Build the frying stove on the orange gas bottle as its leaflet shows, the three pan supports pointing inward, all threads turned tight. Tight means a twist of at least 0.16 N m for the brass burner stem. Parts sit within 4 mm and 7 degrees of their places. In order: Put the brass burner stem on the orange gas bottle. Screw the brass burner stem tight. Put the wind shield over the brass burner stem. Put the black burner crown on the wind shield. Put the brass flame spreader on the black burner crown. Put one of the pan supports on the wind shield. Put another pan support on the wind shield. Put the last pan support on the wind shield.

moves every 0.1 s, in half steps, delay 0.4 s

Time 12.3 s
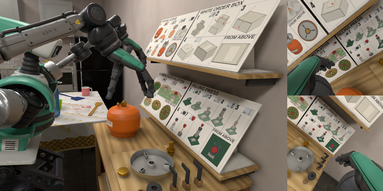C516 R490534375501600501591499541096t515488623i521606624m504606625r487607622l472604602e414521309 L489523480500600500409500460096t515512623i521394624m504394625r487393622l472396602e408511521

hold
R498494499e506502496 L498492499e505504497
R496480499e518502491 L496478499e515506499
R496462499501500498500e523492489 L494462498501500498500e517500493
R496450499e524480491 L495450496e517490487
R496446499e525474494 L497446497e516484482
R500450500e520468496 L500450500e512478483
R502458501e514466496 L502458501e507478485
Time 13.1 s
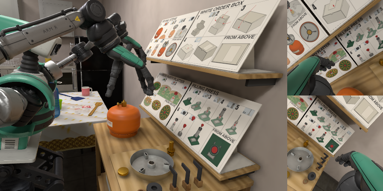C516 R490531375501600501591499541096t515488623i521606624m504606625r487607622l472604602e415522309 L488520480501600500409500460096t515512623i521394624m504394625r487393622l472396602e409512521

R501462503e511466497 L501462503e504478487
R502460501e511466497 L502460501e504476487
R502458501e511464499 L502460501e507478485
R502460501e509464499 L502462501e508480484
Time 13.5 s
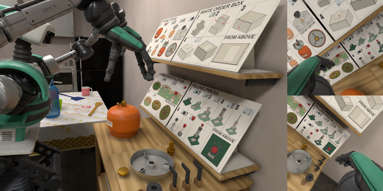C516 R489520374501600501591498541096t515488623i521606624m504606625r487607622l472604602e420516307 L487508479501600500409501460096t515512623i521394624m504394625r487393622l472396602e412509518

R501470503e509470499 L502472501e509488486
R503482503499500502500e511484497 L504484501e510498489
L504498501e511512491
R502502501 L502504501499500502500
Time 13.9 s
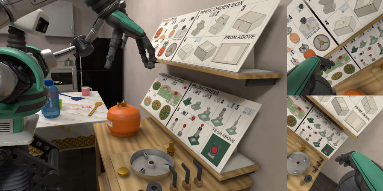C516 R490511375501600501591498540096t515488623i521606624m504606625r487607622l472604602e422509307 L488500480501600500408501460096t515512623i521394624m504394625r487393622l472396602e413504515

L500500500
hold
hold
R498498499
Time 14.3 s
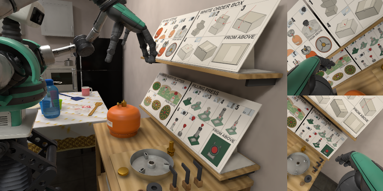C516 R490509375500600501591499541096t515488623i521606624m504606625r487607622l472604602e424504306 L488497480501600500409500460096t515512623i521394624m504394625r487393622l472396602e415503512

R504504501500498500500
R514516502500494500500e516522501
R525530506500490500500e530540504
R537544510500486500500e541552509
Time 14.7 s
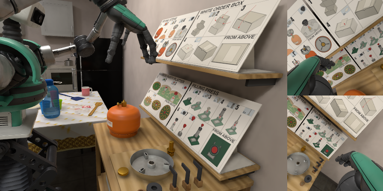C516 R490509375500600501591499541096t515488623i521606624m504606625r487607622l472604602e425505306 L489497480500600499408500460096t515512623i521394624m504394625r487393622l472396602e415504512

R543560516500484500500e548562514
R544572525500480500500e550576521
R544582533500478500500e551586530
R543590543500476500500e549594537
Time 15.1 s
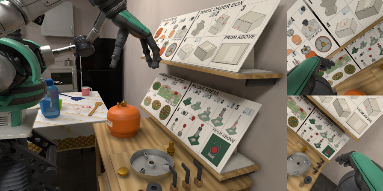C516 R494513376500600501589499545096t515488623i521606624m504606625r487607622l472604602e428509307 L488497480500600499408500460096t515512623i521394624m504394625r487393622l472396602e415503512

R538594552500476500500e546596547
R529594560498476499500e538596552
R521590564498476499500e530588556
R513582563500478500500e521580557
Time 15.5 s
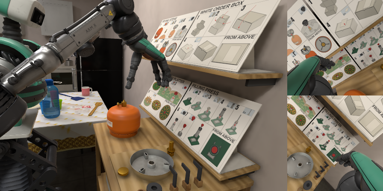C516 R503529382500600501581500558096t515488623i521606624m504606625r487607622l472604602e438525311 L488497480500600499408500460096t515512623i521394624m504394625r487393622l472396602e415503512

R505572561501482498500e512570552
R500558552501484498500e506556546
R497544541501488498500e505542537
R497526528501492498500e503526524
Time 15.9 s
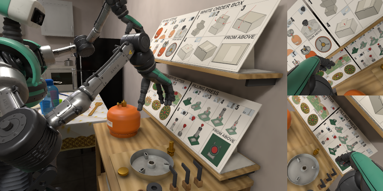C516 R510549394499600500570501572096t515488623i521606624m504606625r487607622l472604602e447545322 L489497480500600499408500460096t515512623i521394624m504394625r487393622l472396602e415503512

R498514514e502512513
hold
R500500500500500500500
R501498498
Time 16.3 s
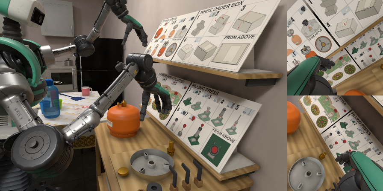C516 R510561404500600500562500578096t515488623i521606624m504606625r487607622l472604602e449557332 L488497480500600499408500460096t515512623i521394624m504394625r487393622l472396602e415503512

hold
E497509
E489532
E478560
E472578
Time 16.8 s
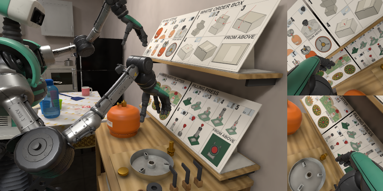C516 R510562406500600500561500579096t515488623i521606624m504606625r487607622l472604602e449559333 L488497480500600499408500460096t515512623i521394624m504394625r487393622l472396602e415503512

E473574
L500500500 E482550
hold
hold
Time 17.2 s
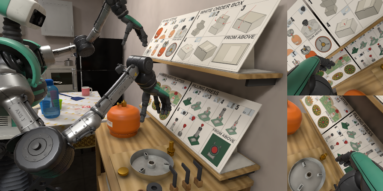C516 R510562405500600500561500579096t515488623i521606624m504606625r487607622l472604602e449559333 L488497480500600499408500460096t515512623i521394624m504394625r487393622l472396602e415503512

hold
hold
hold
hold
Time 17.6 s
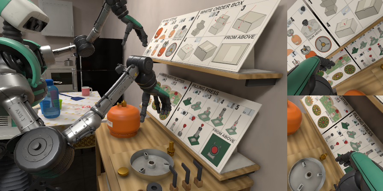C516 R510562405500600500561500579096t515488623i521606624m504606625r487607622l472604602e449559333 L489497480500600499408500460096t515512623i521394624m504394625r487393622l472396602e415503512

B501501500
B504509498
B510522495
B517535493
B522545491
B524550490
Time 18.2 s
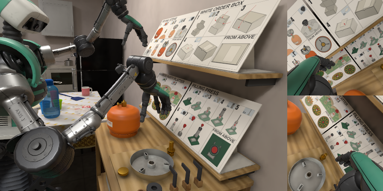C516 R510562405500600500561500579096t515488623i521606624m504606625r487607622l472604602e449559334 L489497480500600499408500460096t515512623i521394624m504394625r487393622l472396602e415503512

B524550489
B521544491
B517534493
B510521495
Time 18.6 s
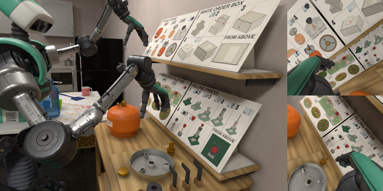C516 R510562417500600501563499578096t515488623i521606624m504606625r487607622l472604602e448559347 L490497492500600500408500461096t515512623i521394624m504394625r487393622l472396602e418503526

R499500492
hold
hold
hold
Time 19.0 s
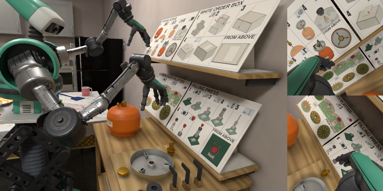C516 R511562435500600500565500576096t515488623i521606624m504606625r487607622l472604602e447559365 L493497511500600499407500464096t515512623i521394624m504394625r487393622l472396602e421503545

hold
hold
hold
Ri501500500m501500500r500484501l500495502
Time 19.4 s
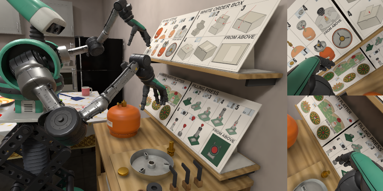C516 R511562435500600500565500576096t515488623i521606624m504606625r487607622l472604602e446559367 L493497510500600500407500464096t515512623i521394624m504394625r487393622l472396602e422503547

Ri502500500r500456492l502471507
Ri502500500m502500500r502438465l506442491
Rr503453448l507442463
Rr502480458l505469455
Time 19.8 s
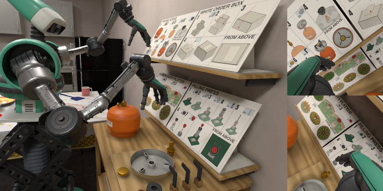C516 R511562437500600500565500576096t515488623i521606624m504606625r487607622l472604602e446559367 L493497512500600499407500464096t515512623i521394624m504394625r487393622l472396602e422503547

Rr501497481l501493468
Rl500500490
R500500500500502500500t500501501i500498501m500498500r500501496l500500495 L498498500
R508510503500516500500t500503501i500496501 L483500518e485498524
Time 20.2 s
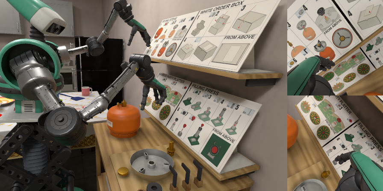C516 R511562436500600500565500576096t515488623i523605624m506606625r489549600l476556603e446559367 L493497511500600499407500464096t515512623i521394624m504394625r487393622l472396602e422503547

R515526506500534500500t500501500m500499500l500501498 L466504544e462494555
R521534511500544500500t500504501 L446506569500498500500e441488577
R520534513500548498500t500513503i500496502m500495501r500500499l501500499 L432506586e422484586
R521534511498548498500t500503501i501499500m500499500r500499500l501500500 L425506593e401484589
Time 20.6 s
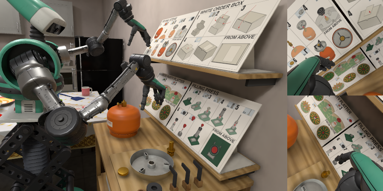C516 R511562436500600500565500576096t515488623i523605624m506606625r490540569l479538562e446559367 L493497511500600499407500464096t515512623i521394624m504394625r487393622l472396602e422503547

R521534509498548498500t500504500i501496500m500496500 L423508594500498502500e392484580
R523534509498548498500t500500499m500496500 L425508595500496502500e404506566
R523534509500548500500i500497500m500494500 L425506593e412522555
R523536509500548500500t500502500i500496500r500501500 L425508593e413528547
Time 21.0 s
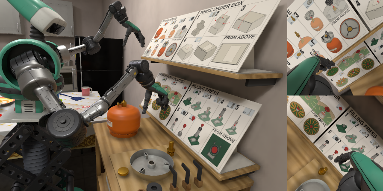C516 R515568438500600501584500554093t515494625i523601626m506604626r490540566l479539560e446561369 L483498524501600500407501464096t515512623i521394624m504394625r487393622l472396602e410502562

R523536509498548500500t500503500m500495500 L425506595500498502500e414528539
R523534509498548498500t500504500i500497500m500496500 L425506595e413526531
R521534509498548498500t500504500i500497500m500494500 L427506591500498500500
R521536509498548498500i500497500 L437506578500498500500
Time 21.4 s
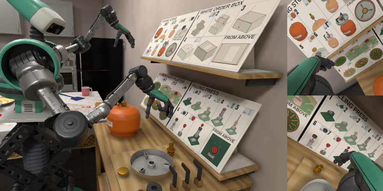C516 R520576440500600501598500521084t515498625i524596626m506598626r490540566l479539560e447565375 L467500544501600500407500462096t515512623i521394624m504394625r487393622l472396602e389502577

R523536509500548500500t500504500i500495500m500495500 L449506564
R523536509500546500500m500495500 L471504538500498502500
R523536509498546500500t500504500i500495500m500495500 L490500515
R523536507498548498500t500508500m500495500
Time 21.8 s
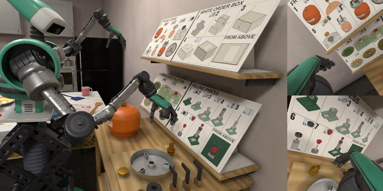C516 R525583441500600500599500486075t515502625i524592626m506592626r490540566l479539560e450568384 L451502564501600500408501461096t515512623i521394624m504394625r487393622l472396602e370508584

R523536507498548500500t500509500i500495500m500495500
R523536509500548500500t500508500m500495500
R521536511500546498500t500502500i500496500m500495500 L498500500
R515542506498534498500t500503500i500495500m500495500
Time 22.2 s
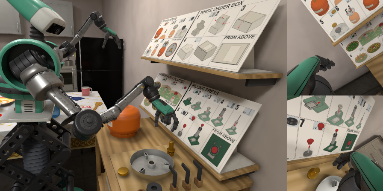C516 R530591443500600500588500452065t515506625i524587626m506586626r490540566l479539560e452570395 L444503573500600499408500460096t515512623i521394624m504394625r487393622l472396602e362511585

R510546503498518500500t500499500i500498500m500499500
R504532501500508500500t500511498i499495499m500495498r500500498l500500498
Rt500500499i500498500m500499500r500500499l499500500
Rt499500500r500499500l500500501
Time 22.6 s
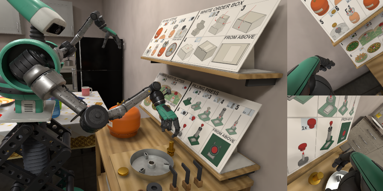C516 R535599445500600501566501425051t515515625i524582626m506580626r490540566l479539560e455569408 L444503573500600499408500460096t515512623i521394624m504394625r487393622l472396602e362511585

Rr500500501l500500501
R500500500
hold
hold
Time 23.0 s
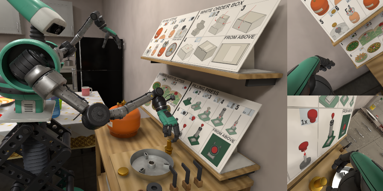C516 R536606446500600500559500419040t515520624i523577625m506575625r490540565l479539559e455569412 L444503573500600499408500460096t515512623i521394624m504394625r487393622l472396602e362511585

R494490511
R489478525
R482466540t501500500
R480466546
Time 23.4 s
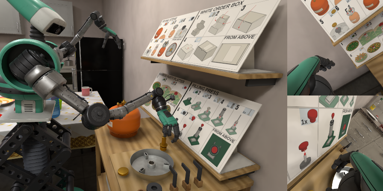C516 R536606446500600500559500419045t515517625i524577626m506577626r490540566l479539560e455569412 L444503573500600499408500460096t515512623i521394624m504394625r487393622l472396602e362511585

R482488542
R487514535
R491532519500498500500e495504507
R497532506
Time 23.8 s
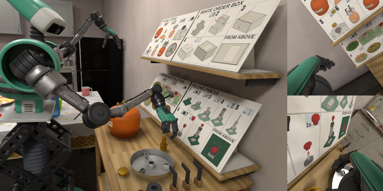C516 R534602450500600500559500419045t515517625i524577626m506577626r490540566l479539560e455569415 L444503573500600499408500460096t515512623i521394624m504394625r487393622l472396602e362511585

R500522498
hold
hold
hold
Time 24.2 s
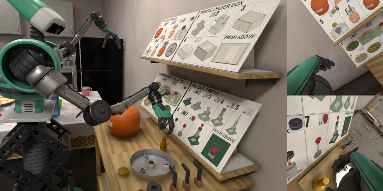C516 R531603458500600500560500420045t515517625i524577626m506577626r490540566l479539560e455568419 L444503573500600499408500460096t515512623i521394624m504394625r487393622l472396602e362511585

hold
hold
R500498498
hold
hold
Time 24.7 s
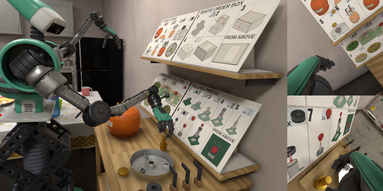C516 R531606458500600500560500420045t515517625i524577626m506577626r490540566l479539560e454569419 L444503573500600499408500460096t515512623i521394624m504394625r487393622l472396602e362511585

hold
R498516500
R498532500500502500500
R498544500
R500546500
R500544502
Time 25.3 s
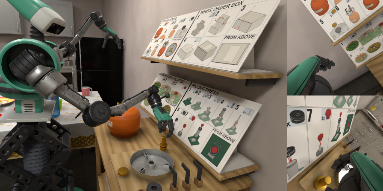C516 R531606457500600500560500420045t515517625i524577626m506577626r490540566l479539560e454569419 L444503573500600499408500460096t515512623i521394624m504394625r487393622l472396602e362511585

R500538502
R498524500
hold
hold
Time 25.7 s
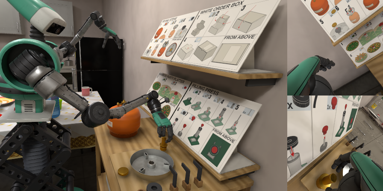C516 R531614457500600500559500419045t515517625i524577626m506577626r490540566l479539560e453571420 L444503573500600499408500460096t515512623i521394624m504394625r487393622l472396602e362511585

Rt500503500i500496500m500497500
Rt500505500i500494500m500494500
Rt500505500i500494500
Rt500505500i500494500m500494500
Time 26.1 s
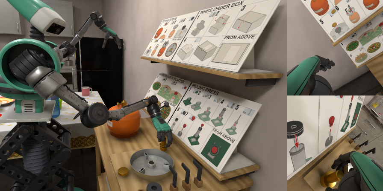C516 R531620458500600500559500419045t515517625i524577626m506577626r490540566l479539560e452572421 L444503573500600499408500460096t515512623i521394624m504394625r487393622l472396602e362511585

Rt500504500i500494500m500494500
Rt500504500i500494500m500494500
Rt499505500i500494500m500494500
Rt499505500i500494500m500499500
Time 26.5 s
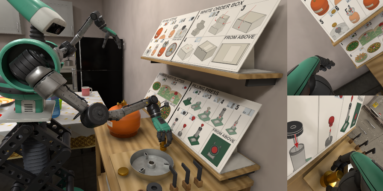C516 R531620458500600500559500419034t515521625i524571626m506571626r490540566l479539560e452572420 L444503573500600499408500460096t515512623i521394624m504394625r487393622l472396602e362511585

Rt500505500i500493500m500500499
Rt501507498i499495498m500495498
Rt501508498m500494498r500500499l500500499
Rt501509498i499494498m500494499r500500498l500500498
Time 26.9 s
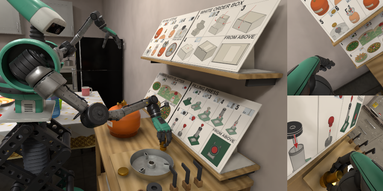C516 R531619457500600500559500419023t515526625i524563626m506565626r490540566l479539560e452572420 L444503573500600499408500460096t515512623i521394624m504394625r487393622l472396602e362511585

Rt501508498m500496499r500500497l501500497
Rt501509498i499493499r500500497
Rt501511497i499493498m500497499r500500497l501501498
R500496500t501512497i498492497m500496499l500501498
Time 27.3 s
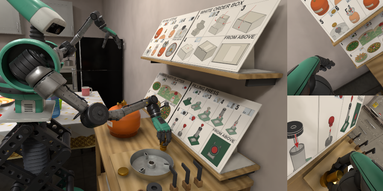C516 R531620458500600500559500419016t515529624i524561625m506561624r490540566l478539559e452572421 L444503573500600499408500460096t515512623i521394624m504394625r487393622l472396602e362511585

R500480500t502513496i498491497r500501498
R498460502500496500500t502514496m500496498
R488448511500474500500t503516496i499490497m500495498l500500499
R477448521500450500500t503516495i498489496r500501499
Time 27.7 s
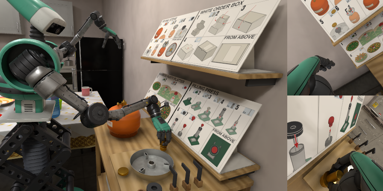C516 R531619458500600500559500419014t515530624i524561626m506559624r490540562l479540556e452572420 L444503573500600499408500460096t515512623i521394624m504394625r487393622l472396602e362511585

R468456526500436500500t503517495i498488496m500494498e492514440
R466464528500432500500t503518494m500494497e494510439
R466470530500430502500t503519494i497487496m500493497e494506443
R468470530500430502500t503520493i497487495e495502449
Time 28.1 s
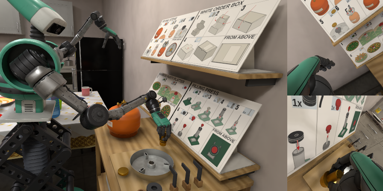C516 R530613459500600500565500424013t514531624i524561626m506558624r490541561l479540555e452572418 L444503573500600499408500460096t515512623i521394624m504394625r487393622l472396602e362511585

R468468530500430502500t503521493i497486495e497496451
R466468530502430500500t503522492m499492496e498492453
R466468530502430500500t504523492i497485495m499491496l500501499e500490456
R468468528502430502500t504524491i497485494m499491495r499500499
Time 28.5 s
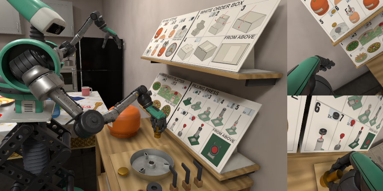C516 R522604465500600499595499469013t515531624i524561626m507558624r490542560l479540554e450574406 L444503573500600499408500460096t515512623i521394624m504394625r487393622l472396602e362511585

R470468528502430502500t504525490i497484493m499490495
R470468530502432500500t504526490i497483493
R468468530502432500500t504527489m500490495r500500499
R468466530502430502500
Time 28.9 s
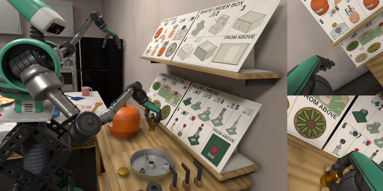C516 R516599471501600499599499514013t515531624i524561626m506558624r490542560l478540554e449573396 L444503573500600499408500460096t515512623i521394624m504394625r487393622l472396602e362511585

R468466528502430502500t504529488i496481493m500490495l501500499
R468466528502430502500
R470468530502430500500t505530487i495480492m500489494r500501499
R469466532502430500500t505531486i495479491m500488494
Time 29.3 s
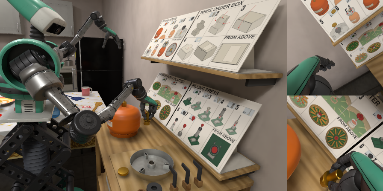C516 R508592478501600499576499565011t515532624i525561626m505556624r490542559l478541553e451570391 L444503573500600499408500460096t515512623i521394624m504394625r487393622l472396602e362511585

R468466530502430502500
R468466530502430502500t504533485i496477490m500488493r500500499
R468466530502430502500
R468466530502430502500t503534484i498475489m500488493l500501499
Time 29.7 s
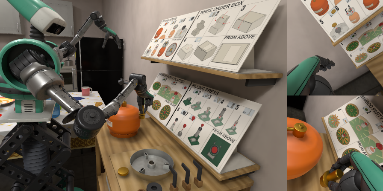C516 R502586483502600500540500592011t515532624i524561626m505557624r490542558l479541553e455566391 L444503573500600499408500460096t515512623i521394624m504394625r487393622l472396602e362511585

R468468530500432502500t500535483i502474489r500501499
R468468530500432502500
R468466528502430500500t498536482i500473488r500501499
R468466528502430500500t501536482i496469487m499497500
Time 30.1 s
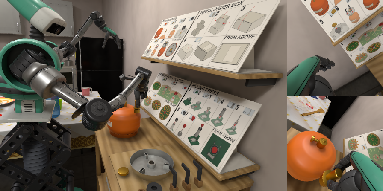C516 R494579490501600501483499599011t520532624i517562626m506554623r490542557l479541552e460562399 L444503573500600499408500460096t515512623i521394624m504394625r487393622l472396602e362511585

R468468530500430500500
R466468530500430502500t508531485i495471487m499493497e515440565
R466466530500432502500t510531485i493471487m499491496e517424557
R468466528500432500500e510418558
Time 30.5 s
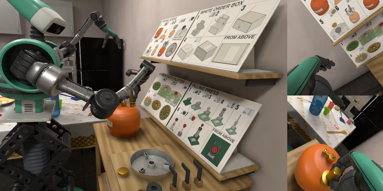C516 R487572496501600502437499577004t513536623i523563627m506547619r490543556l478542551e464556412 L444503573500600499408500460096t515512623i521394624m504394625r487393622l472396602e362511585

R468468528500432500500t511533485i492471487m499491496e499420564
R468468528500432500500t511535483e491420569
R468468530500430500500i491470486m498491495e478424574
R468472528500434502500e470420571
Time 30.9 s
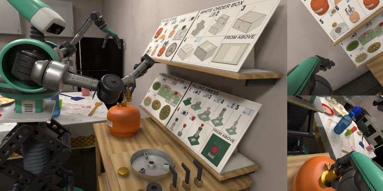C516 R481567502499600502409499542001t510538622i526560627m506547620r490543556l478542551e467544425 L444503573500600499408500460096t515512623i521394624m504394625r487393622l472396602e362511585

R477494521500454502500t513535482i492468485m499490494e475440549
R491518509502476500500t506531482i497486493e489472525
R498522502502490500500e497494510
R500510500t506532482i496485492m499488493e498494500
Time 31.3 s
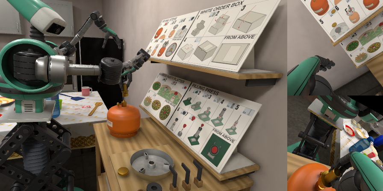C516 R473560509499600502401499486000t511538623i525559627m505547621r490543556l478542551e465527440 L444503573500600499408500460096t515512623i521394624m504394625r487393622l472396602e362511585

Re500494500
Ri496484492
Rm499487493
Rt505528484i495486493m499488494r500501498l500500499
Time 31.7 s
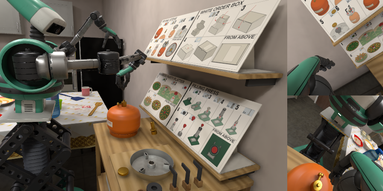C516 R471562511498600502405499469000t514544622i522548624m506548622r490543556l478542551e462519447 L444503573500600499408500460096t515512623i521394624m504394625r487393622l472396602e362511585

Rt503520489i497490495m499492496l500501498
Rt502513494i498494498m499496499r499501498
Rt501504498i499498500m500500501r499501498l500501498
Rt500494502i500502501m502505503
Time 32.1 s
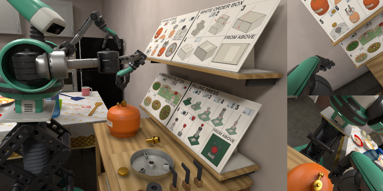C516 R471562511498600502405499469000t515545622i523548624m505548622r490543556l478542551e462518447 L444503573500600499408500460096t515512623i521394624m504394625r487393622l472396602e362511585

R500494500t499494501m501505502r500499501l500499502
R503476496502504500500r500498504l501498504
R510472489504516501500r500499502l501499502e516482474
R524502475510540501500t500497501i501502500m500503501r500499502l501499501e537498424
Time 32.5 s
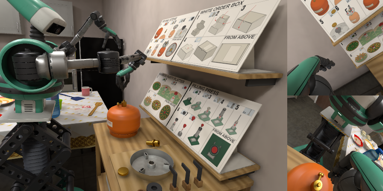C516 R471563511498600502405499469000t515546621i524550626m504547623r490544554l478543549e462518447 L444503573500600499408500460096t515512623i521394624m504394625r487393622l472396602e362511585

R534538460514560502500t500494502i501507501m501506501r500498506l501498505e550522386
R539556453518568500500t500493502i501509501m501508501r501497506l501498504e545536363
R539560453518570498500t500494501i500508500r500499507l500499503e531536363
R538558457519572496500t500495500i499505499m500504500l500500502e514534365
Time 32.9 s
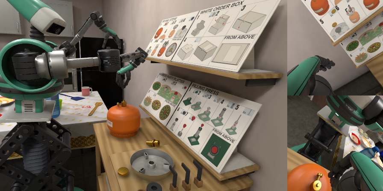C516 R472559510498600504403499477000t514541622i524550625m505552625r490542557l478542551e463516444 L444503573500600499408500460096t515512623i521394624m504394625r487393622l472396602e362511585

R536560458517572494500i499504500m500503500r500501503e501530371
R534560458515570490500t501497500i499504500m500503500l500500502e490524380
R536560456516570488500t501497501i499504500m501504500r500500501l500500502e483518391
R536558458514572488500t501497501e477510402
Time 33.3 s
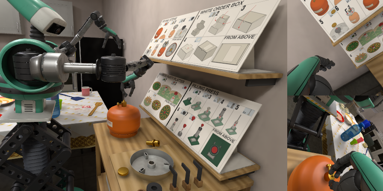C516 R480570501504599516404500526010t514534624i525559626m506560626r490540564l478539556e472522418 L444503573500600499408500460096t515512623i521394624m504394625r487393622l472396602e362511585

R536560458512572485500t500496501i500503500m500504500e477504420
R536562460510570483500t500497500l501500501e478496437
R535558462508568483500t500497500i500503500m500503500e482492453
R531552466506564485500t500497500i500503500m500503500e488504472
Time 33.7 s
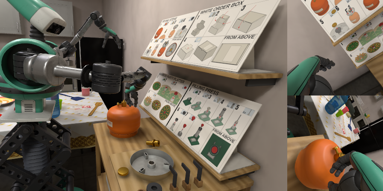C516 R489583493521596520429500571019t515530624i524564626m506564626r490540566l478539558e470527393 L444503573500600499408500460096t515512623i521394624m504394625r487393622l472396602e362511585

R528548472504558484500t500499500i500501500m500500499
R530552470500560482500t500497500i500503500m500503500
R537554469499566480500t500499500i500501500m500501500
R539558467497570479500t500495500i500505500m500505500
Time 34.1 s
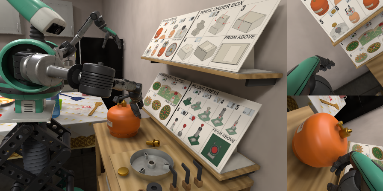C516 R497595484538592510473500596026t515526624i524567626m506568626r490540566l479539559e466526380 L444503573500600499408500460096t515512623i521394624m504394625r487393622l472396602e362511585

R541558467497570479500
R529554478496552483500i500503500
R516552488497528490500
R505536495
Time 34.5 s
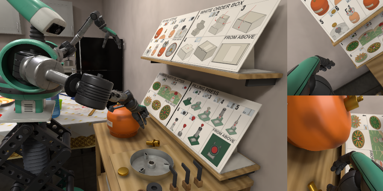C516 R504606477549587490518501598030t515524624i524570626m506570625r490540566l479539559e464535378 L444503573500600499408500460096t515512623i521394624m504394625r487393622l472396602e362511585

R502516498
hold
hold
hold
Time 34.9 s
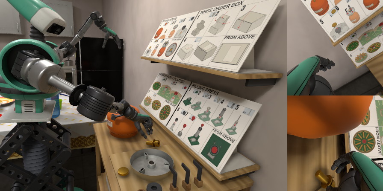C516 R509616472550583474547500589037t515521624i524573626m506573625r490540566l479539559e463546384 L444503573500600499408500460096t515512623i521394624m504394625r487393622l472396602e362511585

R498500500500502500500
R502502500
R510512499500500500500
R516522500
R512530500e502506512
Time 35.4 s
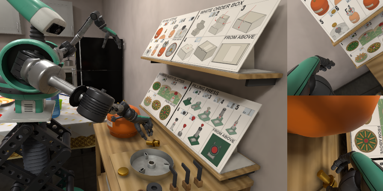C516 R510619472550582473547500588038t515520624i524573626m506573625r490540566l479539559e463547384 L444503573500600499408500460096t515512623i521394624m504394625r487393622l472396602e362511585

R506534499
R502534500
R500528500
R500514500
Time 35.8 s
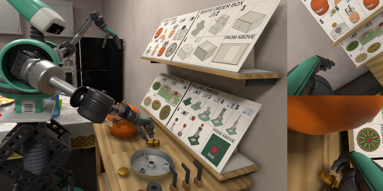C516 R512622472550582472548500588038t515520624i524573626m506573625r490540566l479539559e463548386 L444503573500600499408500460096t515512623i521394624m504394625r487393622l472396602e362511585

hold
hold
Rt500505500i500496500m500496500
Rt500506500i500495500m500495500
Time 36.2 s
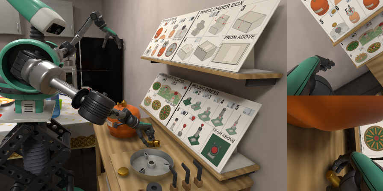C516 R513628472550582473548500588037t515520624i524573625m506573625r490540566l479539559e463551388 L444503573500600499408500460096t515512623i521394624m504394625r487393622l472396602e362511585

Rt500506500i500494500m500495500
Rt500505500i500494500m500495500
Rt500504500i501494500m500495500
R500502498t500504500i501494500m500495500
Rt500504500i500494500m500495500
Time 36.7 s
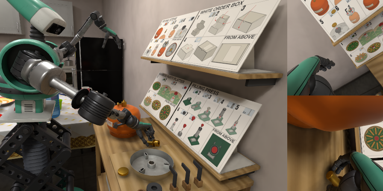C516 R512628472550582473548500588031t515524624i523571626m506570625r490540566l479539559e463551388 L444503573500600499408500460096t515512623i521394624m504394625r487393622l472396602e362511585

Rt500499500i500493500m500499500
Rt500499500
Rt501508498i500495498m500496498r500500499
Rt501518495i499493497m500493497r500500497l500500498
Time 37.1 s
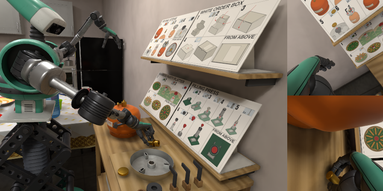C516 R512628472550582473548500588020t515529625i524565626m506564625r490540566l479539559e463551388 L444503573500600499408500460096t515512623i521394624m504394625r487393622l472396602e362511585

Rt502524492i498491496m500491496
Rt502522493r500500497l501500497
Rt502520493i499489496m499490496r500500497
Rr500500497l501500498
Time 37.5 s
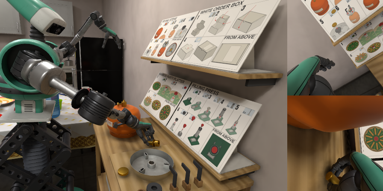C516 R512628472550582473548500588019t515528625i524561626m506563625r490540566l479539559e463551388 L444503573500600499408500460096t515512623i521394624m504394625r487393622l472396602e362511585

Rr500500497l500500498
hold
R500500498i498490497r500500497l500500498
R500494498
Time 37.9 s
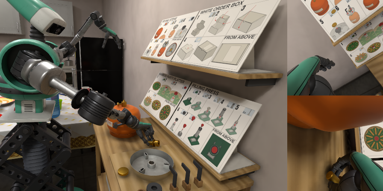C516 R512628472550582473548500588016t515531624i523562626m507563625r490540563l479539557e463551388 L444503573500600499408500460096t515512623i521394624m504394625r487393622l472396602e362511585

R500486498r500501498l500501498
R500478500t502516495i498491497m500492497r500501498l500501498
R500476500t502514496i499492498m500493498
R502476500r499501499l500501499
R500478500
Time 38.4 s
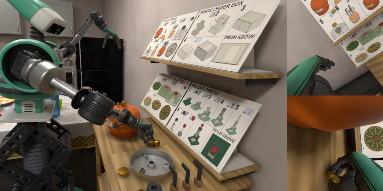C516 R512628472550582473548500588016t515531624i524562626m506562625r490540559l479540553e463551388 L444503573500600499408500460096t515512623i521394624m504394625r487393622l472396602e362511585

Rt501517495i498490497m500493497r500502499
Rt501519494i498489496m500493497
Rt501520494m499492497
Ri498488496
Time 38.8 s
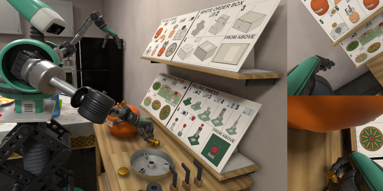C516 R513623472550582473548500588015t516531624i524562626m506561625r490541557l478541551e463549386 L444503573500600499408500460096t515512623i521394624m504394625r487393622l472396602e362511585

R500498500r499501500
Rt502519493m500492496
R504494499502500502500
R506488497505500509500
R511482493506500513500
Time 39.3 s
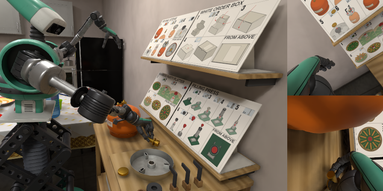C516 R512622472550582473548500588014t515532624i525562626m506561625r490543556l478541551e463549386 L444503573500600499408500460096t515512623i521394624m504394625r487393622l472396602e362511585

R515480492508500515500
R520478489511500520500
R522476487513500524500
R526476483513500524500e504466486
R529480482513500526500
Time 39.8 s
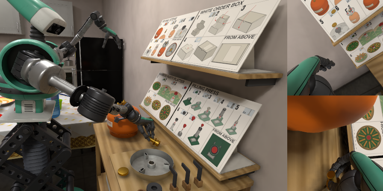C516 R513621471546585475548500588014t515532624i525562626m506561625r490543556l478541551e463547384 L444503573500600499408500460096t515512623i521394624m504394625r487393622l472396602e362511585

R533484480515500526500
R533490482515500526500
R531492482513500524500
R528494484511500522500
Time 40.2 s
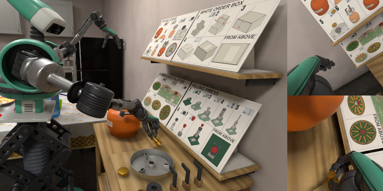C516 R518617469532593483547500588014t515532624i525562626m506561625r490543556l478541551e464541381 L444503573500600499408500460096t515512623i521394624m504394625r487393622l472396602e362511585

R524498485511500520500
R520502489510500515500
R514504490507500511500
R509506493503500508500t503518494
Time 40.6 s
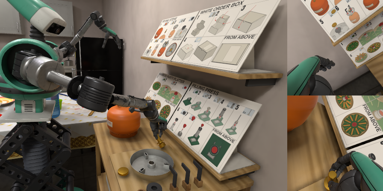C516 R524615465514599492547500588014t515532624i525562626m506561625r490543556l478541551e464537380 L444503573500600499408500460096t515512623i521394624m504394625r487393622l472396602e362511585

Ri497487495
hold
R498506498500500500500
hold
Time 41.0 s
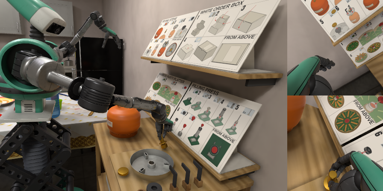C516 R528614463502600500547499588014t515533624i525562626m506561625r490543556l478541551e465539382 L444503573500600499408500460096t515512623i521394624m504394625r487393622l472396602e362511585

hold
R499502496502502502500
R499494494503502506500
R497490492508502513500
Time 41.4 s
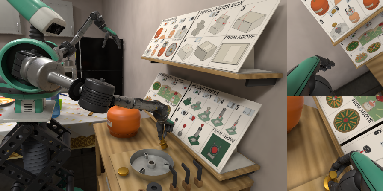C516 R529614463500600500547499588013t515532624i525562626m506561625r490543556l478541551e465539382 L444503573500600499408500460096t515512623i521394624m504394625r487393622l472396602e362511585

R497486492514502518500
R496490487515502520500t504519494m500493497
R496494487517504523500
R496500487519504525500
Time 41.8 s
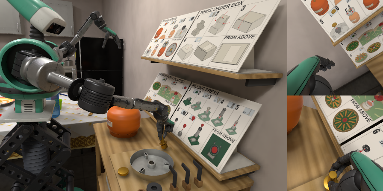C516 R528614462498600502548499588014t515532624i525562625m506561625r490543556l478541551e464539382 L444503573500600499408500460096t515512623i521394624m504394625r487393622l472396602e362511585

R498502488519504525500
R498506488517504521500
R497510490514504518500
R497510494510502514500
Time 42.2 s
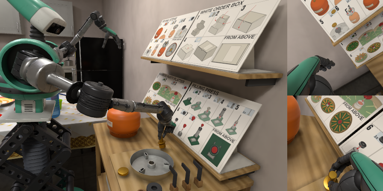C516 R527612460484598513550497587014t515532624i525562625m506561625r490543556l478541551e463542381 L444503573500600499408500460096t515512623i521394624m504394625r487393622l472396602e362511585

R496506497505502507500
R498504498502502502500
hold
hold
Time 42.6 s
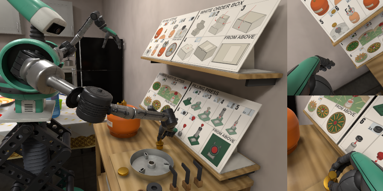C516 R526614458469592525553494585014t515532624i525562625m506561625r490543556l478541551e462547382 L444503573500600499408500460096t515512623i521394624m504394625r487393622l472396602e362511585

hold
hold
hold
hold
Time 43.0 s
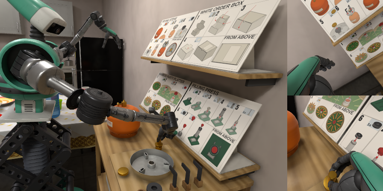C516 R526615458467590528554494584014t515532624i525562625m506561625r490543556l478541551e462548383 L444503573500600499408500460096t515512623i521394624m504394625r487393622l472396602e362511585

hold
R498500500
Rt505519493i497487495
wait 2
R500500500t503512496i498491497m500495498
Rt500503500i499498500m500499500
Rt499499500i500501500m500501500
Rt499499500i500501500m500502500
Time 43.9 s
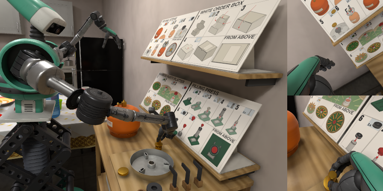C516 R526615458467590528554494584014t516532624i525562625m506561625r490543556l478541551e462548383 L444503573500600499408500460096t515512623i521394624m504394625r487393622l472396602e362511585

Rt500498500i500502500m500503500
Rt500498500i500502500m500503500
Rt500494500i500506500m500507501r500499502l500499501
Rt500493500i500507500m500508501r500498506l501497503
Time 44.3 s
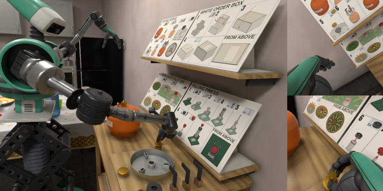C516 R526615458467590528554494584016t516531625i525563626m506561625r490543556l478541551e462548383 L444503573500600499408500460096t515512623i521394624m504394625r487393622l472396602e362511585

Rm500506500r500499504l501498505
Rt500497500i499503500m500503500r501497504l500499503
Rr500498504l500500502
Rr500499504l500500502
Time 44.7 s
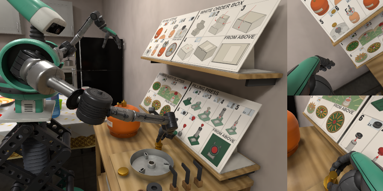C516 R526615458467590528554494584023t515528624i525566626m506565625r490543557l478541551e462548383 L444503573500600499408500460096t515512623i521394624m504394625r487393622l472396602e362511585

R498502500498498498500r500501503e502492498
R497506504488496486500l501500502
R495508507479496473500r500500501l501500502
R493510509474494466500
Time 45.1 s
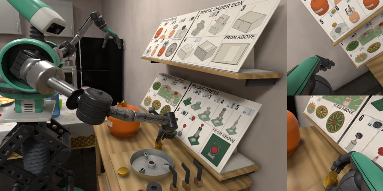C516 R526615458467590528554494584034t515522624i524572626m506571625r490540563l478539556e462548383 L444503573500600499408500460096t515512623i521394624m504394625r487393622l472396602e362511585

R491512507474494466500
R493514507474494466500l500500501
R495512505478496471500t500504500i500494500m500496500
R497506504488498482500t500505500i500493500m500495500
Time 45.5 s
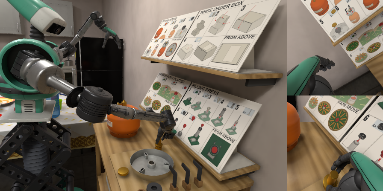C516 R526616459475595520552495585035t515522624i524572626m506571625r490540566l479539558e462545381 L444503573500600499408500460096t515512623i521394624m504394625r487393622l472396602e362511585

Rt500505500i500493500m500495500
Rt500505500i500493500m500495500
Rt500505500i500493500m500499500
Rt500500499i500492499
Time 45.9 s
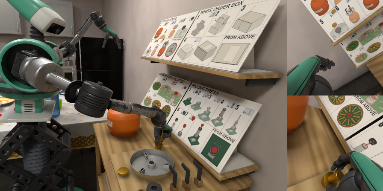C516 R525619459496600503548499588034t515522624i524572626m506571625r490540566l479539559e463540379 L444503573500600499408500460096t515512623i521394624m504394625r487393622l472396602e362511585

Rt500500499i500491499
Rt500512497i499492497m500494498l500500499
Rt502528492i497486495m499487495r500500497l500501498
Rt504541483i495480491m499482492l501500497
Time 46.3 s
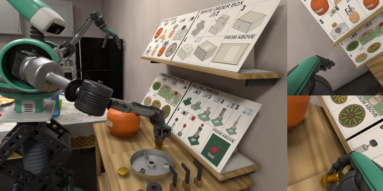C516 R525619460501600501548499588023t515526625i524563626m507567626r490540566l479539560e463540379 L444503573500600499408500460096t515512623i521394624m504394625r487393622l472396602e362511585

Rt504538484r500500497l501501497
Rt505537483i495475489m499488494r500500497
Rt505538483i496474489m499487494r500500497l501500498
Rt505538482i496473488r500500497l500500498
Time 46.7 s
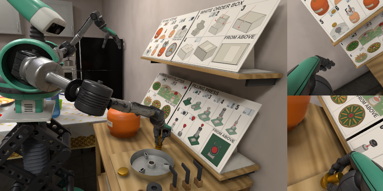C516 R525619459500600500548499588018t515527624i525561626m506561624r490540565l478539559e463540379 L444503573500600499408500460096t515512623i521394624m504394625r487393622l472396602e362511585

Rr500500497l500500498
Rt504525490i492483493m501491495r500500499
Rt499504499i502495499m501497499r500500501l500500501
R500504500t499497500i506501500m501500499
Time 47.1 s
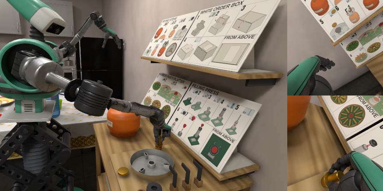C516 R525619459501600501548499588013t514531624i528562627m505558623r490540561l479540555e463540379 L444503573500600499408500460096t515512623i521394624m504394625r487393622l472396602e362511585

Rt499497500i504503500m500501499
Rt499498500m500502500
Rt499498500i502505500m500502500
Rt500494500i501511500m500508501r500500502l501500501
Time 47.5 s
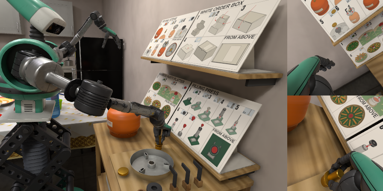C516 R525619459501600501548499588012t515533624i526560626m504559623r490540560l479540554e463540379 L444503573500600499408500460096t515512623i521394624m504394625r487393622l472396602e362511585

Rt501496501i499512500m501508502r500500503l501499502
Ri496511500m501507502r500501503l501499503
Ri495505500m501504501r500500503l500499502
Ri496498500m501504501l500500502
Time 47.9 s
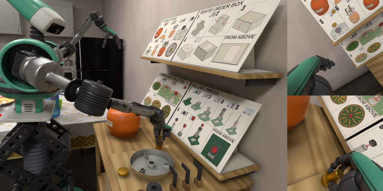C516 R525619459501600501548499588017t514529624i529561626m504561623r490540561l478540555e463540379 L444503573500600499408500460096t515512623i521394624m504394625r487393622l472396602e362511585

R500496500i498495500m502504501r500500502
R502494502t500506500i499497500m501498501l500500501
Rt500507500i500495500l500500501
Ri500495500m500495500
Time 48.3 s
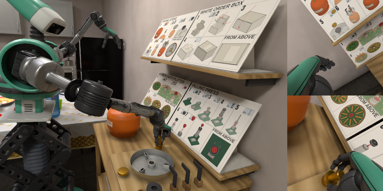C516 R525620459501600501548499588030t515525625i525574625m505568624r491540564l479539558e463540379 L444503573500600499408500460096t515512623i521394624m504394625r487393622l472396602e362511585

Rt500501499i500495500m500495500
Ri500495500m500495500
R500500500i500495500m500495500
Ri500495500m500494500
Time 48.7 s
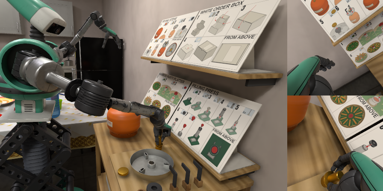C516 R525619460500600500548499588024t515529625i523569625m506568625r491540566l479539559e463540379 L444503573500600499408500460096t515512623i521394624m504394625r487393622l472396602e362511585

Rt500499500m500500499
Rt501508498i499497499m500496498r500500499l500500499
Rt502520494i499493497m499492496r500500497l500500498
Rt503524492i498490496m499489496l501500497
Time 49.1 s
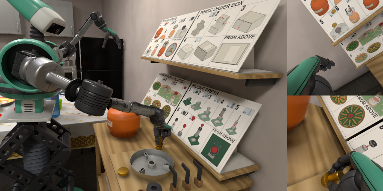C516 R525619460500600501548499588018t515529624i524562626m506563626r491540566l479539560e463540379 L444503573500600499408500460096t515512623i521394624m504394625r487393622l472396602e362511585

Rt502519494i499492497m499491496r500500497l501501497
Ri498491497m500491496r500500497
Rt502519494l501500498
Rt502520493i498490496m500490496r499500497l500500498
Rl500500498
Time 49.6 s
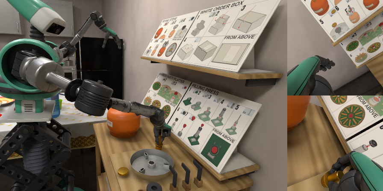C516 R525619460500600500548499588014t515531624i524560625m506561625r491540564l479539558e463540379 L444503573500600499408500460096t515512623i521394624m504394625r487393622l472396602e362511585

Rt502521493r500500497l500500498
R500492500t502522492r500501497l500501498
R500474500i498489496m499489495
R493452505500492500500t502523491l500501499e503476492
R477436521500470500500t502526490i498487495m499487494r500501499l500501499
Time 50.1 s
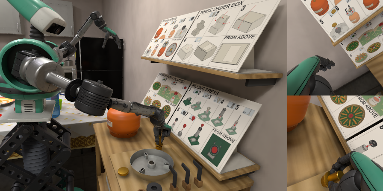C516 R525619460500600500548499588014t515531624i523560625m506561625r490540560l479540554e463540379 L444503573500600499408500460096t515512623i521394624m504394625r487393622l472396602e362511585

R460432539500450500500
R449436550500436502500r500502499l500501499
R444440553500430502500
R444442555500426500500
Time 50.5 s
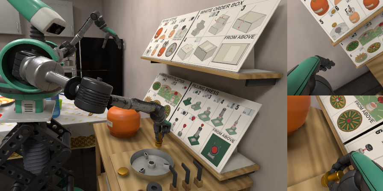C516 R524613460500600500543500590013t515532624i523560625m506561625r490541557l478541552e463537378 L444503573500600499408500460096t515512623i521394624m504394625r487393622l472396602e362511585

R444442555500426500500e521490551
R442440555502426502500e522486560
R442440555500428502500e521486567
R442440555500428502500e518484575
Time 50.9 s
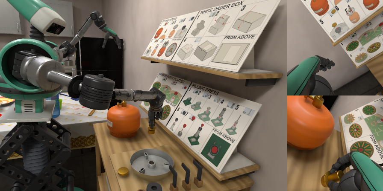C516 R513600471501600500499500600013t514532624i524560625m505561625r490543556l478542551e465536381 L444503573500600499408500460096t515512623i521394624m504394625r487393622l472396602e362511585

R442440555500426502500e515482583
R444440555500426502500e510480590
R442442555500428502500e505478596
R442440557500428500500e498474601
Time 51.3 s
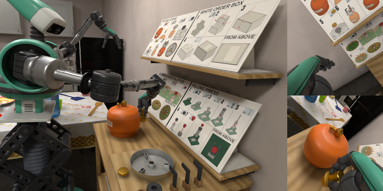C516 R502588482501600500448500585013t514532624i524560625m505561625r490543556l478542551e469533393 L444503573500600499408500460096t515512623i521394624m504394625r487393622l472396602e362511585

R444440555500428500500e490470604
R442442555500428502500e482468606
R442442555500428502500
R444442553500428500500
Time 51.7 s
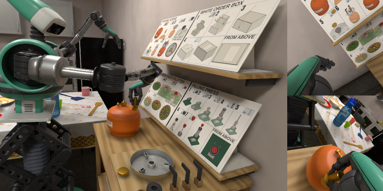C516 R490576493500600501412500547013t514532624i524560625m505561625r490543556l478542551e472529411 L444503573500600499408500460096t515512623i521394624m504394625r487393622l472396602e362511585

R449450548500436500500e455460593
R465486532500458500500e467472562
R484512516500480500500
R495516503500492500500
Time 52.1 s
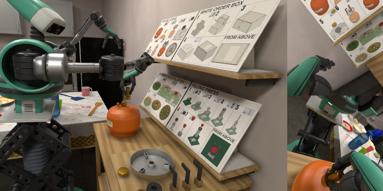C516 R478564505499600501400499495013t514532624i524560625m505561625r490543556l478542551e468523433 L444503573500600499408500460096t515512623i521394624m504394625r487393622l472396602e362511585

R500506500
hold
hold
R498498500
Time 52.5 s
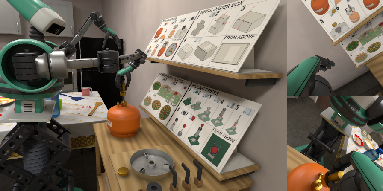C516 R471562511499600501405499469013t514532624i524560625m505561625r490543556l478542551e462518447 L444503573500600499408500460096t515512623i521394624m504394625r487393622l472396602e362511585

hold
hold
hold
hold
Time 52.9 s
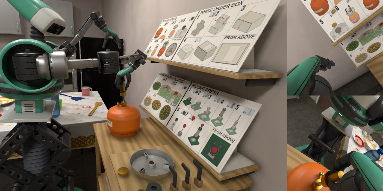C516 R471562511499600501405500468013t514532624i524560625m505561625r490543556l478542551e462518447 L444503573500600499408500460096t515512623i521394624m504394625r487393622l472396602e362511585

R502510498
R506524497
R508528497502500500500
R508524499
R504522499
R500520500500504500500
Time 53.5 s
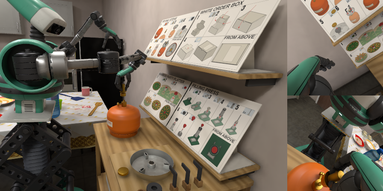C516 R471562511499600501405500468013t514532624i524560625m505561625r490543556l478542551e462519447 L444503573500600499408500460096t515512623i521394624m504394625r487393622l472396602e362511585

R498510500500528500500
R498502500500556500500e530504445
R498504498500586500500
R498504498500608498500e543506379
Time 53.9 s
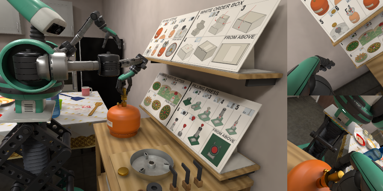C516 R473569511499600502405500468013t514532624i524560625m505561625r490543556l478542551e462522447 L444503573500600499408500460096t515512623i521394624m504394625r487393622l472396602e362511585

R498504498502618498500
R498504500502620500500e523492376
R500504500502620500500
R500504500502616500500e502452413
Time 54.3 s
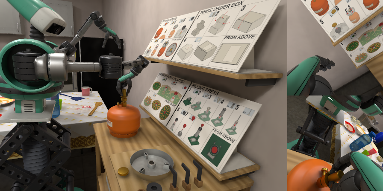C516 R473570511500600502400500505012t513533624i524560625m505561625r490543556l478542551e467523436 L444503573500600499408500460096t515512623i521394624m504394625r487393622l472396602e362511585

R500504500502602500500
R500504500502590500500e490430466
R500504500500584500500
R500504500500580498500t506525490i497487495
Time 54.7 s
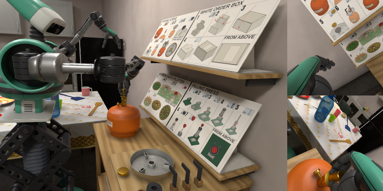C516 R473570511502600501439501579012t513533624i524560625m505561625r490543556l478542551e472521412 L444503573500600499408500460096t515512623i521394624m504394625r487393622l472396602e362511585

R500504500500578498500e498484514
R502504500500578498500e507524519 Le500498500
R502504500498590500500
R502504500498606500500
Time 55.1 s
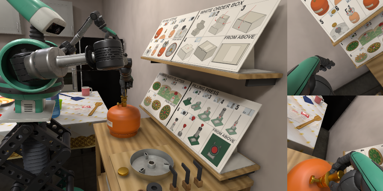C516 R472570511502600501496499600012t513533624i524560625m505561625r490543556l478542551e470507403 L444503573500600499408500460096t515512623i521394624m504394625r487393622l472396602e362511585

R502502502498616498500
R502502502499620496500
R504502501498622498500e476500614
R504502501498622498500e467496613
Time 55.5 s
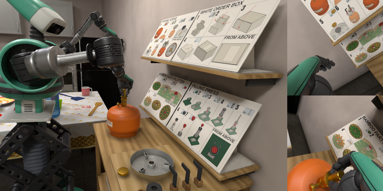C516 R472570511501600499558500581012t513533624i523560625m505561625r490543556l478542551e471507408 L444503573500600499408500460096t515512623i521394624m504394625r487393622l472396602e362511585

R504502501498620498500
R502500500498620498500
R502500498496606499500
R502502498496584499500e472528557
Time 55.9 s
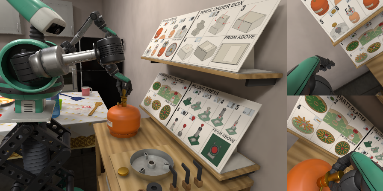C516 R472570511500600499600500509013t514532624i523560625m505561625r490543556l478542551e468506428 L444503573500600499408500460096t515512623i521394624m504394625r487393622l472396602e362511585

R500500498498552500500e482510532
hold
hold
R500500500500498500500t504523491i498487496m500488495
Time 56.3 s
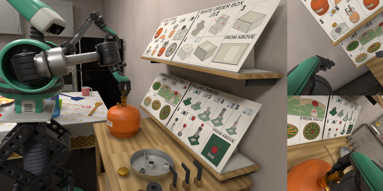C516 R473571511498600499573500432013t513532624i523560625m505561625r490543556l478542551e462511446 L444503573500600499408500460096t515512623i521394624m504394625r487393622l472396602e362511585

R500502500500492500500t502511497i499494498m501495498
R500502498500470500500t500499500i500500499m501500500
R500502498500444500500t500499500i500501500m500501500e521498466
R502502500500416500500t499499500i500501500m499502500
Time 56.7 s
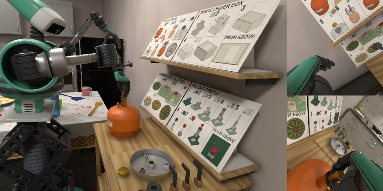C516 R473571511498600498556500417013t514532624i523560625m505561625r490543556l478542551e459512450 L444503573500600499408500460096t515512623i521394624m504394625r487393622l472396602e362511585

R500502500500394500500t499499500i500502500m499502500
R500502498502382500500t499497500i500504500m500504500e532470414
R498502498502380502500t500491500i500511500m501509500r500498504l500498504
R499502496500380502500t499483500i500516500m501514500r500499504l500499503
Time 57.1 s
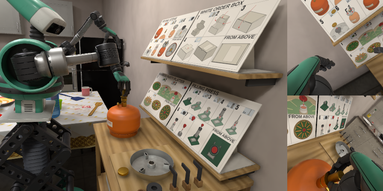C516 R473571511499600498573500431016t514530624i523562625m506562625r490543556l478542551e461511446 L444503573500600499408500460096t515512623i521394624m504394625r487393622l472396602e362511585

R500502498500380502500t500485500i500514500m501518500r500498507l501498506e521502392
R500502498502382502500t501492500m501514500l501500503
R500500500502386502500m501504500r500500504l500500503e508516410
R500502500502396502500t501501500r500500502l500500502
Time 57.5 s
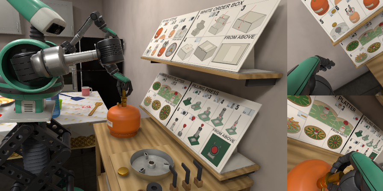C516 R473571511500600498600500506025t514526624i523567625m505565625r490542557l478541552e468507429 L444503573500600499408500460096t515512623i521394624m504394625r487393622l472396602e362511585

R500502500504406503500m500498500r500500502
R502502500504412503500i501500500e502526474
R502508500502414502500m500499500l500500501
R500510500502416502500e505562511
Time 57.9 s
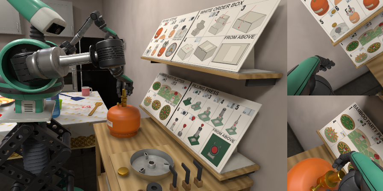C516 R472571511501600498561501579054t515512624i523580625m506583625r490540564l478540557e471509409 L444503573500600499408500460096t515512623i521394624m504394625r487393622l472396602e362511585

R500516500499410504500r500500501e504594531
R502518500499398504500l501499501e498584556
R502520500499390504500t500503500i500496500m500497500e493552582
R500516502500384502500t500506500i499497500r500500499e486524603
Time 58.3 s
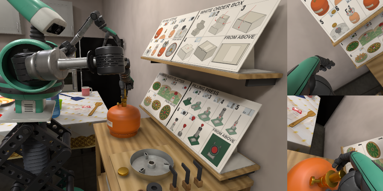C516 R473572511502600499499501600052t515513624i524581625m506581625r490540565l478540559e472515403 L444502573500600499408500460096t515512623i521394624m504394625r487393622l472396602e362510585

R498512502500380500500t500501500i499500500m500499500r499500500e478504620
R498508500500380500500t500504500i500498500m500498500e468490629
R498500500498386500500t501513498i500493500m500493499r500500498l500500498e457480623
R498498500496406499500t500502500i500497500m500497500r501500500l500501500e456472603
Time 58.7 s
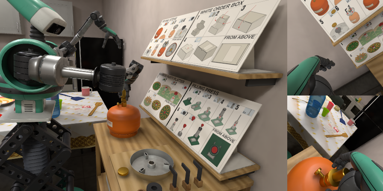C516 R473576511500600500434500575050t515514624i524580625m507580625r490540566l479539560e472530414 L444503573500600499408500460096t515512623i521394624m504394625r487393622l472396602e362511585

R500496500498432500500t499504500i500494500m500494500
R500496500498464498500t498497501i500491501m500491501r500500501l500500501
Rt500509498i500496499m500496499r499500500l500500499
Rt502526493i499489497m499490496r499500497l500500497
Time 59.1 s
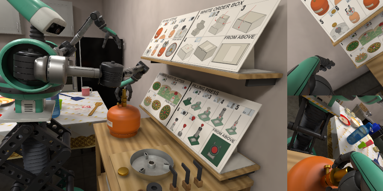C516 R473578511500600501400500500039t516521624i524576625m507575625r490540566l479539559e466530439 L444503573500600499408500460096t515512623i521394624m504394625r487393622l472396602e362511585

R500500498498508498500t504538486i498484494m499485493r500500497
R498500500498532500500t505537485i498483495m499485494r500500497l501500497e516498470
R498500498500562500500t506537484i498482494m500485494r500500497l501501498
R498500498500592498500t506537484l501501498
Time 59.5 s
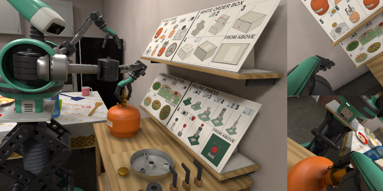C516 R472578511500600501405500468029t515523624i524567626m506567625r490540566l479539560e461527448 L444503573500600499408500460096t515512623i521394624m504394625r487393622l472396602e362511585

R498502498500612498500r500500497l500500498
R498502498500620500500t506536485i497484495l500500498
R498502498500620500500t506534486i497485495m499486495r500501497l500500498e523500378
R496502497500616500500t506532487i497486495m499487495l500501498
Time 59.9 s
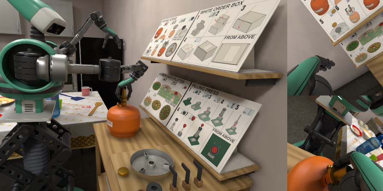C516 R473578511500600500400500491023t514527624i524566625m506565624r490540562l479540556e464527442 L444503573500600499408500460096t515512623i521394624m504394625r487393622l472396602e362511585

R496502497500612498500t506530489i497486496m499488496r500501498l500501498
R496502499500600498500t506529489i498487496r500501498e503460436
R496502499502590500500m500489496l500501499
R498502502502586500500t506528490m500489496r500501499e498448482
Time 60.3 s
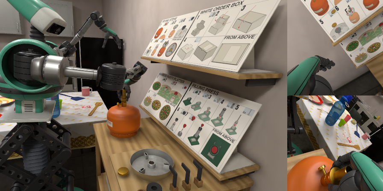C516 R473578511501600499426501567023t513527624i524566625m507566624r490540559l479540553e471529418 L444503573500600499408500460096t515512623i521394624m504394625r487393622l472396602e362511585

R498502502500584500500r499502499
R496502501500582498500e498462514
R498502502500584498500
R498502502498596500500
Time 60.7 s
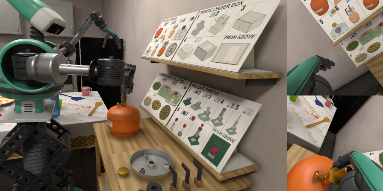C516 R473578511500600499490501599024t514527624i524566625m506566624r490542556l478542551e472522404 L444503573500600499408500460096t515512623i521394624m504394625r487393622l472396602e362511585

R498500502498608500500e498490572
R497500504500618498500
R499500504500620498500e486500605
R499500504500622498500t505529489
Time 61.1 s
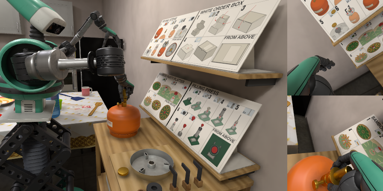C516 R473578511500600500548500588024t514527624i524566625m506565624r490543556l478542551e472515405 L444503573500600499408500460096t515512623i521394624m504394625r487393622l472396602e362510585

R499500504498622498500
R500500502498622498500e464508600
R502498502498618498500t504522493i498489497m500491497
R502498502498600498500t501508498i499496499m500497499
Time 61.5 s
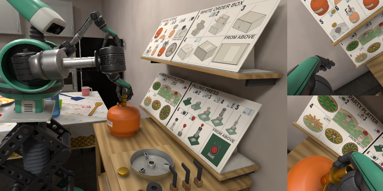C516 R473578511499600500594501535024t514527624i524566625m506566624r489543556l478542551e471514422 L444503573500600499408500460096t515512623i521394624m504394625r487393622l472396602e362511585

R502498502500574500500t500499500i500501500m500501500e474514545
R502498500500542500500i500501500m500501500
Rt501498500i500502500m500501500
Rt501499500i500502500m500502500
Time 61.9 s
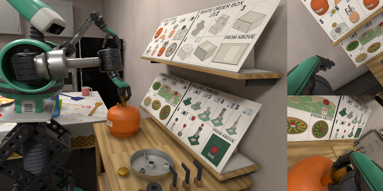C516 R472579511500600500581500442024t514527624i524567625m506566624r489543556l478542551e464517443 L444503573500600499408500460096t515512623i521394624m504394625r487393622l472396602e362511585

Rt502494500i500506500m500506500r500499501l500499501
Rt502490500i500508500m500509500r500499502l500500503
Rt501493500i500505500m500506500r500498506l500499504
Rt500497500i500503500r500499504l501498506
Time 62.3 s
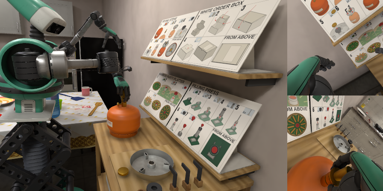C516 R473578511500600500556500417029t513524624i524568625m506568625r489543556l478542551e461520449 L444503573500600499408500460096t515512623i521394624m504394625r487393622l472396602e362510585

R498500500500486500500r500499507
R498500500500460500500m500501501l501500502
R500500498502430500500r500499503l500500502e526490455
R502500498502404500500r500500502
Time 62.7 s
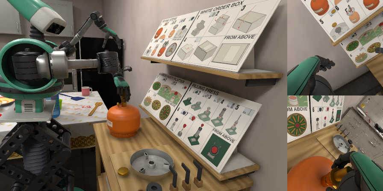C516 R473578511500600500556500417044t515516624i524576625m506576625r490542559l478542554e461520449 L444503573500600499408500460096t515512623i521394624m504394625r487393622l472396602e362510585

R502500498500386500500
R500498500500382500500l501499501
R498498500500380502500e528480399
R498500500500380502500
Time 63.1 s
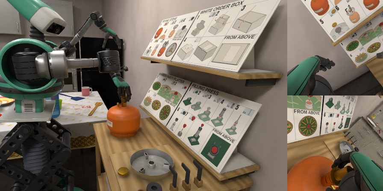C516 R472578511500600500571500430045t515516624i524577625m506577625r490541565l478540558e463518444 L444503573500600499408500460096t515512623i521394624m504394625r487393622l472396602e362511585

R500500500502382502500e514494397
R500500498502384502500
R500500498502392502500
R502500500502404502500e500508454
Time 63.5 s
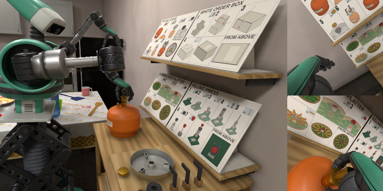C516 R473579511500600500599501516046t515516624i524577625m506577626r490540566l479539560e470514426 L444503573500600499408500460096t515512623i521394624m504394625r487393622l472396602e362511585

R502500500502414502500
R502498502502418502500
R502498502501420504500
R502500500501420504500e502534514
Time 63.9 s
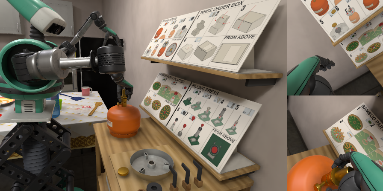C516 R472579511500600499554501584046t515516624i524577625m506577626r490540566l479539560e472514407 L444503573500600499408500460096t515512623i521394624m504394625r487393622l472396602e362511585

R500500500502414502500
R500498502500406502500
R500502500500396502500e496536576
R500500500500388502500
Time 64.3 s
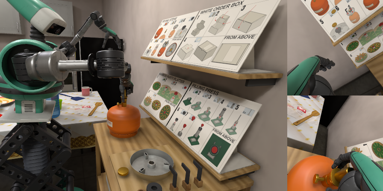C516 R473578511501600499495501600046t515516624i524577625m506577626r490540566l479539560e472518404 L444503573500600499408500460096t515512623i521394624m504394625r487393622l472396602e362511585

R500498502500382502500
R500500502500380502500e465500626
R500498500500386500500t500504501i500497501m500496500
R498496500498406500500t500509501i500491501m500490500
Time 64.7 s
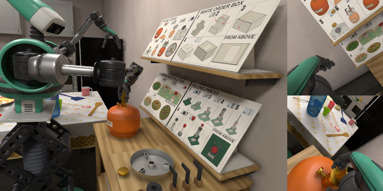C516 R473578511500600499442501581046t515516624i524577625m506577626r490540566l479539560e472526414 L444503573500600499408500460096t515512623i521394624m504394625r487393622l472396602e362510585

R498496500498432498500t500512500i500488500m500487500
R500498498498464498500t500503499i500497499m500498499
R502498498498496498500t501512497i499495498m500495498r500500498l500500499
R502500498496530497500t502527491i498489496m499490495r500500497l501500497e513496478
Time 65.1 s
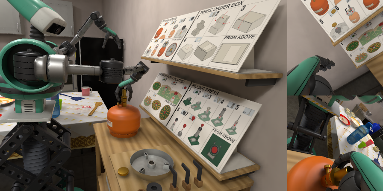C516 R473579511500600501400500500044t515517624i524576625m506576626r490540566l479539560e466527439 L444503573500600499408500460096t515512623i521394624m504394625r487393622l472396602e362511585

R500500500498560498500t504539484i498481494m499483492
R500500500500590498500r500500497l501501497
R498500498500612498500t506537484i497481494m500483493r500500497l501500497e545508379
R498500498500620500500l500500498
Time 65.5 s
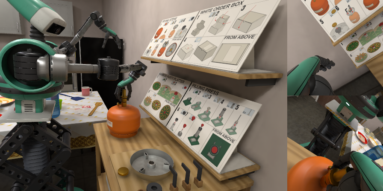C516 R473578511500600501404500471028t515524624i524568625m506568625r490540566l479539560e461526448 L444503573500600499408500460096t515512623i521394624m504394625r487393622l472396602e362511585

R498502498500620500500r500500497l500500498e524488380
R498502500500618498500t507535485i496482494m499484493l500500498
R498502500500614498500t507533487i497483495m499485494r500501497l500501498e506448414
R498502500502598498500t506531488i497484495m500486495r500501497l500501498
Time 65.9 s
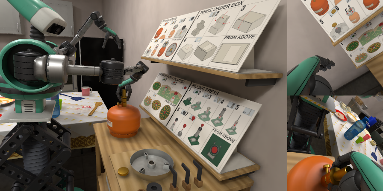C516 R473578511501600499405501530024t514527624i525566624m506566624r490540562l479539556e469527430 L444503573500600499408500460096t515512623i521394624m504394625r487393622l472396602e362511585

R498502500502584498500m501487495e494432467
R498502500500576498500t506529489i497485495r500501498l500501499
R498502500498574500500t506528490m500488496l500501499e494454499
R498502500498574500500i497486496r500501499l500501499e501504508
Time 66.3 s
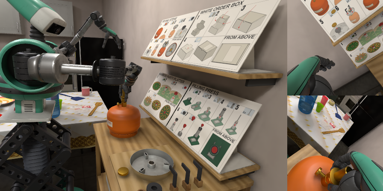C516 R473578511500600499460501592024t514527624i524566625m505566624r490540559l479540553e472522409 L444503573500600499408500460096t515512623i521394624m504394625r487393622l472396602e362511585

R498502500498576498500t506527491r500502499e504524515
R498502500498588498500
R498502502498604498500t506526491
R498500502498614498500e494492588
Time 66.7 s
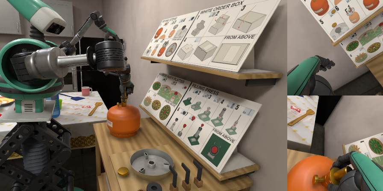C516 R473578511499600500517500599024t514527624i524567625m506566624r490542556l478541551e471510405 L444503573500600499408500460096t515512623i521394624m504394625r487393622l472396602e362511585

R500500502498618498500m500489496
R500500502498620498500t505527490i498484495m500488495e481506608
R500500502496622497500
R500500502496622497500
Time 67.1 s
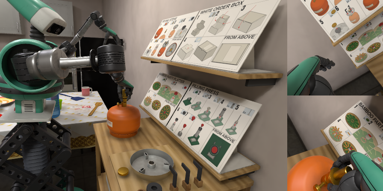C516 R473578511498600500572501569024t514527624i524567625m506566625r490543556l478542551e472513411 L444503573500600499408500460096t515512623i521394624m504394625r487393622l472396602e362511585

R500498502498620500500t505526491i498486496m500489496
R500498502498606500500t502513497i499493498m500495498
R500498502498586500500t500499500i499500500m500499500e468508560
R500498502498556498500i499501500m500501500
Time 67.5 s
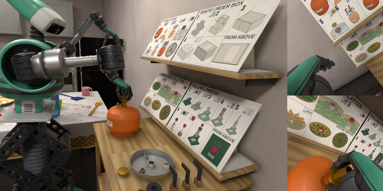C516 R473579511499600502600501501024t515527624i524567625m505566624r490543556l478542551e468514431 L444503573500600499408500460096t515512623i521394624m504394625r487393622l472396602e362511585

Rt501498500i500501500m500501500
R500500500500506500500t501498500i500502500m500502500
Rt501497500i500503500m500502500
Rt500492500i500509500m501509500r500499502l500499501
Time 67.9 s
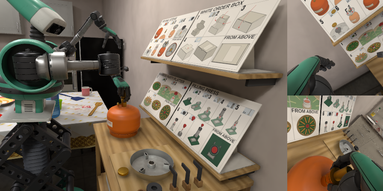C516 R473579511499600501565501424026t514526624i525568625m505567625r490543556l478542551e462520447 L444503573500600499408500460096t515512623i521394624m504394625r487393622l472396602e362511585

Ri500507500m501508500r500498506l501498505
R500498500498488500500i500504500m501505500r500498504l500499504e501486496
R498500500498462500500r500499507l500499503
R500500498500432502500r500499505l501498503e524492459
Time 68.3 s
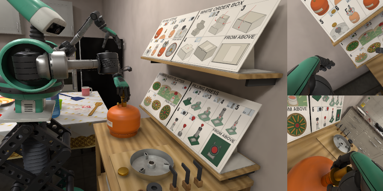C516 R473579511500600501556501417031t515523624i524570625m505569625r490543556l478542551e461520449 L444503573500600499408500460096t515512623i521394624m504394625r487393622l472396602e362511585

R500500498502404502500r500499505
R502500498502388502500l501499502
R500498498500382500500l500500501
R498500500500380500500l500501501e527478403
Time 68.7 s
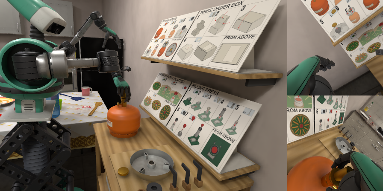C516 R473579511500600500565500424045t514517624i524577625m506577625r490541561l478540555e461518447 L444503573500600499408500460096t515512623i521394624m504394625r487393622l472396602e362510585

R498500500500380502500
R500500500502382502500l500501501e516496395
R500500498502384502500
R500500498502390502500l500500501e502504426
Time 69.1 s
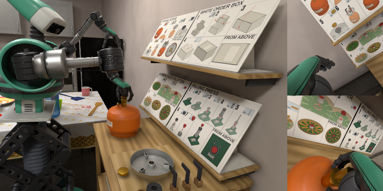C516 R473579511499600500600501491045t514516624i524577625m506577625r490540566l479538558e468515431 L444503573500600499408500460096t515512623i521394624m504394625r487393622l472396602e362511585

R502496500502402502500
R502498500502414502500
R500502500502418502500
R502500502501420504500
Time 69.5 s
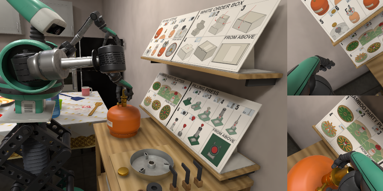C516 R472579511500600499571501571045t514516624i524577625m506577625r490540566l479539559e472514411 L444503573500600499408500460096t515512623i521394624m504394625r487393622l472396602e362511585

R502500502501420504500e502534512
R502500500501416504500
R500500500502406502500
R498500500500396502500e498536576
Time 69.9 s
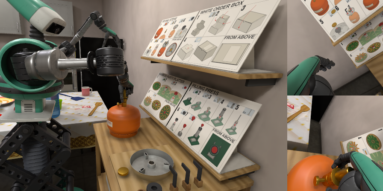C516 R472579511501600499511501599045t514516624i524577625m506577625r490540566l479539559e472516404 L444503573500600499408500460096t515512623i521394624m504394625r487393622l472396602e362510585

R500500502500388500500
R500498502500382500500
R500498502500380502500e466498629
R500498500498384502500t501503500i500497500m500497500
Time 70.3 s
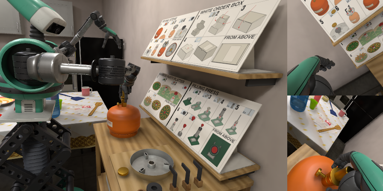C516 R473579511500600499451501587045t514516624i524577625m506577625r490540566l479539559e472524410 L444503573500600499408500460096t515512623i521394624m504394625r487393622l472396602e362510585

R498498500498404500500t501509500i500491500m500491500
R498498500498430500500t500512500i500488500m500488500
R500498498498462498500t500510500i500492500m500493500
R500498498496492497500t500497500i499495500m500495500
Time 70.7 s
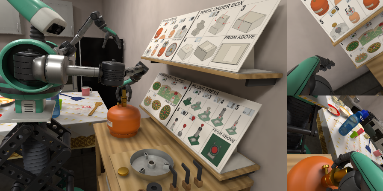C516 R473579511500600501402500522045t514516624i524577625m506577625r490540566l479539559e468528432 L444503573500600499408500460096t515512623i521394624m504394625r487393622l472396602e362511585

R500500498496526497500t501508498i499496499m500497499r500500499
R500502498498558498500t502524493i498489497m499490496r500500497l500501498e530500444
R502502498500590498500t504538485i498483493m499485492l501500497
R502500498500610498500t505539484i497482493m499484492r500500497l501501497
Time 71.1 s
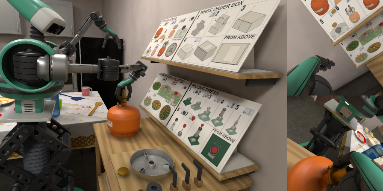C516 R472579511499600501405500470028t515523625i524567626m506566625r490540566l479539559e461526448 L444503573500600499408500460096t515512623i521394624m504394625r487393622l472396602e362511585

R500500498500620498500t506539483i497481493m500482492r500500497l501501497e538502372
R500500498500622500500t507538484r500500497
R498500498500620500500t507537485m500483493r500500497l500500498e515474389
R498500498502614498500t506532489i497484495m499485494r500500497l500500498e506450408
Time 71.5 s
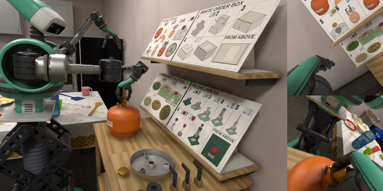C516 R473579511501600500400501507024t514525624i524565625m506564624r490540564l479539558e466527438 L444503573500600499408500460096t515512623i521394624m504394625r487393622l472396602e362510585

R496500497502600498500t506528491i498486496m499487495l500500498
R496500497502586500500t505525492i498488496m499489496r499501498l500501498e495434463
R496500497500578500500t504521494i498489497m499491497l500501498
R496500497500576500500t504519495i498490497r500501498e494454497
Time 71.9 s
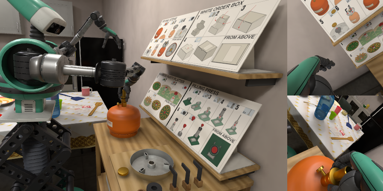C516 R473579511500600499440501580024t514525624i524565625m507564625r491540560l479540555e472525413 L444503573500600499408500460096t515512623i521394624m504394625r487393622l472396602e362511585

R496502499500576500500r500501499l500501499e500494502
R496500499500576498500t505521494i498488497m500490496e503516508
R496500499498586498500t505525492i498487496m500489495r500502499
R496500499498602498500t505528490i498485495m500487494
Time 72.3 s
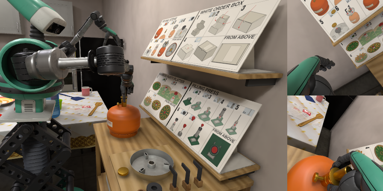C516 R473579511500600500502500600024t514525624i524566625m506565625r490541558l479541552e471512405 L444503573500600499408500460096t515512623i521394624m504394625r487393622l472396602e362510585

R496500501500614498500t504529490i498484494e497500580
R497500504500618498500i498483495m500486495
R497498504498620498500t505529490e481506610
R497498504498622498500i497485495m499487495
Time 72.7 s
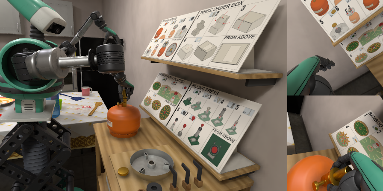C516 R473579511499600500556501583025t515525624i524566625m506564625r490542556l478542551e471512407 L444503573500600499408500460096t515512623i521394624m504394625r487393622l472396602e362510585

R497498504498622498500t506528491e468524603
R497498504500620498500t505525492i497487496m499489495
R499498504498608498500t502513497i499493498m500495498
R499498504498588498500t499500500i501499500m501500500e468518558
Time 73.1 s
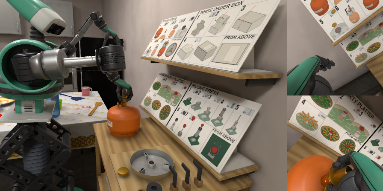C516 R473579511499600500599501514024t514525624i525565625m507564625r490543556l478542551e470513425 L444503573500600499408500460096t515512623i521394624m504394625r487393622l472396602e362511585

R500498502500560498500t500499500i501500500m501501500e479500539
R500498502500528498500t501498500i500501500m501501500
Rt501498500i500502500
Rt500498500i500502500m500501500
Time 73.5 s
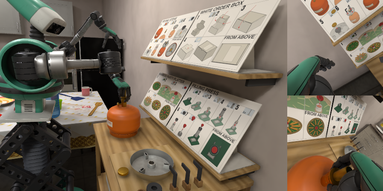C516 R473579511499600501576501435025t515525624i524566626m505564625r490543556l478542551e464520444 L444503573500600499408500460096t515512623i521394624m504394625r487393622l472396602e362511585

Rt500493500i500508499m500508499r500499504l500498502
Ri499509500m500511499l500499503
R500500500500492500500t501496500i499507500r500497504l501498506
R500500500500468500500m500503500r500499505l500500504
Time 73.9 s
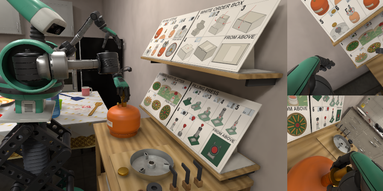C516 R473579511500600500556500417030t514523624i525568626m507568626r490543556l478542551e461520449 L444503573500600499408500460096t515512623i521394624m504394625r487393622l472396602e362511585

R502500498500440500500r500499505l500500502
R502500498500410502500l500500502e530488442
R500498498500390502500m500499500
R498498498500382500500r500500502
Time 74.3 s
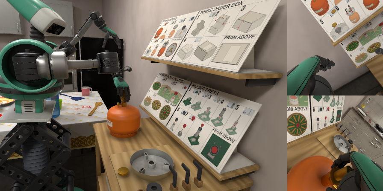C516 R472579511500600500558500418045t514517624i524577626m507578625r490541560l478540554e461520449 L444503573500600499408500460096t515512623i521394624m504394625r487393622l472396602e362511585

R500500498502382500500l500500501e530476401
R500500500502380502500
R500500500500380502500l500499501e516492397
R500500498500384502500
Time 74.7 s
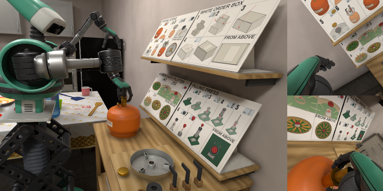C516 R473579511499600500590501456046t515516624i524577626m507578625r490540565l478540558e466517437 L444503573500600499408500460096t515512623i521394624m504394625r487393622l472396602e362511585

R500500498502388502500e503500418
R500500500504402503500l501500500
R502498500504414503500
R502500500502420502500
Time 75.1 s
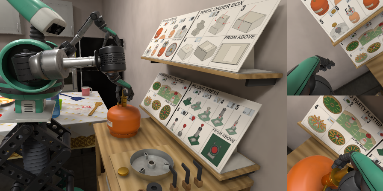C516 R473579511499600499591501541045t515516624i524577626m507577625r490540566l478540559e471514417 L444503573500600499408500460096t515512623i521394624m504394625r487393622l472396602e362511585

R502500500502420502500
R502498502502420502500e503532510
R500500500499418504500
R500498502500410502500
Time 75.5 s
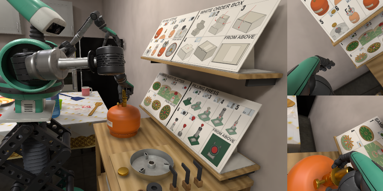C516 R472579511500600499537501593045t515516624i524577626m507577625r490540566l479539559e472514405 L444503573500600499408500460096t515512623i521394624m504394625r487393622l472396602e362511585

R500500502500400502500e497540564
R500500502500390502500
R500498500500384502500e483514611
R500498500500380502500
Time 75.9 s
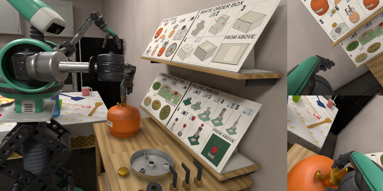C516 R473579511501600499472501596045t515516624i524577626m507577625r490540566l479539559e472521406 L444503573500600499408500460096t515512623i521394624m504394625r487393622l472396602e362511585

R500498502500380500500t500502500i500498500m500499500
R496500501498396500500t500507500i500492500m500493500
R498498500496420499500t500512500i500488500m500489500e456484585
R500498498496452499500t500511500i500489500m500488500
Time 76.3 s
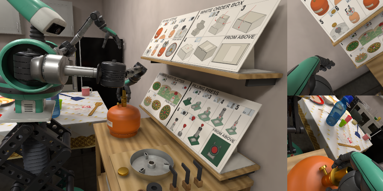C516 R473579511501600500413501549045t515516624i524577626m507577625r490540566l479539559e471528424 L444503573500600499408500460096t515512623i521394624m504394625r487393622l472396602e362511585

R502496498498484498500t500499500m500495500
R500498498498518498500t500504499i500496499
R502500498498548498500t501520495i498490497m499493497r500500498l500500499
R502502498498580498500t503534488i498484494m499487494r500500497l500500497
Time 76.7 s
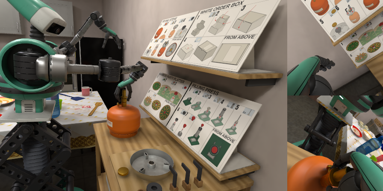C516 R472579511500600501403500476032t515523624i524570626m507571625r490540566l479539559e462527446 L444503573500600499408500460096t515512623i521394624m504394625r487393622l472396602e362511585

R502502498500606498500t506537485i497482493m499485493e548506387
R500500498500618498500t507535486i497481493r500500497l501500497
R498500498500622500500t507532488i497481494r500500497e529492373
R498500498502620500500t507530489i497482494m500487495l501501498
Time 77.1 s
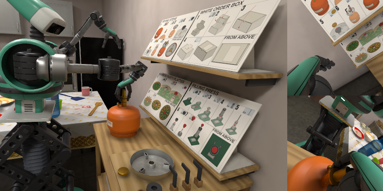C516 R472579511500600500402500479027t514524624i524566626m506566625r490540566l479539559e463527444 L444503573500600499408500460096t515512623i521394624m504394625r487393622l472396602e362511585

R498500498502618498500t507527491i497484495m500488496r499500497l500500498e509460404
R498500498502606498500t507523493i497486496m500490497l500500498e502440430
R496500497502590500500t507521493i497487496m500491497r500500497l500500498
R496500499500580500500t506519494i498488496m500492497l500501498
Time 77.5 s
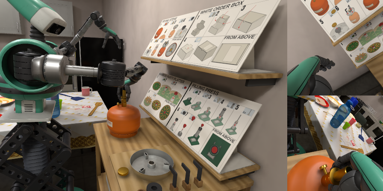C516 R473579511501600499420502560023t512527624i525565625m505564624r491540562l479539556e471527421 L444503573500600499408500460096t515512623i521394624m504394625r487393622l472396602e362511585

R496502499500576500500t506518495m500493497r500501498
R496502499500574498500l500501499e497478506
R496500499500576498500t506522493i498486496m500492497l500501499e503514510
R496500499500582500500t506524493i497485496m500491497r500501499
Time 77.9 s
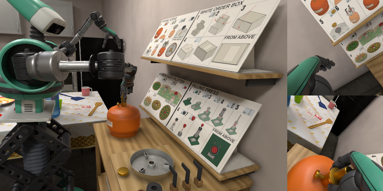C516 R473579511500600500484500599023t513527624i524566626m506564625r490540559l479540553e472517405 L444503573500600499408500460096t515512623i521394624m504394625r487393622l472396602e362511585

R496500499500596500500t506527491i497484495m500489496
R496500501498610498500t506527491i497483495r500501499
R497500504498618498500r499502499e491496596
R497500504498622498500t506525492m500490496
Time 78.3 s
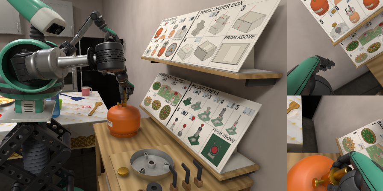C516 R473579511500600500538501593023t514526624i525566625m506564624r490541557l479541551e471512405 L444503573500600499408500460096t515512623i521394624m504394625r487393622l472396602e362511585

R497498504498622498500t506524492i497485495m500491496e475510612
R497498504498622498500t506523493i497486496m500492497
R497498504500620498500t506521494i497487496m500493497
R497498504500614498500t504514497i499491498m500495499
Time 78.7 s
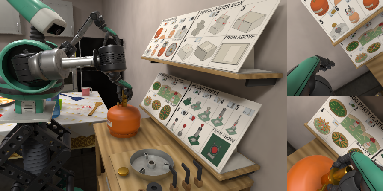C516 R473579511499600500586501551023t514527624i524566626m506564625r490542556l478541551e471513418 L444503573500600499408500460096t515512623i521394624m504394625r487393622l472396602e362511585

R499498504498594498500t501503499i500498499m500499499e467526564
R500498502498568500500t500499500i501500500m500500499e473500549
R500498502500536498500t500498500i500501500m500501500
R500498502500514498500t501498500i500502500m500501500
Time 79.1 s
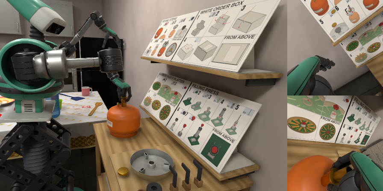C516 R473579511499600501590501456024t514526624i524566626m506564625r490543556l478541551e466518439 L444503573500600499408500460096t515512623i521394624m504394625r487393622l472396602e362511585

Rt501498500i499502500m500501500
Rt501494500i499507500m500506500r500499502l500499501
Rt501493500i500509499m501511499r501497503l501497503
R500500500500494500500i500507499m501509500r500498506l500498505
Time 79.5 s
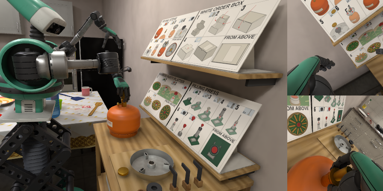C516 R473579511500600500558500418027t513524624i525567626m506566625r490543556l478541551e461520448 L444503573500600499408500460096t515512623i521394624m504394625r487393622l472396602e362510585

R502500500500472500500m500504500r500499504
R502500498500446500500l500500502
R500500498500416502500i500499500r500500502l501500502e530490445
R500498498500394502500i500499500r500500502
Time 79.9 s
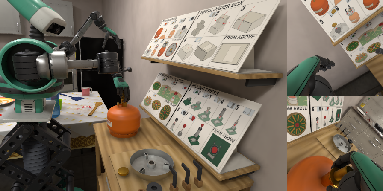C516 R472579511500600500556500417036t514520624i524572626m506571625r490542557l478541551e461520449 L444503573500600499408500460096t515512623i521394624m504394625r487393622l472396602e362511585

R500498498502382500500r500500502l501500502
R500498498502380500500r500500502l500500502e532476399
R500500498500380502500r500500502
R498500500500382502500m501500500r500500502e516486399
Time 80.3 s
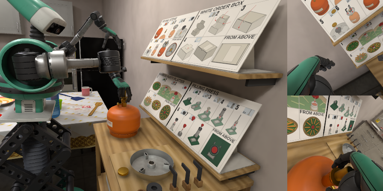C516 R473580511500600500582500443045t515516624i524577625m506577625r490540562l478539556e464518443 L444503573500600499408500460096t515512623i521394624m504394625r487393622l472396602e362511585

R500500500502384502500
R500500498502386502500
R500502498502398502500
R502498500502412502500e499502460
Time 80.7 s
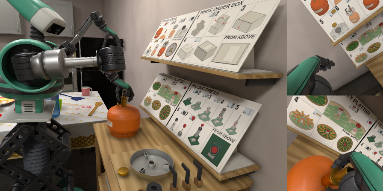C516 R473579511499600499596501527045t515516624i524577625m506577625r490540565l478539559e471514423 L444503573500600499408500460096t515512623i521394624m504394625r487393622l472396602e362511585

R502500500502420502500
R504500501502422502500
R502498500501420504500
R500500500501418504500e503538521
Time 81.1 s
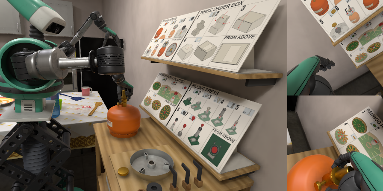C516 R472579511500600499546501589045t515516624i524577625m507577625r490540566l478539559e472515406 L444503573500600499408500460096t515512623i521394624m504394625r487393622l472396602e361510585

R500500500500410502500
R502500502500402502500
R500498502500392502500
R498500500500386502500e485518607
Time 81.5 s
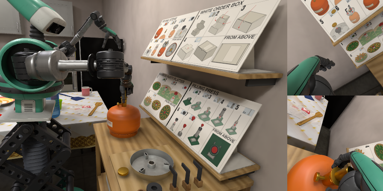C516 R473579511501600499490501599045t515516624i524577625m507577625r490540566l478539559e472519404 L444503573500600499408500460096t515512623i521394624m504394625r487393622l472396602e362510585

R498498500500380502500
R500498500500380502500
R498498500498394502500t500506500i500494500m500494500e456490617
R498498500498414500500t500512500i500489500m500489500
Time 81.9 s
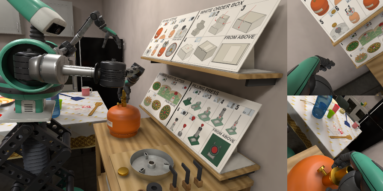C516 R473579511501600499428501569045t515516624i524577625m507577625r490540566l478539559e472527416 L444503573500600499408500460096t515512623i521394624m504394625r487393622l472396602e362511585

R500498500498444498500t500512500i500489500m500488500
Rt500501500i499500500m499500500
R500498498498512498500t500505498i499500499m499500499r500500499
R500500498498542498500t501515495i499495498m499496497r500500497l501501498
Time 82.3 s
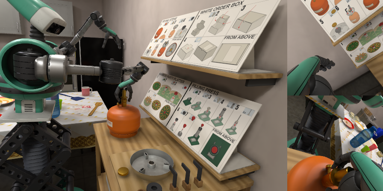C516 R473579511499600501400499493043t515517624i524575625m507576625r490540566l478539559e465527441 L444503573500600499408500460096t515512623i521394624m504394625r487393622l472396602e362511585

R500502498498574498500t502524492i499490497m500490496e536504428
R498502500498600500500r500500497l501501497
R496500499500616500500t502522494i499490498m500490497r500500497e541502376
R496500499500622498500l500500498
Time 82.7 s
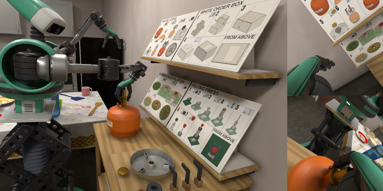C516 R473579511500600501404500473030t515524624i523569625m506569625r490540566l478539559e462526447 L444503573500600499408500460096t515512623i521394624m504394625r487393622l472396602e362511585

R496500499500620498500r500500497l500500498
R498502500502618500500t503522493l500500498e509466400
R498502502502608500500e502440428
R498500502502592500500t504522493r500501497l500501498
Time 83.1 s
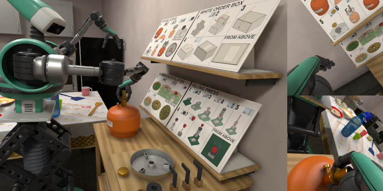C516 R473579511501600499404501527025t515527623i523567624m506567624r490540562l479540556e470527428 L444503573500600499408500460096t515512623i521394624m504394625r487393622l472396602e362511585

R498500502502580498500
R498502502500576498500
R498502502500576498500r500501499l500501499e496466501
R498502502500576498500e501506506
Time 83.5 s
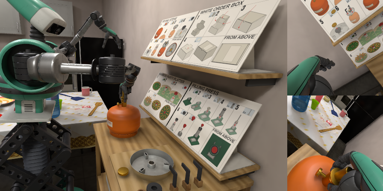C516 R473579511500600499466501594024t514527624i524566625m506567624r490540559l479540554e472520408 L444503573500600499408500460096t515512623i521394624m504394625r487393622l472396602e362511585

R500500502500580498500
R500500502500594500500i498490497m500489497r499501499
R499500504500608498500
R501500504498618498500
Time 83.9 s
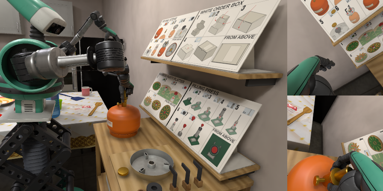C516 R472579511500600499515501599024t515527624i524566625m506567624r490541557l478541552e471510405 L444503573500600499408500460096t515512623i521394624m504394625r487393622l472396602e362511585

R502500502498620498500e486504605
R502500502498622498500
R502500502498622498500e472522603
R502498500498622498500e464520598
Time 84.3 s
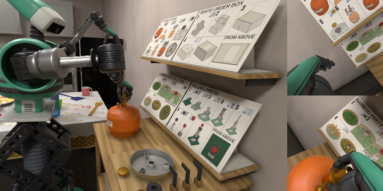C516 R472579511499600500577501563024t515527624i523566625m506567625r490543556l478542551e471513413 L444503573500600499408500460096t515512623i521394624m504394625r487393622l472396602e362510585

R502498500498618498500e462518588
R500498500498598498500
R500498498498574500500t508522493m499488495
R498498498498542500500
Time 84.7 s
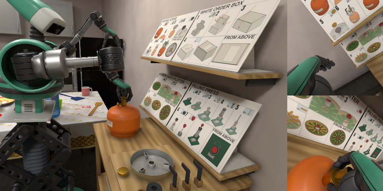C516 R473580511499600501598502481024t515527624i523566625m506567625r490543556l478542551e468516434 L444503573500600499408500460096t515512623i521394624m504394625r487393622l472396602e362511585

Rt511522493m499486495
hold
Rt513522493m499486495
Rt510517496i498493498m499490497
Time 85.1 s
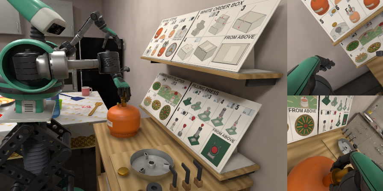C516 R473580512500600501566501425024t510528623i524565625m507569625r490543556l478542551e461520448 L444503574500600499408500460096t515512623i521394624m504394625r487393622l472396602e362511585

Rt502506499i500496499m500498499
R504500501500494500500t497500500i501499500m501503501
R502500500500476500500t497499500i500499500m501504501
R502500500502456500500t498499499i500501499m500504500
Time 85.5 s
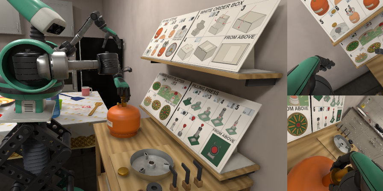C516 R473580511500600500557500417024t512527623i524567625m506567625r490543556l478542551e461521449 L444503573500600499408500460096t515512623i521394624m504394625r487393622l472396602e362511585

R500498500502434500500t499498499i500501499m500503499e519470464
R498498500500420500500t504500501i499501501m500496500r501498510l501497508
R498498500500426500500t505499501i499503501
R498500500500444500500t504499501
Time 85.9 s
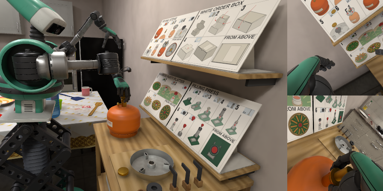C516 R473580511500600500562500422028t511525624i525568625m507570626r490543556l478542551e461520448 L444503573500600499408500460096t515512623i521394624m504394625r487393622l472396602e362511585

R500498500500470500500t501502500i500499500m500499500
R500500500500492500500t501512498i499493499m499495498r499500499l500500499
R500500502500520500500t501518496i499490498m499492497r499500497l501500497
R500500500500544500500t501514497i499494499m500494498e487508533
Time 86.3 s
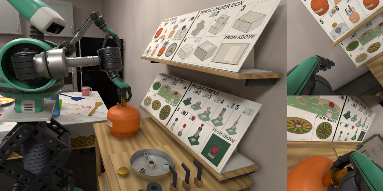C516 R473580511500600500593500463030t514523624i524569626m507569626r490540564l479539557e466515439 L444503573500600499408500460096t515512623i521394624m504394625r487393622l472396602e362510585

R502500500500568500500t503516496i499494498m500493497r500500497l501501497
R502498500500582500500t505519495i499493498m500491497r500500497
R500498498500576500500t504519494i499493498m499490496l500500498
R499498496500558500500t504520494i499493498m499488495r500501497l500500498
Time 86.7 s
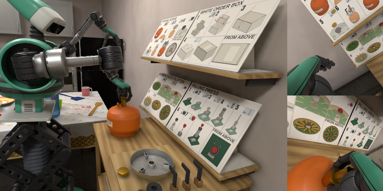C516 R473580511500600500595500470026t514525624i523566625m506567625r490541564l479539558e466515437 L444503573500600499408500460096t515512623i521394624m504394625r487393622l472396602e362510585

R497498495500534500500t507522493i499492498m499485494l500500498
Rt510525491i498492497m499483493r500501497l500501498e495498507
Rt511527490i498492497m499482493l500501498
Rt512527490r500501498
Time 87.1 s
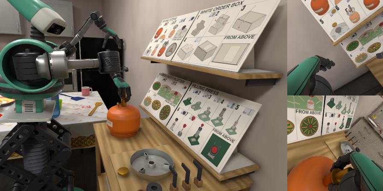C516 R473580512500600501568501426024t512527624i524564624m507569626r490540561l479540555e462519447 L444503574500600499408500460096t515512623i521394624m504394625r487393622l472396602e362511585

Rt509520494i498494498m499486495
R497498495500498500500t503507499i499498500m499495499r500500501
R497498495500494500500t500499500i500501500m499500500l500500501
R495498495500478500500t500499500i500501500m500501500
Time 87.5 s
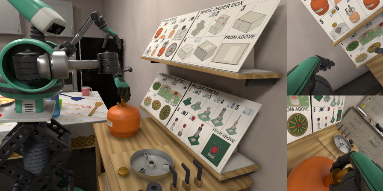C516 R474580512500600501556501417023t510528623i525563624m507569625r490541558l478540552e460520449 L444503573500600499408500460096t515512623i521394624m504394625r487393622l472396602e362511585

R496500497500456502500t500499500i500502500m500502500
R496500497500432502500t500498500i500502500m500502500
R498500498500416500500t500494500i499506500m500505500r500499501l500499501e525468447
R500498500500408500500t503491500i499510500m500506499r500499504l501499504
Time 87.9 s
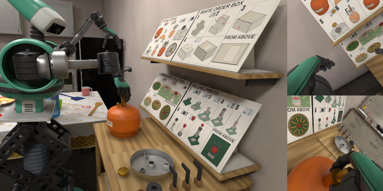C516 R473580512500600501559500420027t510526624i525565625m507570626r490542558l478541552e461520449 L444503573500600499408500460096t515512623i521394624m504394625r487393622l472396602e362511585

R500498500500410500500t505503501i499499501m499495500r500499508l501499507
R498500500500424500500i499496501m499490500
R498500500500442500500t503508500i499490500m499488500e512484455
R498498500500468502500t501506500m500494500l500500501
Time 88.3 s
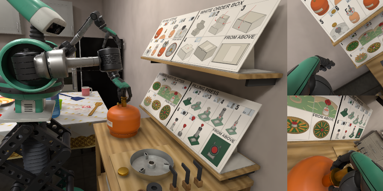C516 R473580511500600500591500459035t510522624i525570625m507574626r490541559l478540553e465516441 L444503573500600499408500460096t515512623i521394624m504394625r487393622l472396602e362511585

R498498500502494502500t500507498i500497499m500496498
R498500500502520500500t501519495i499493498m500491496r500500497l500500498
R500500500500544500500t501525492i499490497m500487494l501500497
R500498500500568500500t502523493r500500497
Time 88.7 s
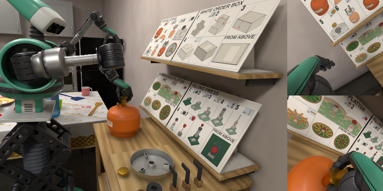C516 R473580511500600500600500506028t515524625i524567626m506568626r490540566l479539559e469512429 L444503573500600499408500460096t515512623i521394624m504394625r487393622l472396602e362510585

R500498500500586500500t505526492i498490497m499485494r500500497l501501497e477518565
R500498498498594500500t509527490i497489496m498483493r500500497
R500498500498594498500t512529490i497488496r500500497l500500498
R502498500500580498500t514527491m499486494r500500497l500500498
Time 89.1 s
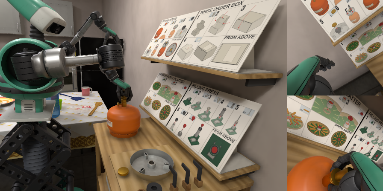C516 R473580512499600501599501489025t511527624i524565625m507568626r490540564l479539557e468513431 L444503573500600499408500460096t515512623i521394624m504394625r487393622l472396602e362510585

R500496500500560500500t518525491i497489496l500500498
R502496500500534500500t521523493i497489497m500488495r500501497l500501498
Rt521520494i497487496m500492497l500501498
R507496507502504500500t521518495m500494498
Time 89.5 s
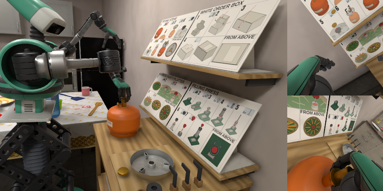C516 R473580511500600500572500431021t503529623i525565625m506567625r490540560l479540555e463518445 L444503573500600499408500460096t515512623i521394624m504394625r487393622l472396602e362511585

R509496507m500495498r499501499l500501499
Rt513513497i498490497m500496499
Rt505505499i499497499m500499499r500501500
Rt500499500i500501500m500501500r501499501l500499501
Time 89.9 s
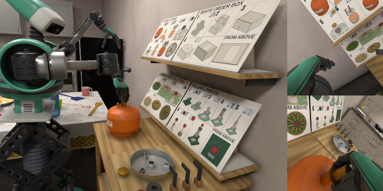C516 R472580510500600500557500418019t506531622i524567625m505563624r490541557l479541552e461521449 L444502573500600499408500460096t515512623i521394624m504394625r487393622l472396602e362511585

Ri500501500
Rt501499500i500501500m500501500
Rt501499500i500502500m500501499
Rt503495500i500505500m500504499r500500501l501500501
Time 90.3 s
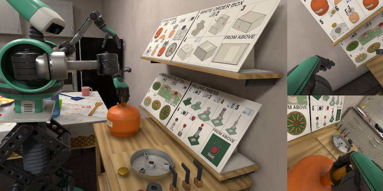C516 R472580511500600500556500417021t505530622i524567625m505564624r490542557l478542551e461521449 L444502573500600499408500460096t515512623i521394624m504394625r487393622l472396602e362511585

Rt507487501i500510500m501511500r499500503l501499504
Rt509487501i500509500m501514501r499499503l500499503
Rt506492501i500505500m501509501
Rt503498501m501502501r500501504l500500502
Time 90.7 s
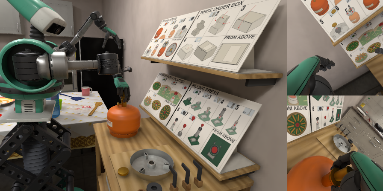C516 R473580511500600500556500417027t505526623i524570625m505568624r491541558l478541552e461521449 L444503573500600499408500460096t515512623i521394624m504394625r487393622l472396602e362511585

Rm500499500r500500505
R500496500t501500500i500501500r500501503e500492498
R500480500r500500502l500500502e498474502
R500462500500496500500t501499500i500502500m500501500e498462500
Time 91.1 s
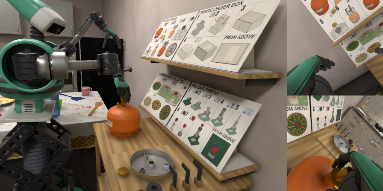C516 R473580512500600501556500417051t514514624i524579625m506581625r490540561l478540555e461521449 L444503573500600499408500460096t515512623i521394624m504394625r487393622l472396602e362511585

R498452500500478500500e504456488
R498454498500456500500l501500501
R500460498500442500500e513450463
R500468498500434502500e512444459
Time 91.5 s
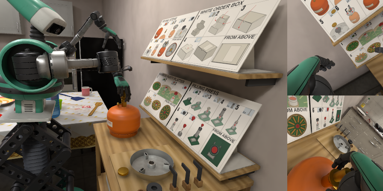C516 R473577512500600501556500417050t514514624i524580625m506579625r490540565l478540558e460519449 L444503573500600499408500460096t515512623i521394624m504394625r487393622l472396602e362511585

R500476498500432502500e512454453
R500480498500432500500
R500478500500432500500
R498478500500432500500
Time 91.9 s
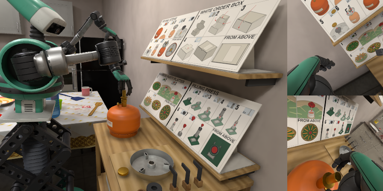C516 R473568511500600501580500440052t515513624i524581625m506580625r490540566l479540559e462509444 L444503573500600499408500460096t515512623i521394624m504394625r487393622l472396602e362511585

R498478500500432500500
R500478500500434502500
R500480500500438502500
R500482498502448500500
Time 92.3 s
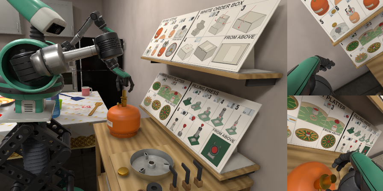C516 R473564511500600500598500481052t515513624i524581625m506580625r490540566l479540559e465502433 L444503573500600499408500460096t515512623i521394624m504394625r487393622l472396602e362511585

R500490498502468500500
hold
hold
hold
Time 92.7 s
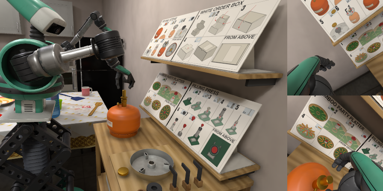C516 R473559511500600499594500533052t515513624i524581625m506580625r490540566l479540559e468501421 L444503573500600499408500460096t515512623i521394624m504394625r487393622l472396602e362511585

R503492490
R509488475
R524510445500500500500
R533542418
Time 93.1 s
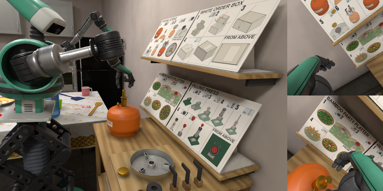C516 R473558511500600500591500542052t515513624i524581625m506580625r490540566l479540559e469501417 L444503573500600499408500460096t515512623i521394624m504394625r487393622l472396602e362511585

R542560401e502532399
R543564395500498500500e492528394
R543564395
R543566395
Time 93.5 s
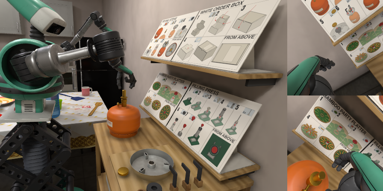C516 R476559503500600500591500542052t515513624i524581625m506580625r490540566l479540559e469502411 L444503573500600499408500460096t515512623i521394624m504394625r487393622l472396602e362511585

R543566395
R543566395e458534408
R545564395500498502500e451528413
R543564395e446530420
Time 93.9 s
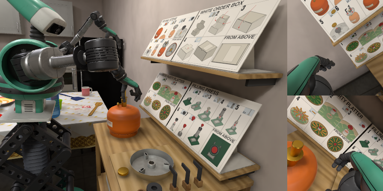C516 R484571484500600501590500543052t515513624i524581625m506580625r490540566l479540559e468509388 L444503573500600499408500460096t515512623i521394624m504394625r487393622l472396602e362511585

R543566395e447530432
R543564395e447522442
R543566393
R545562395500498500500
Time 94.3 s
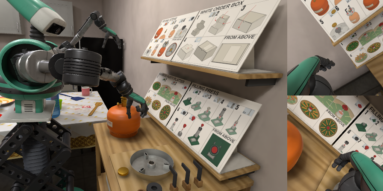C516 R495587459499600501590500544052t515513624i524581625m506580625r490540566l479540559e459517368 L444503573500600499408500460096t515512623i521394624m504394625r487393622l472396602e362511585

R542562401
R536560412
R522554442
R510546473
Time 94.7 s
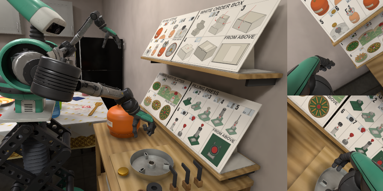C516 R504601437499600500590501544052t515513624i524581625m506580625r490540566l479540559e448522355 L444503573500600499408500460096t515512623i521394624m504394625r487393622l472396602e362511585

R503528492
R500510500
hold
hold
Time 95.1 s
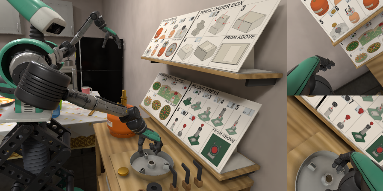C516 R510612422499600501589501545052t515513624i524581625m506580625r490540566l479540559e442525350 L444503573500600499408500460096t515512623i521394624m504394625r487393622l472396602e362511585

hold
hold
R502498500
hold
hold
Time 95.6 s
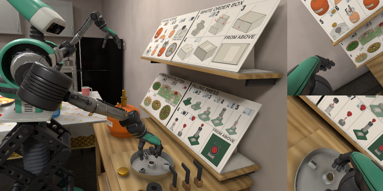C516 R510616421499600500590501545052t515513624i524581625m506580625r490540566l479540559e443526351 L444503573500600499408500460096t515512623i521394624m504394625r487393622l472396602e362511585

hold
R508508503498500498500
R518518504
R516530504
R510538501
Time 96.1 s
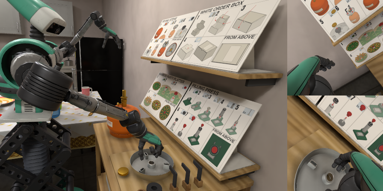C516 R511615421499600500590501544052t515513624i524581625m506580625r490540566l479540559e443526351 L444503573500600499408500460096t515512623i521394624m504394625r487393622l472396602e362511585

R504538501
R500532498e513506512
R498518500e511498510
R500506500e505500505
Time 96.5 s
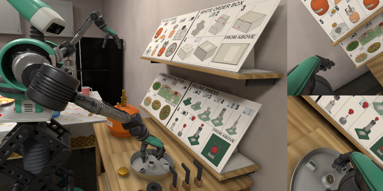C516 R513619422500600500590500545052t515513624i524581625m506580625r490540566l479540559e446527353 L444503573500600499408500460096t515512623i521394624m504394625r487393622l472396602e362511585

hold
Rt500503500i500497500m500497500
Rt500509500i500491500m500492500
Rt500512500i500488500m500488500
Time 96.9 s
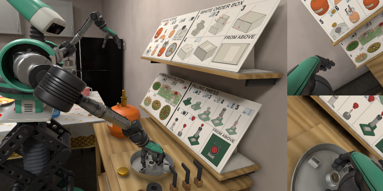C516 R514626422500600500590500545052t515513624i524581625m506580625r490540566l479540559e449528356 L444503573500600499408500460096t515512623i521394624m504394625r487393622l472396602e362511585

Rt500511500i500488500m500488500
Rt500510500i500489500m500490500
Rt501512497i499495499m500496498r500500499l500500499
Rt503527490i498491496m500489494r500500497l500500498
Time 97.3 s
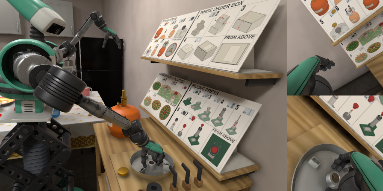C516 R514626422500600500590500544042t515518625i524576626m506575625r490540566l479540559e449528356 L444503573500600499408500460096t515512623i521394624m504394625r487393622l472396602e362511585

Rt504537484i497486494m499484492l500500497
Ri498485495r500500497
Rt504537484i498481494m499479491r500500497l501501498
Rt503536484l501501498
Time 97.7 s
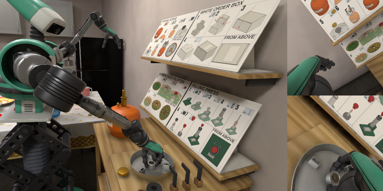C516 R513626422500600500590500544028t515524625i524567626m506569625r490540565l479540559e449528356 L444503573500600499408500460096t515512623i521394624m504394625r487393622l472396602e362511585

Rt501532487i498484495m500480492r500500497l501501498
Rt500524491i498489497m501484494l500500498
R500496500r500501497l500500498
R500480500l500500498
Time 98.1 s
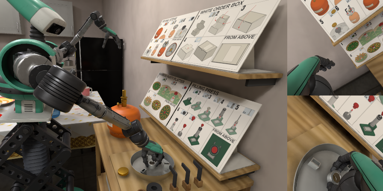C516 R513626422500600500590500544024t517528623i524566625m505569625r490540561l479540555e449528356 L444503573500600499408500460096t515512623i521394624m504394625r487393622l472396602e362511585

R499460504t500525491r500501498
R491440521t500526491i498489497m500483494l500501499
R480426542r499501499l500501499
R471418563t502530488i498487496m499481492
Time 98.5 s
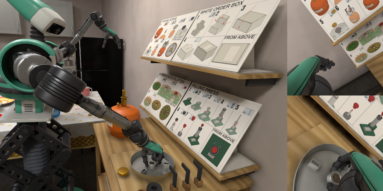C516 R513626422500600500590500544025t516527624i524566625m506569625r490541558l479541553e449528356 L444503573500600499408500460096t515512623i521394624m504394625r487393622l472396602e362511585

R466418574t504533486i498486495m499479491r500501499
R463416582t505534486r500501499
R463416582e527474526
R463416582t505533487
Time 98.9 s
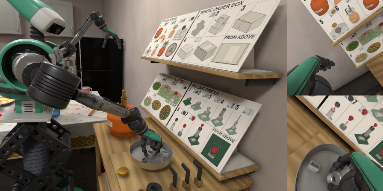C516 R511613427500600500590500544024t514527624i524565625m507569625r490542557l478542551e447525354 L444503573500600499408500460096t515512623i521394624m504394625r487393622l472396602e362511585

R465416582i497488496m498479491
R463418582500502500500
R463416582t505531487m498480491
R463416580t505531488e538458562
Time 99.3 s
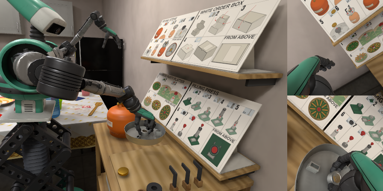C516 R503595444500600500590500544024t513527624i524564624m507569625r490543556l478542551e450522357 L444503573500600499408500460096t515512623i521394624m504394625r487393622l472396602e362511585

R463416580e533452567
R463418582e531452571
R462420586500500500500t503532487m501481492
R460430589
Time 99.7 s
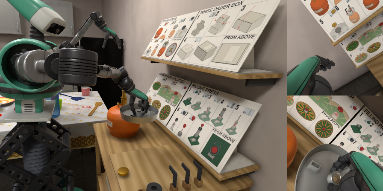C516 R495578462500600500590500543024t514527624i523565625m505569625r490543556l478542551e457516366 L444503573500600499408500460096t515512623i521394624m504394625r487393622l472396602e362511585

R457442597
R454464603e517468609
R451480606500502500500e511472614
R454490599e504482605
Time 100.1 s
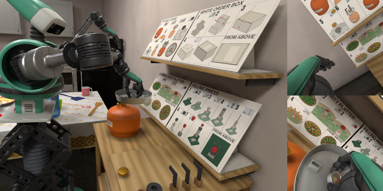C516 R487561479500600499590500543024t515527624i523565625m505568625r490543556l478542551e464506380 L444503573500600499408500460096t515512623i521394624m504394625r487393622l472396602e362511585

R458498585e498490593
R472512555
R486522526
R497518508t502531488
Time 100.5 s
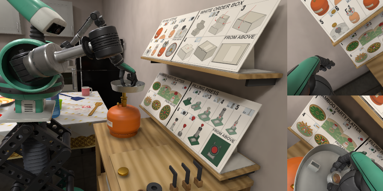C516 R477554501500600499590501543024t515527624i523565625m506569625r490543556l478542551e468499403 L444503573500600499408500460096t515512623i521394624m504394625r487393622l472396602e362511585

R500506502
R500500500
hold
hold
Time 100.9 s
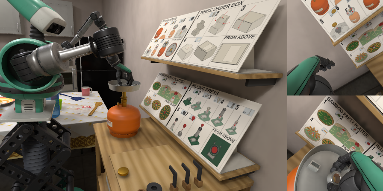C516 R472557511500600499591501542024t515527624i523565625m506569625r490543556l478542551e468499417 L444503573500600499408500460096t515512623i521394624m504394625r487393622l472396602e362511585

hold
R500498498
Ri499489497
hold
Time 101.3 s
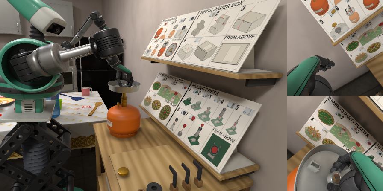C516 R472558512500600499590500543024t515527624i523565625m506569625r490543556l478542551e468499418 L444503573500600499408500460096t515512623i521394624m504394625r487393622l472396602e362511585

hold
R497504504496500497500
R495510505492500497500t502530489
R495514505
R498516502
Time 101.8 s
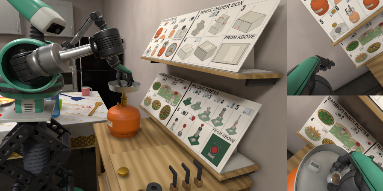C516 R472558511500600499590500543024t515527624i524565625m506569625r490543556l478542551e468499417 L444503573500600499408500460096t515512623i521394624m504394625r487393622l472396602e362511585

R500518498t503529489i498490497m499481492
R500516498
R500510498
R500502500
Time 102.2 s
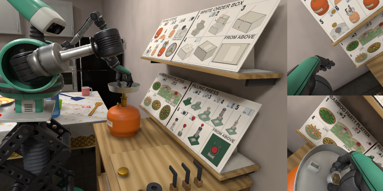C516 R472560512501600496590501543024t515527624i524564625m506569625r490543556l478542551e468500420 L444503573500600499408500460096t515512623i521394624m504394625r487393622l472396602e362511585

hold
hold
R498512500
R500526500
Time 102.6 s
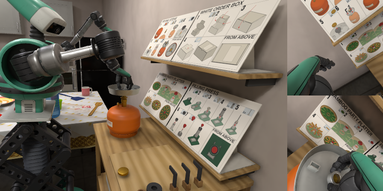C516 R472564512501600496590501543024t515527624i524564625m506569625r490543556l478542551e468501421 L444503573500600499408500460096t515512623i521394624m504394625r487393622l472396602e362511585

R500532500
R500530500t502522493i499493498m500486494e501508504
R498520500t501508498i500498499m500495498
Rt500499500i500501500m500501500
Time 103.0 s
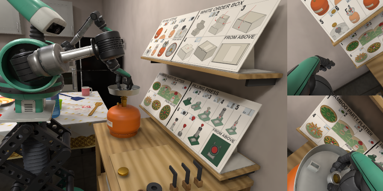C516 R472565512501600496591501542024t515527624i524564625m506569625r490543556l478542551e468502421 L444503573500600499408500460096t515512623i521394624m504394625r487393622l472396602e362510585

Rt500499500i500501500m500501500
Rt500498500i500502500m500501500
Rt500498500i500502500m500502500
Rt500494500i500506500m500505500r500499501l500499501
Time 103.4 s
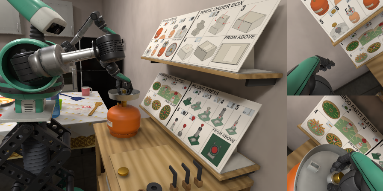C516 R472571512501600496591501542025t515527624i524565625m506569625r490543556l478542551e469504422 L444503573500600499408500460096t515512623i521394624m504394625r487393622l472396602e362511585

Rt500490500i500510500m500510500r500497503
Rt500492500i500509500m500507500r500498506l500498505
Rm500502500l500499504
Rr500500503
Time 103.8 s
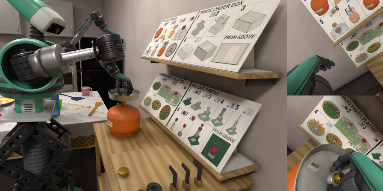C516 R472571512501600496590501543031t515524624i524568625m506572625r490543556l478542551e469504422 L444503573500600499408500460096t515512623i521394624m504394625r487393622l472396602e362511585

Rr500500502l501499503
Rr500500502l501499503
Rr500500502
Rr500500502l500500502
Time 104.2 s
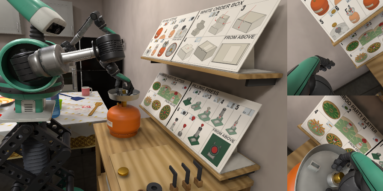C516 R472571512501600496590501543048t514515624i524578625m506579625r490540562l478540556e469504422 L444503573500600499408500460096t515512623i521394624m504394625r487393622l472396602e362511585

Rr500500502
hold
R500496498
R500478498
R503458492500504500500i499502501m500501500
R513450461500518500500
R526456425500536500500t501498500i500502500m500502500e499476447
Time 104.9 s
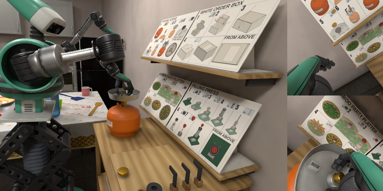C516 R472571512501600496590501543048t514515624i524578625m506579625r490540566l478539559e469504422 L444503573500600499408500460096t515512623i521394624m504394625r487393622l472396602e362511585

R536462396502548500500e497478433
R540468382502554500500t500497501i500502500m500502500e495480419
R543476377500554500500t500498500e493490416
R543486375498552500500t500498500i500502500m500502500e489496414
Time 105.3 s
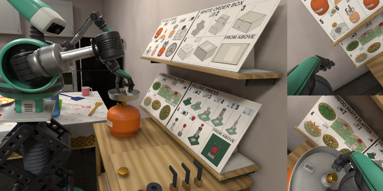C516 R472565511501600496592500540049t514515624i524579626m506579625r490540566l478539560e469501419 L444503573500600499408500460096t515512623i521394624m504394625r487393622l472396602e362511585

R543500375498544502500e486508409
R543512375500538500500t500498500i500502500m500502500e481518405
R543526377500530500500i500502500m500502500e475528402
R541538378500522500500t500498500i500502500m500502500e469536405
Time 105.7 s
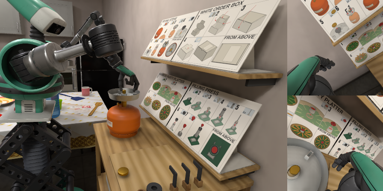C516 R481557486500600498600500502054t515512625i524581626m506581625r490540566l478539560e468497402 L444503573500600499408500460096t515512623i521394624m504394625r487393622l472396602e362511585

R540544380498518500500i500502500m500502500e462538408
R540544382498518500500t500498500i500502500m500502500
R540546382500516500500t500498500i500502500m500502500
R540546384500516498500t500498500i500502500m500502500
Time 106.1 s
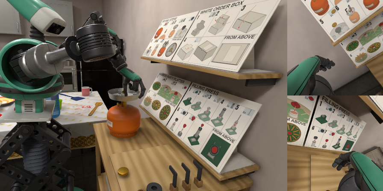C516 R490559460499600499597501474058t515510624i524583626m506583625r490540566l478539560e463501382 L444503573500600499408500460096t515512623i521394624m504394625r487393622l472396602e362511585

R538548382500516498500t500498500i500502500m500502500
R540546384500516500500t500497500i500502500m500502500
R540546384500516500500i500502500m500502500
R540546384500516498500t500498500i500502500m500502500
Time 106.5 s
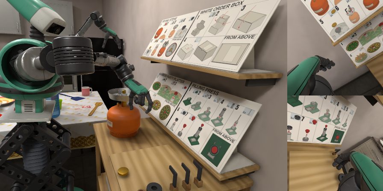C516 R499569435499600499593501462062t515508624i524586625m506586625r490540566l478539560e454510362 L444503573500600499408500460096t515512623i521394624m504394625r487393622l472396602e362511585

R540550386500516498500m500502500
R537556392498516498500t500498500i500502500
R528578411498512498500i500501500m500501500
R521598436500510498500
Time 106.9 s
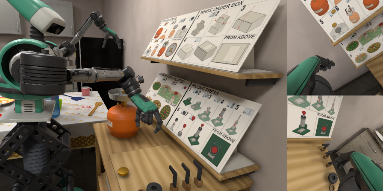C516 R508579410499600500588501452067t515505624i524588626m506588625r490540566l478539560e441519350 L444503573500600499408500460096t515512623i521394624m504394625r487393622l472396602e362511585

R513604467
R505598491
R500582502
R499562504
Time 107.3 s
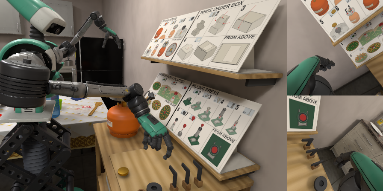C516 R515592388499600500582500443071t515504624i524590626m506590625r490540566l478539560e434523345 L444503573500600499408500460096t515512623i521394624m504394625r487393622l472396602e362511585

R499532504
R500510502
hold
hold
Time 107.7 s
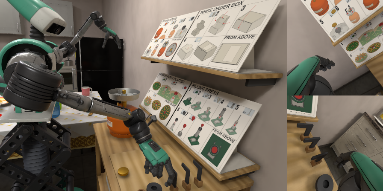C516 R517612383499600500580501441071t515503624i524590626m506590625r490540566l478539560e438525348 L444503573500600499408500460096t515512623i521394624m504394625r487393622l472396602e362511585

R492512499
R486526496
R488536496
R494534497
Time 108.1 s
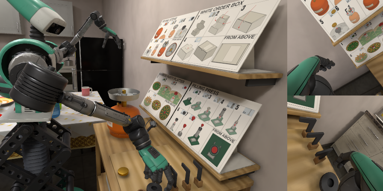C516 R517617383500600500580500440071t515503624i524590626m506590625r490540566l478539560e440526349 L444503573500600499408500460096t515512623i521394624m504394625r487393622l472396602e362511585

R498522500500500498500
hold
hold
Rt500503500i500498500m500497500
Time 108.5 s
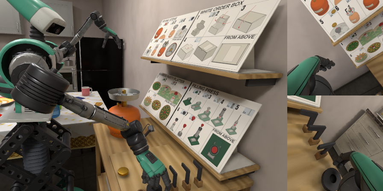C516 R515621383500600500580500441071t515503624i524590626m506590625r490540566l478539560e441527349 L444503573500600499408500460096t515512623i521394624m504394625r487393622l472396602e362511585

Rt500509500i500492500m500492500
Rt500512500i500489500m500488500
Rt500511500i500489500m500489500
Rt500503500i500499500m500498500
Rt500506500i499500500m500498499r500501498l501501498
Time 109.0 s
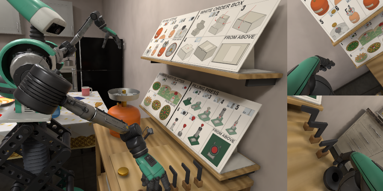C516 R515624383500600500580500441071t515504624i524590626m506590625r490540566l478539560e442527350 L444503573500600499408500460096t515512623i521394624m504394625r487393622l472396602e362511585

Rt501510499i499498500m500497499r500500497
Rm500496499r500500497l501501497
Rt501511498i500494499m500493498r500500497
Ri500493499m500492499r500500497l500500498
Rt500511499r500500497l500500498
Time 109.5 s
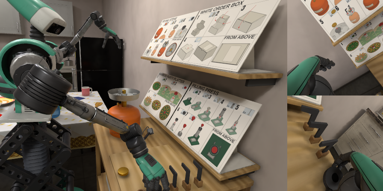C516 R515624383500600500580500441052t515513625i524580626m506580625r490540565l479539559e442527350 L444503573500600499408500460096t515512623i521394624m504394625r487393622l472396602e362511585

R500496500r500500497l500500498
R500478500
R497458506500498500500i499495500r500501497l500501498
R490442527500490500500
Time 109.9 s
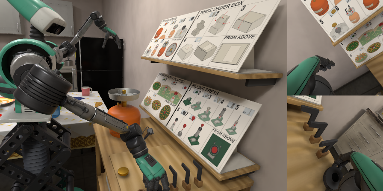C516 R515624383500600500580500441049t515515624i524579625m506580625r490540561l479540556e442527350 L444503573500600499408500460096t515512623i521394624m504394625r487393622l472396602e362511585

R481432554500482500500
R475426577500474500500t500512498r500501499l500501498
R469428593500470500500
R468430599500468502500
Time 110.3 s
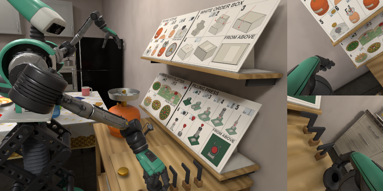C516 R515620383501600500581500441049t515514625i524579625m506579626r490541558l479540553e440527349 L444503573500600499408500460096t515512623i521394624m504394625r487393622l472396602e362511585

R468430599500468502500r499501499
R468428599500466500500
R468428599502466500500
R468428599502468502500
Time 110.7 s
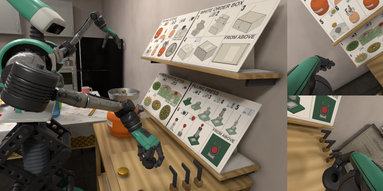C516 R509604400501600500591499458049t515515624i524579626m506579626r490542556l478542551e437525347 L444503573500600499408500460096t515512623i521394624m504394625r487393622l472396602e362511585

R468428599500468502500
R468428599500466500500e542472534
R468428599502466500500
R469428597502468500500
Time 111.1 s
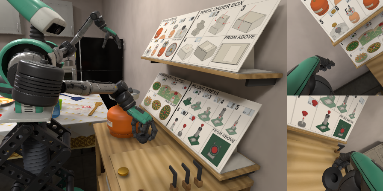C516 R502589421501600500598499482049t515515624i524579626m506579626r490543556l478542551e440523349 L444503573500600499408500460096t515512623i521394624m504394625r487393622l472396602e362511585

R467428596500468500500
R466428598500468500500
R466432600502466502500e540462564
R468440605502464502500e538458566
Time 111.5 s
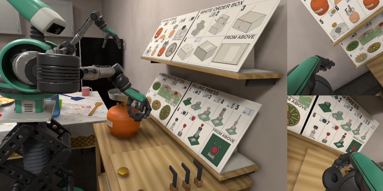C516 R495574442501600500600499506049t515515624i524579626m506579626r490543556l478542551e449518356 L444503573500600499408500460096t515512623i521394624m504394625r487393622l472396602e362511585

R465448608502464500500
R463460612502464500500
R462472614502462500500
R462484616502460500500e527486586
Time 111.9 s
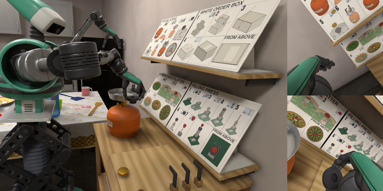C516 R489561460500600500596500527049t515515624i524579626m506579626r490543556l478542551e458511368 L444503573500600499408500460096t515512623i521394624m504394625r487393622l472396602e362511585

R462492616502460500500e520486588
R463496608502464500500
R469500595502468498500
R479512562502478498500
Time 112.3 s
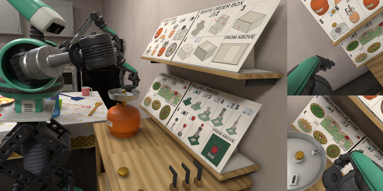C516 R480552487500600500584500555049t515515624i524579626m506579626r490543556l478542551e466505385 L444503573500600499408500460096t515512623i521394624m504394625r487393622l472396602e362510585

R490522531502490500500
R497520510502496500500
hold
R502500498
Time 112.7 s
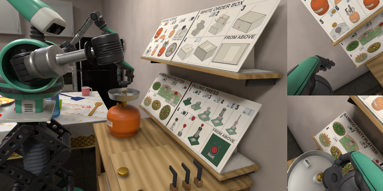C516 R473552509500600500567500574049t515515624i524579626m506579626r490543556l478542551e470504404 L444503573500600499408500460096t515512623i521394624m504394625r487393622l472396602e362511585

hold
hold
R504506499495500503500
R506512497491500509500
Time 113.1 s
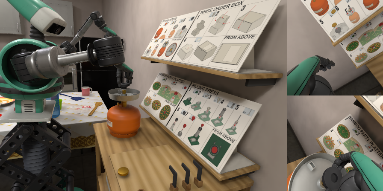C516 R472555511500600501565499576049t515515624i524579626m506579626r490543556l478542551e470506407 L444503573500600499408500460096t515512623i521394624m504394625r487393622l472396602e362511585

R505518497
R500518500
R498518500
R498516500
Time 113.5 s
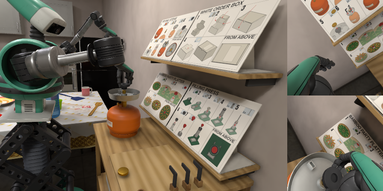C516 R473556511498600499565502576049t515515624i524579626m506579626r490543556l478542551e470506407 L444503573500600499408500460096t515512623i521394624m504394625r487393622l472396602e362511585

R500510500e500500500
R500504500e499496504
Re500496502 Le502500500
hold
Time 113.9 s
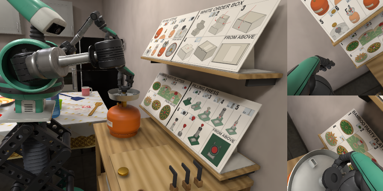C516 R473561511496600497565505576049t515515624i524579626m506579626r490543556l478542551e471508408 L444503573500600499408500460096t515512623i521394624m504394625r487393622l472396602e362511585

hold
hold
hold
hold
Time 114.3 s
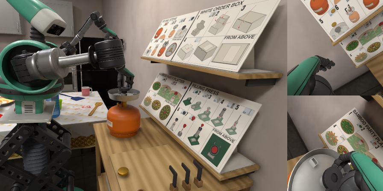C516 R473561511496600497565505576049t515515624i524579626m506579626r490543556l478542551e471508409 L444503573500600499408500460096t515512623i521394624m504394625r487393622l472396602e363512585

R500500500t500506500i500497500m500497500
Rt500501500i500501500m500500501
Rt500499500m500501500
Rt500499500i500502500m500502500
Rt500498500i500502500m500502499
Rt500497500i500503500m500503500
Rt500492500i500508500m500508500r500500503l500499503
Rt500493500i500506500m500507500r500499504
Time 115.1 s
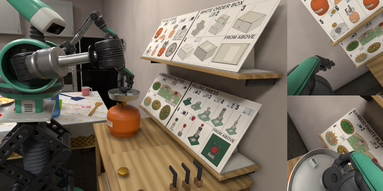C516 R473562511496600497565505576051t515514624i524580626m506580626r490543556l478542551e471508409 L444503573500600499408500460096t515512623i521394624m504394625r487393622l472396602e362511585

Rr500498507l501498506
Rt500499500l500499503
Rr500500504l500500503
Rr500500502l500500502
Rr500500502
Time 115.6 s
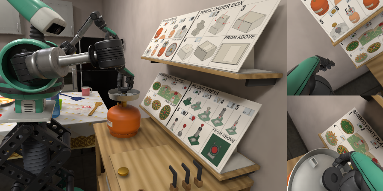C516 R473562511496600497565505576066t515506624i524587626m506587626r490542558l478541553e471508409 L444503573500600499408500460096t515512623i521394624m504394625r487393622l472396602e362511585

hold
Rr500500502l501500501
R500488498
R500470498
R513460482500498500500m500499499l500499501
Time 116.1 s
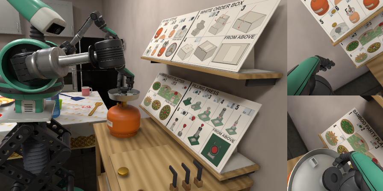C516 R473562511496600497565505576068t515505624i524588626m506589626r490541565l478540558e471508409 L444503573500600499408500460096t515512623i521394624m504394625r487393622l472396602e362511585

R532466454500494500500
R551482424500492500500t500501500m500499500e495502421
R563494406500490500500e487512405
R565506396500488500500t500502500i500501499m500499500e479520398
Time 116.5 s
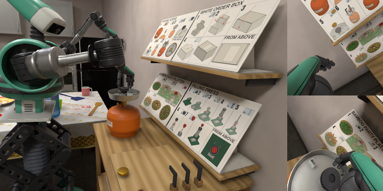C516 R473558511496600497564505576068t515505624i524588626m506589626r490541566l479540559e471507408 L444503573500600499408500460096t515512623i521394624m504394625r487393622l472396602e362511585

R555522390502486500500t501507500i500498500m500497500r500500498l501500499
R537538392502488500500t500501500i500501500m500499500r500499500l501500500
R518552394500488500500i500499500
R504566396500488500500i500499500
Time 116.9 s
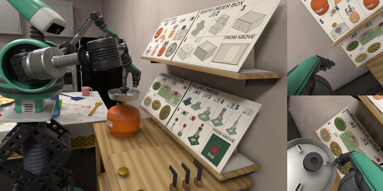C516 R484554494497600497560504580066t515506624i524588626m506588625r490541566l478539560e469507393 L444503573500600499408500460096t515512623i521394624m504394625r487393622l472396602e362511585

R493574400500488498500
R487578403500490498500i500499500r500501500
R485578403500490500500i500499500
R485578403500490502500t500501500m500499500
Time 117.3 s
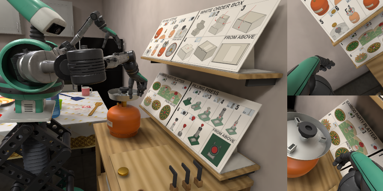C516 R491564471498600498552503586063t515508624i524587625m506586625r490540566l479539560e461515371 L444503573500600499408500460096t515512623i521394624m504394625r487393622l472396602e362511585

R485578405500490500500
R487578405500490500500t500503500i500499500
R487578403502488500500t500501500
R487578403502488500500i500499500m500499500
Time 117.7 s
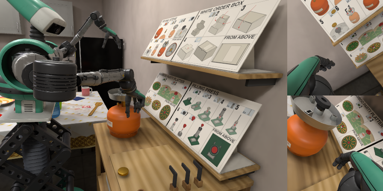C516 R489580451499600498545502589063t515507624i524586625m506586625r490540566l479539560e447522354 L444503573500600499408500460096t515512623i521394624m504394625r487393622l472396602e362511585

R485578403500490500500
R486576407500490500500i500499500
R487572416500490500500
R491564436500492500500
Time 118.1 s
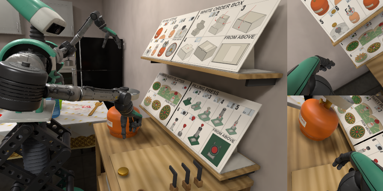C516 R486597430500600499538501593061t515509624i524585626m506585625r490540566l479539560e432524344 L444503573500600499408500460096t515512623i521394624m504394625r487393622l472396602e362511585

R495554465
R499538490
R500518500
hold
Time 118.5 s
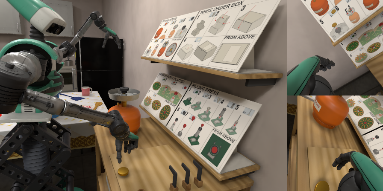C516 R483613412500600500532500595060t515509624i524584626m506585625r490540566l479539560e423524340 L444503573500600499408500460096t515512623i521394624m504394625r487393622l472396602e362511585

hold
R500512498500500498500
R502526498
R502532498
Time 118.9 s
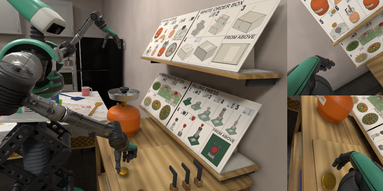C516 R483620409499600500531501595060t515509624i524584626m506585625r490540566l479539560e425525341 L444503573500600499408500460096t515512623i521394624m504394625r487393622l472396602e362511585

R503530496
R502518498
hold
hold
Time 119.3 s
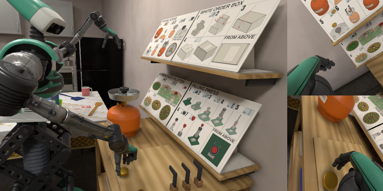C516 R483623409500600500531500595060t515509624i524584626m506585625r490540566l479539560e426525341 L444503573500600499408500460096t515512623i521394624m504394625r487393622l472396602e362511585

Rt500503500i500498500m500497500
Rt500509500i500492500m500492500
Rt500512500i500488500m500488500
Rt500511500i500489500m500489500
Rt500503500i500498500m500498500r500500499l500500499
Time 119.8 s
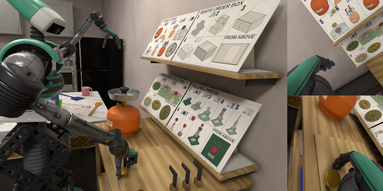C516 R484626409500600500531500595060t515509624i524584626m506585625r490540566l479539560e429526342 L444503573500600499408500460096t515512623i521394624m504394625r487393622l472396602e362511585

Rt501506499i500499499m500499499r500500497l500500498
Rt501510498i499497499m500497498l501500497
Rr500500497
Rt500510498i499493499m500493498r500500497l501501497
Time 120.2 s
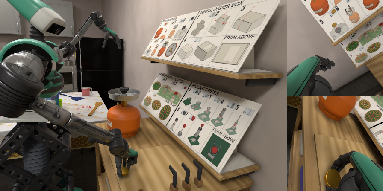C516 R484626409500600500531500595040t515518625i524574626m506574626r490540566l479539560e429526342 L444503573500600499408500460096t515512623i521394624m504394625r487393622l472396602e362511585

Rm500493499r500500497
Rr500500497l500500498
R500496500t500511498m500495499r500500497l500500498
R498478500
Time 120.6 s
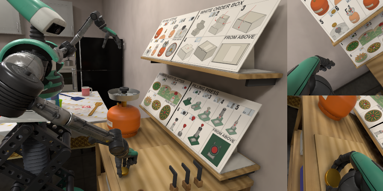C516 R484626408500600500531500595039t516520624i523575625m506575625r490540563l479539557e429526342 L444503573500600499408500460096t515512623i521394624m504394625r487393622l472396602e362511585

R500454500r500501497l500501498
R501430504
R498412514
R495404538500502500500r500501499l500501499
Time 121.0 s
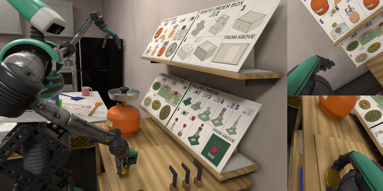C516 R484626409500600500531500595039t515520624i523574625m506574625r490540559l479540554e428526342 L444503573500600499408500460096t515512623i521394624m504394625r487393622l472396602e362511585

R493402564500504500500
R493406584500508500500
R492412592500508500500t501511498i500495499r499501499
R491414596500508500500
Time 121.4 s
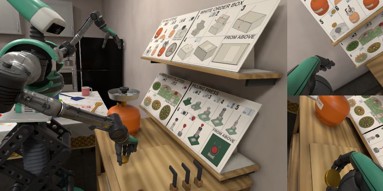C516 R483610411501600500531500595039t515520624i523574625m506574625r490541557l479541552e422523340 L444503573500600499408500460096t515512623i521394624m504394625r487393622l472396602e362511585

R489414595502508500500
R489414595502508500500
R489416597500508502500
R490422604500510500500e586494552
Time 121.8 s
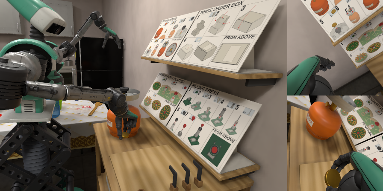C516 R482591428501600500535500594039t515520624i524574625m506574625r490542556l478541551e423522340 L444503573500600499408500460096t515512623i521394624m504394625r487393622l472396602e362511585

R489428608502510500500
R489434610500510500500
R487442613500510500500
R486450617500510498500
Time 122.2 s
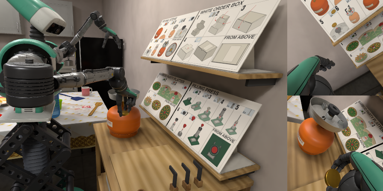C516 R479573449500600500541500591039t515520624i524574625m506574625r490542556l478541551e437523346 L444503573500600499408500460096t515512623i521394624m504394625r487393622l472396602e362511585

R486458621502510498500e571474619
R485464623502510498500e558470623
R486468621500510500500e545472629
R486470615500510500500e530472621
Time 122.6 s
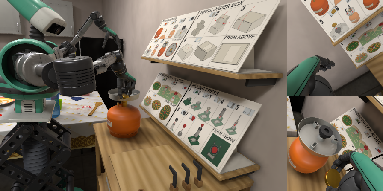C516 R477561469500600499546500589039t515520624i524574625m506574625r490542556l478541551e456520363 L444503573500600499408500460096t515512623i521394624m504394625r487393622l472396602e362511585

R488476601502508498500
R491494567502506498500
R495516534
R501516510
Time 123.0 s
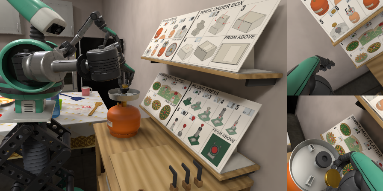C516 R474553498500600499554501584039t515520624i524574625m506574625r490542556l478541551e469515390 L444503573500600499408500460096t515512623i521394624m504394625r487393622l472396602e362511585

R502508502
Rt502511498m500494498
hold
hold
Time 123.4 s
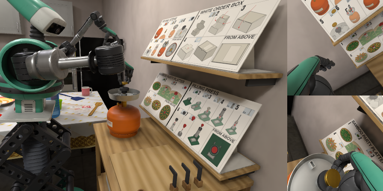C516 R472553511500600499557500582039t515520624i524574625m506574625r490542556l478541551e471512406 L444503573500600499408500460096t515512623i521394624m504394625r487393622l472396602e362511585

hold
R500504498
R502510498498502498500
R502514498
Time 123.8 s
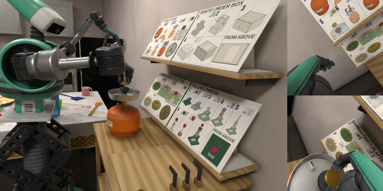C516 R472553511501600500557500582039t516520624i524574625m506574625r490542556l478541551e472513406 L444503573500600499408500460096t515512623i521394624m504394625r487393622l472396602e362511585

R500514500500500498500
R500514498
R500512498
R500508500
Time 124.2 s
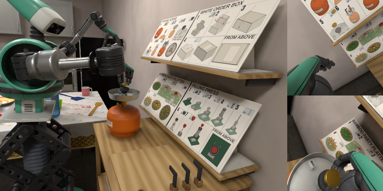C516 R473555511501600499557500582038t516520624i524574625m506573625r490542556l478541551e472513406 L444503573500600499408500460096t515512623i521394624m504394625r487393622l472396602e362511585

hold
R498502500498500500500
hold
hold
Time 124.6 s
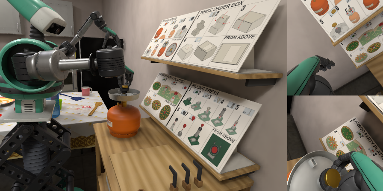C516 R473558511502600500557499582038t516520624i524574625m506573625r490542556l478541551e472515406 L444503573500600499408500460096t515512623i521394624m504394625r487393622l472396602e362511585

hold
Rt500505500i499497500m500498500
R500502500t500501500i500500501m500499500
Rt500499500i500501500m500501500
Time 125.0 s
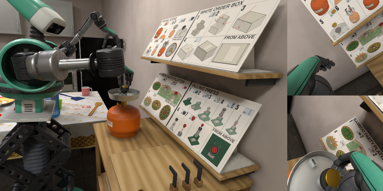C516 R473558511502600499557500582038t516520624i524574625m506573624r490542556l478541551e472515406 L444503573500600499408500460096t515512623i521394624m504394625r487393622l472396602e362511585

Rt500499500i500502500m500502500
Rt500498499i500503499m500503500
Rt500497500i500503500m500504501
Rt500493500i500507500m500509501r500500503l500499502
Rm500511501r500499504l501498505
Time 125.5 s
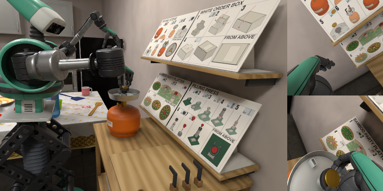C516 R473558511502600499557500582041t516518624i524575626m506574624r490542556l478541551e472515406 L444503573500600499408500460096t515512623i521394624m504394625r487393622l472396602e362511585

Rm500510501r501497504l500499504
Rm500502500r500499505
Rm500498500r500499505l500500502
Rr500501503
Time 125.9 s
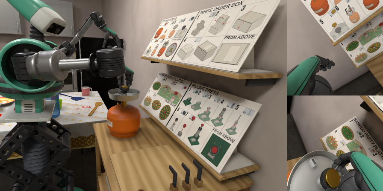C516 R473558511502600499557500582052t516513624i524580625m506580625r490542558l478541552e472515406 L444503573500600499408500460096t515512623i521394624m504394625r487393622l472396602e362511585

Rr500500502
Rr500500502l500500502
hold
R500488498
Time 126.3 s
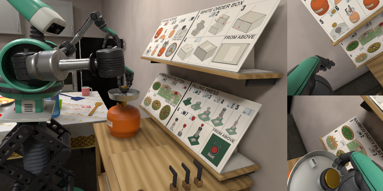C516 R473558511502600499557500582058t516511624i524583625m506585625r490540563l478540556e472515407 L444503573500600499408500460096t515512623i521394624m504394625r487393622l472396602e362511585

R500468498l501500501
R509466479500504500500t500503500i500499500m500499500l501499501
R525486447500508500500t500507500i499497500m500497500r500500498l501500499e495492447
R542510417500512500500t499501500i500499500m501500500r500500499l500499500e491506418
R548526398500516502500t500504500i500497500m500497500e483516399
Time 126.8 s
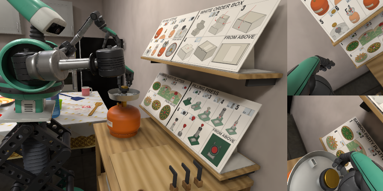C516 R473556511502600499557500582057t516510624i524583625m506583625r490540566l478540559e472515406 L444503573500600499408500460096t515512623i521394624m504394625r487393622l472396602e362511585

R551536390500516502500t500501500m500498500r500500501l500500501e475522400
R553538390500516500500t500502500i500499500m500499500e467524401
R551540392500516500500t500506500i500497500m500497500r500500499l501501499e459522402
R551538392500518500500t500499500i500499500m500499500r500500501l501500500
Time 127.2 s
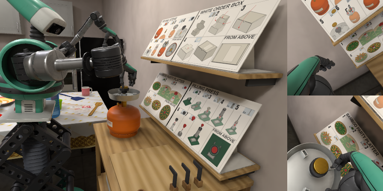C516 R478554501502600499561499579051t515515624i523581625m506582625r490540565l479539559e471514397 L444503573500600499408500460096t515512623i521394624m504394625r487393622l472396602e362511585

R551542392500518502500t500503500i500497500m500497500r500500499
R551542392500516502500t500501500r500500501l500500501
R553542392498516500500t500503500i500495500m500495500
R553542394498516500500t500501500i500499500m500499500
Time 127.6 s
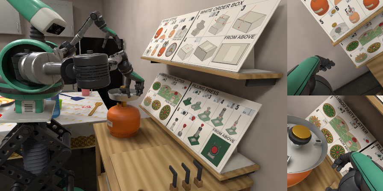C516 R490563475502600500571499570045t515518624i524578625m506579625r490540565l479539559e464518375 L444503573500600499408500460096t515512623i521394624m504394625r487393622l472396602e362511585

R551544394500516500500t500506499i500497499m500497499r500500498l500500499
R551544394500516500500t500503500i500497500m500496500r500500499l500499500
R551544392500518500500t499503500i500496500l500499500
R551544392500518502500i500497501m500496501r500500501
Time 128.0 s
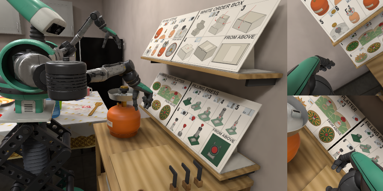C516 R501572452501600499580500561040t515520624i524574625m506575625r490540566l479539560e452522359 L444503573500600499408500460096t515512623i521394624m504394625r487393622l472396602e362511585

R551544392500516500500t500499500i500501500m501500500l500501500
R551544394500516500500t500504499i500498499m500498499r500501500l500501499
R551544394500518500500t500501500i500497500m500497500l501500500
R551542394500518500500t500503500i500496500m500495500
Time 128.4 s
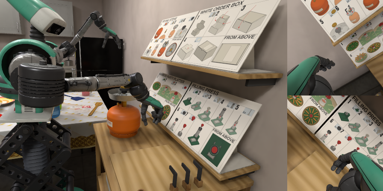C516 R512582429501600500586500550033t515523624i524571625m506571625r490540565l479538560e441524350 L444503573500600499408500460096t515512623i521394624m504394625r487393622l472396602e362511585

R548542398500516500500t500502501i500496501r500500501
R545540403500514500500t500503500i500496500m500497500
R536540426500510498500t500499500i500499500m500499500
R519542462500506498500t500505499i500497499m500497499r500500499l500500499
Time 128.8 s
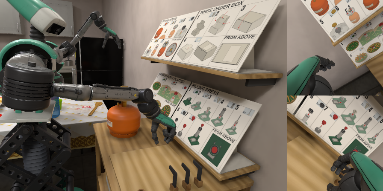C516 R523591407500600500592500539028t515525624i524569625m506569625r490541566l479539559e436525346 L444503573500600499408500460096t515512623i521394624m504394625r487393622l472396602e362511585

R506536489t500501500i500499500m500499500r500499500l500501500
Rt500502500i500499500
Rt500505499i499497499m500497499r500500498l500500499
Rt500500501i500501500m500501500r500501500l500499500
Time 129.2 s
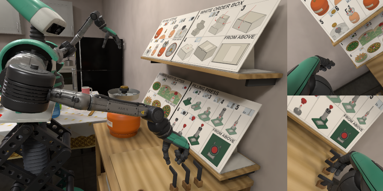C516 R532600389500600501595500531023t515527624i524565625m507565625r490541566l479539560e436526346 L444503573500600499408500460096t515512623i521394624m504394625r487393622l472396602e362511585

hold
R502508500t500498501m500502501r500500501l500500501
R506520499
R506530499498500500500
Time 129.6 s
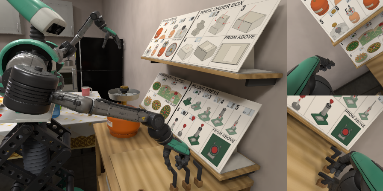C516 R532604388500600500595500530016t515531624i523562625m507563624r490540565l479539559e437527347 L444503573500600499408500460096t515512623i521394624m504394625r487393622l472396602e362511585

R502534500
R500526500
hold
R500502500
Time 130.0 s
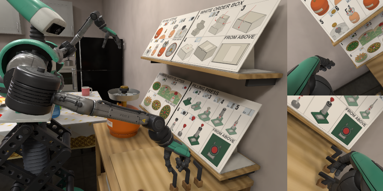C516 R533606388500600500595500530020t515529625i524565625m507565625r490540566l479539560e438527347 L444503573500600499408500460096t515512623i521394624m504394625r487393622l472396602e362511585

hold
Rt500506500i500495500m500495500
hold
Rt500506500i500495500m500495500
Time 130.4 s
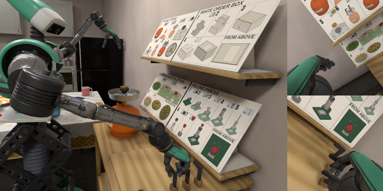C516 R533611388500600500595500530020t515529625i524565625m507565625r490540566l479539560e439529348 L444503573500600499408500460096t515512623i521394624m504394625r487393622l472396602e362511585

Rt500506500i500495500m500495500
Rt500505500i500495500m500495500
Rt500505500i500495500m500494500
Rt500501500i500494500m500499500
Rt500506498i499498499m499498499l500500499
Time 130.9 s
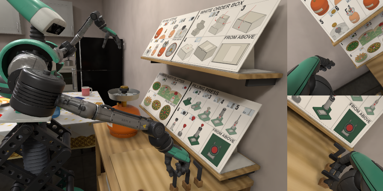C516 R533611388500600500595500530010t515535625i524560625m507560625r490540566l479539560e439529349 L444503573500600499408500460096t515512623i521394624m504394625r487393622l472396602e362511585

Rt500509497m499498498r500500497l500500498
Rt501509497l501500497
Rt501507498m500497498r500500497
Ri500497499r500500497l501501498
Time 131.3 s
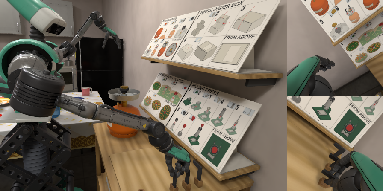C516 R533611388500600500595500530003t515537626i524556626m507556626r490540566l479539560e439529349 L444503573500600499408500460096t515512623i521394624m504394625r487393622l472396602e362511585

hold
hold
R500478500r499501498l500501498
R500456500
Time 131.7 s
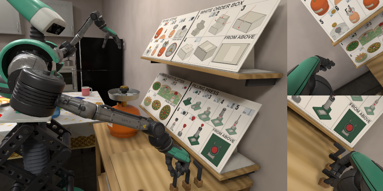C516 R533611388500600500595500530002t515539625i523557626m506557625r490540563l479539557e439529349 L444503573500600499408500460096t515512623i521394624m504394625r487393622l472396602e362511585

R498440502
R495432509
R482426532500506500500
R466426558500514500500
R451430578500518500500
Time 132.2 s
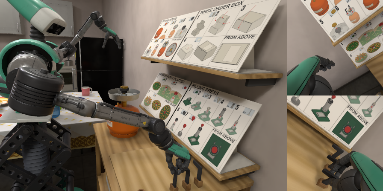C516 R533607388500600500595500530002t515539625i524556626m506556625r490541560l479541554e438528348 L444503573500600499408500460096t515512623i521394624m504394625r487393622l472396602e362511585

R446432587500520500500
R443434593500522500500
R443434595500522502500
R443436595500522502500
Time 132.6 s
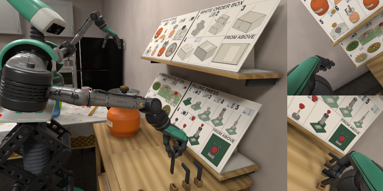C516 R529592394500600500597500526002t515539625i524556626m506556625r490541560l479541554e434525345 L444503573500600499408500460096t515512623i521394624m504394625r487393622l472396602e362511585

R443436595500522500500
R443434595500522500500e561492545
R443434595500520502500
R443434595500520502500
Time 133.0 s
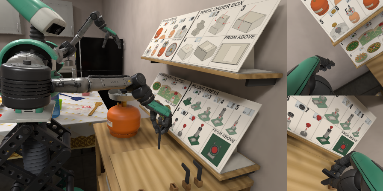C516 R517578413501600500599499511002t515539625i524556626m506556625r490541560l479541554e436524346 L444503573500600499408500460096t515512623i521394624m504394625r487393622l472396602e362511585

R443436595500522502500
R443436595498522502500
R440438597498522502500e570460610
R438444599500522502500e554430610
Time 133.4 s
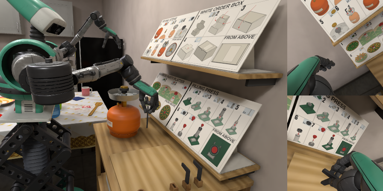C516 R505564433501600500600499495002t515539625i524556626m506556625r490541560l479541554e447523354 L444503573500600499408500460096t515512623i521394624m504394625r487393622l472396602e362511585

R438450603500522500500e536406618 Le498500500
R435460604500522500500e517396625
R433472604500524500500e499398627
R433482606500524500500e478398632
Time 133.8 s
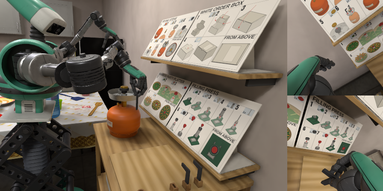C516 R493551452500600500598500479002t515539625i524556626m506556625r490541560l479541554e463518374 L444503573500600499408500460096t515512623i521394624m504394625r487393622l472396602e362511585

R435492606500524500500e460406632
R440496599500522500500e447420622
R446502584500520500500e443442605
R465514552502512500500e463472568
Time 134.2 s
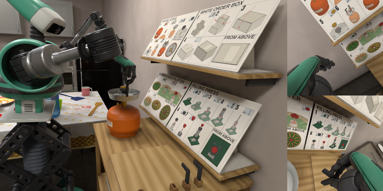C516 R480543474500600500593500463002t515539625i524556626m506556625r490541560l479541554e467498399 L444503573500600499408500460096t515512623i521394624m504394625r487393622l472396602e362511585

R485528522i499496498m500497499e490500531
R499524504502502502500e503508510
hold
R500502500
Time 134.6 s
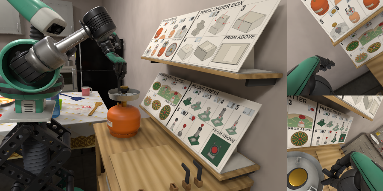C516 R467543495500600499585499448002t515539625i524556626m506556625r490541560l479541554e457481426 L444503573500600499408500460096t515512623i521394624m504394625r487393622l472396602e362511585

hold
hold
hold
hold
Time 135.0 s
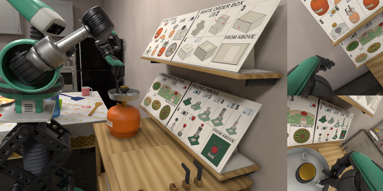C516 R465547498499600499584500445002t515539625i524556625m507557626r490541560l479541554e456481430 L444503573500600499408500460096t515512623i521394624m504394625r487393622l472396602e362511585

hold
hold
R502504500498494502500
R504510501495492503500
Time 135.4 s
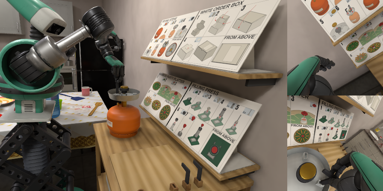C516 R465547498499600499584500445002t515539625i524556625m507557626r490541560l479541554e456481430 L444503573500600499408500460096t515512623i521394624m504394625r487393622l472396602e362511585

R502512500495494503500
R500512500
R500512500
R500510500
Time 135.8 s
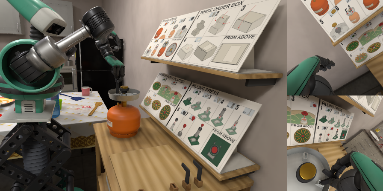C516 R465548498499600499585500447002t515539625i524556625m507557626r490541560l479541554e456481430 L444503573500600499408500460096t515512623i521394624m504394625r487393622l472396602e362511585

R500506498
hold
R500500500
hold
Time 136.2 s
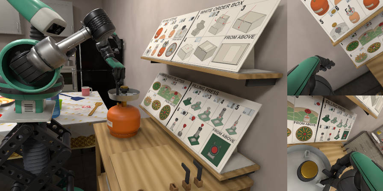C516 R465550498497600497586501449002t515539625i524556625m507557626r490541560l479541554e457483431 L444503573500600499408500460096t515512623i521394624m504394625r487393622l472396602e362511585

hold
hold
R498506500
R496514497502500498500
R496516497503502496500
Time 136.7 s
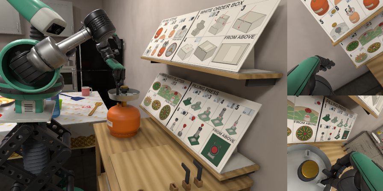C516 R465552498497600497586501449002t515539625i524556625m507557626r490541560l479541554e457483431 L444503573500600499408500460096t515512623i521394624m504394625r487393622l472396602e362511585

R498514500
hold
R500504500502500500500
hold
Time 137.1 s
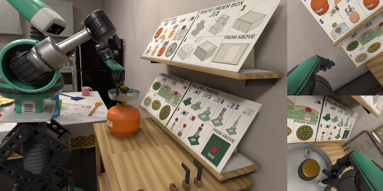C516 R465554498498600498586500449002t515539625i524556625m507557626r490541560l479541554e457484431 L444503573500600499408500460096t515512623i521394624m504394625r487393622l472396602e362511585

hold
Ri499497500
hold
hold
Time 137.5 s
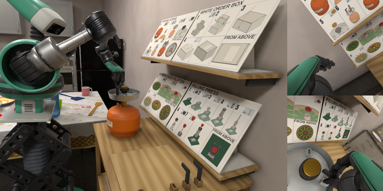C516 R465555498499600499586500448002t515539625i524556625m507557626r490541560l479541554e458484431 L444503573500600499408500460096t515512623i521394624m504394625r487393622l472396602e362511585

hold
R498500500t500503499i500498499m500498499
Rt500501500i500500499m500500501
Rt500499500i500501500m500501500
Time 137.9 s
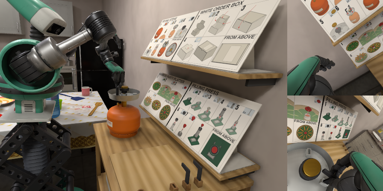C516 R465555498499600499586500448002t515539625i524556626m507557626r490541560l479541554e458484431 L444503573500600499408500460096t515512623i521394624m504394625r487393622l472396602e362511585

Rt500499500i500502501m500502500
Rt500498499i500503500m500503499
Rt500497500i500503500m500503500
Rt500491500i500508500m500508500r500500502l500500502
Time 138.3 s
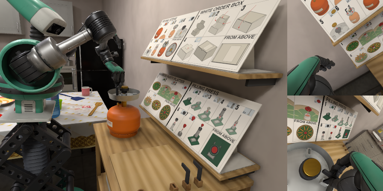C516 R465555498499600499586500448004t515538625i524557625m507557626r490541560l479541554e458484431 L444503573500600499408500460096t515512623i521394624m504394625r487393622l472396602e362511585

Ri500506500m500506500r500500503
Rr500500503
Rr500500502l500500502
Rr500500502
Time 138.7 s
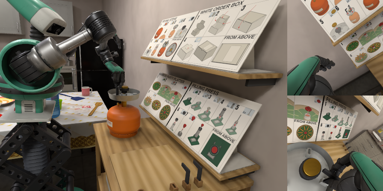C516 R465555498499600499586500448010t515535625i524560626m507560626r490541560l479541554e458485431 L444503573500600499408500460096t515512623i521394624m504394625r487393622l472396602e362511585

Rr500500502
Rr500500502l500499501
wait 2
R500480500r500499501l501500501
R502456498
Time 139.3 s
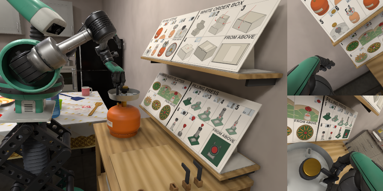C516 R465555498499600499586500448022t515528625i524565626m507566626r490541565l478540558e458485431 L444503573500600499408500460096t515512623i521394624m504394625r487393622l472396602e362511585

R507432491500498500500l501500501
R515426478500496500500l500499501e491470462
R537464451500488500500e505482434
R557512423500482500500e521504408
R569542410500480500500e526520395
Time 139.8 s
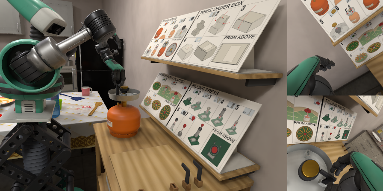C516 R465551498499600499586500448022t515528625i524565626m507566626r490540566l479540559e457483430 L444503573500600499408500460096t515512623i521394624m504394625r487393622l472396602e362511585

R571548409500480500500m500499500e520528394
R569550410500480500500e513532393
R564552412500480500500e504536394
R564550412500478500500e496540397
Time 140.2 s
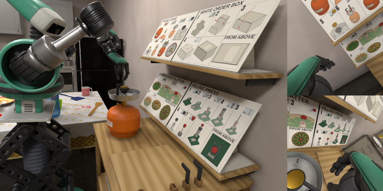C516 R470543491499600499589500454022t515528625i524565626m507566626r490540566l478539560e458480417 L444503573500600499408500460096t515512623i521394624m504394625r487393622l472396602e362511585

R566550412500478498500e489546400
R567552410500480498500e483550405
R567552410500480500500e478564406
R566550412500480500500e474572412
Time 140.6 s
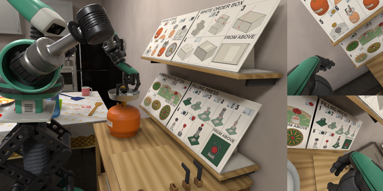C516 R487554470499600499595501469022t515528625i524565626m507565626r490540566l478539560e461487394 L444503573500600499408500460096t515512623i521394624m504394625r487393622l472396602e362511585

R568550412500480498500t500501500i500499500e467572419
R568550412500480498500e463566430
R569552410500480500500e462560440
R569550410502480500500e464546453
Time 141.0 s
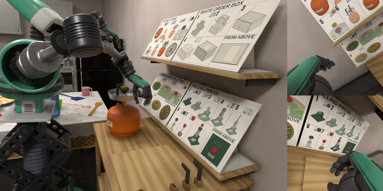C516 R501565451499600499599501485021t515528625i524565626m507565626r490540566l478539560e458498373 L444503573500600499408500460096t515512623i521394624m504394625r487393622l472396602e362511585

R569550410502480498500e468534465
R569548410500480498500e473530476
R569550410500480498500
R569550410502480500500
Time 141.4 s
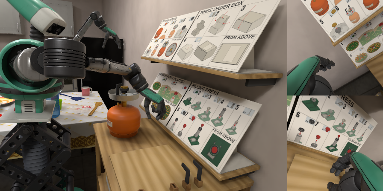C516 R514575435499600499600501498020t515529625i524564626m507565626r490540566l478539560e450512358 L444503573500600499408500460096t515512623i521394624m504394625r487393622l472396602e362511585

R568548412502482498500
R566546418502482498500
R558544429500484498500
R538542457500490498500
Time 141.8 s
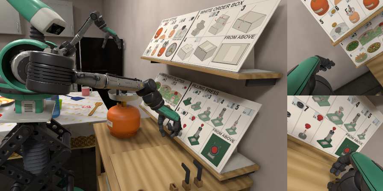C516 R530587413499600499599501515020t515529625i524564626m507565626r490540566l478539560e445519353 L444503573500600499408500460096t515512623i521394624m504394625r487393622l472396602e362511585

R519540482
R506524499
R502508502
hold
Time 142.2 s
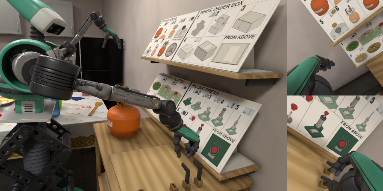C516 R543598396500600500596501528020t515529625i524564626m507565626r490540566l478539560e448521355 L444503573500600499408500460096t515512623i521394624m504394625r487393622l472396602e362511585

hold
R500514500500498500500
R500528500
R500534500
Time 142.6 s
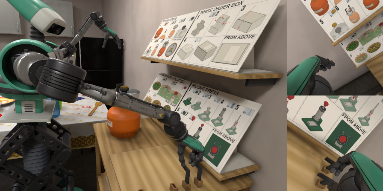C516 R546603393500600500595500530020t515529625i524564626m507565626r490540566l478539560e450523357 L444503573500600499408500460096t515512623i521394624m504394625r487393622l472396602e362511585

R502532498e511506512
R500520500e509500509
R500506500
hold
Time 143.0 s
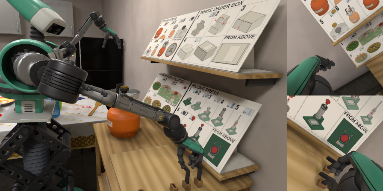C516 R545605393500600500595500531020t515529625i524564626m507565626r490540566l478539560e451524357 L444503573500600499408500460096t515512623i521394624m504394625r487393622l472396602e362511585

Rt500504500i500496500m500497500
Rt500506500i500494500m500494500
Rt500506500i500494500
Rt500506500i500494500m500494500
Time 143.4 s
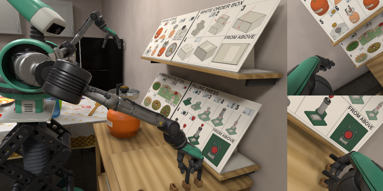C516 R546611393500600500595500531020t515529625i524564626m507565626r490540566l478539560e452524359 L444503573500600499408500460096t515512623i521394624m504394625r487393622l472396602e362511585

Rt500506500i500494500m500494500
Rt500506500i500493500m500494500
Rt500502499i500495499m500498499
Rt500507497i499497498m499498498r500501499l501500499
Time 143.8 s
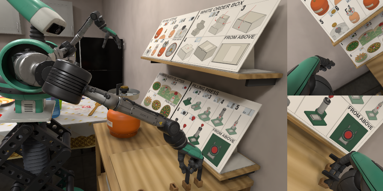C516 R546611393500600500595500531009t515535625i524558626m507559626r490540566l478539560e452524359 L444503573500600499408500460096t515512623i521394624m504394625r487393622l472396602e362511585

Rt501508497m499498498r500500497l501500497
R500500500502498500500
Rt501506498m500497499r500500497l501500497
R500498500500500500500i499496499r500500497
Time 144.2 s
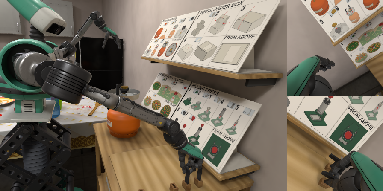C516 R546611393500600500595500531003t515537626i525554627m507555626r490540566l478539560e452524359 L444503573500600499408500460096t515512623i521394624m504394625r487393622l472396602e362511585

hold
Rr500501498l500501499
R498496500
R498478500
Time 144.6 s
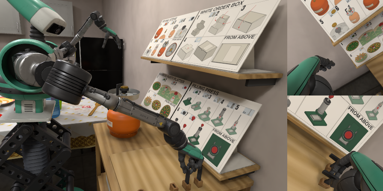C516 R546611393500600500595500531002t515538625i524555626m506556625r490540563l479539557e452525359 L444503573500600499408500460096t515512623i521394624m504394625r487393622l472396602e362511585

R500458500
R499440504
R494430511500496500500
R483426534500490500500
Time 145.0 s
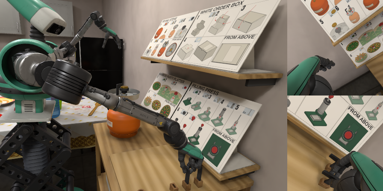C516 R546610393500600500595500531002t515538624i524554626m506556626r490541561l479540555e452524359 L444503573500600499408500460096t515512623i521394624m504394625r487393622l472396602e362511585

R469426562500482500500
R458428585500476502500
R453432596500472502500e498482498
R452436600502470502500e505480505
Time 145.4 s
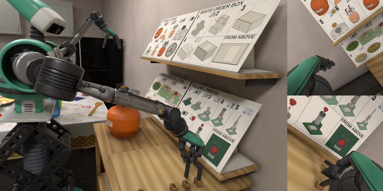C516 R545597395500600500594500533002t515538624i524554626m506556626r490541560l479540555e449522356 L444503573500600499408500460096t515512623i521394624m504394625r487393622l472396602e362511585

R452436600502470500500e511480510
R450436600500470500500
R450434600500470502500
R450434600502470502500
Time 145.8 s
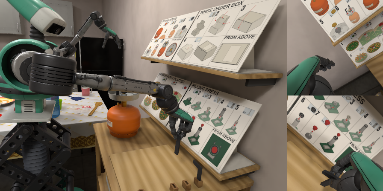C516 R537585410500600500588500547002t515538624i524554626m507556626r490541560l479540555e446519354 L444503573500600499408500460096t515512623i521394624m504394625r487393622l472396602e362511585

R452434600502470502500
R452436600500470500500e527470536
R450436600500470500500e529464542
R450436598502470500500e528464546
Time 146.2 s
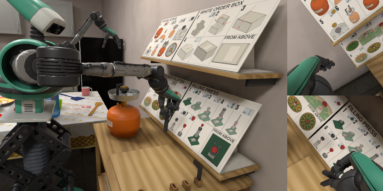C516 R526569434500600500574500567002t515538624i524554626m507556626r490541560l479540555e449515356 L444503573500600499408500460096t515512623i521394624m504394625r487393622l472396602e362511585

R450436600502470502500e529466552
R450442602500470500500e530470559
R447452606500470500500e530472565
R447464608502468502500e530478573
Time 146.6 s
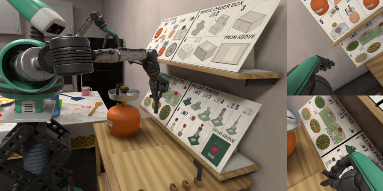C516 R515556455500600500558500582002t515538624i524554626m507556626r490541560l479540555e454509363 L444503573500600499408500460096t515512623i521394624m504394625r487393622l472396602e362511585

R444474612502468502500e528480578
R444486612502468500500e525486582
R444492612502466498500e524494590
R448498604502468500500e520502590
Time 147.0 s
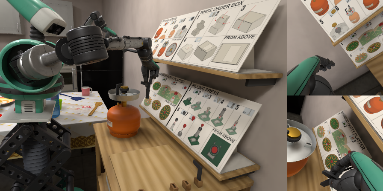C516 R506546474500600500541500591002t515538624i524554626m507556626r490541560l479540555e461502376 L444503573500600499408500460096t515512623i521394624m504394625r487393622l472396602e362511585

R453504591500474500500e513506581
R472518559500484500500e507508551
R488528527502492500500
R497522506
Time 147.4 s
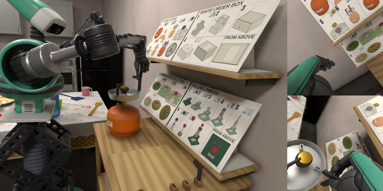C516 R493542501500600500514500599002t515538624i524554626m507556626r490541560l479540555e467499394 L444503573500600499408500460096t515512623i521394624m504394625r487393622l472396602e362511585

R498512498
hold
hold
hold
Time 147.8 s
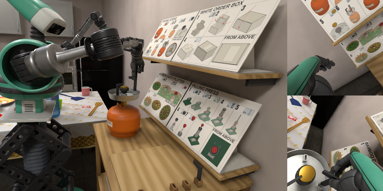C516 R487546512499600500503500600002t515538624i524554626m507556626r490541560l479540555e469500406 L444503573500600499408500460096t515512623i521394624m504394625r487393622l472396602e362511585

R501502496505502497500
R499504492509504493500
R499502492509504495500
R499500496
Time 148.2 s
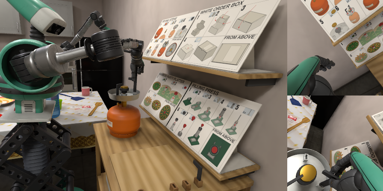C516 R487547512499600500504500600002t515538624i524554626m507556626r490541560l479540555e469501406 L444503573500600499408500460096t515512623i521394624m504394625r487393622l472396602e362511585

hold
R500500500500500498500
hold
hold
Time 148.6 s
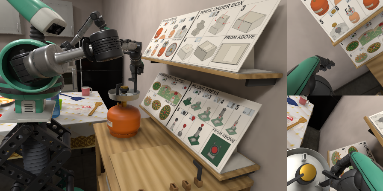C516 R487548511502600505506495600002t515538624i524554626m507556626r490541560l479540555e469501402 L444503573500600499408500460096t515512623i521394624m504394625r487393622l472396602e362511585

hold
hold
R500500500502500502500
R500502502
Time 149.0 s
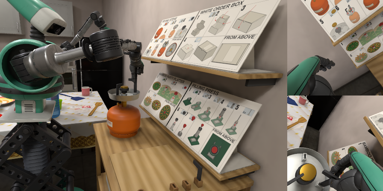C516 R487548511503600505506495600002t515538624i524554626m507556626r490541560l479540555e469501402 L444503573500600499408500460096t515512623i521394624m504394625r487393622l472396602e362511585

R498506500
R498508500
R500510500
R500510500
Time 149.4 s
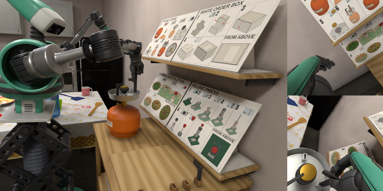C516 R487548511502600506506494600002t515538624i524554626m507556626r490541560l479540555e469502402 L444503573500600499408500460096t515512623i521394624m504394625r487393622l472396602e362511585

R500508500
hold
hold
hold
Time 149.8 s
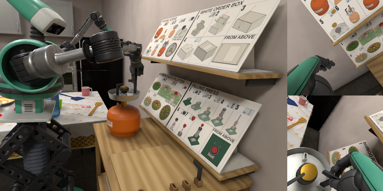C516 R487550511502600506506494600002t515538624i524554626m507556626r490541560l479540555e469503402 L444503573500600499408500460096t515512623i521394624m504394625r487393622l472396602e362511585

hold
R498506498
R498512498500500502500
R500516498501500504500
R500514500
R500508500500500502500
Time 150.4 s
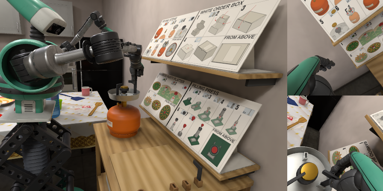C516 R487551511502600506506494600002t515538624i524554626m507556626r490541560l479540555e469503402 L444503573500600499408500460096t515512623i521394624m504394625r487393622l472396602e362511585

R500502500
R500500500
hold
hold
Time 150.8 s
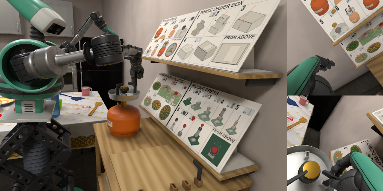C516 R487554511500600507506493600002t515538624i524555626m507556626r490541560l479540555e470505401 L444503573500600499408500460096t515512623i521394624m504394625r487393622l472396602e362511585

hold
R500498498500504502500
R501500496499510504500
R499500490500518502500e493480489
R498498486500526500500e490470485
R496498481500536500500e486462482
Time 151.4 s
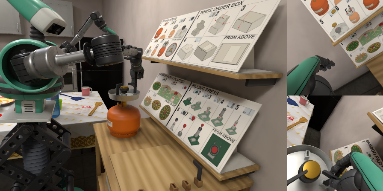C516 R487555511500600506506494600002t515538624i524555626m507556626r490541560l479540555e470505402 L444503573500600499408500460096t515512623i521394624m504394625r487393622l472396602e362511585

R495500477500544500500e482456481
R491498475500550500500
R488498472500556500500
R484498472500562500500
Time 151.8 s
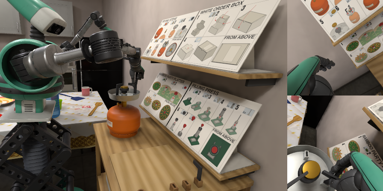C516 R487555509499600506518494598002t515538624i524554626m507556626r490541560l479540555e469502400 L444503573500600499408500460096t515512623i521394624m504394625r487393622l472396602e362511585

R479498473498566500500
R475498476498568500500
R471498478500568500500e483460538
R468498482500568500500
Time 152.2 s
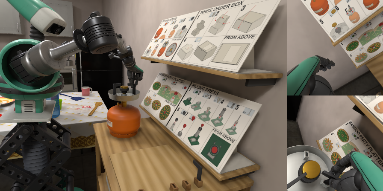C516 R486555504501600506551494586002t515538624i524554626m507556626r490541560l479540555e465493396 L444503573500600499408500460096t515512623i521394624m504394625r487393622l472396602e362511585

R468498486498568500500
R467498491498564500500
R468498496498560500500e483478568
R470498498498554502500e481482564
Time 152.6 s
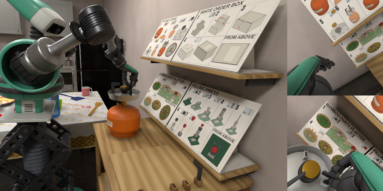C516 R481555499504600506585494552002t515538624i524554626m507556626r490541560l479540555e461485400 L444503573500600499408500460096t515512623i521394624m504394625r487393622l472396602e362511585

R472498500498548502500
R478498501498540500500
R482500502498532500500
R488500500500522502500
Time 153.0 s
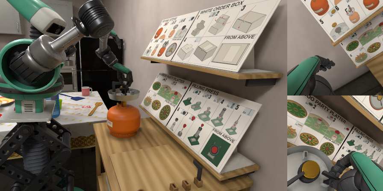C516 R475555496506600504599494513002t515538624i524554626m507556626r490541560l479540555e458479412 L444503573500600499408500460096t515512623i521394624m504394625r487393622l472396602e362511585

R492500501500512502500
R498500500500500500500
R504500499500490500500
hold
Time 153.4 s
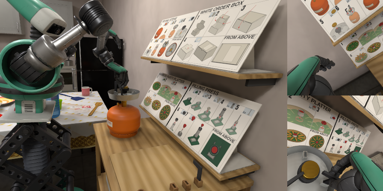C516 R470555496507600501597493478002t515538624i524554626m507556626r490541560l479540555e456478423 L444503573500600499408500460096t515512623i521394624m504394625r487393622l472396602e362511585

R502500498500496500500
Rt502506499m500496498r500501499l500501499
hold
hold
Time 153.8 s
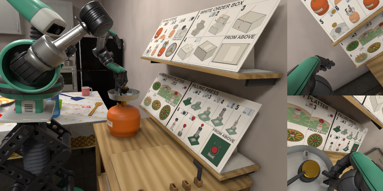C516 R470555496506600501597494476002t515538624i524554626m507556626r490541560l479540555e456478423 L444503573500600499408500460096t515512623i521394624m504394625r487393622l472396602e362511585

R502500502499500504500
R504502503499502508500t501504499i499497499m499498499
R504502503t500501500i500499500m500499500
Rt500499500i500501500m500501500
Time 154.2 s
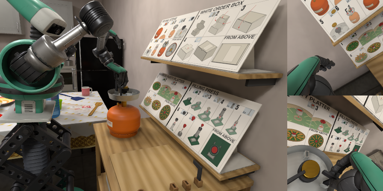C516 R470555496506600501597494478002t515537625i524554626m507556625r490541560l479541554e456478423 L444503573500600499408500460096t515512623i521394624m504394625r487393622l472396602e362511585

Rt500499500i500501500m500502500
Rt500498500i500502500m500502500
Rt500498500i500503500m500503500
Rt500495500i500506500m500505500r500500501l500500501
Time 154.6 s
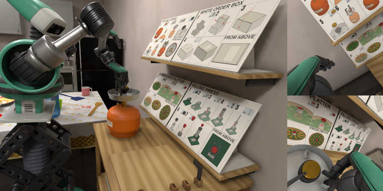C516 R470555497503600500597497477003t515537625i524555626m506556625r490542560l478541554e457479423 L444503573500600499408500460096t515512623i521394624m504394625r487393622l472396602e362511585

Rt500493500i500509500m500508500r500500502l500500502
Rt500494499m500506500
Rr500500502l500500502
Rr500500502
Rl500500502
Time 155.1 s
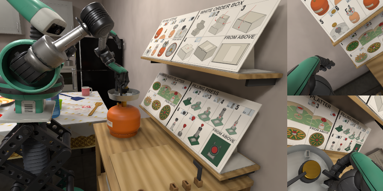C516 R470555497503600500597497477010t515534625i524558626m507560625r490542560l478541554e457479423 L444503573500600499408500460096t515512623i521394624m504394625r487393622l472396602e362511585

Ri500500499r500500502
Rl500499501
Rr500500502
Rr500499501
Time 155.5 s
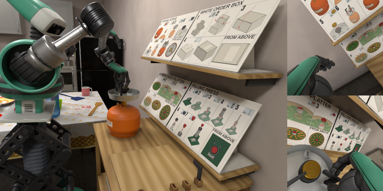C516 R470555497503600500597497477022t515528624i524566626m507565625r490541563l478541558e457479423 L444503573500600499408500460096t515512623i521394624m504394625r487393622l472396602e362511585

Rl501499501
R500496500r500499501
R500478498
R503460490
R514462459500496500500e495482449
R525474423498492500500e500486409
R535488394500488502500e503500377
R540498380500486502500i500501500m500499500e499516361
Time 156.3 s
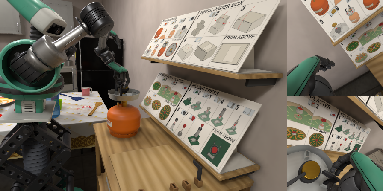C516 R470555497503600500597497477022t515528624i524565625m507565625r490540566l479539559e457479422 L444503573500600499408500460096t515512623i521394624m504394625r487393622l472396602e362511585

R547506377500486502500t500501500i500499500e489532357
R552514382498486502500i500499500e483548360
R561526391498486500500e479560374
R570534403500486500500e479580388
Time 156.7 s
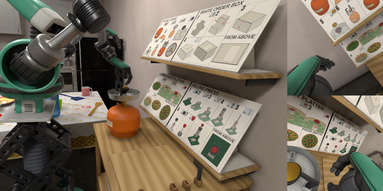C516 R475548483503600500598498482022t515528624i524565625m507565625r490540566l479539559e456477405 L444503573500600499408500460096t515512623i521394624m504394625r487393622l472396602e362511585

R579546412500486502500m500501500e483596405
R586556417498486502500e484596427
R589558425498486500500e482586443
R590560430500488498500i500501500m500499500
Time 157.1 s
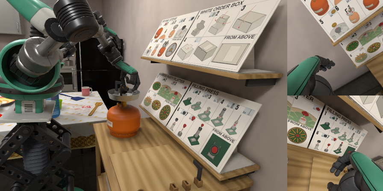C516 R486551458502600501600498493021t515529624i524565625m507565625r490540566l479539559e453486375 L444503573500600499408500460096t515512623i521394624m504394625r487393622l472396602e362511585

R592560430500488498500i500500501
R592560432500488500500
R590562431500488500500i500499500
R592560432500486498500
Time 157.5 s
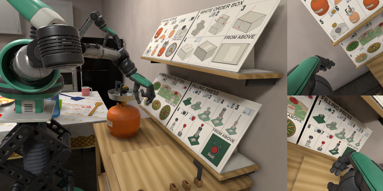C516 R504562440500600500600500504021t515529624i524565625m507565625r490540566l479539559e449506358 L444503573500600499408500460096t515512623i521394624m504394625r487393622l472396602e362511585

R592560432500486498500
R592560432500486500500
R592560432500488500500
R592558434502488498500
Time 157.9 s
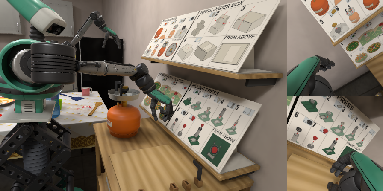C516 R523575425500600500599500513021t515529624i524565626m507564625r490540566l479539559e447514355 L444503573500600499408500460096t515512623i521394624m504394625r487393622l472396602e362511585

R587556439502488498500
R580552446500488498500
R553548469
R524544489
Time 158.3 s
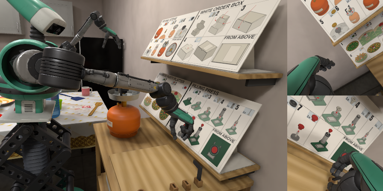C516 R542588410499600499597501523020t515529624i524564625m507564625r490540566l479539559e451517358 L444503573500600499408500460096t515512623i521394624m504394625r487393622l472396602e362511585

R508526501
hold
hold
R499500504
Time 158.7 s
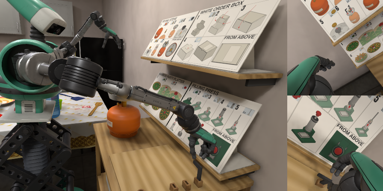C516 R557600398499600499595501531020t515529624i524564625m507564625r490540566l479539559e459523367 L444503573500600499408500460096t515512623i521394624m504394625r487393622l472396602e362511585

R500502502
R502514502
R502526502502498498500
R500534502
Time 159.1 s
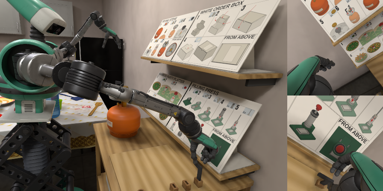C516 R558603398500600500595500530020t515529624i524564625m507564625r490540566l479539559e460525369 L444503573500600499408500460096t515512623i521394624m504394625r487393622l472396602e362511585

R500532498
R500520500
R500506500
hold
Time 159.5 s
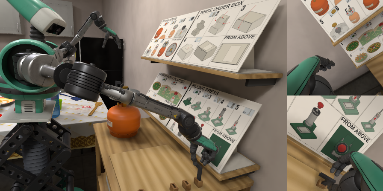C516 R559606399500600500595500531020t515529624i524564625m507564625r490540566l479539559e460527370 L444503573500600499408500460096t515512623i521394624m504394625r487393622l472396602e362511585

Rt500502500i500497500m500497500
Rt500505500i500495500m500495500
Ri500495500m500495500
Rt500504500i500495500m500494500
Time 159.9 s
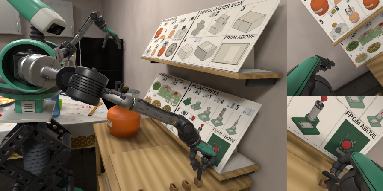C516 R559611398500600501595499531020t515529624i524564625m507564625r490540566l479539559e461529371 L444503573500600499408500460096t515512623i521394624m504394625r487393622l472396602e362511585

Rt500504500i500495500m500494500
Rt500504500i500495500m500494500
Rt500504500i500494500m500494500
Rt500501500i500497500m499498499
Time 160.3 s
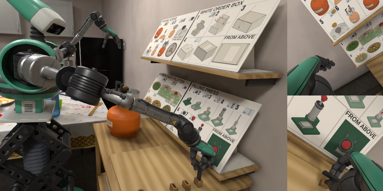C516 R559611398500600501595499531011t515533624i524559625m507559625r490540566l479539559e461529371 L444503573500600499408500460096t515512623i521394624m504394625r487393622l472396602e362511585

Rt500505498i499498499m499497498r500500499l500500499
Rt501506498i499500499r500500497l500500498
Rt501508498i499498499m500496499l500500497
Rr500500497
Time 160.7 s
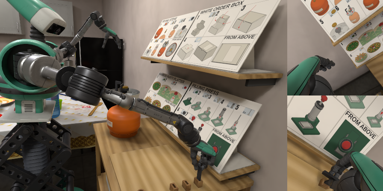C516 R559611399501600501595499531003t515535625i524554626m507554626r490540566l479539559e461529371 L444503573500600499408500460096t515512623i521394624m504394625r487393622l472396602e362511585

Rr500500497l501501498
hold
hold
R500480500t500506498r499501499l500500499
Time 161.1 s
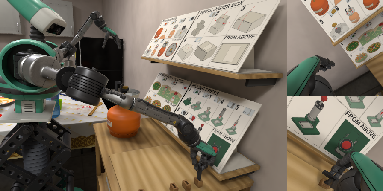C516 R559611398500600501595499531002t515536624i524554626m506554626r490540563l479539557e461529371 L444503573500600499408500460096t515512623i521394624m504394625r487393622l472396602e362511585

R500458500e497474492
R500440502
R495432507500498500500
R480426528500490502500
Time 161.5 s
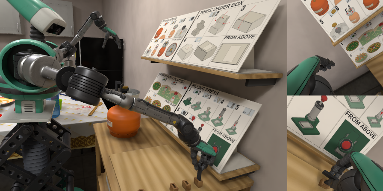C516 R559610398500600501595499531002t515536625i524554626m507554626r491540561l479540555e461529371 L444503573500600499408500460096t515512623i521394624m504394625r487393622l472396602e362511585

R469418550500480500500
R458418571500472500500
R451420580500470502500
R448422586502468502500e491470491
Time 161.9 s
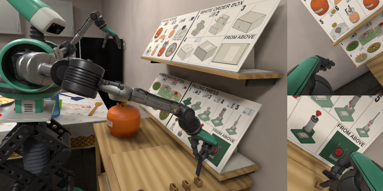C516 R558598400501600500595499532002t515536624i524554626m507553626r490541560l479540555e459523368 L444503573500600499408500460096t515512623i521394624m504394625r487393622l472396602e362511585

R448422586502466500500
R448422586502466500500
R446422586500466502500
R446422587500466502500
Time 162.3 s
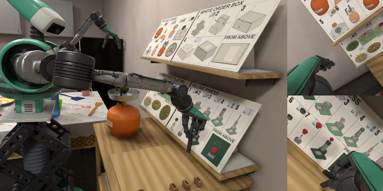C516 R549581415501600500587499550002t515536624i524554626m507553626r490541560l479540555e455518363 L444503573500600499408500460096t515512623i521394624m504394625r487393622l472396602e362511585

R445426589502466502500
R445430593502466502500e513470526
R443438593500464502500m499495497r500501499
R440444597500462500500
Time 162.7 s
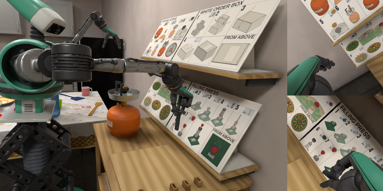C516 R538565432501600500572499570002t515536624i524554626m507553626r490541560l479540555e455513363 L444503573500600499408500460096t515512623i521394624m504394625r487393622l472396602e362511585

R438452599502462500500
R438462601502462500500e524482548
R438468603502460502500m500497498e525482556
R437476605502460502500e526482564
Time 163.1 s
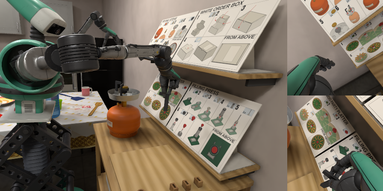C516 R528552449500600500555500584002t515536624i524554626m506553626r490541560l479540555e457507368 L444503573500600499408500460096t515512623i521394624m504394625r487393622l472396602e362511585

R435486606500460500500
R435490606500460500500
R433498606502460500500e523500582
R435498606502460500500e517500585
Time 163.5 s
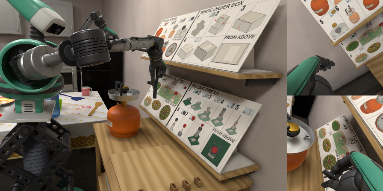C516 R514544471500600501529499596002t515536624i524554626m506553626r490542560l479540554e462503378 L444503573500600499408500460096t515512623i521394624m504394625r487393622l472396602e362511585

R435498604502460500500e513500595
R438500597502462500500
R446504584502468500500
R466518554500480500500
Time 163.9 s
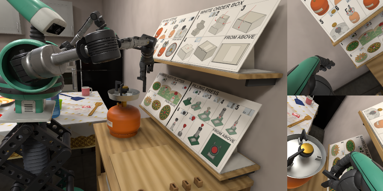C516 R499542496499600501496499600002t515536624i524554626m506553625r490542560l479540554e468502394 L444503573500600499408500460096t515512623i521394624m504394625r487393622l472396602e362511585

R485528522500492500500t499506499m500496499
R497524504502498500500
R500510498
hold
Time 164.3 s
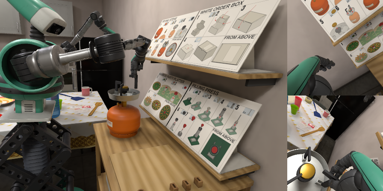C516 R487543516499600501470499595002t515536624i524554626m506553625r490542560l479540554e470503413 L444503573500600499408500460096t515512623i521394624m504394625r487393622l472396602e362511585

hold
hold
R497502495503492496500
R497506492505484495500
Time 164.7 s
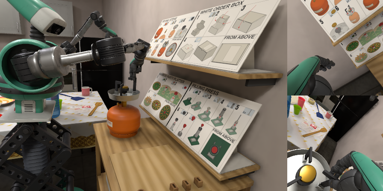C516 R486547517499600501468498595002t515536625i524554626m506553626r490542560l479540554e470506416 L444503573500600499408500460096t515512623i521394624m504394625r487393622l472396602e362511585

R497510492505486497500
R498510498
R498510500e500496500
R500510500e500494502
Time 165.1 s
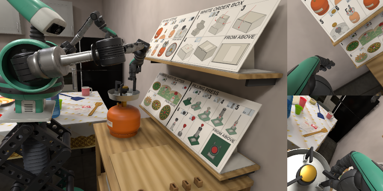C516 R486547517501600502465498594002t515536625i524554626m506553626r490542560l479540554e470506415 L444503573500600499408500460096t515512623i521394624m504394625r487393622l472396602e362511585

R500506500e500500500
hold
R498500498
hold
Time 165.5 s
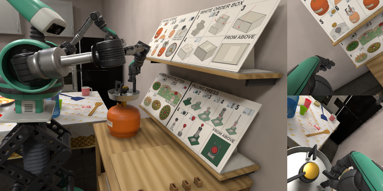C516 R485550516501600504461497592002t515536625i524554626m506553626r490542560l479540554e471508415 L444503573500600499408500460096t515512623i521394624m504394625r487393622l472396602e362511585

hold
hold
R502506500
R502512500500500502500
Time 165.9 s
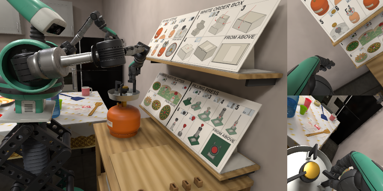C516 R485551516501600504461497592002t515536625i524554626m506553626r490542560l479540554e471508414 L444503573500600499408500460096t515512623i521394624m504394625r487393622l472396602e362511585

R502514500499500504500
R500512498
R500508498500500502500
hold
hold
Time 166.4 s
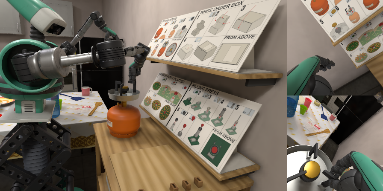C516 R486552516501600504461497592002t515536625i524554626m506553626r490542560l479540554e471509415 L444503573500600499408500460096t515512623i521394624m504394625r487393622l472396602e362511585

hold
hold
R500500502500500502500
R500502502498500502500t500505498i500498499m500497498
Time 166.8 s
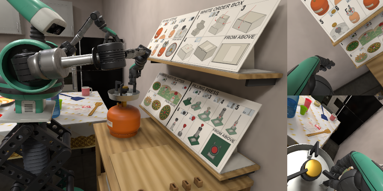C516 R486554516499600503461496592002t515536625i524554626m506553626r490542560l479540554e471510415 L444503573500600499408500460096t515512623i521394624m504394625r487393622l472396602e362511585

R498502502t500502500i500499500m500499500
Rt500499500i500501500m500501500
R500500500t500499500i500502500m500501500
Rt500498500i500502500m500502500
Rt500498500i500503500m500503500
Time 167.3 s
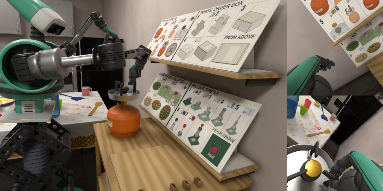C516 R486554516498600503461497592002t515536625i524554626m506553626r490542560l479540554e471510415 L444503573500600499408500460096t515512623i521394624m504394625r487393622l472396602e362511585

Rt500495500i500506500m500507500r500500501l500500501
Rt500493499i500509499m500511499r500500502l500500502
Rt500495499i500507500m500508499r500500503
Rr500500503l500500502
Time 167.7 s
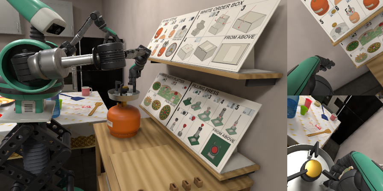C516 R486554516498600503461497592006t515534625i524556626m507555626r490542560l479540554e471510416 L444503573500600499408500460096t515512623i521394624m504394625r487393622l472396602e362511585

Rl500500502
Rt500501500r500500502
Rl500500501
Rl501500501
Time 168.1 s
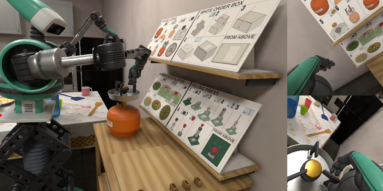C516 R486555516498600502461497592022t515528624i524565625m507565625r490541562l478540556e471510416 L444503573500600499408500460096t515512623i521394624m504394625r487393622l472396602e362511585

Rr500499501
hold
Rr500499501l500499501
R500496500
R498480500
R496460497500502500500t500498500i500502500m500501500
R493444481500504500500
R485438462498508500500t500497500i500502500m500502500e494464457
R476446442498512500500t500497500i500503500m500503500e491460434
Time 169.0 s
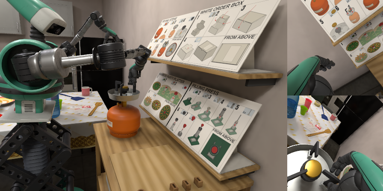C516 R486554516498600502461497592022t515529624i524565626m507566625r490540566l479539559e471510416 L444503573500600499408500460096t515512623i521394624m504394625r487393622l472396602e362511585

R469456429500514500500i500502500
R466470423498516500500t501496500i500504500m500505500
R468462425498516500500t501498500i500502500m500502500
R468464425498516500500t500495500i500505500m500505500
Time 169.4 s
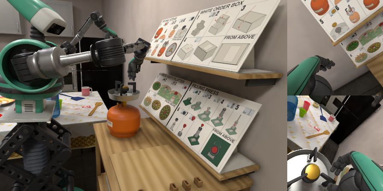C516 R484544513498600502464497593025t515527624i524567626m507567625r490540566l478539560e470505411 L444503573500600499408500460096t515512623i521394624m504394625r487393622l472396602e362511585

R468464425498516500500t500498500i500502500m500502500
R466464425498516502500t500494500i500506500m500506500e468490425
R468466425498514502500t500498500i500502500m500502500e465490431
R472470436498512500500t500494500i500505500m500505500
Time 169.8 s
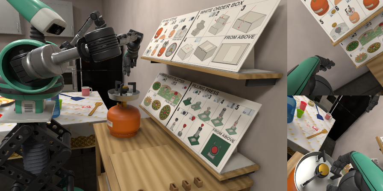C516 R477536497499600502475498597033t515523624i524571626m507571625r490540566l478539560e467500393 L444503573500600499408500460096t515512623i521394624m504394625r487393622l472396602e362511585

R478478451498510500500t500496500
R488488472498506502500
R497494490
R500498498
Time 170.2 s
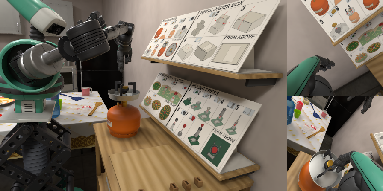C516 R470529481500600501486499599043t515518624i524576626m507576625r490540566l478539560e460498377 L444503573500600499408500460096t515512623i521394624m504394625r487393622l472396602e362511585

hold
hold
hold
hold
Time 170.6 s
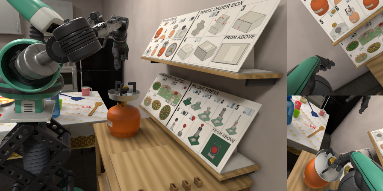C516 R467526474500600501491499600049t515515624i524579626m507579625r490540566l478539560e456498371 L444503573500600499408500460096t515512623i521394624m504394625r487393622l472396602e362511585

hold
hold
hold
hold
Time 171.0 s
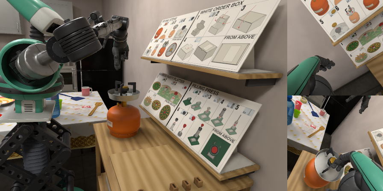C516 R467526474500600500491500600049t515514624i524579626m507579625r490540566l478539560e456498371 L444503573500600499408500460096t515512623i521394624m504394625r487393622l472396602e362511585

hold
hold
hold
hold
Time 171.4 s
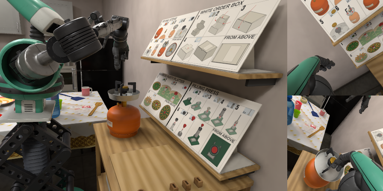C516 R467526474500600500491500600049t515514624i524579626m507579625r490540566l478539560e457498371 L444503573500600499408500460096t515512623i521394624m504394625r487393622l472396602e362511585

hold
hold
hold
hold
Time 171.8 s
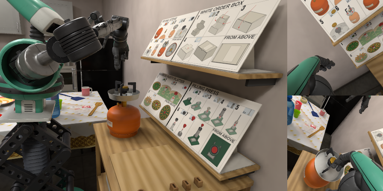C516 R467526474500600500491500600049t515514624i524579626m507579625r490540566l478539560e456498371 L444503573500600499408500460096t515512623i521394624m504394625r487393622l472396602e362511585

done
